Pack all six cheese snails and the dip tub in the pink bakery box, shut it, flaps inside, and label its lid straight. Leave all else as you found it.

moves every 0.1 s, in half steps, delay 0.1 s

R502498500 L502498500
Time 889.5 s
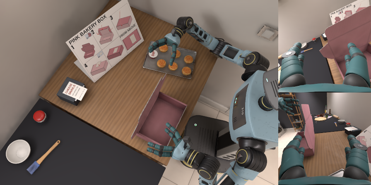C568 R538754401442518421420503559111t519434631i519566631m481566631r481434631e631789434 L531735292421526555561540568112t519566631i519434631m481434631r481566631e594785226

R502496498 L502496500
R502486498e498488500 L502486500e500488500
R502472498e500474500 L502474498e502474500
R504456500e500458500 L504456498e502458500
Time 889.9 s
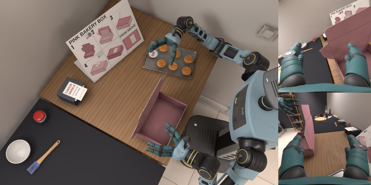C568 R538753401442518421420503559111t519434631i519566631m481566631r481434631e631789434 L531734292421526555561540569112t519566631i519434631m481434631r481566631e594785226

R504444500e498446500 L504444498e498446500
R504432500e494438501 L504430500e490432497
R502432500e494438501 L502432500e492434497
R502438500e496440502 L502438500e496438498
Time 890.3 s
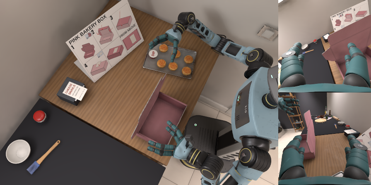C568 R538744401442518421420503559111t519434631i519566631m481566631r481434631e631781434 L531725292421526555561540569112t519566631i519434631m481434631r481566631e593777226

R502442500e498444500 L502444498e500444500
R502444498e498444500 L502444498e500446500
R502446498e500446500 L502446500e500448502
R502446498e500446500 L502446500e500446502
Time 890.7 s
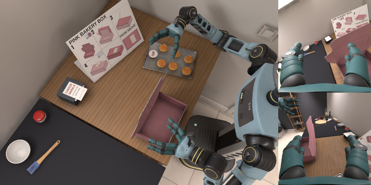C568 R538734401442518421420503559111t519434631i519566631m481566631r481434631e630772434 L531715292421526555561540568112t519566631i519434631m481434631r481566631e593767226

R502446500e500446500 L502446500e500446500
R502446500e498446498 L502444498e500446500
R502444500e498446498 L504444498e500446500
R504444500e498446498 L504444498e500446500
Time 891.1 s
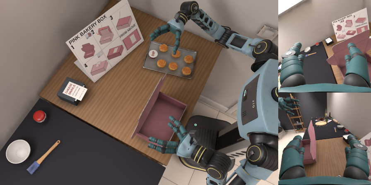C568 R538726401442518421420503559111t519434631i519566631m481566631r481434631e631763434 L531706292421526555561540568112t519566631i519434631m481434631r481566631e593758226

R504444500e498446500 L504444500e500446500
R504446498e500446500 L502446500e500448500
R502450498e500448498 L502450500e504452502
R502460498e504452496 L502460500e510460505
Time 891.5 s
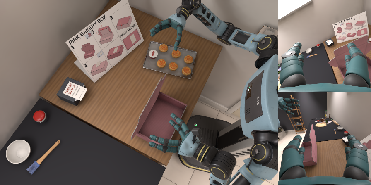C568 R538717401442518421420503559111t519434631i519566631m481566631r481434631e630754434 L531698292421526555561540568112t519566631i519434631m481434631r481566631e593749226

R502474500 L502474500
hold
hold
hold
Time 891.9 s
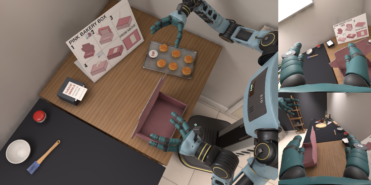C568 R538713401442518421420503559111t519434631i519566631m481566631r481434631e631748434 L531694292421526555561540568112t519566631i519434631m481434631r481566631e594744226

B499501499
L504498498 B496508495
B490521488
B484534480
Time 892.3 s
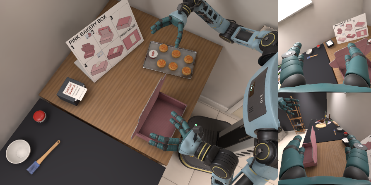C568 R539713401441518421420503560111t519434631i519566631m481566631r481434631e632748433 L531694292422526556562540568112t519566631i519434631m481434631r481566631e594744225

B479545474
B476552470
B475554468
B476552469
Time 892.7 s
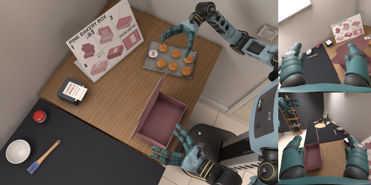C568 R551713387435518426425503566111t519434631i519566631m481566631r481434631e644748415 L534693279426526562567540563112t519566631i519434631m481434631r481566631e591745211

B479546473
B484536478
B490522486
B496509494
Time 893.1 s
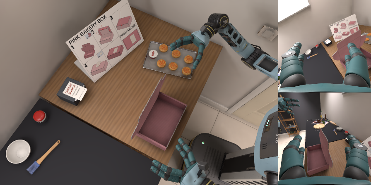C568 R559712376430518431430503572111t519434631i519566631m481566631r481434631e655748395 L534694269431526568571539558112t519566631i519434631m481434631r481566631e586744196

hold
hold
hold
hold
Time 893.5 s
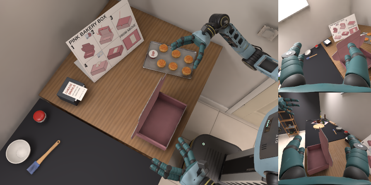C568 R559713377429518431431503572111t519434631i519566631m481566631r481434631e656748393 L534694271431526568572540557112t519566631i519434631m481434631r481566631e585744194

hold
hold
hold
hold
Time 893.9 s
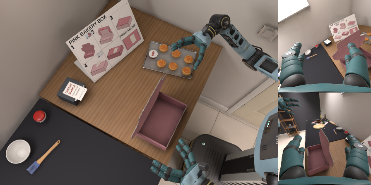C568 R559713376429518431431503572111t519434631i519566631m481566631r481434631e656748393 L534694269431526568572540557112t519566631i519434631m481434631r481566631e585744194

hold
hold
hold
hold
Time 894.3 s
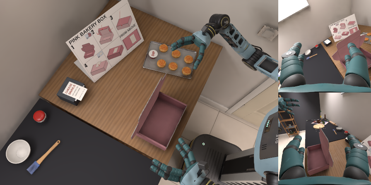C568 R559713376430518431431503572111t519434631i519566631m481566631r481434631e656748393 L534694270431526568572540557112t519566631i519434631m481434631r481566631e585744194

Le507488481
Le511476465
R502502502496502498500t500507500i500493500m500493500r500507500 L498504500504500500500t500493500i500507500m500507500r500493500e519478460
R507510510479506492500t500512500i500488500m500488500r500512500 L481518508522500496500t500488500i500512500m500512500r500488500e529518490
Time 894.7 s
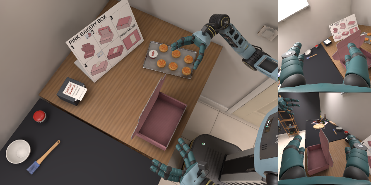C568 R559713376429518431431503572111t519434631i519566631m481566631r481434631e656748393 L534694270431526568572540557112t519566631i519434631m481434631r481566631e586743192

R510522519459512483500t500512500 L457538515544498493500t500488500i500512500m500512500r500488500
R512534531434518473500t500511499i500489499m500489499r500511499 L426564528571496486500t500489500i500511500m500511500r500489500
R513544539413524467500t500510500i500489500m500489500r500511500 L404584536595494483500t500489500i500511500m500511500r500489500
R516548545401528462500t500503501i500495501m500495501r500505501 L393598538609490479500t500489500i500511500m500511500r500489500
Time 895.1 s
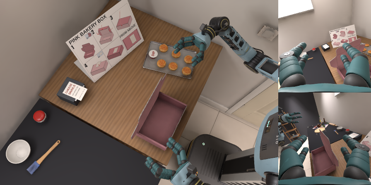C568 R560716380426509433437528573087t519449631i519552631m481552631r481448631e659751391 L526700273432511572573520565088t519552631i519447631m481447631r481553631e592750194

R518550545395530460500t500513500i500480500m500480500r500520500 L389602539615490477500t500489500i500511500m500511500r500489500
R520550545393530460500t500504500i500495500m500495500r500505500 L391604539616490471500t500489500i500511500m500511500r500489500
R519552543393530460500t500514499i500480499m500480499r500520499 L393602536616492465500t500489500i500511500m500511500r500489500
R519556543391528464500t500496499i500505499m500505499r500495499 L396598532613494455500t500489500i500511500m500511500r500489500
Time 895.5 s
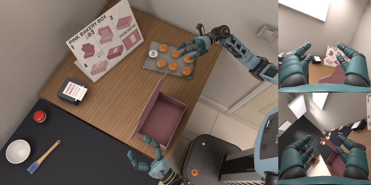C568 R562724387416491447460577549065t519459631i519540632m481540632r481460632e669760383 L507714279429477566570467564062t519538631i519460631m481460631r481540631e605767213

R519560543391526468500 L400592530610498447500t500488500i500512500m500512500r500488500e456488522
R520562545390526472500t500493500 L407588521606500440500t500495500i500512500m500512500r500488500e442478506
R521564542388526477500 L413584513601504434500t500494500i500505500m500505500r500495500e448482522
R521564540386526483500i500503500m500503500r500497500 L420576506599510430500t500499499i500502499m500502499r500498499e461490543
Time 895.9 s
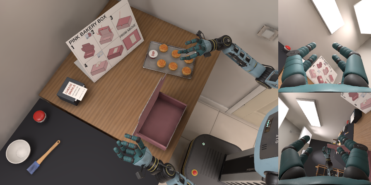C568 R565734395407481470481598498071t519455631i519543631m481543631r481457631e678765375 L491728284419463547552419527038t519527631i519472632m481472632r481528632e600767219

R521564540387526487500 L428568506597514428500t500492499i500508498m500508498r500492498e466490547
R521560538387526491500 L436560505595518426500t500498499i500503499m500503499r500497499
R519560535385526493500 L440556505594520424500t500494499i500510498m500510498r500490498
R518556531385528495500 L444550502594522424500t500502501i500499501m500499501r500501501
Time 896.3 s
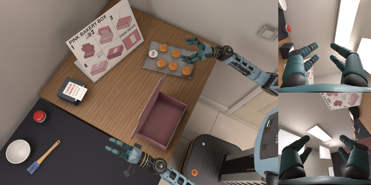C568 R568744403403478498483579441073t519455631i519545631m481545631r481455631e686768366 L479739285410475537516405475028t519522630i519477630m481477630r481523630e594765225

R518552529385530497500 L448546500592522423500t500502501
R516548527386530499500 L452542500592522423500
R516546527386530501500 L456538497590520423500
R516548527386532503500 L462534497590518421500t500501500
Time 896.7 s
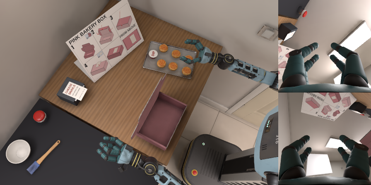C568 R570752408404487525472528408074t519455631i519545631m481545631r481455631e694765367 L471748285408494540475432431030t519523631i519477631m481477631r481523631e586759222

R518550527386532501500 L466530499590514419500
R516550527388534501500 L472526496588508415500
R516548525388534501500 L480520496585500413500
R516546525388534501500 L492512495581494409500e460442479
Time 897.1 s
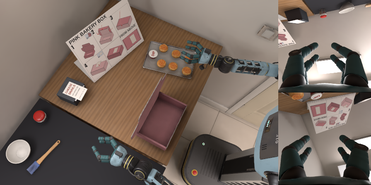C568 R573761414411508544456469416074t519455631i519545631m481545631r481455631e698756379 L465754286413512548451490413032t519524631i519476631m481476631r481524631e577750217

R516546525388534503500 L504504498575488406500e469452486
R518546527388534503500 L518494501567482403500
R518546529388536505500 L532484502558476399500
R518548529388538505500 L546474502550472396500
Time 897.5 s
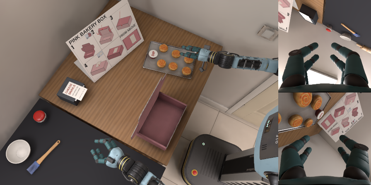C568 R575769418419536547444427460074t519455631i519545631m481545631r481455631e696753384 L465756285421535551469549418032t519524631i519476631m481476631r481524631e572742214

R518548529390542505500 L556466502542468392500
R520546527390544503500e471500512 L564460503535466389500
R520544523392546502500e467506509 L568454503529466387500
R520538519394552502500e462512503 L572452500525466386500
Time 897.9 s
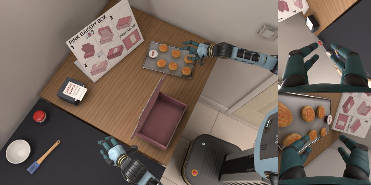C568 R578778423428560534445420524074t519455631i519545631m481545631r481455631e693753386 L474752286443565551521571433032t519524631i519476631m481476631r481524631e568737216

R519532513396556500500 L574450500523466386500
R516524505398560498500 L578448498523466386500
R516520499401562496500 L578448498522466390500
R516518497403562496500 L572454498517472404500
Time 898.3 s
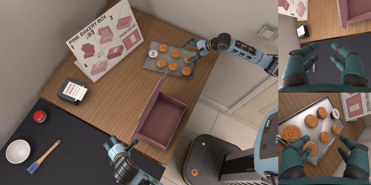C568 R581784425436575515462451579074t519455631i519545631m481545631r481455631e687756386 L487745286480582554572549452032t519524631i519476631m481476631r481524631e562729224

R516524495411558495500 L560464499514478425500
R512536497433544495500 L540478499508486453500
R508546497460528497500 L522488498
R506538498
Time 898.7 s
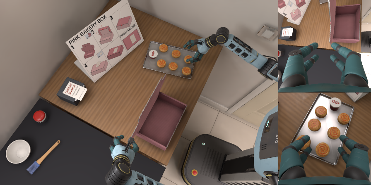C568 R583788424440580498489495599074t519455631i519545631m481545631r481455631e680759384 L496739286506580559591519464032t519524631i519476631m481476631r481524631e560723229

hold
R502506498498502500500
R502500498
R502498498500500500500
hold
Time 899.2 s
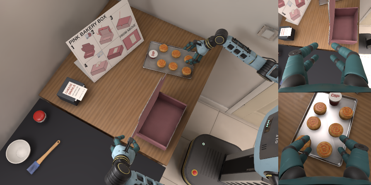C568 R584792424440580496493500600074t519455631i519545631m481545631r481455631e679760383 L496739286507580560592518465032t519524631i519476631m481476631r481524631e560722229

hold
hold
R504498498 L504498496
hold
hold
R502498498 L504498498
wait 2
R504520498t500507500i500493500m500493500r500507500
R506540500t500512500i500488500m500488500r500512500
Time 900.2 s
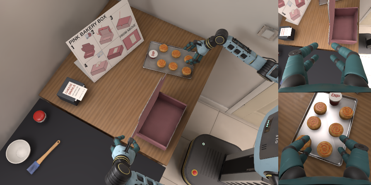C568 R584792424440580496493500600074t519455631i519545631m481545631r481455631e679760383 L497739286507580560592518465032t519524631i519476631m481476631r481524631e560723229

R506550500t500512500
R504546500t500506500i500489500m500489500r500511500
R502528498500500500500t500504499i500494499m500494499r500506499
R502514498t500504500i500496500m500499500r500501500
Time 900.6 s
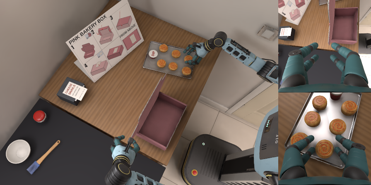C568 R584799424440580496493500600051t519467631i519534631m481534631r481466631e679761381 L497739286507580560592518465032t519524631i519476631m481476631r481524631e560723229

Rt500503499i500497499m500496499r500504499
Rt500505500i500493499m500490499r500510499
Rt500507498i500488497m500484497r500515497
R502496500t500506499i500489498
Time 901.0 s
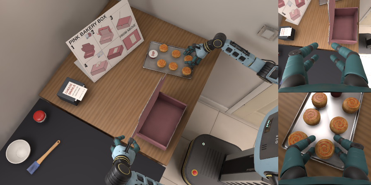C568 R585801424440580496493500600042t519471631i519529631m481534631r481466631e679761381 L497739286507580560592518465032t519524631i519476631m481476631r481524631e560723229

R502472500t500498501i500504501m500496500r500504500
R500446494m500495500
R490420475494504498500m500494500r500505500
R476412446488508497500t500498500m500493500r500506500
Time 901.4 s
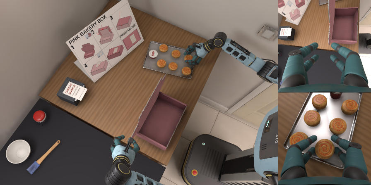C568 R584798424440580496493500600036t519473631i519525630m481534631r481466631e680761381 L496739286507580559592518465032t519524631i519476631m481476631r481524631e560723229

R457420409479514494500m500492500r500507500
R442436378473520492500r500508500
R433452359473522492500m500491499r500509499
R428462351479522494500m500491499r500510499
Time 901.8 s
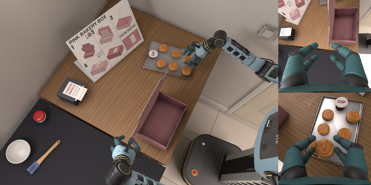C568 R579785412442581492500509600042t519471631i519529631m481533632r481466632e676761381 L497739286507580559592518465032t519524631i519476631m481476631r481524631e560723229

R426468347488520495500m500490498
R426472345494520496500m500489498r500511498
R424476345500518496500m500488498r500512498
R424478345506516498500
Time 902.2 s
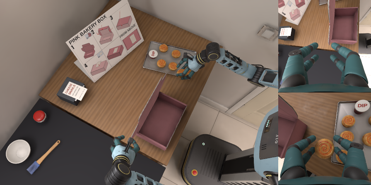C568 R567780388444583492513518598042t519471631i519529631m481533632r481467632e666765375 L497739286507580559592518465032t519524631i519476631m481476631r481524631e560723229

R422480348510516499500m500487497r500513497
R424484349512516499500
R424486353514518501500m500486497r500514497e408492431
R427490357514520503500r500515497e410484427
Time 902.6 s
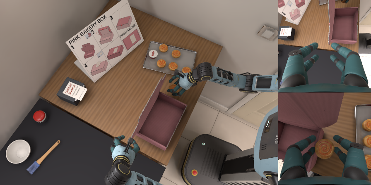C568 R554777364446584501523513597043t519471631i519530631m481533631r481467632e652766365 L496739286507580559592518465032t519524631i519476631m481476631r481524631e560723229

R429492365514524505500m500485497
R430498373515526507500m500484497r500516497
R430502379515530509500
R431506387515532511500m500483496r500517496e425456412
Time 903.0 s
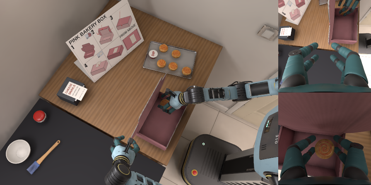C568 R541776342446583515535506594043t519471631i519530631m481533631r481467631e638764352 L496739285507580560592518465032t519524631i519476631m481476631r481524631e560723229

R440506400515532511500r500518496e429448433
R452506420513526509500m500482496e434444455
R470504450507518508500r500519496e454458476
Rm500481496
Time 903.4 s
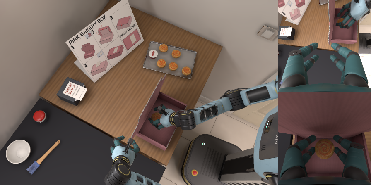C568 R530777325446578532551500586043t519471631i519530631m481533631r481467631e626756340 L496739285507580560592518465032t519524631i519476631m481476631r481524631e560723229

Rr500520495
Rm500480495
Rm500479495r500521495
hold
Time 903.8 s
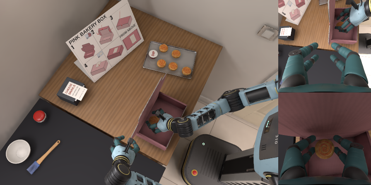C568 R528777322446576535554500584043t519471631i519530631m481533631r481468631e623753339 L496739285507580560592518465032t519524631i519476631m481476631r481524631e560723229

Rm500478495r500522495
hold
R502502504m500477494
Rr500523494
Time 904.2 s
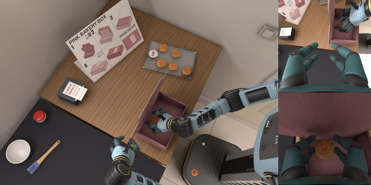C568 R528778322446577535554500584043t519471631i519530631m481533631r481468631e623753339 L496739285507580560592518465032t519524631i519476631m481476631r481524631e560723229

Rm500476494r500524494
hold
Rm500475494r500525494
R504498502
Rm500474493
R502510502t500497500i500503500m500477494r500522494
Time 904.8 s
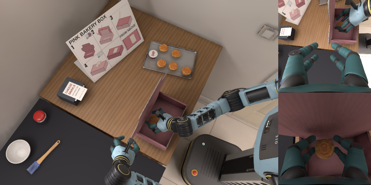C568 R528778322446577535554500584043t519471631i519530631m481533631r481468631e623754339 L496739285507580560592518465032t519524631i519476631m481476631r481524631e560723229

R500532504
R498556504
R496576506e504504500
R494582506e500502504
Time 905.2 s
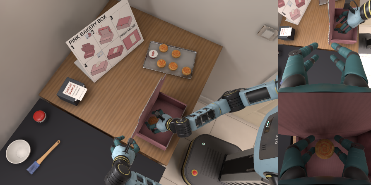C568 R527784322446577535554500584048t519468631i519532631m481533631r481468631e624754339 L496739285507580560592518465032t519524631i519476631m481476631r481524631e560723229

R496578506e500500502
R500566504e500500498
R502556502e498498498
R504540502e496498502
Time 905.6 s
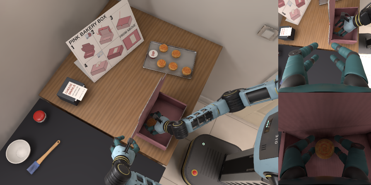C568 R526796323446577535555500584048t519468631i519532631m481533631r481468631e625755339 L496739285507580560592518465032t519524631i519476631m481476631r481524631e560723229

R504524502
hold
Rr500521494
hold
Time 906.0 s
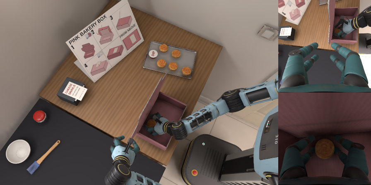C568 R526801323446577535554500584048t519468631i519532631m481533631r481468631e625755340 L496739285507580560592518465032t519524631i519476631m481476631r481524631e560723229

hold
hold
Rm500478494
R504496502r500521495
hold
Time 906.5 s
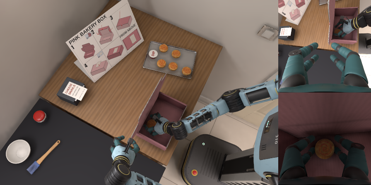C568 R526801323446577535554500584048t519468631i519532631m481532631r481468631e625755340 L496739285507580560592518465032t519524631i519476631m481476631r481524631e560723229

hold
hold
Rt500494500i500506500m500483495r500516496
Rt500489500i500511500m500490497r500509498
Rm500492498r500507499
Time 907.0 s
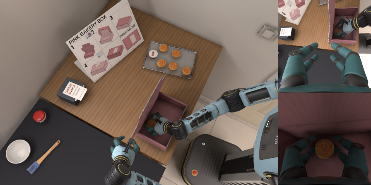C568 R527800323446577535554500584050t519467631i519533631m481532631r481468631e625755340 L496739285507580560592518465032t519524631i519476631m481476631r481524631e560723229

Rm500494498r500505499
Rm500496499r500504500
Rt500499500i500502500m500498500r500502500
Rm500500501r500500501
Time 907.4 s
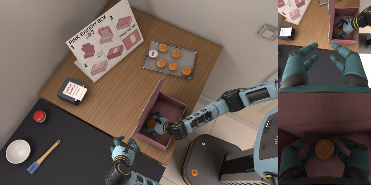C568 R527800323446577535554500584069t519457631i519542631m481533630r481466631e625755340 L496739285507580560592518465032t519524631i519476631m481476631r481524631e560723229

Rm500502501r500499500
Rm500503500r500497500
Rm500504500r500496500
Rm500507500r500493500
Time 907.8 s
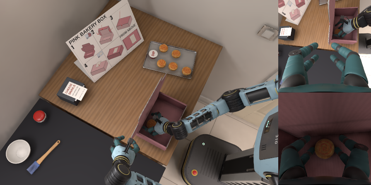C568 R527800323446577535554500584070t519457631i519543631m481535631r481464631e625755340 L496739285507580560592518465032t519524631i519476631m481476631r481524631e560723229

Rm500507500r500493500
hold
hold
Rm500502500
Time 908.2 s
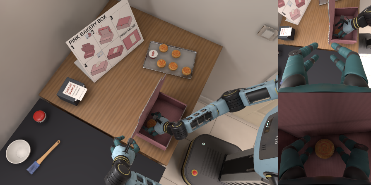C568 R527800323446577535554500584070t519457631i519543631m481542631r481458631e625755340 L496739285507580560592518465032t519524631i519476631m481476631r481524631e560723229

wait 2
R504472500
R506444498
R508412497
R512394501
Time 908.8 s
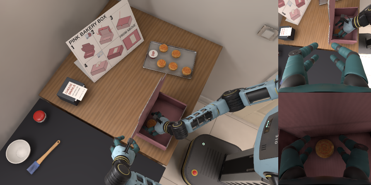C568 R527797323446577535554500584070t519457631i519543631m481543631r481457631e625755340 L496739285507580560592518465032t519524631i519476631m481476631r481524631e560723229

R527390518502498500500e496496528
R547398540502498498500e510506547
R574430572502494496500e536526573
R594464599502494496500e563540589
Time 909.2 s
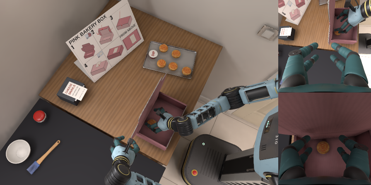C568 R530780325445576534553500585070t519457631i519543631m481543631r481457631e625755344 L496739285507580560592518465032t519524631i519476631m481476631r481524631e560723229

R606490620504492496500e586542602
R608500630504492496500e598534603
R601504637504492496500e602522602 L504498502500500500500
R589506643502492496500e604508600 L504500500
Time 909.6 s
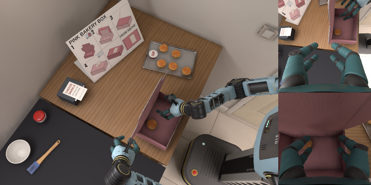C568 R545776342445577532549499587070t519457631i519543631m481543631r481457631e637762360 L496739286508580560592518465032t519524631i519476631m481476631r481524631e560723229

R570506651502494498500e598494595
R552506658502494498500e591482589
R533506664500496500500e578472580
R517506665500496502500e564468569
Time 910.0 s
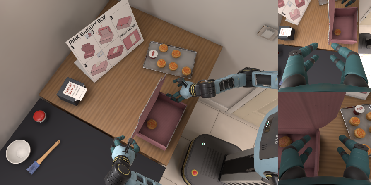C568 R557777365445578530545498589070t519457631i519543631m481543631r481457631e654762376 L497739285508580560592517465032t519524631i519476631m481476631r481524631e560723229

R503506666498496504500e547466561
R495508663500496506500e532466550
R488508659500496506500e517466543
R482510654e501466534
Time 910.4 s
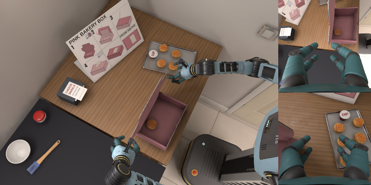C568 R558779392443577528543499590070t519457631i519544631m481543631r481457631e663757386 L497739286508580560592517465032t519524631i519476631m481476631r481524631e560723229

R478514650500496504500
R473516645500496504500
R471518641502496504500
R469522637502496504500
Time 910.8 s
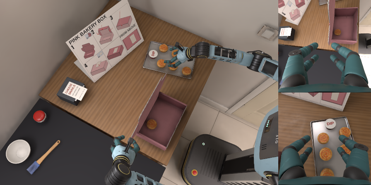C568 R555781417441576526541500591070t519457631i519544631m481543631r481457631e662751391 L497739286507580560592518465032t519524631i519476631m481476631r481524631e560723229

R468526629502496504500
R471530613502496504500
R478540582
R488548547 L504498498
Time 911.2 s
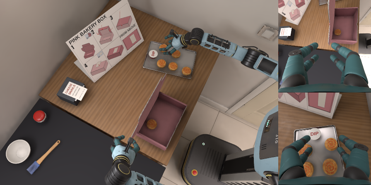C568 R549785439439575525538501592070t519457631i519544631m481543631r481457631e653747393 L497739286507580560592518465032t519524631i519476631m481476631r481524631e560723229

R495538518
R500522502
hold
hold
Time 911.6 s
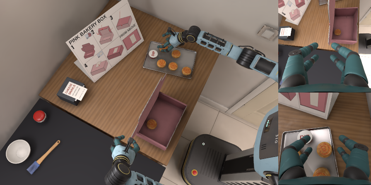C568 R547791445438575525538500593070t519457631i519544631m481543631r481457631e647745392 L497739286508580560592517465032t519524631i519476631m481476631r481524631e560723229

R502500498
hold
hold
R500522498t500512500i500488500m500488500r500512500
R500544498500498502500
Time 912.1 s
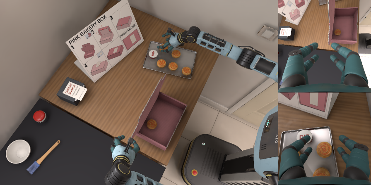C568 R547792445438574525538500593070t519457631i519544631m481543631r481457631e647745392 L497739286508580560592517465032t519524631i519476631m481476631r481524631e560723229

R500554496t500512500i500488500m500488500r500512500
R502546498t500502500i500496500m500496500r500504500
R502528496t500506499i500491499m500491499r500509499
Rt500506499i500491498m500490498r500510498
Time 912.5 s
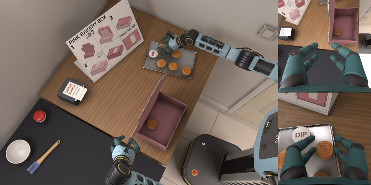C568 R547799445437574525537500593047t519469631i519532631m481533631r481467631e645746390 L497739286508580560592517465032t519524631i519476631m481476631r481524631e560723229

R504510498t500507499i500490498m500487498r500512498
R504506500t500505499i500493498m500486498r500513497
R504484500t500496501i500505501m500495500r500503500
R506456496t500495501m500494501r500504500
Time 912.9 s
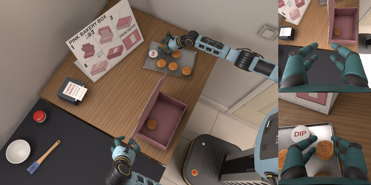C568 R547800445437574525537499593031t519475630i519523629m481534631r481468631e644746389 L497739285508580560592517465032t519524631i519476631m481476631r481524631e560723229

R508430475500498500500
R516418449502496498500m500492500r500506500e552504520
R525432414502492498500r500507499
R531454387502490498500m500492499r500508499
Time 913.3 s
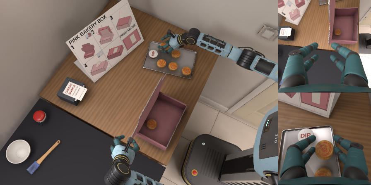C568 R547792442438574525536499593042t519471631i519529631m481533632r481466632e650747391 L496739286508580559592517465032t519524631i519476631m481476631r481524631e560723229

R534472371502488496500m500491499r500509499
R536480365504486496500r500510498
R533482363502488496500m500490498
R531482361502490496500m500489498r500511498
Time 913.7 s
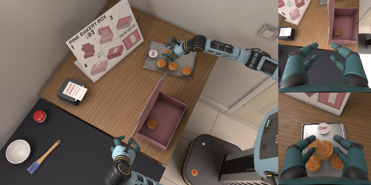C568 R552785423438575523531497595043t519470631i519530631m481533632r481466632e661750392 L497739286508580560592517465032t519524631i519476631m481476631r481524631e560723229

R527480359500492496500r500511498e523518486
R521480358500494498500m500488497r500512498e511520483
R515478358m500487497r500513498
R509478359498500500500
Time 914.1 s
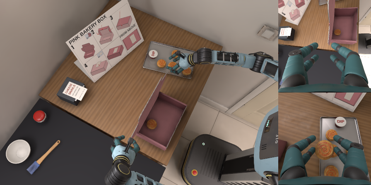C568 R557782401438576521526495596043t519470631i519530631m481533632r481467631e667754390 L497739286508580560592517465032t519524631i519476631m481476631r481524631e560723229

R501478359496504500500m500486497r500514498
R491476360496508500500r500515498
R481478361494510500500m500485497e433530441
R469482364494510500500r500516497e423524434
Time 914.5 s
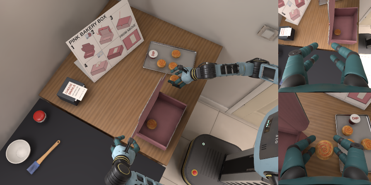C568 R557779379438576521528496596043t519470631i519530631m481532631r481467631e663759383 L497739286508580560592517465032t519524631i519476631m481476631r481524631e560723229

R456488371496510500500m500485497r500517497e416518430
R446494378496510500500m500484497r500518497e412510423
R437498387498510500500e410502423
R434500397498508500500m500483496r500519496
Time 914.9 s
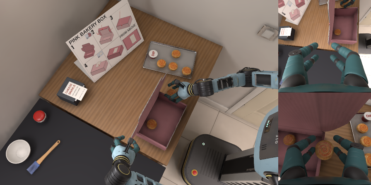C568 R550777358440576523534499594043t519470631i519530631m481532631r481467632e650763372 L497739285508580560592517465032t519524631i519476631m481476631r481524631e560723229

R437502411498506502500
R448502428498504502500m500482496r500520495
R468502454
R486500477m500481496r500521495
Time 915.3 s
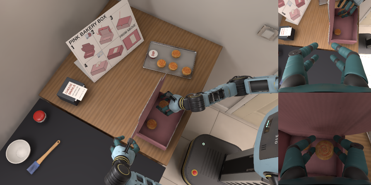C568 R540778342441577525538499593043t519470631i519530631m481532631r481467632e637761360 L496739285508580560592517465032t519524631i519476631m481476631r481524631e560723229

Rr500521495
Rm500480496r500522495
hold
Rm500479495r500523494
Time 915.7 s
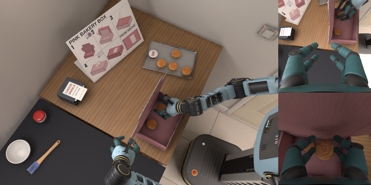C568 R538778339440576525538500592043t519470631i519530631m481532631r481468631e635761358 L497739285508580560592517465032t519524631i519476631m481476631r481524631e560723229

Rm500478495
R502502502t500497500i500503500m500480495r500521494
R498520504
R496544506
R493568509
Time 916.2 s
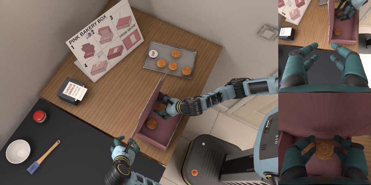C568 R537779339440576525538500593046t519469631i519531631m481533631r481468631e636761358 L496739285508580560592517465032t519524631i519476631m481476631r481524631e560723229

R491582509r500520495e510506497
R492582507e508506497
R496574504500500500500e506504498
R500562502
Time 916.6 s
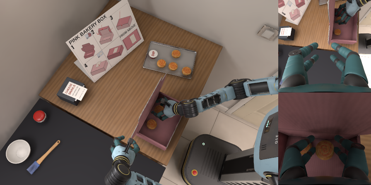C568 R535791340441576525538500592048t519468631i519532631m481533631r481468631e637762357 L496739285508580560592517465032t519524631i519476631m481476631r481524631e560723229

R502552502
R504534500m500479495
hold
hold
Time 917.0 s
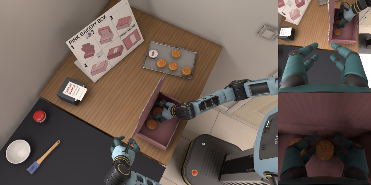C568 R535800341441576525538499592048t519468631i519532631m481533631r481468631e638763356 L496739285508580560592517465032t519524631i519476631m481476631r481524631e560723229

hold
hold
Rt500489500i500511500m500490498r500508498
Rm500492498r500505498
Rm500494498r500503499
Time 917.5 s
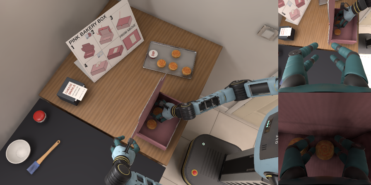C568 R535800340440576525538499592051t519466631i519534631m481533631r481468631e638763356 L497739285508580560592517465032t519524631i519476631m481476631r481524631e560723229

Ri500505500m500496499r500502500
Rm500498500r500500501
Rm500499500r500498500
Rm500501500r500497500
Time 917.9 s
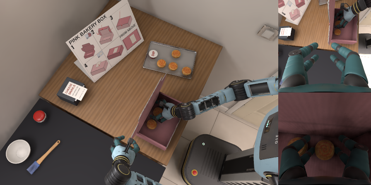C568 R535801340441577525538499592070t519457631i519543631m481534630r481466631e639763356 L496739285508580560592517465032t519524631i519476631m481476631r481524631e560723229

Rm500503500r500496500
Rm500505500r500495500
Rm500507500r500494500
Rm500507500r500494500
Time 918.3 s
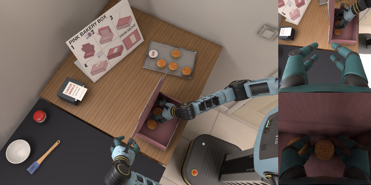C568 R535801340441577525538500592070t519457631i519543631m481537631r481462631e639763356 L496739285508580560592517465032t519524631i519476631m481476631r481524631e560723229

hold
hold
hold
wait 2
R506470500
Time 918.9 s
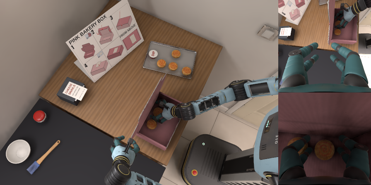C568 R535801340441577525538500592070t519457631i519543631m481543630r481457631e639763356 L496739285508580560592517465032t519524631i519476631m481476631r481524631e560723229

R508440499
R512404497e487488511
R516386501498502500500e481486514
R539388515496508496500e491490519
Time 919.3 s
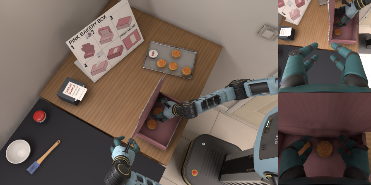C568 R536791340440576525538500592070t519457631i519543631m481543630r481457631e638763357 L496739285508580560592517465032t519524631i519476631m481476631r481524631e560723229

R563406537493516492500e508498523
R587442561491522489500e533508532
R601474584491526487500e551514538
R597498607493526487500e560512545
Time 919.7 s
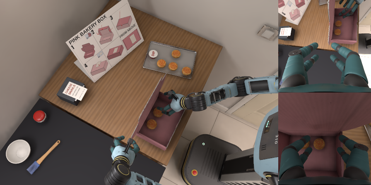C568 R546777346445579526545502589070t519457631i519543631m481543630r481457631e639762361 L496739285508580560592517465032t519524631i519476631m481476631r481524631e560723229

R582508624493524487500e560506551
R559512636497518488500e550496554
R541514643497514488500e543488557
R524514649499508490500
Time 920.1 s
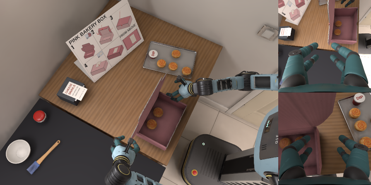C568 R558778365454584529556502583070t519457631i519543631m481543630r481457631e649764369 L497739285508580560592517465032t519524631i519476631m481476631r481524631e560723229

R510512652501506490500
R494514649499506492500
R477516646500508494500
R457520638498512494500
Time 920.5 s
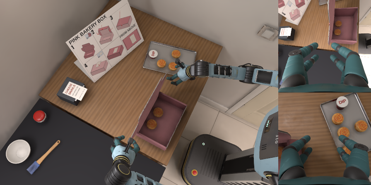C568 R559781390460586530559499581070t519457631i519543631m481543630r481457631e653761377 L497739286508580560592517465032t519524631i519476631m481476631r481524631e560723229

R438522629498514496500
R425526616496514496500e415446511
R422532600496514498500
R439542571
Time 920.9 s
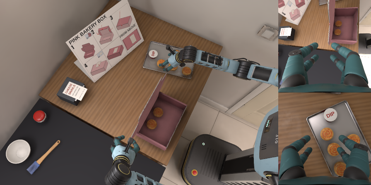C568 R549785411465589530564499577070t519457631i519543631m481543630r481457631e644754381 L497739286507580560592518465032t519524631i519476631m481476631r481524631e560723229

R463548543500508500500
R485538517
R496522506
hold
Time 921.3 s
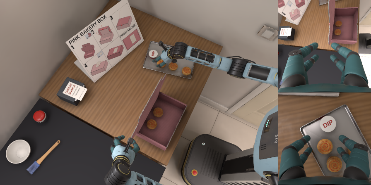C568 R542792418467589531568500574070t519457631i519543631m481543630r481457631e635748380 L496739286508580560592517465032t519524631i519476631m481476631r481524631e560723228

hold
R502500498
hold
hold
hold
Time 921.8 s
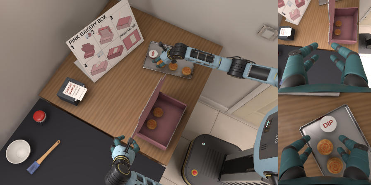C568 R542793418467589531568500574070t519457631i519543631m481543630r481457631e634749379 L497739286508580560592517465032t519524631i519476631m481476631r481524631e560723229

R502498496
hold
hold
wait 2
R500520504t500512500i500488500m500487500r500512500
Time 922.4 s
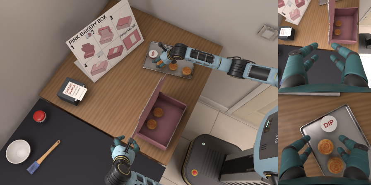C568 R542793418467589531568500574070t519457631i519543631m481543630r481457631e634749379 L497739286508580560592517465032t519524631i519476631m481476631r481524631e560723229

R499542508
R499550508t500512500i500488500r500512500
R500544506t500503500i500495500m500495500r500505500
R502528502t500506499i500491499m500491499r500509499
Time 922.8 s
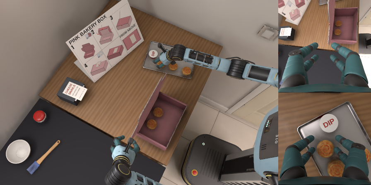C568 R541798419467589531568500574049t519468631i519533631m481532631r481467631e633748378 L497739286508580560592517465032t519524631i519476631m481476631r481524631e560723229

hold
R502508500498500502500t500505499i500492498m500488498r500511498
R504500500t500503499i500494498m500487498r500512498
R504478500t500497501i500504501m500495500r500504500
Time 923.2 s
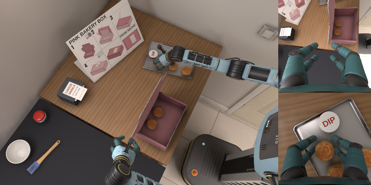C568 R541801419467589531568500574036t519473630i519525630m481533631r481467631e633748378 L497739285508580560592517465032t519524631i519476631m481476631r481524631e560723229

R506452496500498500500
R516426479500494500500m500494500r500505500
R533416457500490498500m500493500r500507500
R555428430500482496500m500492500r500508500e556526518
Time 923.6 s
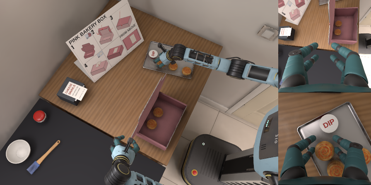C568 R542796419466589530567500574041t519471631i519528631m481534631r481466631e634749379 L496739286508580560592517465032t519524631i519476631m481476631r481524631e560723229

R571448408500478494500m500492500
R576466392500474494500m500491500r500509499
R573472382500472494500m500490499r500510499
R558474375498474496500r500511498
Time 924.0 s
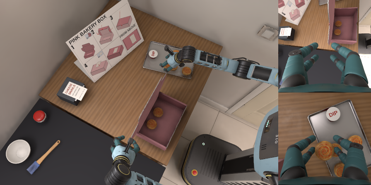C568 R551786406464589527558499581042t519470631i519529631m481533632r481466632e645755381 L497739285508580560592517465032t519524631i519476631m481476631r481524631e560723229

R542472368496476498500m500489498
R516472366494480502500m500488498r500512498
R491472364494484504500r500512498e477514468
R475476364494488506500m500487497r500513497e461508459
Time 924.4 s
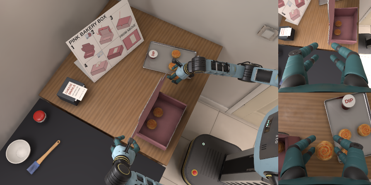C568 R558781385461590521547499588042t519470631i519529631m481533632r481467632e651760378 L497739286508580560592517465032t519524631i519476631m481476631r481524631e560723229

R465480364496492506500r500514497e450506452
R463484364498496506500m500486497e445504442
R463488364m500485497r500515497e443502436
R465492366500502504500e443498432
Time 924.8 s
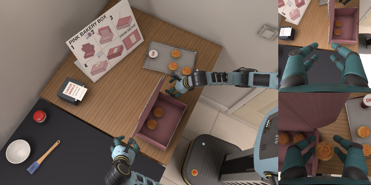C568 R553778363458589518542502591042t519470631i519529631m481533632r481467631e644761371 L496739286508580560592517465032t519524631i519476631m481476631r481524631e560723229

R470496370m500484496r500516496
R472498372500504502500m500483496
R474500374500504500500r500517496
R474500376502504500500m500482496
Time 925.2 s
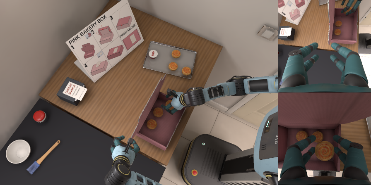C568 R547778342457588519543502590042t519470631i519529631m481533631r481467631e635761359 L496739285508580560592517465032t519524631i519476631m481476631r481524631e560723229

R475502380502504500500r500518496e450476424
R478500393502504500500m500481496r500519496e457474433
R483500413m500481495
R491498442m500480495r500520496
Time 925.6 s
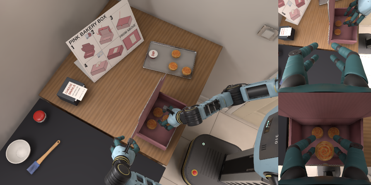C568 R543778322458588521546500589042t519470631i519529631m481533631r481467631e628757347 L496739285508580560592517465032t519524631i519476631m481476631r481524631e560723229

hold
Rm500480495r500521495
Rm500479495r500522495
R502500502500500500500
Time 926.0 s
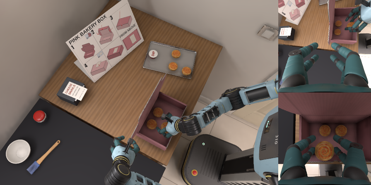C568 R541778315458588522546500589042t519470631i519529631m481532631r481467631e625756342 L496739285508580560592517465032t519524631i519476631m481476631r481524631e560723229

Rm500478495r500523495
Rm500478494
Rm500477494r500524494
hold
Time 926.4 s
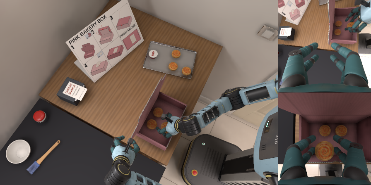C568 R541778315458588522546500589042t519470631i519529631m481532631r481467631e625756342 L496739285508580560592517465032t519524631i519476631m481476631r481524631e560723229

Rm500476494r500525494
R504498504
Rm500475494r500526494
Rm500475493
Rm500474493r500527493
hold
Rm500473493r500528493
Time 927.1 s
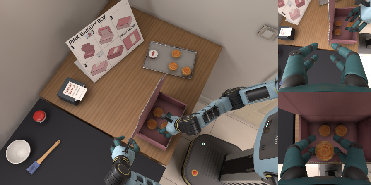C568 R541778315458588522546500589042t519470631i519529631m481532631r481468631e625756342 L496739285508580560592517465032t519524631i519476631m481476631r481524631e560723229

Rr500528492
R504512502t500498500i500503500m500475493r500526493
R504532500
R506558500i500502500m500474493
R508578497r500526492
R508584499
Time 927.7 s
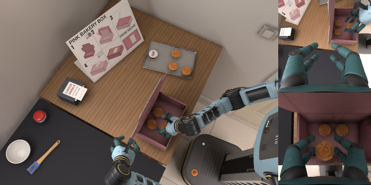C568 R541783315458588522547500589046t519469631i519531631m481532631r481468632e627757342 L496739285508580560592517465032t519524631i519476631m481476631r481524631e560723229

R508578499
R506566500e512508503
R504556500r500527492
R504542502m500474492
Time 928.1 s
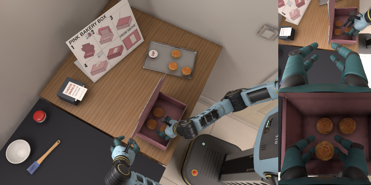C568 R542796315459588522547500588046t519469631i519531631m481532631r481468631e630760341 L496739285508580560592517465032t519524631i519476631m481476631r481524631e560723229

hold
R504510502m500473492
hold
hold
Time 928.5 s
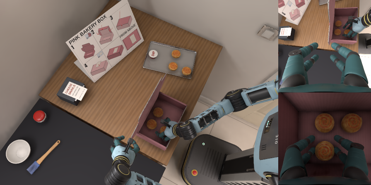C568 R542801315458588522547500589046t519469631i519531631m481532631r481468631e631760342 L496739285508580560592517465032t519524631i519476631m481476631r481524631e560723229

Rt500494500i500506500m500479494r500521493
Rt500488500i500512500m500486497r500514496
Rm500488497r500512497
Rm500490498r500510498
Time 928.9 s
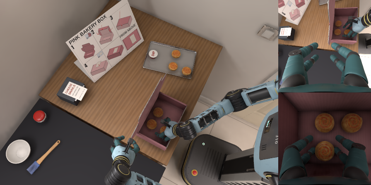C568 R542801315458588522546500589060t519461631i519538631m481533631r481468631e631760342 L496739285508580560592517465032t519524631i519476631m481476631r481524631e560723229

Ri500504500m500492498r500508498
Rm500493499r500506499
Rm500495499r500504499
Rm500497500r500502500
Rm500499500r500501500
Rm500501501r500499500
Rm500502501r500497500
Rm500504501r500496501
Rm500505500r500494501
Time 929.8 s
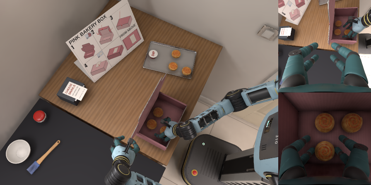C568 R542801315458588522546500589070t519457631i519543631m481536631r481465631e631760342 L496739285508580560592517465032t519524631i519476631m481476631r481524631e560723229

Rm500507500r500493501
Rr500494500
hold
hold
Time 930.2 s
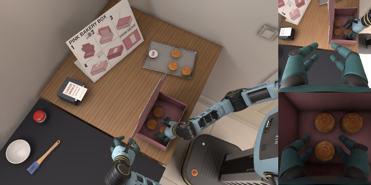C568 R542801315458588522546500589070t519457631i519543631m481542631r481458631e631760342 L496739285508580560592517465032t519524631i519476631m481476631r481524631e560723229

Rm500502500
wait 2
R502472502
R500444502
R498410504
R499392508
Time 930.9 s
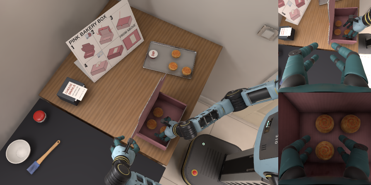C568 R542798315458588522546500589070t519457631i519543631m481544631r481457631e630760342 L496739285508580560592517465032t519524631i519476631m481476631r481524631e560723229

R506388530498500500500e478482522
R518398557498500500500
R533432590496498502500
R545466615494498504500
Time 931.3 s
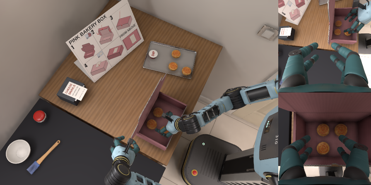C568 R542781318458588521546501589070t519457631i519543631m481544631r481457631e628758345 L496739285508580560592517465032t519524631i519476631m481476631r481524631e560723229

R552492630494498504500e563526585
R553500636494500504500e569522587
R555504638496502502500e573516583
R555508636496504500500e574514574
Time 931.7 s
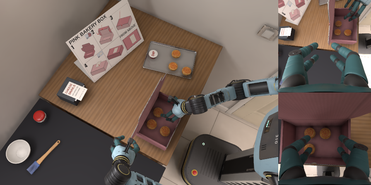C568 R549777337455588517545506589070t519457631i519543631m481544631r481457631e637762357 L497739285508580560592517465032t519524631i519476631m481476631r481524631e560723229

R557510636496508500500e573508566
R559512634496514498500e571504561
R561514634498522496500e566500551
R560516632500528494500e558498544
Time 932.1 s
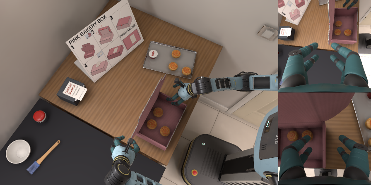C568 R558779359455588516548509587070t519457631i519543631m481544631r481457631e649764369 L496739285508580560592517465032t519524631i519476631m481476631r481524631e560723229

R560520630500534494500e551496536
R560520628501538492500e547494532
R562522626503538492500
R562524626505538492500
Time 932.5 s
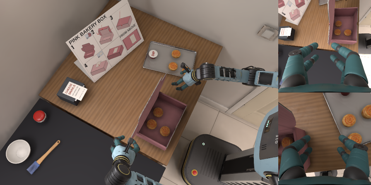C568 R567782380461589522562508578070t519457631i519543631m481544631r481457631e659763376 L497739285508580560592517465032t519524631i519476631m481476631r481524631e560723229

R557530620510534493500
R553536610512530495500
R540546581510520495500
R526550548508512497500e523498506
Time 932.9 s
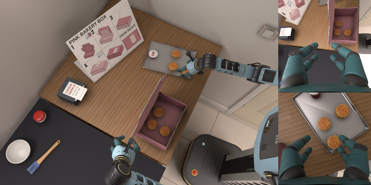C568 R577786400470590532576503564070t519457631i519543631m481544631r481457631e666762379 L497739286508580560592517465032t519524631i519476631m481476631r481524631e560723229

R514540521
R506524506
hold
hold
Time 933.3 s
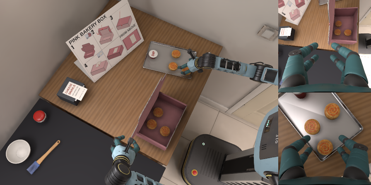C568 R580793407473589536580500560070t519457631i519543631m481544631r481457631e669762380 L497739286508580560592517465032t519524631i519476631m481476631r481524631e560723229

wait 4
R500498498
hold
hold
hold
R500520502t500506500i500494500m500495500r500506500
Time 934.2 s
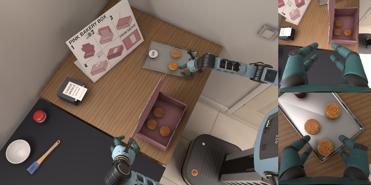C568 R580793407473589536580500560070t519457631i519543631m481544631r481457631e669762380 L497739286508580560592517465032t519524631i519476631m481476631r481524631e560723229

R500542504t500512500i500488500m500489500r500512500
R500552504t500512500
R502544502t500505500i500494500m500489500r500510500
R502528500t500504500i500495500m500495500r500505500
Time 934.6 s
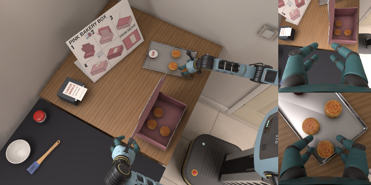C568 R579798407473589536580500560052t519466631i519535631m481536632r481465631e669763379 L497739286508580560592517465032t519524631i519476631m481476631r481524631e560723229

Ri500497499m500496499
Rt500506499i500492498m500491498r500509498
R502500500t500508498i500488497m500486497r500514497
R502478500i500489498r500514497
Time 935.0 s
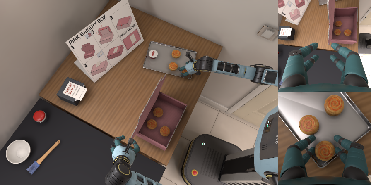C568 R579801407472589536580500560043t519470631i519530631m481535631r481467631e670763378 L497739285508580560592517465032t519524631i519476631m481476631r481524631e560723229

R500450496498500500500t500497501i500503501m500495500r500503500
R492424479496494502500m500495500r500504500
R482416451492488503500m500494500e473492510
R470428418490478505500m500492500r500506500e466496501
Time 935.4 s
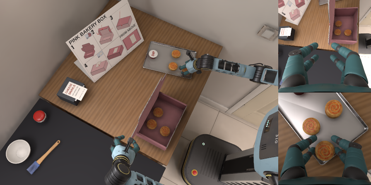C568 R579796407472589535579501561037t519472631i519526630m481534631r481467631e669763378 L497739286508580560592517465032t519524631i519476631m481476631r481524631e560723229

R458444395488472505500m500492500r500507500e459500491
R450458379490468507500m500491500e456506481
R448464374490466507500m500491499r500509499
R448464372493466509500m500490499
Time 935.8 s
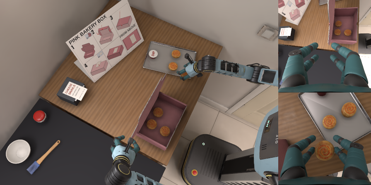C568 R573786392466590526570506571042t519470631i519529631m481533632r481466632e663763378 L497739286508580560592517465032t519524631i519476631m481476631r481524631e560723229

R448466372493466509500m500490498r500510498
R448468370494468506500m500489498r500511498
R448472370498470504500r500512498e435498463
R450478370502472502500m500488498r500513498e431494459
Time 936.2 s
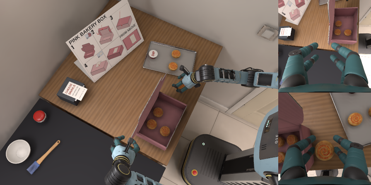C568 R564780371458589516556511582043t519470631i519529631m481533632r481466632e655764372 L497739286508580560592517465032t519524631i519476631m481476631r481524631e560723229

R454486369504476498500m500487497e426490456
R456494371508482493500r500514498e424486446
R460500377509486489500m500486497r500515497
R467502390511488489500r500516497
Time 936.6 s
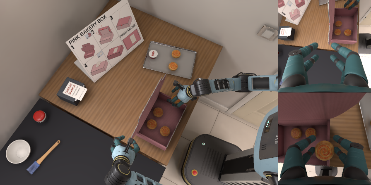C568 R555778349457590512544509589043t519470631i519529631m481532632r481466632e643763365 L497739285508580560592517465032t519524631i519476631m481476631r481524631e560723229

R475502410509490489500m500485497
R485502441508494493500r500517497
R494500470
Rm500484496r500518496
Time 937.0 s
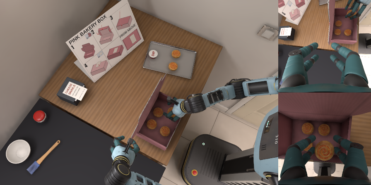C568 R550779334463591516539501592043t519470631i519529631m481532631r481467632e633760356 L496739285508580560592517465032t519524631i519476631m481476631r481524631e560723229

Rm500483496r500519496
Rr500520496
Rm500482496
Rr500521495
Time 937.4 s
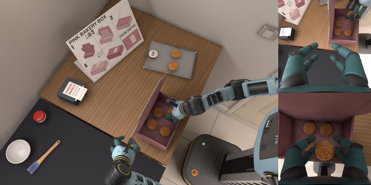C568 R550779332463591516539500592043t519470631i519529631m481532631r481467631e633760355 L497739285508580560592517465032t519524631i519476631m481476631r481524631e560723229

Rm500481496
R504500502r500522495
Rm500480495
Rr500523494
Rm500479495
Rr500524494
Rm500478495
Rm500477494r500525493
R504510502t500497500i500504500m500481495r500521494
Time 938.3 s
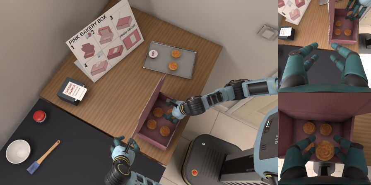C568 R550779332463591516539500592043t519470631i519529631m481532631r481467631e633760355 L496739285508580560592517465032t519524631i519476631m481476631r481524631e560723229

R506530502
R508556499
R508578499e526516504
R508584499r500520495e526516504
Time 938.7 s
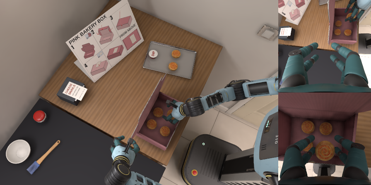C568 R550784332463591516539500592049t519468631i519533631m481534631r481468631e635761355 L496739285508580560592517465032t519524631i519476631m481476631r481524631e560723229

R508580499
R506568500
R506556500r500519495
R504540500
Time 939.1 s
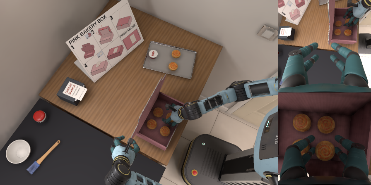C568 R551797332463591516539500592049t519468631i519533631m481534631r481468631e639764355 L496739285508580560592517465032t519524631i519476631m481476631r481524631e560723229

R504524502m500479495r500519496
hold
Rr500518496
hold
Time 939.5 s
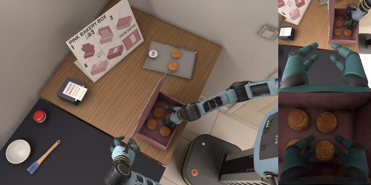C568 R551802332463591516539500592049t519468631i519533631m481533631r481468631e640765355 L496739285508580560592517465032t519524631i519476631m481476631r481524631e560723229

hold
Rt500489500i500511500m500490498r500507499
Rm500492498r500505499
Rm500494499r500503499
Rm500497499r500502499
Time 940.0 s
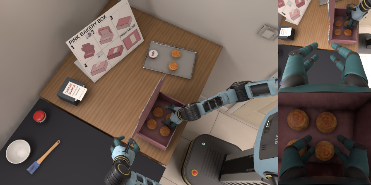C568 R551802332463591516539500592066t519459631i519541631m481533631r481466631e640765355 L496739285508580560592517465032t519524631i519476631m481476631r481524631e560723229

Rm500499500r500501500
Rm500501500r500499500
Rm500503500r500498500
Rm500504500r500497500
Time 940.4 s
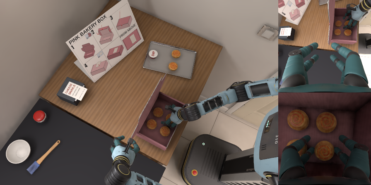C568 R551802332463591516539500592070t519457631i519543631m481534631r481464631e640765355 L496739285508580560592517465032t519524631i519476631m481476631r481524631e560723229

Rm500506500r500495500
Rm500507500r500494500
Rm500507500r500494500
hold
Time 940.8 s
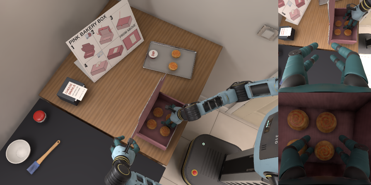C568 R551802332463591516539500592070t519457631i519544631m481540631r481460631e640765355 L496739285508580560592517465032t519524631i519476631m481476631r481524631e560723229

hold
hold
R502472500
R500442502
R498406502e470482506
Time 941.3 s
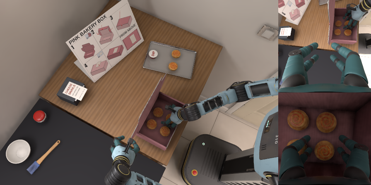C568 R551801332463591516539500592070t519457631i519544631m481543631r481457631e640765355 L496739285508580560592517465032t519524631i519476631m481476631r481524631e560723229

R499388510e465476511
R503388536498496502500e474476526
R509404567498492502500e491482543
R516438603496488504500e519490565
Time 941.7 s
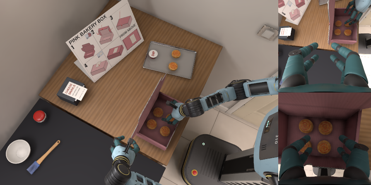C568 R550785334462591515539500592070t519457631i519544631m481543631r481457631e636762357 L496739285508580560592517465032t519524631i519476631m481476631r481524631e560723229

R522472627496486504500e544496575
R525496642496484506500e560498580
R526508648496484506500e566496579
R524514649496482506500e564490575
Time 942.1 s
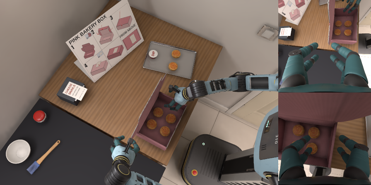C568 R553778352459591510532503595071t519457631i519544631m481543631r481457631e642761368 L496739285508580560592517465032t519524631i519476631m481476631r481524631e560723229

R523518647496480504500
R521522647498474502500
R519528647498472500500
R515530647500470500500
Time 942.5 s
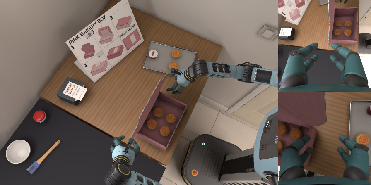C568 R556781375456590503520506598071t519457631i519544631m481544631r481457631e652759380 L497739285508580560592517465032t519524631i519476631m481476631r481524631e560723229

R513530645504470500500
R513526641508470503500
R512526631510474505500
R510536598510482505500
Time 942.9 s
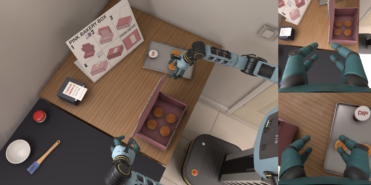C568 R558786399456590496503505600071t519457631i519544631m481544631r481457631e656754387 L497739286508580560592517465032t519524631i519476631m481476631r481524631e560723229

R507546560508490503500
R504538528
hold
hold
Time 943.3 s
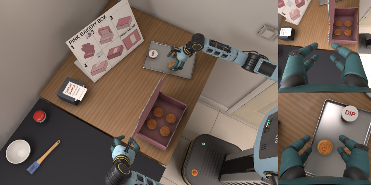C568 R559792412455589496494501600071t519457631i519544631m481544631r481457631e656752389 L497739286508580560592517465032t519524631i519476631m481476631r481524631e560723229

hold
hold
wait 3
R502498496
hold
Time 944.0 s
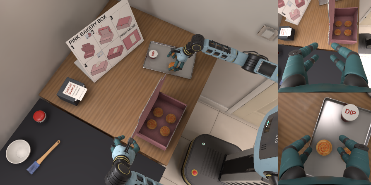C568 R559793412454589497494500600071t519457631i519544631m481544631r481457631e656752389 L497739286508580560592517465032t519524631i519476631m481476631r481524631e560723229

hold
hold
R504520500t500506499i500493500m500493500r500507500
R504540500t500512499i500487500m500487500r500513500
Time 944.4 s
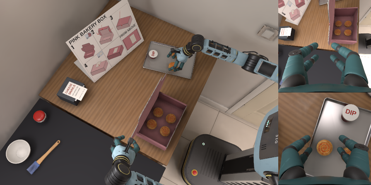C568 R559793412454589497494500600071t519457631i519544631m481543631r481457631e656753389 L497739286508580560592517465032t519524631i519476631m481476631r481524631e560723229

R504550498t500512500
R504544498t500502500i500496500m500496500r500504500
R502528498t500505500i500491499m500491499r500509499
R502516498t500505499i500491499m500490499r500510499
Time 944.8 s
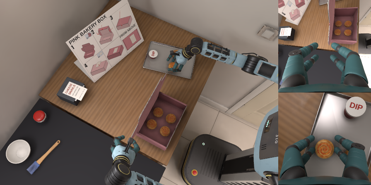C568 R559801412455589497494501600050t519467631i519533631m481534631r481466631e656754388 L497739286508580560592517465032t519524631i519476631m481476631r481524631e560723229

Rt500507499i500490498m500488498r500512498
R502500498t500506499i500492499m500487498r500513498
R502478500i500494499m500485498r500514498
R502450496500498500500t500497501i500506501m500496500r500503500
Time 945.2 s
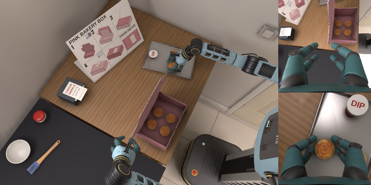C568 R559801412455589497494500600033t519474630i519523629m481534631r481467631e656754387 L497739285508580560592517465032t519524631i519476631m481476631r481524631e560723229

R502422478500494500500i500507502m500495501r500504501
R504412450498488498500m500494500r500505500
R507422415496478498500m500493500r500506500e501490508
R507440389494470496500m500492499r500507499e498496502
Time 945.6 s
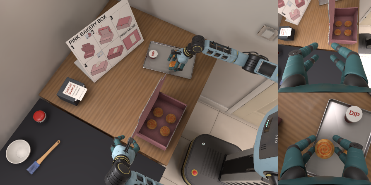C568 R559790408455589495491501600041t519470631i519528631m481534632r481466632e657753389 L497739286508580560592517465032t519524631i519476631m481476631r481524631e560723229

R504456371494466496500i500501500m500492499r500508499
R501466363496464496500m500491499r500509499
R497468360498462498500m500490499r500510499
R497470360498460498500r500511499
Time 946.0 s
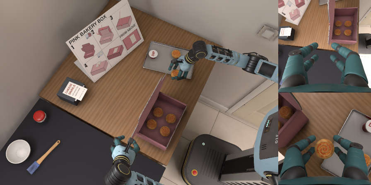C568 R560783388458590486473503596043t519470631i519529631m481533632r481466632e657753388 L497739286508580560592517465032t519524631i519476631m481476631r481524631e560723229

R493472358500460498500m500489499r500511498
R489474360500460500500m500488498r500512498
R479478359502460500500r500512498
R471484362500460500500m500487498r500513498
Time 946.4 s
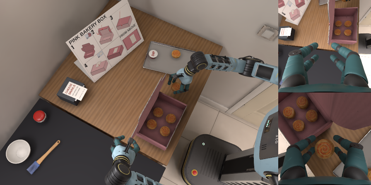C568 R558779365463590477453503588043t519470631i519529631m481533632r481467632e652755385 L497739286508580560592517465032t519524631i519476631m481476631r481524631e560723229

R461488365500462500500m500486498r500514498
R456490369502462500500r500514497
R448494374502464502500m500485497r500515497
R444496380502464502500m500484497
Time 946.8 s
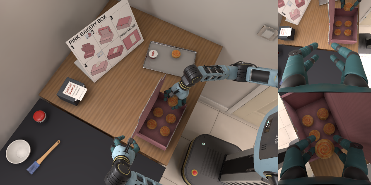C568 R551777343469591471435502576043t519470631i519530631m481533632r481467632e640754377 L497739285508580560592517465032t519524631i519476631m481476631r481524631e560723229

R441500386502466502500r500516497
R437502389502466502500m500483496
R435504391502466502500m500482496r500517496
R438504395502468502500r500518496
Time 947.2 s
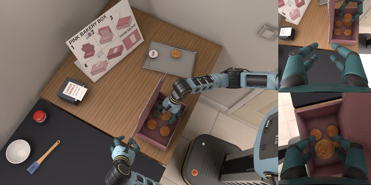C568 R541778324475591467421501562043t519470631i519529631m481533632r481467632e627750367 L496739285508580560592517465032t519524631i519476631m481476631r481524631e560723229

R445504406502472502500m500481496
R456502423500476502500r500519495
R472502452m500480495
R488500477r500520495
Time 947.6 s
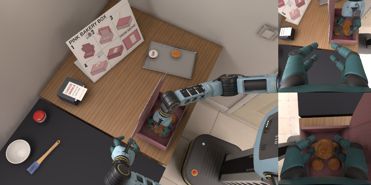C568 R532779309481591464412501548043t519470631i519529631m481533632r481467631e615742354 L496739285508580560592517465032t519524631i519476631m481476631r481524631e560723229

R498498494500498502500m500479495
Rr500521495
Rm500478494
Rr500522495
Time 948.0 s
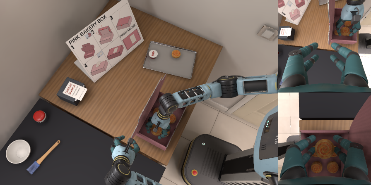C568 R531779307481591464411500546043t519470631i519529631m481533632r481467631e614740351 L497739285508580560592517465032t519524631i519476631m481476631r481524631e560723229

R502510500t500497500i500503500m500481495r500519495
R502532498
R502556496
R502578494m500481495
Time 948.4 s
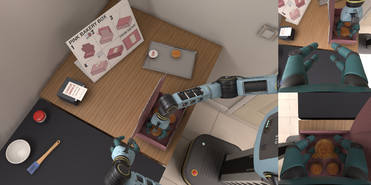C568 R531781307481591464411500546047t519468631i519531631m481533631r481467631e614740351 L496739285508580560592517465032t519524631i519476631m481476631r481524631e560723229

R502584494
R504578494
R504568496m500481495
R504556500
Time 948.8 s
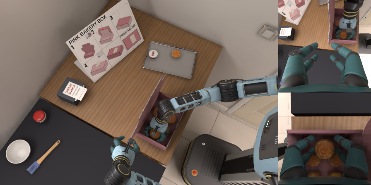C568 R530795305482591464411501546048t519467631i519532631m481533631r481467631e614742347 L496739285508580560592517465032t519524631i519476631m481476631r481524631e560723229

R504540502
R504522502
hold
Rr500518496
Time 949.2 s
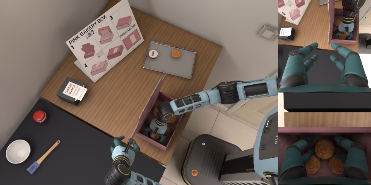C568 R530801305481591464411500546048t519467631i519532631m481533631r481468631e615743345 L496739285508580560592517465032t519524631i519476631m481476631r481524631e560723229

hold
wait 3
R506498504
Rm500481496
hold
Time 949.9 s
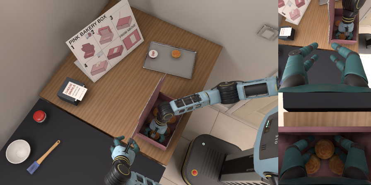C568 R530801305481591464411500546048t519467631i519532631m481533631r481467631e615743345 L496739285508580560592517465032t519524631i519476631m481476631r481524631e560723229

hold
hold
Rt500489500i500511500m500492499r500507499
Rm500495499r500505499
Ri500510500m500496500r500503500
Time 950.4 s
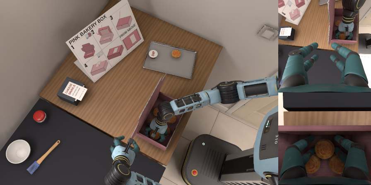C568 R531801306481591464411500547051t519466631i519533631m481533631r481467631e615743346 L496739285508580560592517465032t519524631i519476631m481476631r481524631e560723229

Rm500498500r500501500
Rm500499500r500499500
Rm500501500r500498500
Rm500503500r500497500
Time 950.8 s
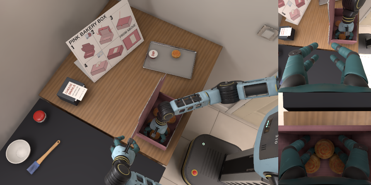C568 R531801306481591464411500547070t519457631i519543631m481534631r481465631e615743346 L496739285508580560592517465032t519524631i519476631m481476631r481524631e560723229

Rm500505500r500496500
Rm500507500r500494500
Rm500507500r500494500
Rr500495500
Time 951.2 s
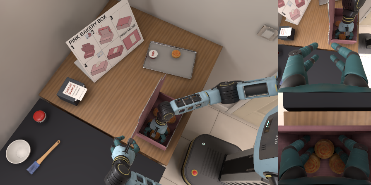C568 R531801306481591464411500547070t519457631i519543631m481538631r481462631e615743346 L496739285508580560592517465032t519524631i519476631m481476631r481524631e560723229

hold
Rm500502500
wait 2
R504470504
R506440506
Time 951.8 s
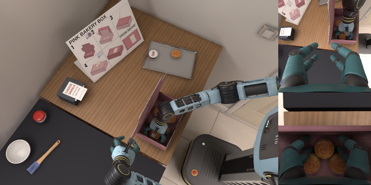C568 R531801306481591464411500547070t519457631i519543631m481543631r481457631e615743346 L496739285508580560592517465032t519524631i519476631m481476631r481524631e560723229

R507406508e494486531
R511388513500502500500
R527386536500506502500
R545400567502510502500
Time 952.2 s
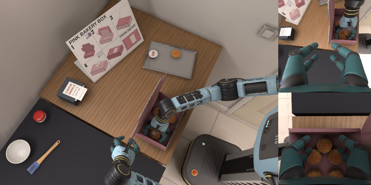C568 R531789307481591464412500547070t519457631i519543631m481543631r481457631e615743350 L496739285508580560592517465032t519524631i519476631m481476631r481524631e560723229

R568434601504518504500
R584466628504522504500
R595490643504526504500
R596500649504528504500
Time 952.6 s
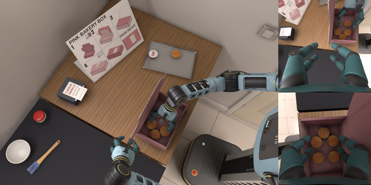C568 R539777320475591467416497554070t519457631i519543631m481543631r481457631e623748364 L496739285508580560592517465032t519524631i519476631m481476631r481524631e560723229

R590504653504530502500
R583506658504530502500
R571510663502532502500
R559512666500532502500e594492569
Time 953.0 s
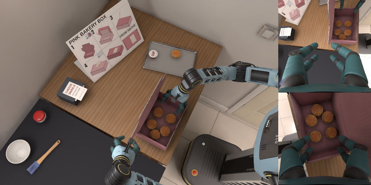C568 R553777344468591473426493567070t519457631i519543631m481543631r481457631e640754379 L497739285508580560592517465032t519524631i519476631m481476631r481524631e560723229

R547514671498534500500
R538516674498536500500
R528518674496536500500
R520520673496536500500
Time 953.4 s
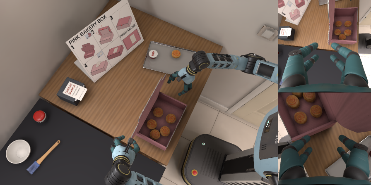C568 R561779372462590479440494580070t519457631i519543631m481543631r481457631e655752389 L497739286508580560592517465032t519524631i519476631m481476631r481524631e560723229

R515520671494538500500
R511520670494538500500
R511520668494540500500
R511520664496540500500
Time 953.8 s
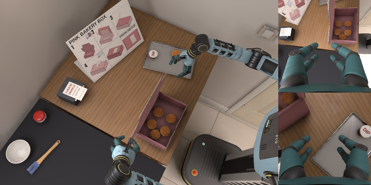C568 R564782400459590483458497590070t519457631i519543631m481543631r481457631e660749393 L497739286508580560592517465032t519524631i519476631m481476631r481524631e560723229

R510524652496542500500
R509528636498542500500
R506542598500534500500
R505550560502522500500
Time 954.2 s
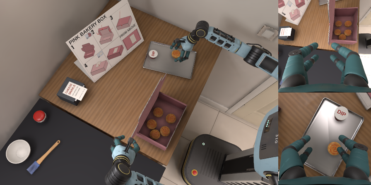C568 R565786426456589490479501598070t519457631i519543631m481543631r481457631e657745395 L497739286508580560592517465032t519524631i519476631m481476631r481524631e560723229

R502542526502512500500
hold
hold
hold
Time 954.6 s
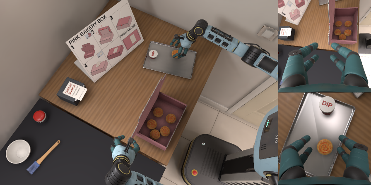C568 R565793434455589494488501599070t519457631i519543631m481543631r481457631e654745395 L497739286508580560592517465032t519524631i519476631m481476631r481524631e560723229

hold
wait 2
R502498496
R500498496
hold
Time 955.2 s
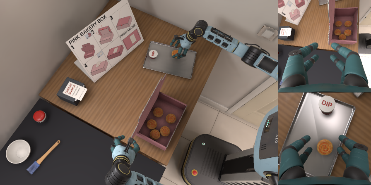C568 R565793433455589494489500599070t519457631i519543631m481543631r481457631e654746394 L497739286508580560592517465032t519524631i519476631m481476631r481524631e560723229

hold
hold
R498520498t500507500i500494500m500494500r500506500
R494540500t500513500i500488500m500488500r500512500
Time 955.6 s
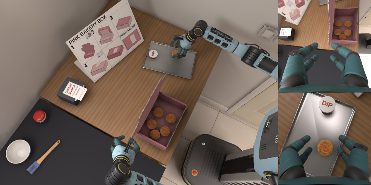C568 R565793433455589494489500599070t519457631i519543631m481543631r481457631e654746394 L497739286508580560592517465032t519524631i519476631m481476631r481524631e560723229

R494550500m500488500r500512500
R498544500t500501500i500498500m500498500r500502500
R502528498t500505500i500492499m500492499r500508499
Rt500501500i500498500m500497500r500503500
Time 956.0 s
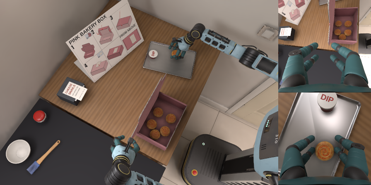C568 R563801434455589494489501599051t519467631i519534631m481535631r481465631e652746393 L497739286508580560592517465032t519524631i519476631m481476631r481524631e560723229

Rt500506499i500492499m500491499r500509499
R502498498t500507499i500489498m500486498r500513498
R502476498500500500500t500508498i500488497m500484497r500515497
R502446494t500506499i500491498
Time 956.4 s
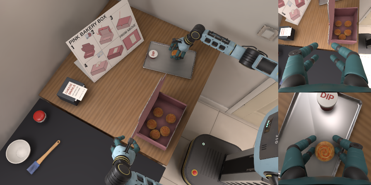C568 R564801434455589495489500599036t519473630i519525630m481534631r481467631e651747393 L497739285508580560592517465032t519524631i519476631m481476631r481524631e560723229

R502422470500492502500t500496501i500506501m500496500r500504500
R501416438500484502500i500509502m500495500r500505500
R500430400498474502500m500494500
R498448374498466500500m500493500r500507500e522510498
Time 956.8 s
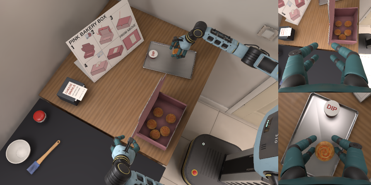C568 R563790428455589493484500599038t519472631i519527630m481534631r481466631e655746394 L497739286508580560592517465032t519524631i519476631m481476631r481524631e560723229

R497464358498462500500m500492499e515512493
R494472352498460500500m500491499r500508499
R496474350498460500500r500509499
R496474350498460500500m500490498r500510498
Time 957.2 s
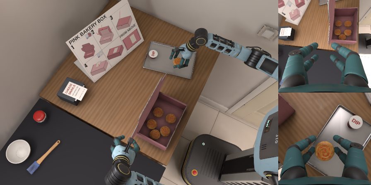C568 R562784406457589484465499594042t519471631i519529631m481533632r481466632e659748393 L497739286508580560592517465032t519524631i519476631m481476631r481524631e560723229

R496474350498462502500r500511498
R494474350500462502500m500489498
R492476350500460502500m500488498r500512498
R488478348500458502500
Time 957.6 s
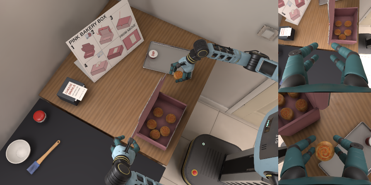C568 R562780382460589476446499584042t519471631i519529631m481533631r481467632e658751390 L497739286508580560592517465032t519524631i519476631m481476631r481524631e560723229

R480482351500456500500m500487498r500513498
R471486354500456500500m500486498r500514497
R457492363498454500500
R446498374498454500500m500485497r500515497
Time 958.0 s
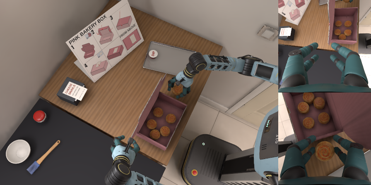C568 R558778358467589468427498569042t519471631i519529631m481533631r481467631e650753385 L497739286508580560592517465032t519524631i519476631m481476631r481524631e560723229

R446502394496456498500m500484497r500515497
R451504414496462498500r500516497
R468502444498476500500m500483497
Rm500482496r500517496
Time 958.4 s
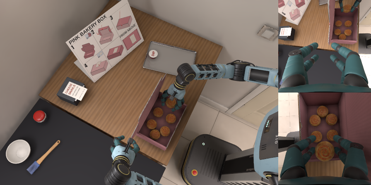C568 R549778341477588459413500550042t519471631i519529631m481533631r481467631e636751377 L496739285508580560592517465032t519524631i519476631m481476631r481524631e560723229

R497500492500496502500
Rm500481496r500518496
Rm500480496r500519496
hold
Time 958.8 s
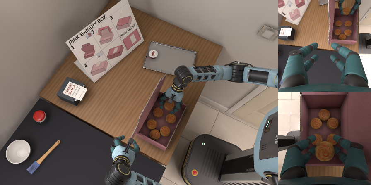C568 R548779339478588459412500547042t519471631i519529631m481533631r481467631e633750375 L497739285508580560592517465032t519524631i519476631m481476631r481524631e560723229

Rm500479495
Rr500520495
R502498502m500478495r500521495
hold
Rm500477495r500522495
R504500502
Rm500476494r500523494
hold
Rm500475494r500524494
R502510502t500497500i500503500m500477494r500522495
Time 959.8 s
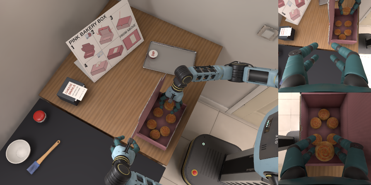C568 R548779339478588459412500547042t519471631i519529631m481532631r481468631e633750375 L496739285508580560592517465032t519524631i519476631m481476631r481524631e560723229

R504530504
R506556506
R509578507
R507584508
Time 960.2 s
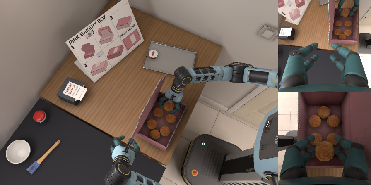C568 R548784339478588459412500547047t519468631i519532631m481532631r481467631e634752375 L496739285508580560592517465032t519524631i519476631m481476631r481524631e560723229

R506578506r500522494
R504566504
R504556502
R504542502
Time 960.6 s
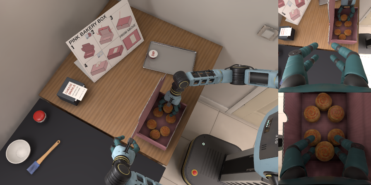C568 R548797340478588458412500547047t519468631i519532631m481532631r481468631e637755373 L497739285508580560592517465032t519524631i519476631m481476631r481524631e560723229

hold
R504510500m500477493
hold
hold
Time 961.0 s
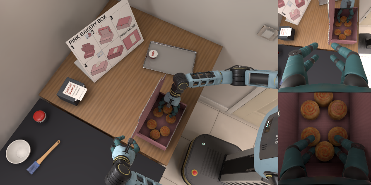C568 R549801340478588458412500547047t519468631i519532631m481532631r481467631e637756372 L497739285508580560592517465032t519524631i519476631m481476631r481524631e560723229

Rr500523494
Rt500493501i500506501m500483496r500517496
Rt500485501i500514501m500490498r500510498
Rt500483500i500516500m500492498r500508498
Rt499484499i500516499m500494498r500507498
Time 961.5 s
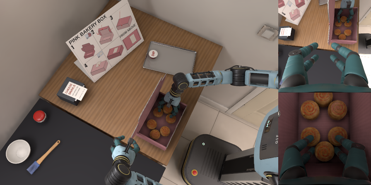C568 R548801340477588458412500547059t519462632i519537631m481532631r481466631e637756372 L497739285508580560592517465032t519524631i519476631m481476631r481524631e560723229

Rt499489499i500513499m500496499r500505499
Rt499494499m500497500r500503499
Rt500497500m500499501r500501500
Rt499500500i500501500m500501501r500499500
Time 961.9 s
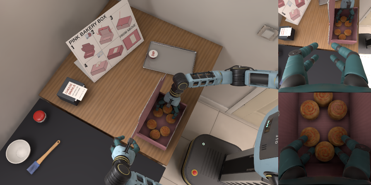C568 R548801340478588458412500547084t518450630i519550631m481534631r481466631e637756372 L496739285508580560592517465032t519524631i519476631m481476631r481524631e560723229

Rt500502500i500499500m500502500r500498500
Rt500504500i500498500m500504500r500496500
Rt500505501i500496501m500505500r500495501
Rt500506501i500494501m500507500r500493501
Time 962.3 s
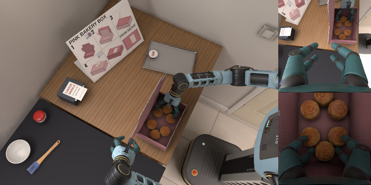C568 R549801340478588458412500547084t519450630i519551630m481537631r481464631e637756372 L497739285508580560592517465032t519524631i519476631m481476631r481524631e560723229

Rt500506501i500493500m500506500r500494500
Rt500506501i500492500
Rt499506501i500493500
Rt499506500i500494500
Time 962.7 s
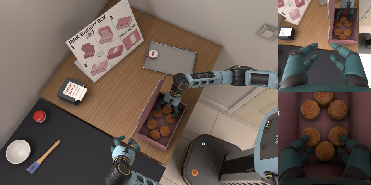C568 R549801340478588458412500547075t519454631i519545631m481543631r481457631e637756372 L497739285508580560592517465032t519524631i519476631m481476631r481524631e560723229

Rt499506500i500495500r500499500
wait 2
Rt500504500
Ri500499501
Ri500500501
R502498500
R502476500t500502501i500501501
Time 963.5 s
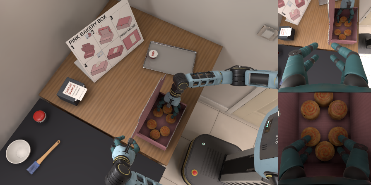C568 R549801340478588458412500547066t519458631i519541631m481543631r481457631e637756372 L497739285508580560592517465032t519524631i519476631m481476631r481524631e560723229

R500446498t500501501
R500410494t500498500i500502500
R504390496500502500500t500497499
R519390515498516500500
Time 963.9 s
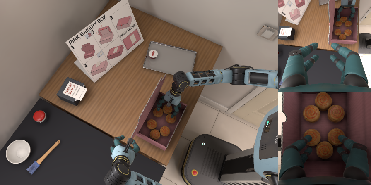C568 R548794340478588459412500547066t518460632i519542632m481543631r481457631e637754373 L496739286508580560592517465032t519524631i519476631m481476631r481524631e560723229

R537406539496532500500t500498500e531494542
R553440564496548500500
R563474583494558502500
R556498602496564502500
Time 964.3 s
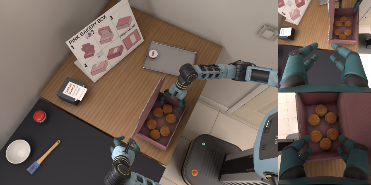C568 R552779345471588462419500559070t518457631i519543632m481543631r481457631e640753379 L496739285508580560592517465032t519524631i519476631m481476631r481524631e560723229

R543508617496566504500
R522512631500568506500
R503512642503566508500
R484512652505566512500
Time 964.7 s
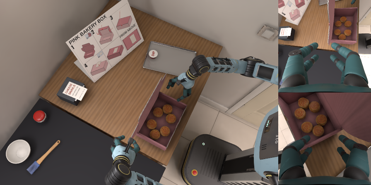C568 R559779363457586473446500584071t518456631i519543632m481543631r481457631e655756385 L497739286508580560592517465032t519524631i519476631m481476631r481524631e560723229

R470512659505566512500
R460510658505566514500
R452510654505568514500
R445510649503568514500
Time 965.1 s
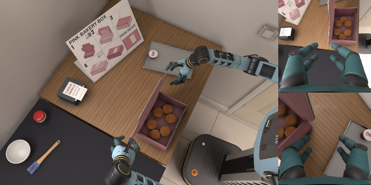C568 R555781388446584492479496598071t518456631i519543632m481543631r481457631e659755387 L497739286508580560592517465032t519524631i519476631m481476631r481524631e560723229

R437512639503568514500
R430512632501568516500
R423512622501568516500
R423514612499566516500
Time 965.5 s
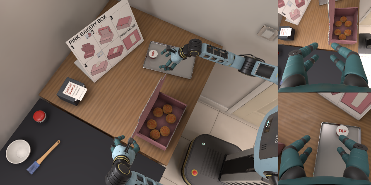C568 R545783412441580514517496598071t518456631i519543632m481543631r481456631e650754385 L497739286507580560592518465032t519524631i519476631m481476631r481524631e560723229

R427520598499560514500
R445532570501544512500
R467542541503528508500
R487536517
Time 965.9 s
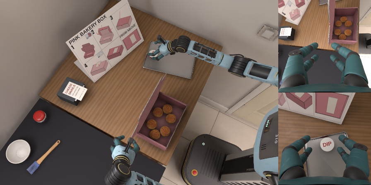C568 R532786430443576532549500587071t518456631i519543632m481543631r481456631e635747381 L496739286507580560592518465032t519524631i519476631m481476631r481524631e560723229

hold
hold
hold
hold
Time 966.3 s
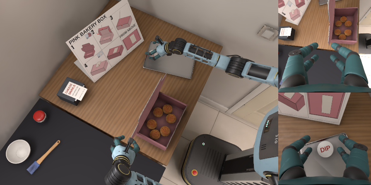C568 R531791432444574536554500584071t518456631i519543632m481543631r481456631e632746380 L497739286508580560592517465032t519524631i519476631m481476631r481524631e560723228

hold
R502498498
R500510502t500512500i500489500m500488500r500512500
R497530508
R497544510t500511500i500489500m500488500r500512500
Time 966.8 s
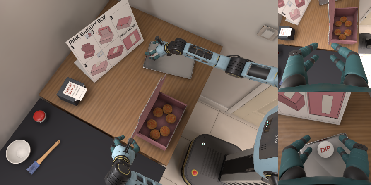C568 R530791432443574536554500584068t518458631i519542632m481542631r481458631e631745379 L497739286508580560592517465032t519524631i519476631m481476631r481524631e560723229

R498544506t500503500i500493500
R502530502t500504499i500494499m500494499r500506499
R506518498t500506498i500491498m500490498r500510498
R506506498t500507499i500491498m500488498r500512498
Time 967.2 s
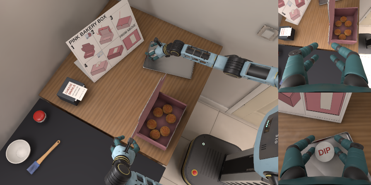C568 R529798434444574536554500584046t518468631i519531632m481533631r481467631e627742378 L497739285508580560592517465032t519524631i519476631m481476631r481524631e560723229

Rt500508499i500489498m500486498r500514498
Rt500507499i500491498m500485497r500515497
Rm500486497
R504484498t500496501i500506501m500496500r500504500
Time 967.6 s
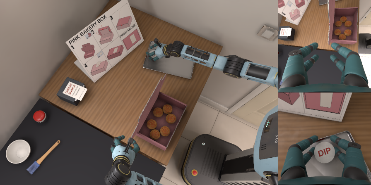C568 R529799434444574536554500584026t519477630i519520629m481530631r481470631e627743378 L497739286508580560592517465032t519524631i519476631m481476631r481524631e560723229

R504460498i500508502r500505500
R511436487500498498500m500495500
R527420464500490494500t500498501m500493500r500507500e546526521
R547426436501482488500r500508500e562538521
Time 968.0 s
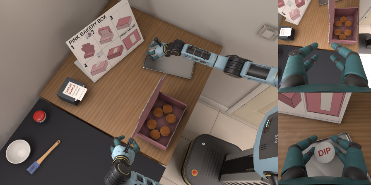C568 R529795433444574536554500584034t519474630i519525630m481531631r481469631e629744379 L496739286508580560592517465032t519524631i519476631m481476631r481524631e560723229

R565442407503474482500m500492500r500509500e574544518
R573460388504470480500m500491499
R577468378506468479500m500490498r500510499
R576470374507468481500m500489498r500511498
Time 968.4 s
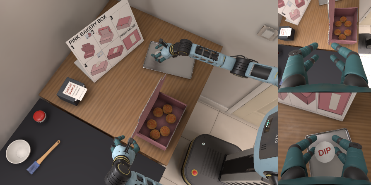C568 R538784421446578531543494590036t519474631i519526631m481531632r481470632e641751382 L497739286508580560592517465032t519524631i519476631m481476631r481524631e560723229

R574470374509468485500m500488498
R570468372509470487500m500488497r500512497
R566468370509474489500m500487497r500513497e540516497
R554470365507480489500m500486497e519514490
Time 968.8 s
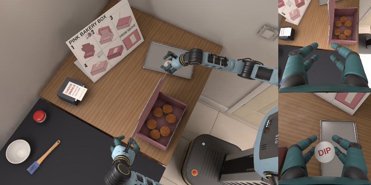C568 R550779401447581526527486595036t519474631i519526631m481530632r481470632e652757382 L497739286508580560592517465032t519524631i519476631m481476631r481524631e560723229

R537476361503486492500m500486497r500514497
R515484356500494494500m500485497
R495492354494504498500m500485496r500515496
R477496357490512501500m500484496
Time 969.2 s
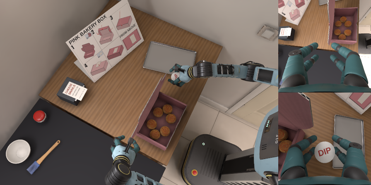C568 R557775379448582525517482597036t519474631i519526631m481530632r481470632e654760379 L497739286508580560592517465032t519524631i519476631m481476631r481524631e560723229

R465502364488518501500r500516496
R456504371486522503500m500483496e428504419
R452508375486524503500r500517496e427496417
R448508380486526505500m500482495r500518495e429490413
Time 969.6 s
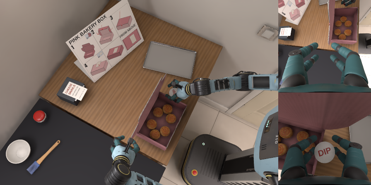C568 R551776356450583524526488596036t519474631i519526631m481530631r481470632e644763367 L496739285508580560592517465032t519524631i519476631m481476631r481524631e560723229

R446510380484526505500e433486409
R449510388486526505500m500481495r500519495e441480412
R456508403486522505500
R468506428490516503500m500480495r500520495
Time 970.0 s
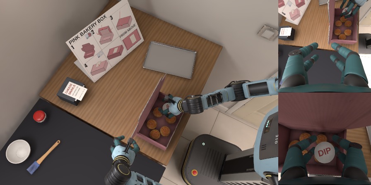C568 R542778337453584525540495591036t519474631i519526631m481529631r481470631e633761352 L496739285508580560592517465032t519524631i519476631m481476631r481524631e560723229

R483502459
Rm500479494r500521494
hold
Rm500478494r500522494
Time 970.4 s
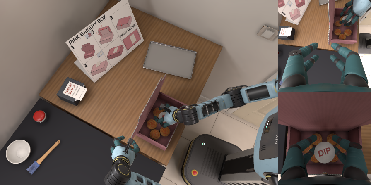C568 R538778328454585525547499588036t519474631i519526631m481529631r481470631e629758345 L496739285508580560592517465032t519524631i519476631m481476631r481524631e560723229

hold
R504502500t500498500i500502500m500479494r500521494
R502520502
R500540502
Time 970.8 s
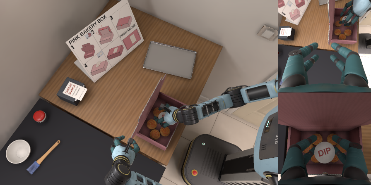C568 R538779328453585525547500589037t519473631i519526631m481529631r481471631e629758345 L496739285508580560592517465032t519524631i519476631m481476631r481524631e560723229

R500564504
R500576502m500478494
R500576502r500522494
R502568502
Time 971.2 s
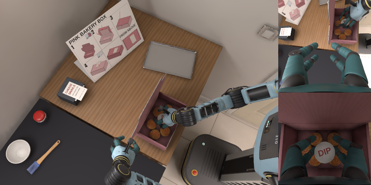C568 R537787328454585525547500588040t519472631i519528631m481529631r481471631e631760345 L496739285508580560592517465032t519524631i519476631m481476631r481524631e560723229

R502558502m500478493e508506503
R504546502
R504530502r500522493
R504516502m500478493
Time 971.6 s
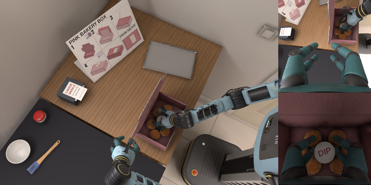C568 R537798328453585525547500589040t519472631i519528631m481529631r481471631e633761344 L496739285508580560592517465032t519524631i519476631m481476631r481524631e560723229

hold
Rm500477493r500522493
hold
Rr500523493
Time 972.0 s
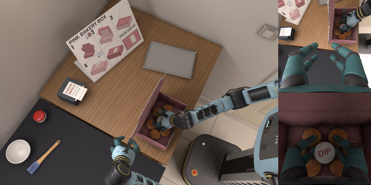C568 R537800328453585525546500589040t519472631i519528631m481529631r481471631e633762345 L497739285508580560592517465032t519524631i519476631m481476631r481524631e560723229

Rt500488500i500513500m500489497r500510497
Rt500485500i500516501m500495499r500505499
Ri500514500m500497499r500502499
Rm500499500r500501500
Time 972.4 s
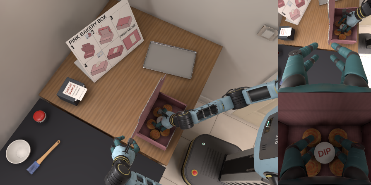C568 R537800328453585525546500589056t518463631i519536631m481530631r481470631e633762345 L497739285508580560592517465032t519524631i519476631m481476631r481524631e560723229

Rm500502500r500498500
Rm500504500r500496500
Rm500506500r500494500
Rm500507500r500493500
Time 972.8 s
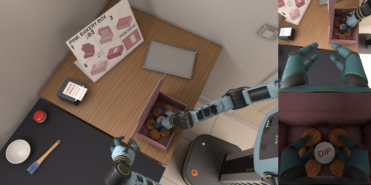C568 R537800328453585525546500589070t518457631i519543631m481532631r481468631e633762345 L496739285508580560592517465032t519524631i519476631m481476631r481524631e560723229

Rm500509500r500492500
Rm500508500r500493500
hold
Rr500497500
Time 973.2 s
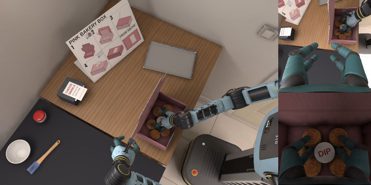C568 R537800328453585525546500589070t518457631i519543631m481540631r481460631e633762345 L496739285508580560592517465032t519524631i519476631m481476631r481524631e560723229

hold
hold
R502472502 L509518515
R502444502 L516538529
R502412502 L521554538
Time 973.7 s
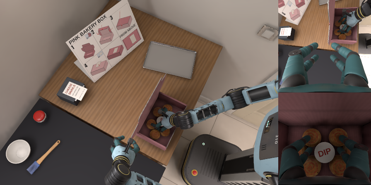C568 R537799328453585525546500589070t518457631i519543631m481543631r481457631e633762345 L497739286508580560592517465032t519524631i519476631m481476631r481524631e560723229

R504394502500498502500e477482508 L521554538
R506390506505488510500 L518538527
R509398511509474517500
R513422517514462523500 L508506505
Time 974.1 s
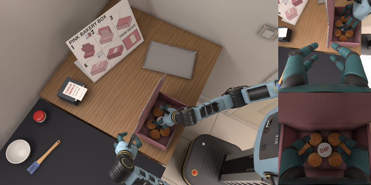C568 R537784328451584524545500589070t518457631i519543631m481543631r481457631e631760346 L499748291508580559592517465032t519524631i519476631m481476631r481524631e562729230

R514446521516454529500
R516466521518448531500
R516472521518446531500
R518468519518442529500e553502586
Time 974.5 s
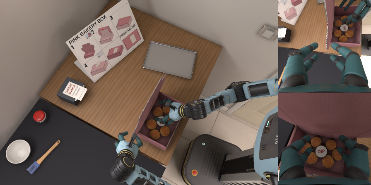C568 R539773331435574517523498597070t518457631i519543631m481543631r481457631e636762355 L500749292508580560592517465032t519524631i519476631m481476631r481524631e562730230

R518458519518442525500e543490589
R517444517520440519500
R517430515521440512500
R515414511520440504500
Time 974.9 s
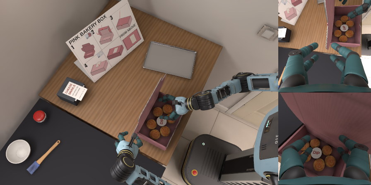C568 R541767333422563501492488599070t518457631i519543631m481543631r481457631e644762369 L500749292508580560592517465032t519524631i519476631m481476631r481524631e562730230

R515402507522440498500
R514388503523440490500
R512382501525442486500
R506378504529446480500e418402530
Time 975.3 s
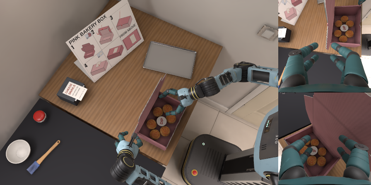C568 R543752334424563484461476589070t518457631i519543631m481543631r481457631e641754379 L500749292508580560592517465032t519524631i519476631m481476631r481524631e562730230

R498382506532450475500
R487390513538458471500
R477404518542466469500
R464422527548476466500
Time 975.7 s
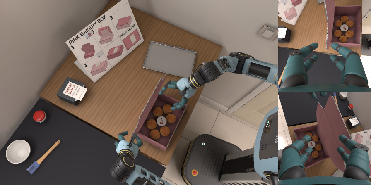C568 R543734335439576477435469569070t518457631i519543631m481543631r481457631e628738383 L500749292508580560592517465032t519524631i519476631m481476631r481524631e562730230

R454440532552486466500
R445456536555494466500
R443470539556500468500
R452492534548502474500
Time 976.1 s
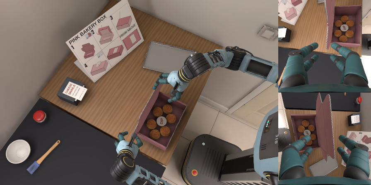C568 R536724340457590493421467552070t518457631i519543631m481543631r481457631e614717376 L500749292508580560592517465032t519524631i519476631m481476631r481524631e562730230

R468510527537502483500
R483516517
hold
hold
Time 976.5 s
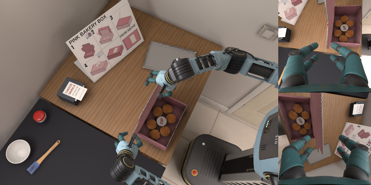C568 R529724345469594514417466544070t518457631i519543631m481543631r481457631e608706367 L500749292508580560592517465032t519524631i519476631m481476631r481524631e562730230

hold
hold
hold
hold
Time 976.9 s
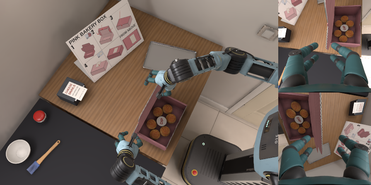C568 R529725346469594516417465544070t518457631i519543631m481543631r481457631e608706367 L500749292508580560592517465032t519524631i519476631m481476631r481524631e562730230

hold
L504498504
hold
hold
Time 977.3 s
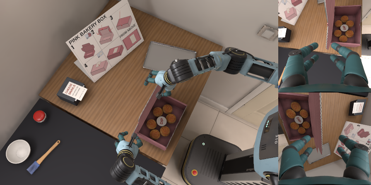C568 R528725346469594516417465544070t518457631i519543631m481543631r481457631e608707367 L500749292508580560592517465032t519524631i519476631m481476631r481524631e562730230

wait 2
Rt500505500i500494500m500494500r500506500
hold
Rt500505500
Rt500505500i500495500m500495500r500505500
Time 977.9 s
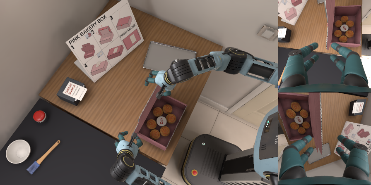C568 R528725346469594516417465544062t518461631i519539631m481539631r481461631e608707367 L500749292508580560592517465032t519524631i519476631m481476631r481524631e562730230

Rt500505500i500495500m500495500r500505500
Rt500505500i500495500m500495500r500505500
Rt500505500i500495500m500495500r500505500
Rt500505500i500495500m500495500r500505500
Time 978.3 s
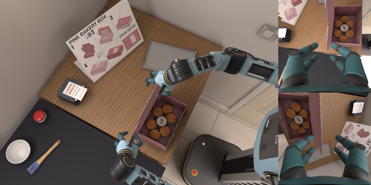C568 R528725346469594516417465544052t518466631i519534631m481534631r481466631e608707367 L500749292508580560592517465032t519524631i519476631m481476631r481524631e562730230

Rt500505500i500495500m500495500r500505500
Rt500505500i500495500m500495500r500505500
Rt500505500i500495500m500495500r500505500
Rt500505500i500495500m500495500r500505500
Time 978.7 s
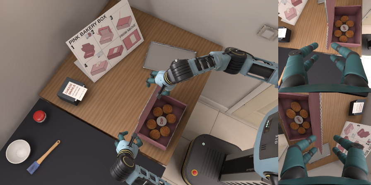C568 R528725346469594516417465544041t519472631i519529631m481529631r481471631e608707367 L500749292508580560592517465032t519524631i519476631m481476631r481524631e562730230

Rt500505500i500495500m500495500r500505500
Rt500505500i500495500m500495500r500504500
Rt500505500i500495500m500495500r500504500
Rt500505500i500495500m500495500r500504500
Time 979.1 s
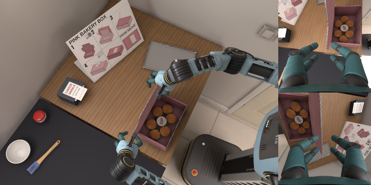C568 R528725346469594516417465544029t519478631i519524631m481524631r481476631e608707367 L500749292508580560592517465032t519524631i519476631m481476631r481524631e562730230

Rt500505500i500495500m500495500r500504500
Rt500505500i500495500m500495500r500504500
Rt500505500i500495500m500495500r500504500
Rt500505500i500495500m500495500r500504500
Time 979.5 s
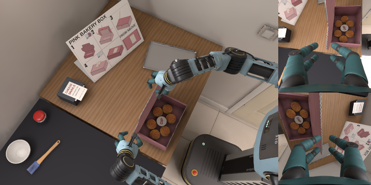C568 R528725346469594516417465544018t518484631i519518631m481518631r481481631e608707367 L500749292508580560592517465032t519524631i519476631m481476631r481524631e562730230

Rt500505500i500495500m500495500r500504500
Rt500505500i500495500m500495500r500504500
Rt500505500i500495500m500495500r500504500
Rt500505500i500495500m500495500r500501500
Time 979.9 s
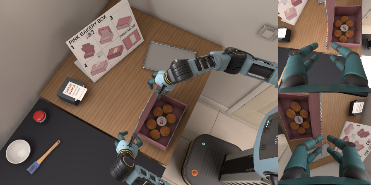C568 R528725346469594516417465544006t518490631i519513631m481513631r481485631e608707367 L500749292508580560592517465032t519524631i519476631m481476631r481524631e562730230

Rt500505500i500495500m500495500r500498500
Ri500495500m500495500
Ri500495500m500495500
Rt500504498i500496498m500496498r500505499
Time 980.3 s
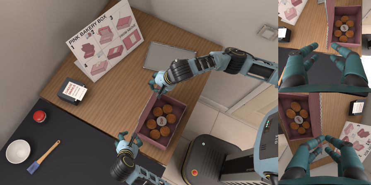C568 R528725346469594516417465544000t518494632i519508631m481507631r481484631e608707367 L500749292508580560592517465032t519524631i519476631m481476631r481524631e562730230

Rt500506498i500493497m500495498r500508498
Rt500505498i500495497m500497498r500507498
Ri500495498r500504499
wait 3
Rt500503499
Ri500495498
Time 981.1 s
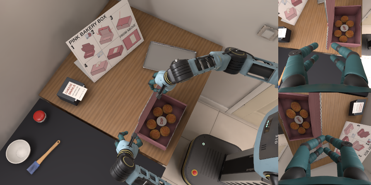C568 R528725346469594516417465544000t518495631i519508631m481504629r481490630e608707367 L500749292508580560592517465032t519524631i519476631m481476631r481524631e562730230

hold
Rt500503498
R502512502
R502532502
R502548502500500498500t500502499i500496498
R502550502
R504542502t500504498i500490495m500493497r500508497
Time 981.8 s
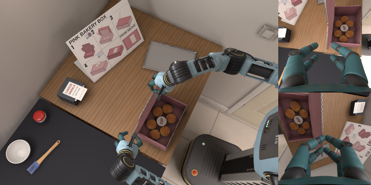C568 R528728346469594516417465544000t518497630i519509631m481504629r481490630e608709367 L500749292508580560592517465032t519524631i519476631m481476631r481524631e562730230

R502538502t500508495i500474485m500480488r500521489
R498534504t500515490i500462474m500469478r500531480
Ri500462473r500529480
Rr500527481
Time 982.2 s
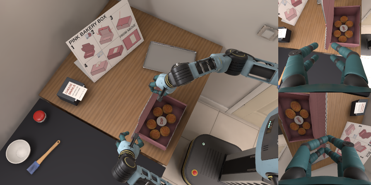C568 R529730345468593516417464544000t518503626i519511631m481504629r481494628e609710368 L501748292507580560592518465032t519524631i519476631m481476631r481524631e562729230

hold
R504532502502502504500t500515491i500462474
R518536495509502515500
R533538487514502527500
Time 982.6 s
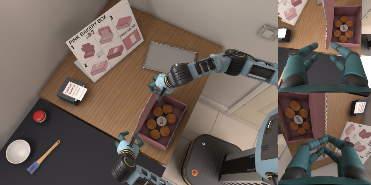C568 R529730345468593517418463543000t518503626i519511631m481504628r481494628e609710368 L500749292507580560592518465032t519524631i519476631m481476631r481524631e562729230

R543544483517500533500e534554552
R547548480519500537500
R545550480519502537500
R543544483519502539500
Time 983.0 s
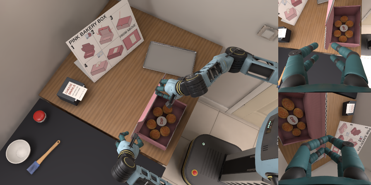C568 R535732342451583526426444538000t518503626i519511631m481504629r481494628e613717375 L500749292508580560592518465032t519524631i519476631m481476631r481524631e562729230

R543536483519500541500t500516491
R543534483519500541500
R537534485521500540500
R529538490521500540500
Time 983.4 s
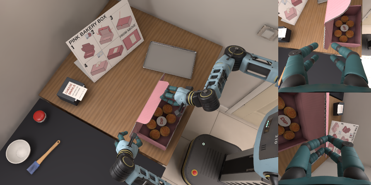C568 R541738339434566535441425531000t518502627i519510632m481504629r481494628e618724380 L500749292508580560592517465032t519524631i519476631m481476631r481524631e562730230

R522542494521500542500
R516544497521500542500i500462473e517524507
R514544497521500542500t500517489
R512542499521500542500
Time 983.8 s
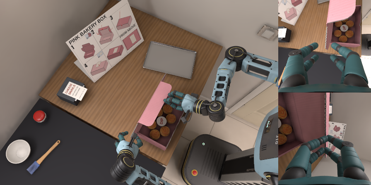C568 R544743337421544542461410520000t518502627i519510632m481504629r481494628e622729382 L500749292508580560592517465032t519524631i519476631m481476631r481524631e562729230

R508542499521500542500
R504544502521500542500
R500544504521500542500
R498542504521500542500e499522482
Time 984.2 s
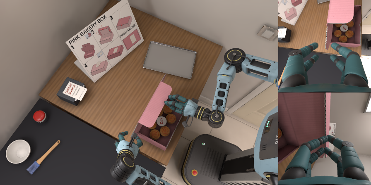C568 R545749337413519546483402509000t518502627i519510632m481504629r481494628e623733382 L500749292508580560592517465032t519524631i519476631m481476631r481524631e562730230

R494540506521500540500
R496532506519500533500
R498520504512498521500
hold
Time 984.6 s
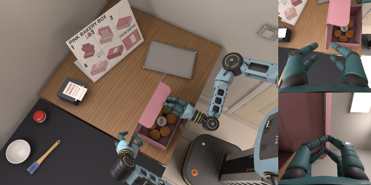C568 R544755338412494547505400497000t518502627i519510632m481504629r481494628e623737378 L500749292508580560592517465032t519524631i519476631m481476631r481524631e562730230

Rm500469477
hold
hold
Rt500513492i500465477m500473481r500524484
Rt500498499i500483490m500490493r500509495
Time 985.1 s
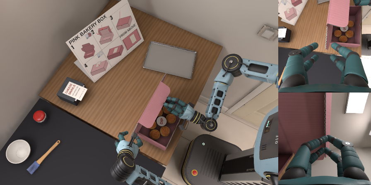C568 R544756338412489546510401494000t518502627i519510632m481504629r481494628e623737378 L500749292508580560592517465032t519524631i519476631m481476631r481524631e562730230

Rt500482503i500506498m500512501r500489502
Rt500476504i500515500m500521502r500481503
Rt500478503
Rt500486501i500514501m500515501
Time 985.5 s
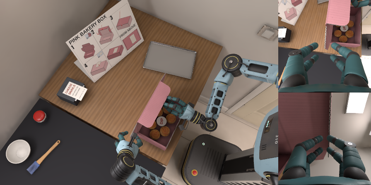C568 R544756338412489546510401495017t518484630i519517631m481517631r481484630e623737378 L500749292508580560592517465032t519524631i519476631m481476631r481524631e562730230

Rt500494500i500508500m500508500
Rr500498500
R512494495i500500499
R531484486t500501500i500497499m500498499
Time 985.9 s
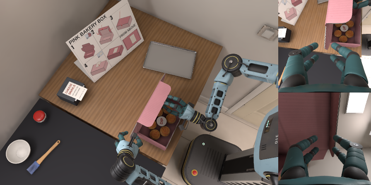C568 R544756338412489546510401495038t518475631i519530632m481529631r481475631e623737378 L500749292508580560592517465032t519524631i519476631m481476631r481524631e562730230

R545464484494500494500i500496499m500496499r500501500
R552442494481500483500i500495499m500495499e510480527
R543424513468500472500i500496500e515466543
R526416530459500461500m500497500
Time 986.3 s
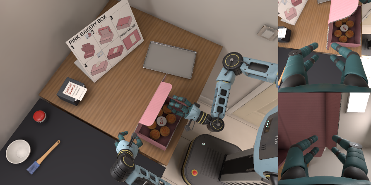C568 R550750336412497546504400501034t518476631i519526631m481526630r481476631e624737380 L500749292508580560592517465032t519524631i519476631m481476631r481524631e562730230

R514414545453498458500
R504418554450496456500m500499501
R503426564447492458500
R502436574445488460500
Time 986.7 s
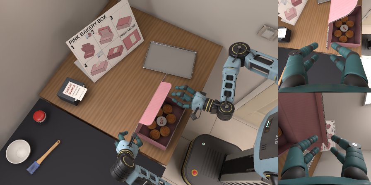C568 R552738343414530542480406526032t518476631i519524631m481524631r481476631e628730388 L500749292508580560592517465032t519524631i519476631m481476631r481524631e562730230

R503452586443484462500e578462568
R501468596443482466500e591464567
R500486602443478468500
R498504602443476468500
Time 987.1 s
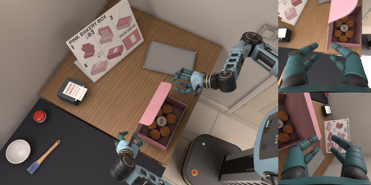C568 R552732356421558521458424550032t518476631i519524631m481524631r481476631e640724399 L500749292508580560592517465032t519524631i519476631m481476631r481524631e562730230

R494520599445472466500
R491536593447470464500
R487546585451468464500
R484558579453466462500
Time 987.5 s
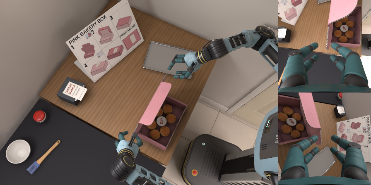C568 R551736372434574490437452561032t518476631i519524631m481524631r481476631e653722405 L500749293508580560592517465032t519524631i519476631m481476631r481524631e562729230

R483562560459470467500
R482566531470476476500
R487554507481486485500
R494534496
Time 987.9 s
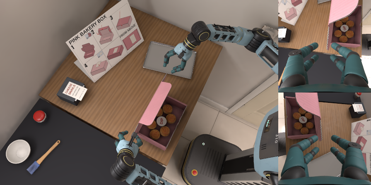C568 R548746380451579463421478557032t518476631i519524631m481524631r481476631e649723404 L500749293508580560592517465032t519524631i519476631m481476631r481524631e562729230

hold
hold
hold
hold
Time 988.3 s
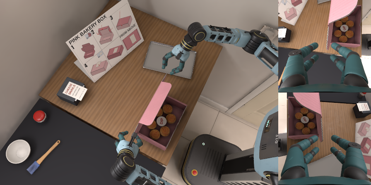C568 R547749380454579461420481556032t518476631i519524631m481524631r481476631e647725403 L500749292508580560592517465032t519524631i519476631m481476631r481524631e562730230

hold
hold
R502498498 L502498498
hold
hold
R502498498
L504500498
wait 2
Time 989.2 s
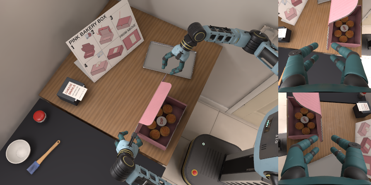C568 R547749380454579461420481556032t518476631i519524631m481524631r481476631e647725402 L500749292508580560592517465032t519524631i519476631m481476631r481524631e562729230

R497516488t500504500i500495500m500494500r500505500 L511516507t500494500i500506500m500506500r500494500
R490534477 L517534517500498502500
R483552465t500504500r500505500 L522552528
R481560461t500504500i500495500m500494500r500505500 L523560534t500494500i500506500m500506500r500494500
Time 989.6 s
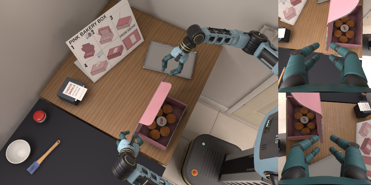C568 R546752378454580461420481556025t518479631i519521631m481520631r481480631e646726402 L501752294507580560592518465023t519519631i519480631m481480631r481519631e563731230

R483554465500500500500t500504500i500495500m500494500r500505500 L521554532t500494500i500506500m500506500r500494500
R488542473t500504500m500494500r500505500 L518542527t500494500i500506500m500506500r500494500e506516506
R495524484t500504500i500495500m500494500r500505500 L513526515t500494500i500506500m500506500r500494500
Rt500504500i500495500m500494500r500505500 Lt500494500i500506500m500506500r500494500
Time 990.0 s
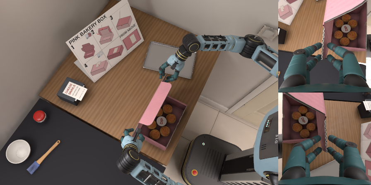C568 R543761373454580461419481556016t518484631i519516631m481513631r481485631e644729399 L504760299507580560592518466010t519513631i519487631m481486631r481513631e565736230

R502502496t500504500m500494500r500505500 Lt500494500i500506500m500506500r500494500
Rt500504500i500495500m500494500r500505500 Lt500494500i500506500m500506500r500494500
Rt500504500i500495500m500495500r500505500 Lt500499499i500502499m500502499r500498499
R502500498500502500500t500504500m500498500r500503500 L502498500500498500500t500490495i500515492m500515492r500486493
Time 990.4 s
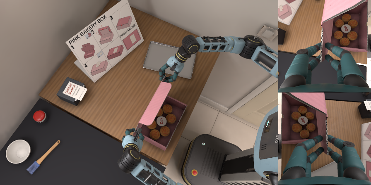C568 R543762372454580461419481556006t518489631i519511631m481508632r481490631e644730399 L504761300506580560592518466000t519508632i519491632m481491632r481508632e565737230

R506500494498514498500t500504500i500495500m500499499r500500499 L508498497500486498500t500482489i500528482m500527482r500474483
R511500491498528496500t500504500i500495500r500500499 L514498495500474496500t500476485i500535475m500534475r500466475
R517500487496540494500t500507496i500487494m500483492r500515493e521498510 L520498494500460494500i500533476
R519498482496546494500t500516491i500475484m500470482r500528484e521496510 L523498492499454492500t500478486i500533476r500468477
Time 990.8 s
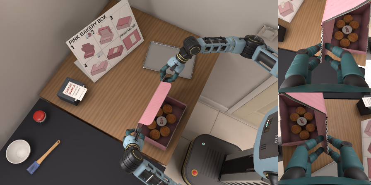C568 R543762372452580464425483563000t518492631i519508632m481508632r481491631e645730399 L505762299502580560595517474000t519506630i519493631m481493630r481506630e566738228

R519498482494548494500t500522485i500466474m500462472r500536475 L526498494499452492500
R517498481492548497500t500522487i500468476r500533477 L526498496499452490500r500469478
R517498481492548497500t500521487 L526498498501450490500
R514500479492550497500m500464473 L524498500501450490500
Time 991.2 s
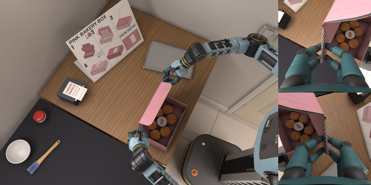C568 R546762369446581476444487582000t518493630i519505630m481507631r481494630e649730401 L508762299490581558599512500000t519506630i519493630m481493630r481505630e570744223

R512498479490550497500 L524498502503450492500
R510498477490550497500 L524498504503450492500
R508498475490550499500 L525498506505450492500
R508498475490550499500 L525498508505450490500
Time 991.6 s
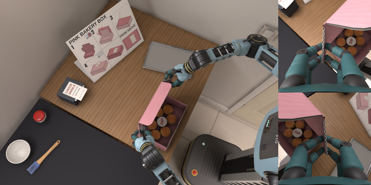C568 R547762367443581488468492594000t518493630i519505630m481507631r481494630e649731401 L511762299478581554596508528000t518506630i519493630m481493630r481505630e574748221

R506498473490550501500 L523500510505452492500
R504498476488550501500 L523498512505452492500
R502500474488550503500 L523500512507452491500
R500498474490550503500e470514478 L523498514508450493500
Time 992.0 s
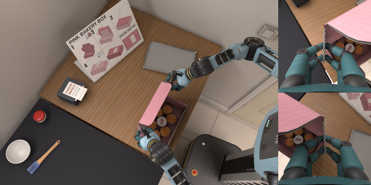C568 R548762363442581500496497600000t518493630i519505630m481507631r481494630e647734399 L515762300467581548585503553000t518506630i519493630m481493630r481506630e577751221

R500500474490550505500 L523500514510450495500
R500500474490550507500 L523500516510452497500
R502502472493550513500 L525502514512452499500
R506504471495548516500 L527506512514454503500
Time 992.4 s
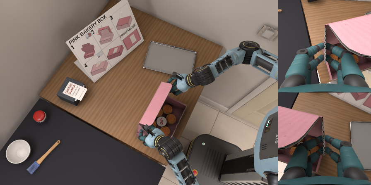C568 R548762360442580512524503597000t518493630i519505630m481506631r481494630e642736395 L517762302457580541567498574000t518506630i519494630m481493630r481506630e580755224

R512510469500542524500 L533510507519458513500
R520516468504534532500e509554465 L538516501524466520500
R528522470509524539500e533572463 L542522495526476530500
R534528471515516543500e553582460 L543528489527484536500
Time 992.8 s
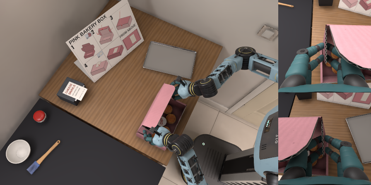C568 R550764356436572526545507589000t518492630i519505630m481506631r481494630e640741390 L522764303442572538548493587000t518506630i519494630m481494630r481506630e586760225

R538534473520510547500e569582461 L543534485525492542500
R538538475522504546500e581576460 L541536483526498544500
R536542479524502546500e589570457 L539540483524500544500
R535544481526500546500e593562455 L537542485524502544500
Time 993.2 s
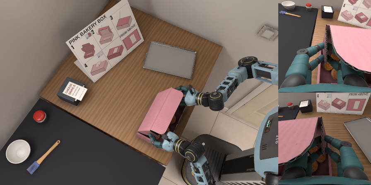C568 R555769352423552536548510587000t518492630i519505630m481506631r481494630e650754384 L527768300426552543545491589000t518506630i519494630m481494630r481506630e600766215

R533544483526498544500e589554455 L533542485522502544500
R529544486525496540500e588548447 L529542488519504543500
R521532488518496529500t501521488i500470478r500533476e567534457 L521532490512504529500
R513520493 Li500531478m500531478r500468477
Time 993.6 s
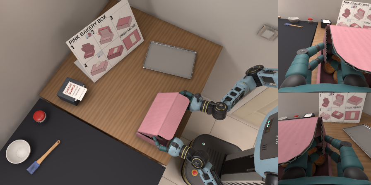C568 R559775350413528541545509589000t518492630i519505630m481506631r481494630e664763377 L532774298417527549548492587000t518506630i519494630m481494630r481506630e617769208

L508508499502502506500
hold
hold
hold
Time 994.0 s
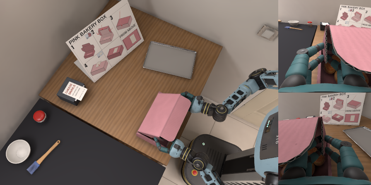C568 R560776349412522541544509589000t519492630i519505630m481506631r481494631e669766374 L533776298416523550550492587000t519506630i519494630m481494630r481506630e623769208

Rt500511495i500483491m500480490r500519490
Rt500499500i500500501m500499500r500501500
Rt500498500i500502500m500502500r500498500
Rt500496500i500504500m500504500r500496500
Rt500489500i500512499m500513499r500488499
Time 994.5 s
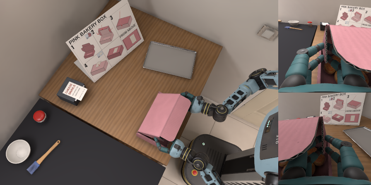C568 R560776349412522541544509589001t519490630i519508631m481508632r481491631e669766374 L533776298416523550549492587000t519506630i519494630m481494630r481506630e623769208

Rt500477501i500526499m500527499r500476500
Rt500471501i500535499m500539496r500470500
Rt500479500i500525500m500530497 Lr500468476
Rt500488500m500513499
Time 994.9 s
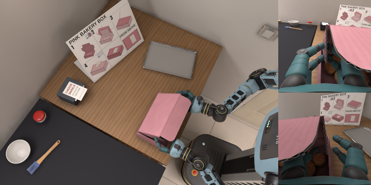C568 R560776349412522541544508590051t519466631i519533631m481537631r481469632e669766374 L533776298416523550550492587000t519506630i519494630m481494630r481506630e623769208

Rm500500501
Ri500501500
Rm500497501
R514496495
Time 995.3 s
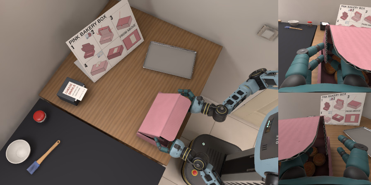C568 R560776349412522541544508590066t519459631i519541631m481542631r481459631e669766374 L533776298416523550550492587000t519506630i519494630m481494630r481506630e622769208

R533492487e531510486
R555488486e558512475
R571486490e582510472
R576486518504500496500e595498481
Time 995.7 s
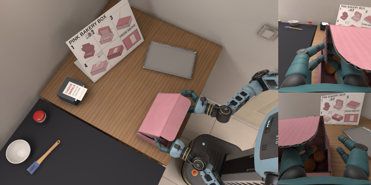C568 R565775347412522541544508590066t519459631i519541631m481542631r481459631e673767372 L533776298416523550550492586000t519506630i519494630m481494630r481506630e622769208

R567490557507496485500e591478511
R545494585512494471500e560462547
R517494595517490459500
R497492589520486448500
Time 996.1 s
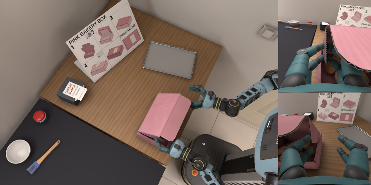C568 R575774356413530540542501591066t519459631i519541631m481542631r481459631e687764373 L533776298416523550550492586000t519506630i519494630m481494630r481506630e622769208

R484488579522482442500
R479476564520474442500
R474462546516466447500
R472446524510456453500
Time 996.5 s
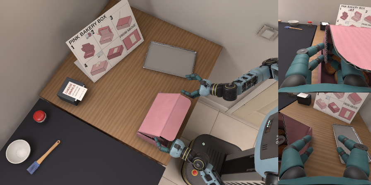C568 R573772369421551535528479593066t519459631i519541631m481542631r481459631e683757385 L533776298416523550550492587000t519506630i519494630m481494630r481506630e622769208

R472432502503448462500e441440561 Lr500467475
R472422480496442468500e444442553
R473418462490440475500e441450541
R472422450486440477500
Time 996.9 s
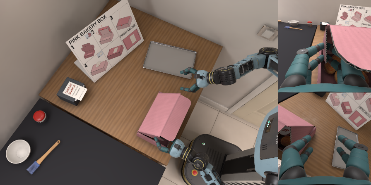C568 R568762369427567515496473596066t519459631i519541631m481542631r481459631e673748395 L533776298416523550549492587000t519506630i519494630m481494630r481506630e622769208

R469432440482440477500
R466444430480440475500
R464456425480440473500
R464470421482440469500
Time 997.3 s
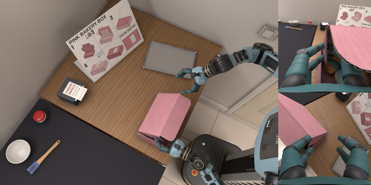C568 R563752359437576486462484591066t519459631i519541631m481542631r481459631e661743398 L533776298416523550549492587000t519506630i519494630m481494630r481506630e622769208

R463482417481442467500
R463492415483444467500
R461498413483444465500
R461504411483446465500
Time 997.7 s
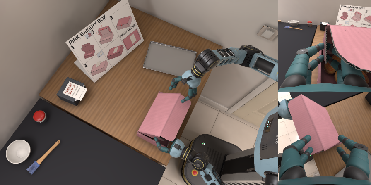C568 R557750345460583462433503575066t519459631i519541631m481542631r481459631e643741393 L533776298416523550549492587000t519506630i519494630m481494630r481506630e622769208

R461508409483446465500
R468516418486452469500
R475528438490464477500
R485538461495478486500
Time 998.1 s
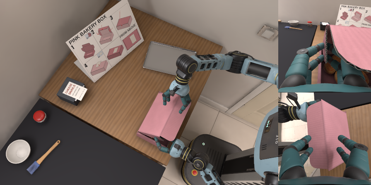C568 R551752331491584446417523551066t519459631i519541631m481542631r481459631e625736382 L533776298416523550550492587000t519506630i519494630m481494630r481506630e623769208

R494542480498488494500
R499536492
hold
hold
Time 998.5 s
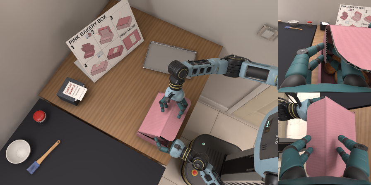C568 R550758328499583444415528544066t519459631i519541631m481542631r481459631e621736376 L533776298416523550550492586000t519506630i519494630m481494630r481506630e622769207

R502502500500502500500
hold
hold
Lt500483490i500524485m500524485r500473482
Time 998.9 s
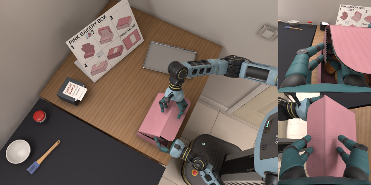C568 R550759328499583444415528544066t519459631i519541631m481542631r481459631e621736376 L533776298416523550550492586000t519506630i519494630m481494630r481506630e623769207

Lt500494497i500509496m500509496r500490495
Lt500501500i500499500m500499500r500501500
Lt500503500i500497500m500497500r500503500
Lt500504500i500495500m500495500r500505500
Lt500514500i500485500m500486500r500515500
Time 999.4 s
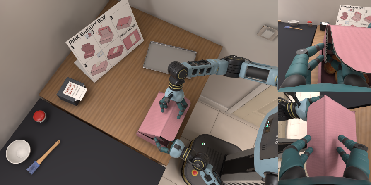C568 R550759327499583445415528544066t519459631i519541631m481542631r481459631e621736376 L533776298416523550550492586001t519509631i519492630m481491630r481508631e623769207

Li500484500m500484500
Lt500509500i500489500m500485499r500510500
Lt500503500i500496500m500495500
Lm500501500
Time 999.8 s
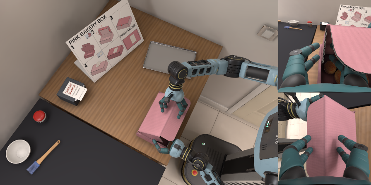C568 R550759328499583444415528544066t519459631i519541631m481542631r481459631e621736376 L533776298416523550550492586027t519522631i519478630m481477630r481521631e623769207

L506498498
L521496486i500500501m500503501
L540494475e532488471
L561492461e551480458
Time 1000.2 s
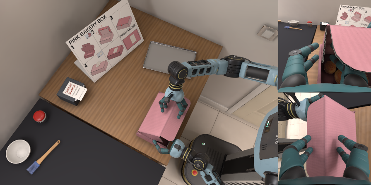C568 R550759328499583444415528545066t519459631i519541631m481542631r481459631e621736376 L534776297416523550550492586028t519522631i519478631m481477631r481522631e623769207

L573492458e561474453
L576498468493498490500
L571506482484498481500
L560514501478496474500
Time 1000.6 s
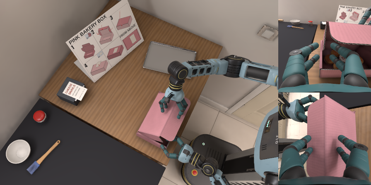C568 R550759327499583444415528544066t519459631i519541631m481542631r481459631e621736376 L544775291417524550550492586028t519522631i519478631m481478631r481522631e632765200

L553522514473496468500
Rr500501501 L546526522471496466500
L542528527471498466500e474526550
L527536532476500472500e472526552
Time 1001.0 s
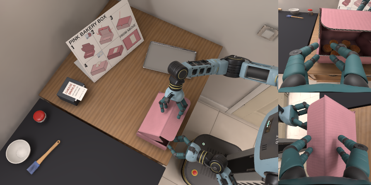C568 R550759328499583444415528545066t519459631i519541631m481542631r481458631e621736376 L553778292421543543546496589028t519522631i519478631m481478631r481522631e632766201

L511544533482500479500e474522550
L494548531
L490544525
Rr500502499 L491538515
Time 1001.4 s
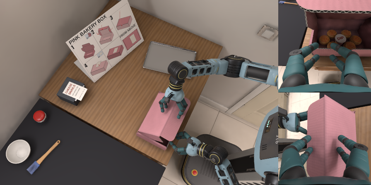C568 R550759328499583445415528545066t519459631i519541631m481542631r481458632e621736376 L555785297427558537546500589028t519522631i519478631m481478631r481522631e628770209

L496530506500500498500
L498520502
hold
hold
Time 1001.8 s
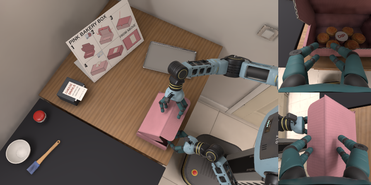C568 R550759328499583444415528545066t519459631i519541631m481542631r481459631e621736376 L554791299428559537545500589028t519522631i519478631m481478631r481522631e628770211

hold
R506506500507498515500t500506500i500493500m500494500r500507500 Lt500500501
R510510499516498531500t500512500i500487500m500488500r500513500
R512514501521498540500t500512500m500488500
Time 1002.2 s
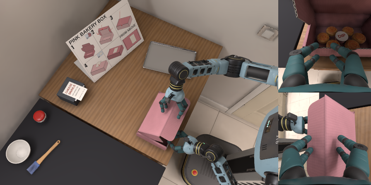C568 R550759327496584446414524545061t519461631i519539631m481540631r481460631e622736376 L554791299428559537546500589028t519522631i519478631m481478631r481522631e628770211

R512514499521498542500t500512500i500488500m500501500r500499500
R508514499519498539500t500503499i500494499m500492499r500508499
R506512500517500535500t500500499
R502510500517500533500t500504499i500493499m500486499r500514499 Lt500501500
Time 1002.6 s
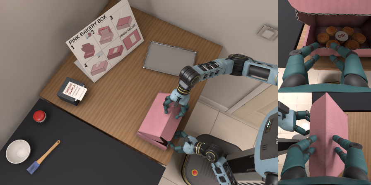C568 R551761327476587456411499545037t519473631i519527631m481535631r481465631e628741381 L554791299428559537546500589028t519522632i519478631m481478631r481522631e627770211

R500510502517500533500i500494499r500513499
R500510502517500533500m500491499
R498510502516500531500
R498508502514500531500
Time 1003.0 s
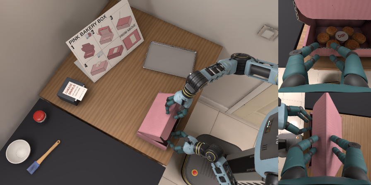C568 R551763328461585464413479545028t519477630i519521630m481528631r481470631e633743384 L554791299428559537546500589028t519522631i519478631m481478631r481522631e627770211

R498508502514498529500
R498506502510498521500 Lt499500499
Rr500506499
hold
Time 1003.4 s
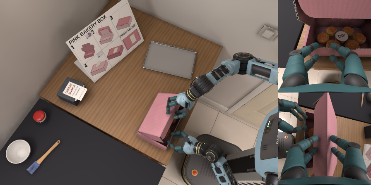C568 R550763328449580470417463542027t519477630i519521629m481525630r481473631e637745385 L554791299428559537546500589028t519522631i519478631m481478631r481522631e627770211

R498502502502500502500
Li500501499
hold
Lt500501501
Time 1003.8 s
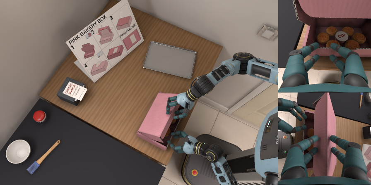C568 R550763328448580470417462542027t519477630i519521629m481525630r481473630e637745385 L554791299428559537545500589027t518522630i519478631m481478631r481522631e627770211

R506506500502502504500
R516514495505502512500
R525528490512502521500 Li500500501
R531540486516502531500
R533552485519502537500e559528509
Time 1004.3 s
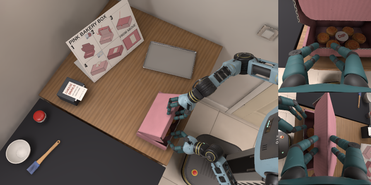C568 R551765327444578473420457542027t519477630i519521629m481526630r481474630e640747386 L554791299428559537545500589028t518522631i519478630m481478631r481522631e627770211

R533558485521500540500
R531560488521500540500
R525558488521500540500
R519548492517500533500 Lt500499500
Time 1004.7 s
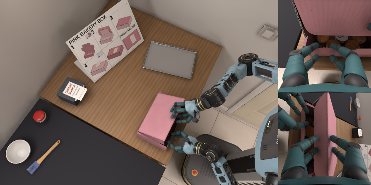C568 R556773325428567481431437536027t519477630i519521629m481527630r481474630e649751387 L554791299428559537545500589028t518522631i519478631m481478631r481522631e627770211

hold
R506516500
L502502500
hold
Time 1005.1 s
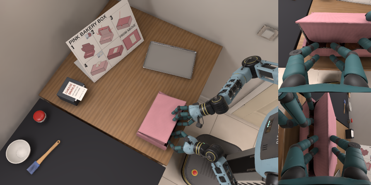C568 R558778324420558486441426531027t519477630i519521629m481527631r481474630e656755386 L554791299428559537545500589027t519522631i519478631m481478631r481522631e627770211

Lt500501500
R500502502500500496500
R498504504488500473500
R494506506474500448500 L502500500
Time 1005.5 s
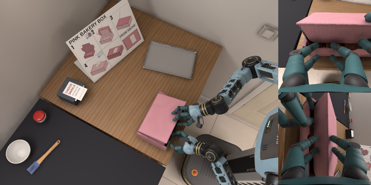C568 R558779324420558485440426531027t519477630i519521629m481527631r481474630e656755385 L554791299428559537545500589028t519522631i519478631m481478631r481522631e627770211

R494506504467500434500 L506492498
R498506502465500435500 L511484491i500499500
R500506500467498436500 L520482472
R502508500467498440500 L522484450498500502500
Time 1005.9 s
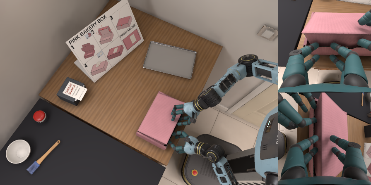C568 R558780324443578474421456542027t519477630i519521629m481527630r481473631e649752386 L555790298428559537546500589028t519522631i519478631m481478631r481522631e628770211

R500508500469500442500 L508488421491496509500i500501500e515472435
R498510500469500442500t500504499i500495499m500491498r500509498 L484488401479490520500i500501500e507468433
R496510500469500442500t500505499i500494499m500489498r500509498 L454488395470486528500e496474448
R494510500472500446500t500498501i500505502m500498501r500499501 L430488397462482533500e485480465
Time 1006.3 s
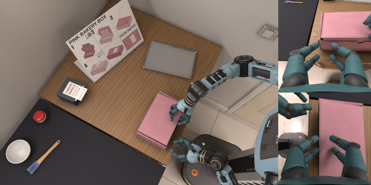C568 R559782324470587460412491546024t519479630i519519629m481525630r481478630e641750384 L555788286424557531543508590028t519522631i519478631m481478631r481522631e630766202

R496508500479500462500i500507502 L412490401458484533500e472486474
R498502500m500504503 L404490403456486530500e460486477
R500482500m500504503 L400492403454490524500e450484476
R500462504m500505502 L398492406451494518500e442480474
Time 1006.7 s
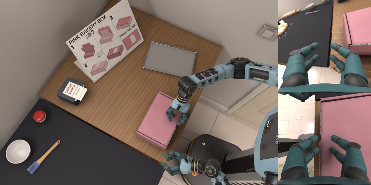C568 R558783324488586450412514546031t519476631i519524631m481522631r481476631e635748380 L541786270413548514533535588028t519522631i519478631m481478631r481522631e627763196

R492446521500502504500 L394494406449498512500e434476475
R481442546502504506500m500500499 L393494408446500506500e430470475
R470450575503506512500 L391496410446502502500e428466478
R459462595503506514500 L393496412448504500500e428464480
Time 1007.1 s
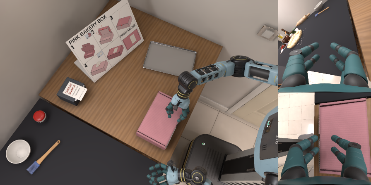C568 R556775328486586451413513547032t519476631i519524631m481525632r481476631e634746382 L524785254410544500529560574028t519522631i519478631m481478631r481522631e617759191

R454470608503506516500 L391496414448504498500e430464483
R454474608505506516500 L393494414450504498500
R459476595505508516500 L393494412450504498500
R470482575505506512500 L393494412452504500500
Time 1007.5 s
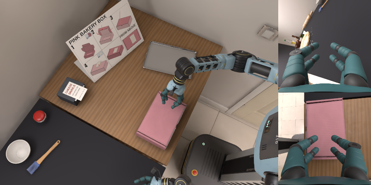C568 R548770345477585453414505550032t519476631i519524631m481524631r481476631e634741386 L505785240410543489531579553028t519522631i519478631m481478631r481522631e606753188

R482488548503504508500 L393492412454502500500
L393492412454502502500
L395492412456500501500e446484522
L399492416458500503500e446486526
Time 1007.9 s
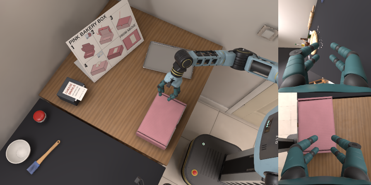C568 R545769353473585455415501552032t519476631i519524631m481524631r481476631e634739388 L487784225410538479531590530028t519522631i519478631m481478631r481522631e597750189

L412492427464500503500
L429494441470500502500
L457496463
L481496483490500501500
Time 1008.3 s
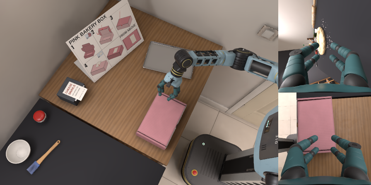C568 R544769353473585455415500552032t519476631i519524631m481524631r481476631e634739388 L473783213410532472530595512028t519522631i519478631m481478631r481522631e589748193

hold
hold
hold
hold
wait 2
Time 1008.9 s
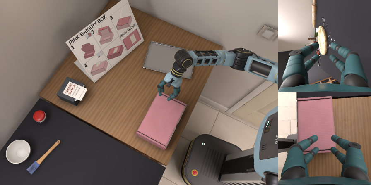C568 R544769353473585455415500552032t519476631i519524631m481524631r481476631e634739388 L471783212409531471530595509028t519522631i519478631m481478631r481522631e588748195

L502498502
R504498502
hold
L504498502
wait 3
B500500497
B502502489
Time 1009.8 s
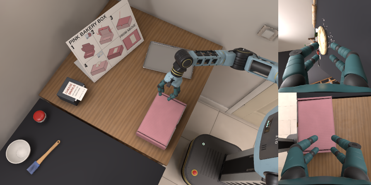C568 R545769353473585455415500552032t519476631i519524631m481524631r481476631e634739388 L471783212409531471530595509028t519522631i519478631m481478631r481522631e588748195

B504504477
L500498502 B506506464
B508507452
R502500502 B510508442
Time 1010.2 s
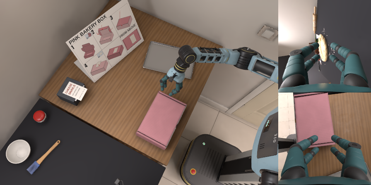C568 R548769361469585457419500559032t519476631i519524631m481524631r481476631e639739389 L464783227407531479531595507028t519522631i519478631m481478631r481522631e581748199

B511510435
B512511428
B513511424
B514511421
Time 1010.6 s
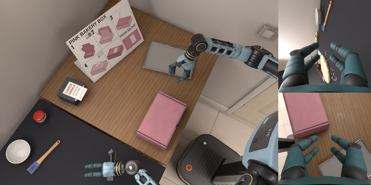C568 R561769381461585464432500574032t519476631i519524631m481524631r481476631e654739390 L451783266405531497531595501028t519522631i519478631m481478631r481522631e561748215

B514512421
B514512423
B513511428
B511509434
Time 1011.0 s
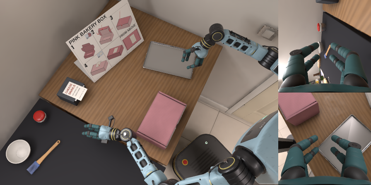C568 R579769401454585474451500587032t519476631i519524631m481524631r481476631e672739388 L446783314407531519531595494028t519522631i519478631m481478631r481522631e541748238

B510508442
B508507452
B506506463
B504504475
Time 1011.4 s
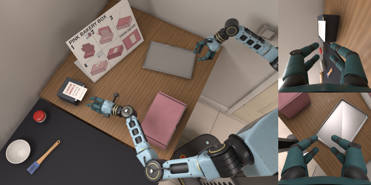C568 R595769412450585481466500594032t519476631i519524631m481524631r481476631e685739384 L449783347411531534529595489028t519522631i519478631m481478631r481522631e531748259

B502502487
hold
hold
hold
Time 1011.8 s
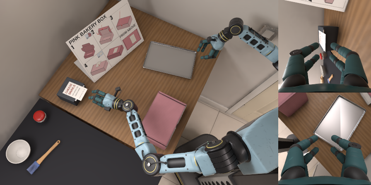C568 R598769413450585483469500595032t519476631i519524631m481524631r481476631e689739382 L451783354412531537529595488028t519522631i519478631m481478631r481522631e528748265

hold
hold
L487508504
L473516510
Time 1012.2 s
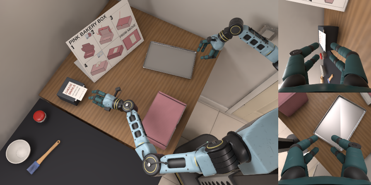C568 R598769413450585483469500595032t519476631i519524631m481524631r481476631e689739382 L450783354412531537529595488028t519522631i519478631m481478631r481522631e528748265

L462522515501498501500
L460524517
L472518511
hold
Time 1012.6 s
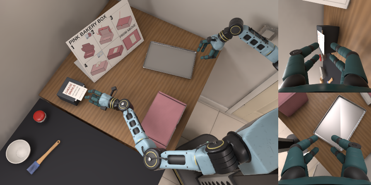C568 R598769413450585483469500595032t519476631i519524631m481524631r481476631e689739382 L444787356412531536529595488028t519522631i519478631m481478631r481522631e529749271

hold
hold
hold
hold
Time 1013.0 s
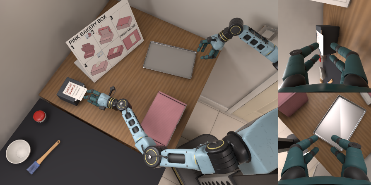C568 R598769413450585483469500595032t519476631i519524631m481524631r481476631e689739382 L443788356412531536528595488028t519522631i519478631m481478631r481522631e530749273

L487498507t500495500i500505500m500506500r500496500
L473500513
L463502517t500495500i500505500r500496500
L465502515t500495500i500505500m500506500r500496500
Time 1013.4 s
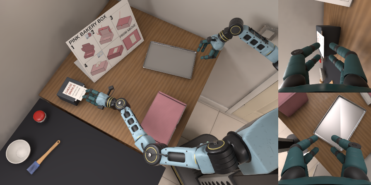C568 R598769413450585483469500595032t519476631i519524631m481524631r481476631e689739382 L440788358412531536529595488020t519518631i519482631m481482631r481519631e530749276

L476500510t500495500i500505500m500506500r500496500
Lt500495500i500505500r500496500
Lt500495500i500505500m500506500r500496500
Lt500495500i500505500m500506500r500496500
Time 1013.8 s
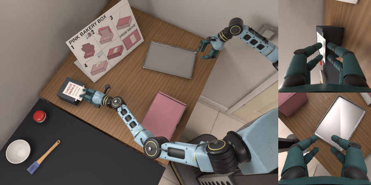C568 R598769413450585483469500595032t519476631i519524631m481524631r481476631e689739382 L436789360412531536528595488010t519513631i519487631m481488631r481515631e530748282

Lt500495500i500505500m500506500r500496500
Lt500495500i500505500m500505500r500496500
Lt500495500i500505500r500496500
L503494500i500501500m500501500r500496501
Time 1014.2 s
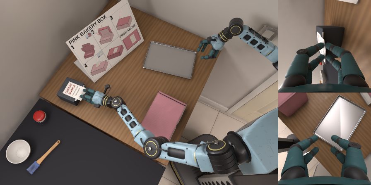C568 R598769413450585483469500595032t519476631i519524631m481524631r481476631e689739382 L436789360412531536529595488000t519508631i519492632m481493632r481511631e530748283

L499476501t500499499m500501499r500496500
L496456501499498499500t500496498i500506497m500507497r500497498
L494434503t500495498i500510496m500510496r500495497
L499418501499500496500i500509496
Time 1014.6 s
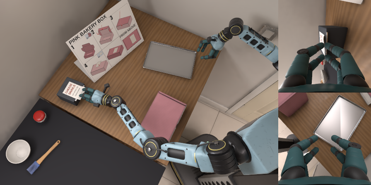C568 R598769413450585483469500595032t519476631i519524631m481524631r481476631e689739382 L435785360412531536529595488000t519507631i519493631m481494631r481508631e529747282

L510402496t500495498i500508497m500507497
L525396489e472470449
L557408475e476474431
L588430464e482476414
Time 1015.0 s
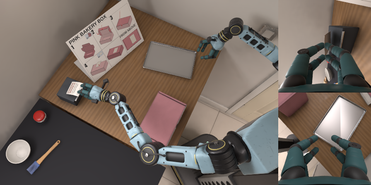C568 R598769413450585483469500595032t519476631i519524631m481524631r481476631e689739382 L437770359412533536531594488000t519506631i519493631m481496631r481509631e525743276

L613454458499500499500
L629468459499500496500
L637478471499502493500
L641484486501504490500
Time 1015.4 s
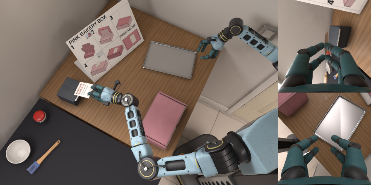C568 R598769413450585483469500595032t519476631i519524631m481524631r481476631e689739382 L454762353413534536532594487000t519506631i519493631m481496631r481509631e523739261

L643488505501506487500
L643490519501506484500e507514501
L641492529501508484500
L640494533501508484500
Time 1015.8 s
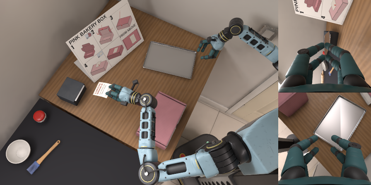C568 R598769413450585483469500595032t519476631i519524631m481524631r481476631e688739382 L477760354417540539538592487000t519506631i519493631m481496631r481509631e524739256

L641494534501510487500
L641494534500512489500
L640494536499514493500e527544550
R500498497 L640494536499514496500e528542557
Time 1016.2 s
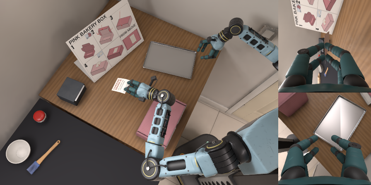C568 R598769413450585483469500595032t519476631i519524631m481524631r481476631e688739382 L499760360423546544543589485000t519506631i519493631m481496631r481509631e527745260

R484498490500494500500 L641494537499516499500
R466498480500488500500 L641496537499516501500
R439498467500480500500 L640496536497518503500
R421498457501476501500 L640498536497520506500
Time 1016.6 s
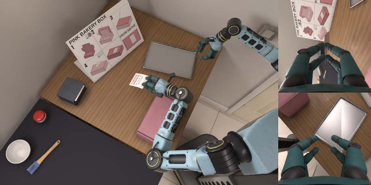C568 R595769412451585481465501594032t519476631i519524631m481524631r481476631e686739382 L522759366427547550542588480000t519506631i519493631m481496631r481509631e532752269

R421498457501476501500 L638498534497524506500e542530562
R434496464501480501500 L638500534500526506500e542526560
R459496476 L640502533500532506500e539520551
L638504534500536506500e539520545
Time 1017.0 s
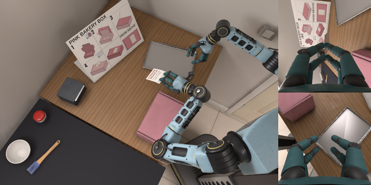C568 R583769406453585475453500588032t519476631i519524631m481524631r481476631e675737382 L544759372432545558536589473000t519506631i519493631m481496631r481509631e539757280

R497498494501498501500 L637508533500540506500e537516537
L629512533500542506500e532512530
R501500499 L603524524501536504500e524510516
L573532517500526503500e516508504
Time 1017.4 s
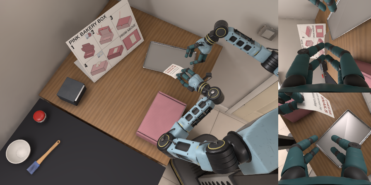C568 R581768405453585475452500588032t519476631i519524631m481524631r481476631e672737381 L566761378444543571527590466000t519506631i519493631m481496631r481509631e545760287

L541528507501516501500e507506499
hold
hold
L501502499
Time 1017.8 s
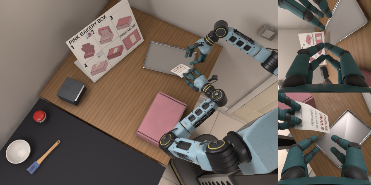C568 R581769405453585475452500588032t519476631i519524631m481524631r481476631e672737381 L573765380450542576523591465000t519506631i519493631m481496631r481509631e548762287

hold
Lm500505498
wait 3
L499498499
hold
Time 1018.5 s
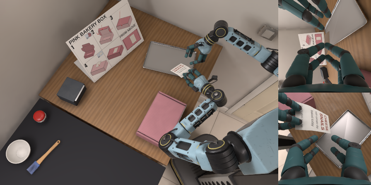C568 R581769405453585475452500588032t519476631i519524631m481524631r481476631e672737381 L573765380451542576523591465000t519506631i519493631m481496631r481509631e547762287

hold
hold
hold
B499500503
B497498513
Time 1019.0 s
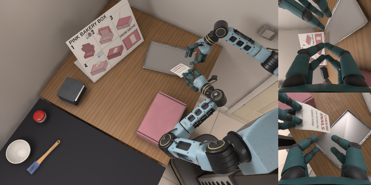C568 R581769405453585475452500588032t519476631i519524631m481524631r481476631e672737381 L573765380451542576523591465000t519506631i519493631m481496631r481509631e547762287

B494496528
B491494543
B488492555
B486491565
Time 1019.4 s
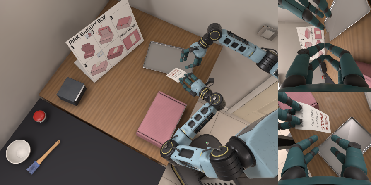C568 R572769397456585470444500583032t519476631i519524631m481524631r481476631e667737382 L567765372444542571526591467000t519506631i519493631m481496631r481509631e549762278

B485490571
B485489574
L502500499 B485489574
B485490570
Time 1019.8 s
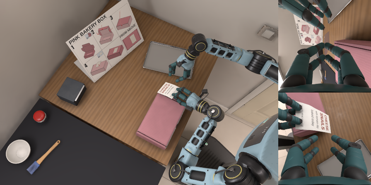C568 R557769376463585462428500569032t519476631i519524631m481524631r481476631e653737381 L556765350430542558532591473000t519506631i519493631m481496631r481509631e558762256

B486491563
B489493553
B492495541
B495496526
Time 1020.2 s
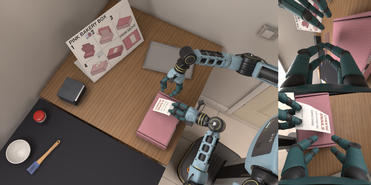C568 R547768356470585456417500556032t519476631i519524631m481524631r481476631e640737378 L551765331421542545536591479000t519506631i519493631m481496631r481509631e570762238

B497498511
hold
hold
hold
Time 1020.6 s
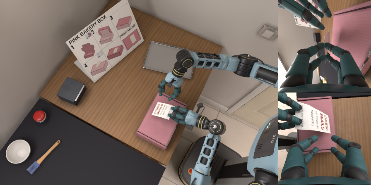C568 R545769353472585455415500553032t519476631i519524631m481524631r481476631e636737377 L551765327420542542537591480000t519506631i519493631m481496631r481509631e574762233

hold
R494502487t500505500i500496500m500495500r500505500 L504520499494502502500
R483508476 L504540499489504499500
R468516459t500505500i500496500m500495500 L506558498484506494500
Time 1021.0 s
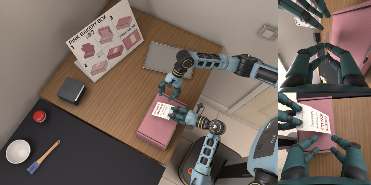C568 R545769352472585455415500553029t519478631i519523631m481523631r481477631e636737377 L551767327420542542537591479000t519506631i519493631m481496631r481509631e574762233

R456522446t500505500i500496500m500495500r500505500 L509562495480506487500
R449526437t500505500i500496500m500495500r500505500 L512556492479504477500
R449526437t500505500i500496500m500495500r500505500 L514546492479502469500
R458522445t500505500i500496500m500495500r500505500 L513536494479502462500e498500517
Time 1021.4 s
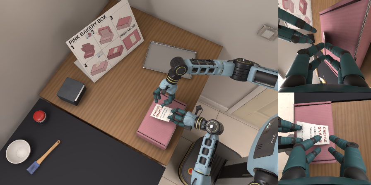C568 R538773344472585455415500553018t519484631i519518631m481517631r481483631e630736371 L552776327425553539543584468000t519506631i519493631m481496631r481509631e575762233

R469518455t500505500i500496500m500495500r500505500 L509528495479500460500
R481528462i500496500m500495500r500505500 L504520499479500460500
R490540465i500496500 L502516499480500464500
R497544474i500496500 L502508501487500475500
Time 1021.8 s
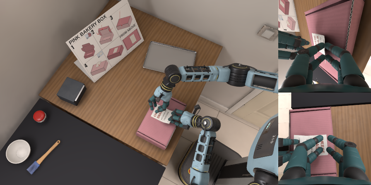C568 R532777336472585455415500553008t519489631i519514631m481512631r481489631e625734364 L553782326438572532560569459000t519506631i519493631m481496631r481509631e575763236

R502538483t500502499i500497499m500497499r500503499
R502528493t500501500i500498500m500499500r500501500 L504500499
R504520499500500500500 L504500499499500498500
Rt500499500m500501500r500499500
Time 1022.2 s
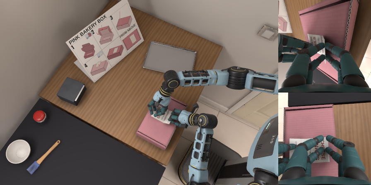C568 R532783334472585455415500553004t519491631i519511630m481509631r481491631e624736361 L553783326445578529565562456000t519506631i519493631m481496631r481509631e575762238

Rt500499500
Rr500499500
Rm500501501
Rr500499501
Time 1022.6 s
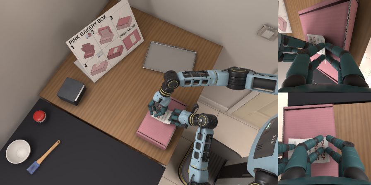C568 R531783334472585455415500553004t519490631i519511631m481509630r481491630e624736360 L554783326445579528565562456000t519506631i519493631m481496631r481509631e575762238

Rm500502502
Lt500497499i500504498m500502499r500498499
Lt500499500i500499500m500499500r500499500
Lt500502500i500498500m500498500r500502500
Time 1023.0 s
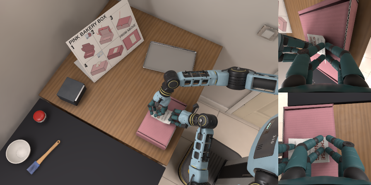C568 R532783334472585455415499553004t519490631i519511631m481509631r481491631e624736360 L554783326445579528565562456000t519506631i519493631m481495631r481509631e575762238

Rm500503502 Lt500505500i500496500m500496500r500504500
Rr500498501 Lt500511500i500491500m500488500r500510500
Lt500511499m500490500r500512500
Rm500504502 Lt500509499i500494500r500511500
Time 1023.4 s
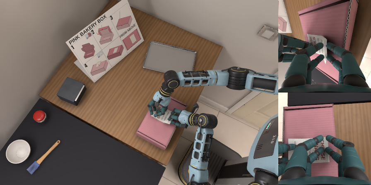C568 R531783334472585455415499553004t519490631i519511631m481509631r481490631e624736360 L554783326445579528565562456009t519513632i519488631m481489631r481515631e575762238

Lt500506499r500508500
Rm500505502 L504494499499500496500
L503492497496500493500t500497499i500506498m500506498r500495499
Rm500506502 L506492498492502486500t500489497i500516494m500516494r500483495
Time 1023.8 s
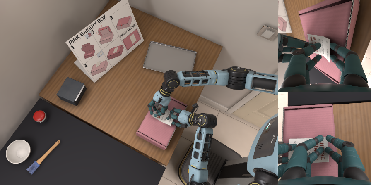C568 R532783334472585455415500553004t519490631i519511631m481508631r481490631e624736360 L553783326446579528566561456020t519520631i519484631m481484631r481523631e575762238

L507494496488502480500t500481493i500527486m500527486r500471488
L508494498487500477500t500480491i500529483m500529483r500469484
Rm500506502 L510494497487500475500t500491495i500514492m500514492r500484491
Rm500506502 L512494497490500480500t500497499i500507497m500504498r500491496
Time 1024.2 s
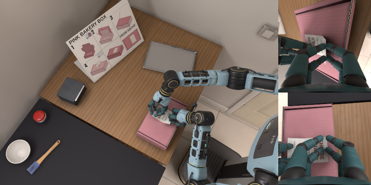C568 R532783334472585455415500553004t519490631i519511631m481510631r481489631e624736360 L554783326454586524572551453000t519509628i519497627m481498626r481510628e575762241

Rr500500501 L513496494t500501500i500502499m500500501r500497498
Rr500501500 L513496494t500503502i500499501m500496502r500501500
L515496494t500504501i500496501m500495502r500502500
L515496494t500504502i500495502m500493503r500504501
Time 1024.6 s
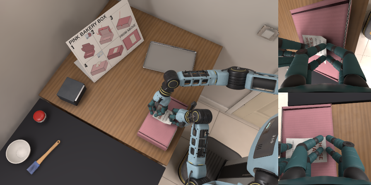C568 R532783334472585455415500553004t519490631i519511631m481511631r481489631e624736360 L555783325460589521575545451000t519511629i519496627m481496627r481511629e575762243

L513498494498500499500t500504501i500494502m500494502r500505501
L511500495i500495502m500495502r500505502
Rm500504501 L513500494t500503501i500496502r500504501
Rm500504502 L513500494i500497501m500497501r500504501
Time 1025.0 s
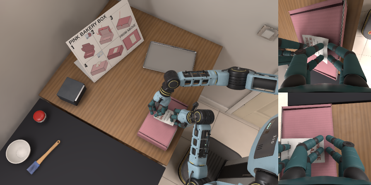C568 R532783334472585455415500553004t519490631i519511631m481511631r481490631e624736360 L557782324461590520575544451008t519514630i519490629m481490630r481515630e575762243

Rm500503502 L511500495i500497501
Rr500501500 Lt500501501i500500501m500500501r500502501
hold
Li500496501m500496501r500500501
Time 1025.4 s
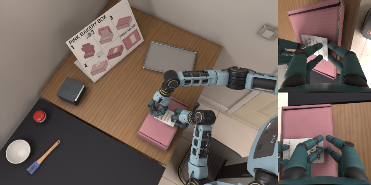C568 R532783334472585455415500553004t519490631i519511631m481511631r481489631e624736360 L558782324461590520575544451012t518516631i519488631m481488631r481517630e576762242

Rr500501500
Rm500503501 Li500496500r500499500
hold
R508498506t500488501i500512501m500517501r500486500
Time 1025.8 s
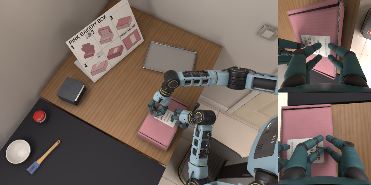C568 R532783334472585455415499553004t519490631i519511631m481510631r481490631e624736360 L558782324461590520575544451015t518516631i519484631m481485631r481517631e576762243

R516480519t500476500i500524500m500533499r500470499
R530464541t500469501i500534500m500550496r500454496 L495494497508498506500
R550450567500502500500t500472499i500529499m500538495r500468498 L484486494520492519500
R570450582m500516498r500484499e559508577 L465484501523490525500
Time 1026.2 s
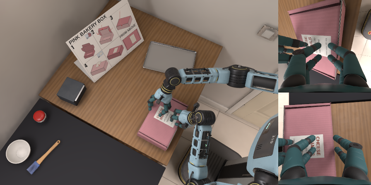C568 R534780338472585455415500553053t519465632i519534632m481544631r481460631e626737363 L557782324460589521575546452016t518516631i519484631m481484631r481516631e576763242

R583452591m500499501r500497501 L443490518518492520500e484490486
R594460586t500497500i500504500m500494502 L424502533e478482510
R605468579m500495502r500501501 L417514544e478480525
R617480561 L430522538e484484525
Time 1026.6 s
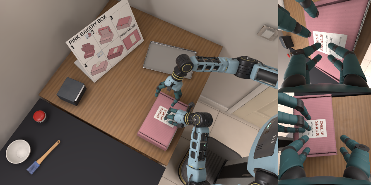C568 R547773352471585456416499554079t519452631i519548631m481550630r481451631e637739376 L548781327450582527572557460016t518516631i519484631m481484631r481516631e574762239

R628490541 L453524525
R636498525 L485518506
R639504514 L516512489
R627506508 L541508476t500501500
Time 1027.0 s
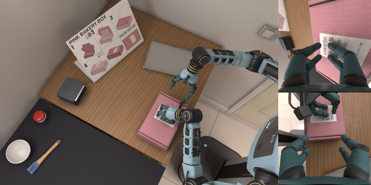C568 R567771359470585456416499554080t519452631i519548631m481548631r481452631e655742386 L540784331450582527572557460014t518515631i519484631m481484631r481515631e572760242

R607506506499496498500 L555506468
R575504502 L561506465t500503501r500502501
R544504500 L563506464t500504501
L556504476r500503502
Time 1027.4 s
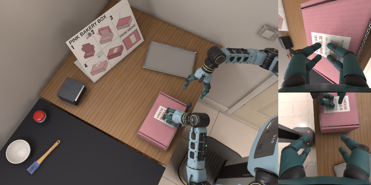C568 R583772360471585456415498553080t519452631i519548631m481548631r481452631e672743390 L549785326449582528571558460014t518514630i519484631m481484631r481514630e574762238

L549504497t500505501
L528504517r500504502
R501498498 L501504525r500505501
L471502531t500505501
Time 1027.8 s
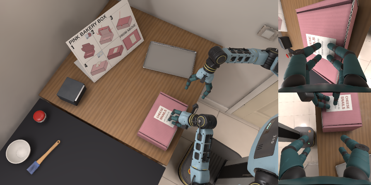C568 R584772360472585456415499553080t519452631i519548631m481548631r481452631e674743390 L555785326449582528571558460014t518515630i519484631m481484631r481514631e577764238

L448502535t500505502r500506501
L432502538e476480532
L424504540
L425504537
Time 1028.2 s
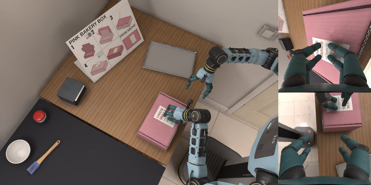C568 R585772360472585456415499553080t519452631i519548631m481548631r481452631e674743390 L548784332450582528572557460016t518516631i519484631m481484631r481516631e575762243

R499500498 L429504536t501505502
L443504528r500505502
L459506518
L475488509
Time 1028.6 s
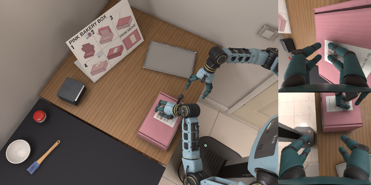C568 R585772360472585455415499553080t519452631i519548631m481548631r481452631e674743390 L537784337450582527572557460016t519516631i519484631m481484631r481516631e572758248

L488456503r500504502
L494442500t500504501
L499450498t499499499r500498499
R503498497500500500500 Lt499496499r500496499
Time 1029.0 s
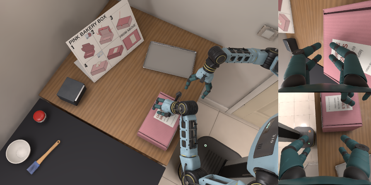C568 R584772360472585455415500553080t519452631i519548631m481548631r481452631e674743390 L535778339450582528572557460020t519520633i519484631m481484631r481520633e570757250

hold
hold
hold
hold
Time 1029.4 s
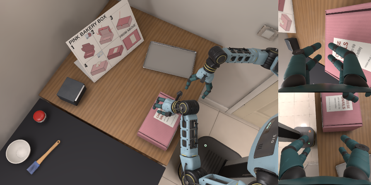C568 R585772360472585455415500553080t519452631i519548631m481548631r481452631e674743390 L535776338450582528572557460016t518516632i519484631m481484631r481517632e570756251

hold
R501498496
hold
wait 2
L494492471t500505499i500495500m500495499r500505499
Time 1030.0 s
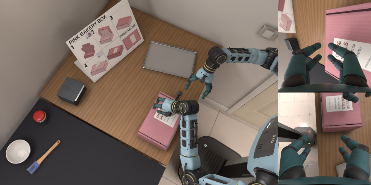C568 R584772360472585455415500553080t519452631i519548631m481548631r481452631e674743390 L535776338450582528572557460016t518516632i519484631m481484631r481516632e570756251

L485486444t500517499i500483500m500483499r500517499
L475478409t500528500i500472500m500471500r500528500e481500422
L468474384t500527500i500472500m500472500r500528500
L464468369
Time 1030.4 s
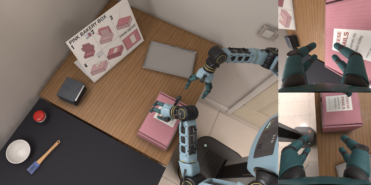C568 R584772360472585455415500553080t519452631i519548631m481548631r481452631e674743390 L533774330450582528571558460053t518536632i519466632m481466632r481534632e569756245

L462468363
L460466364
R501500498 L460466364
L462466363
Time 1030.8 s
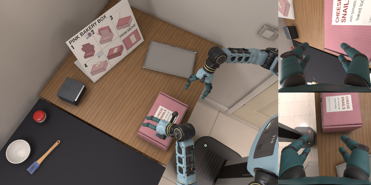C568 R584772360472585455415500553080t519452631i519548631m481548631r481452631e674743390 L526769308450582529571558460080t518548631i519452631m481453631r481548631e567755226

L463468365
L467470382
L474476406
L483484440
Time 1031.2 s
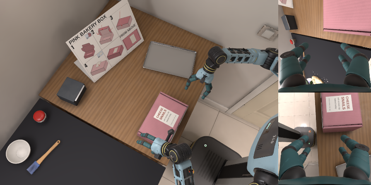C568 R584772360472585455415500553080t519452631i519548631m481548631r481452631e674743390 L520764287450582528571558460080t518548631i519452631m481452631r481548631e569749206

hold
L499496488
hold
hold
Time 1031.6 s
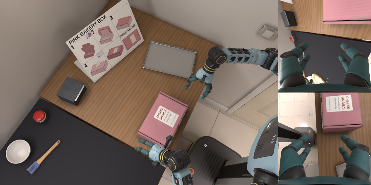C568 R584772360472585455415500553080t519452631i519548631m481548631r481452631e674743390 L518762282450582528571557460080t518548631i519452631m481452631r481548631e570746200

hold
hold
hold
L504500501
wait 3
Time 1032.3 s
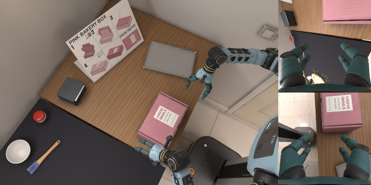C568 R584772360472585455415500553080t519452631i519548631m481548631r481452631e674743390 L519763282450582528572557460080t518548631i519452631m481452631r481548631e570746200

hold
hold
hold
hold
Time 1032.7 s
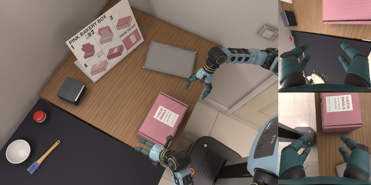C568 R584772360472585455415500553080t519452631i519548631m481548631r481452631e674743390 L519763282450582528572557460080t518548631i519452631m481452631r481548631e570746200

hold
hold
hold
hold
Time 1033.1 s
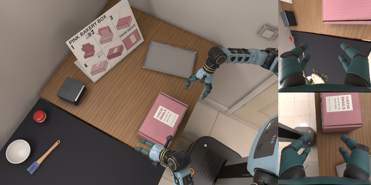C568 R584772360472585455415500553080t519452631i519548631m481548631r481452631e674743390 L519763282450582528572557460080t518548631i519452631m481452631r481548631e570746200

done
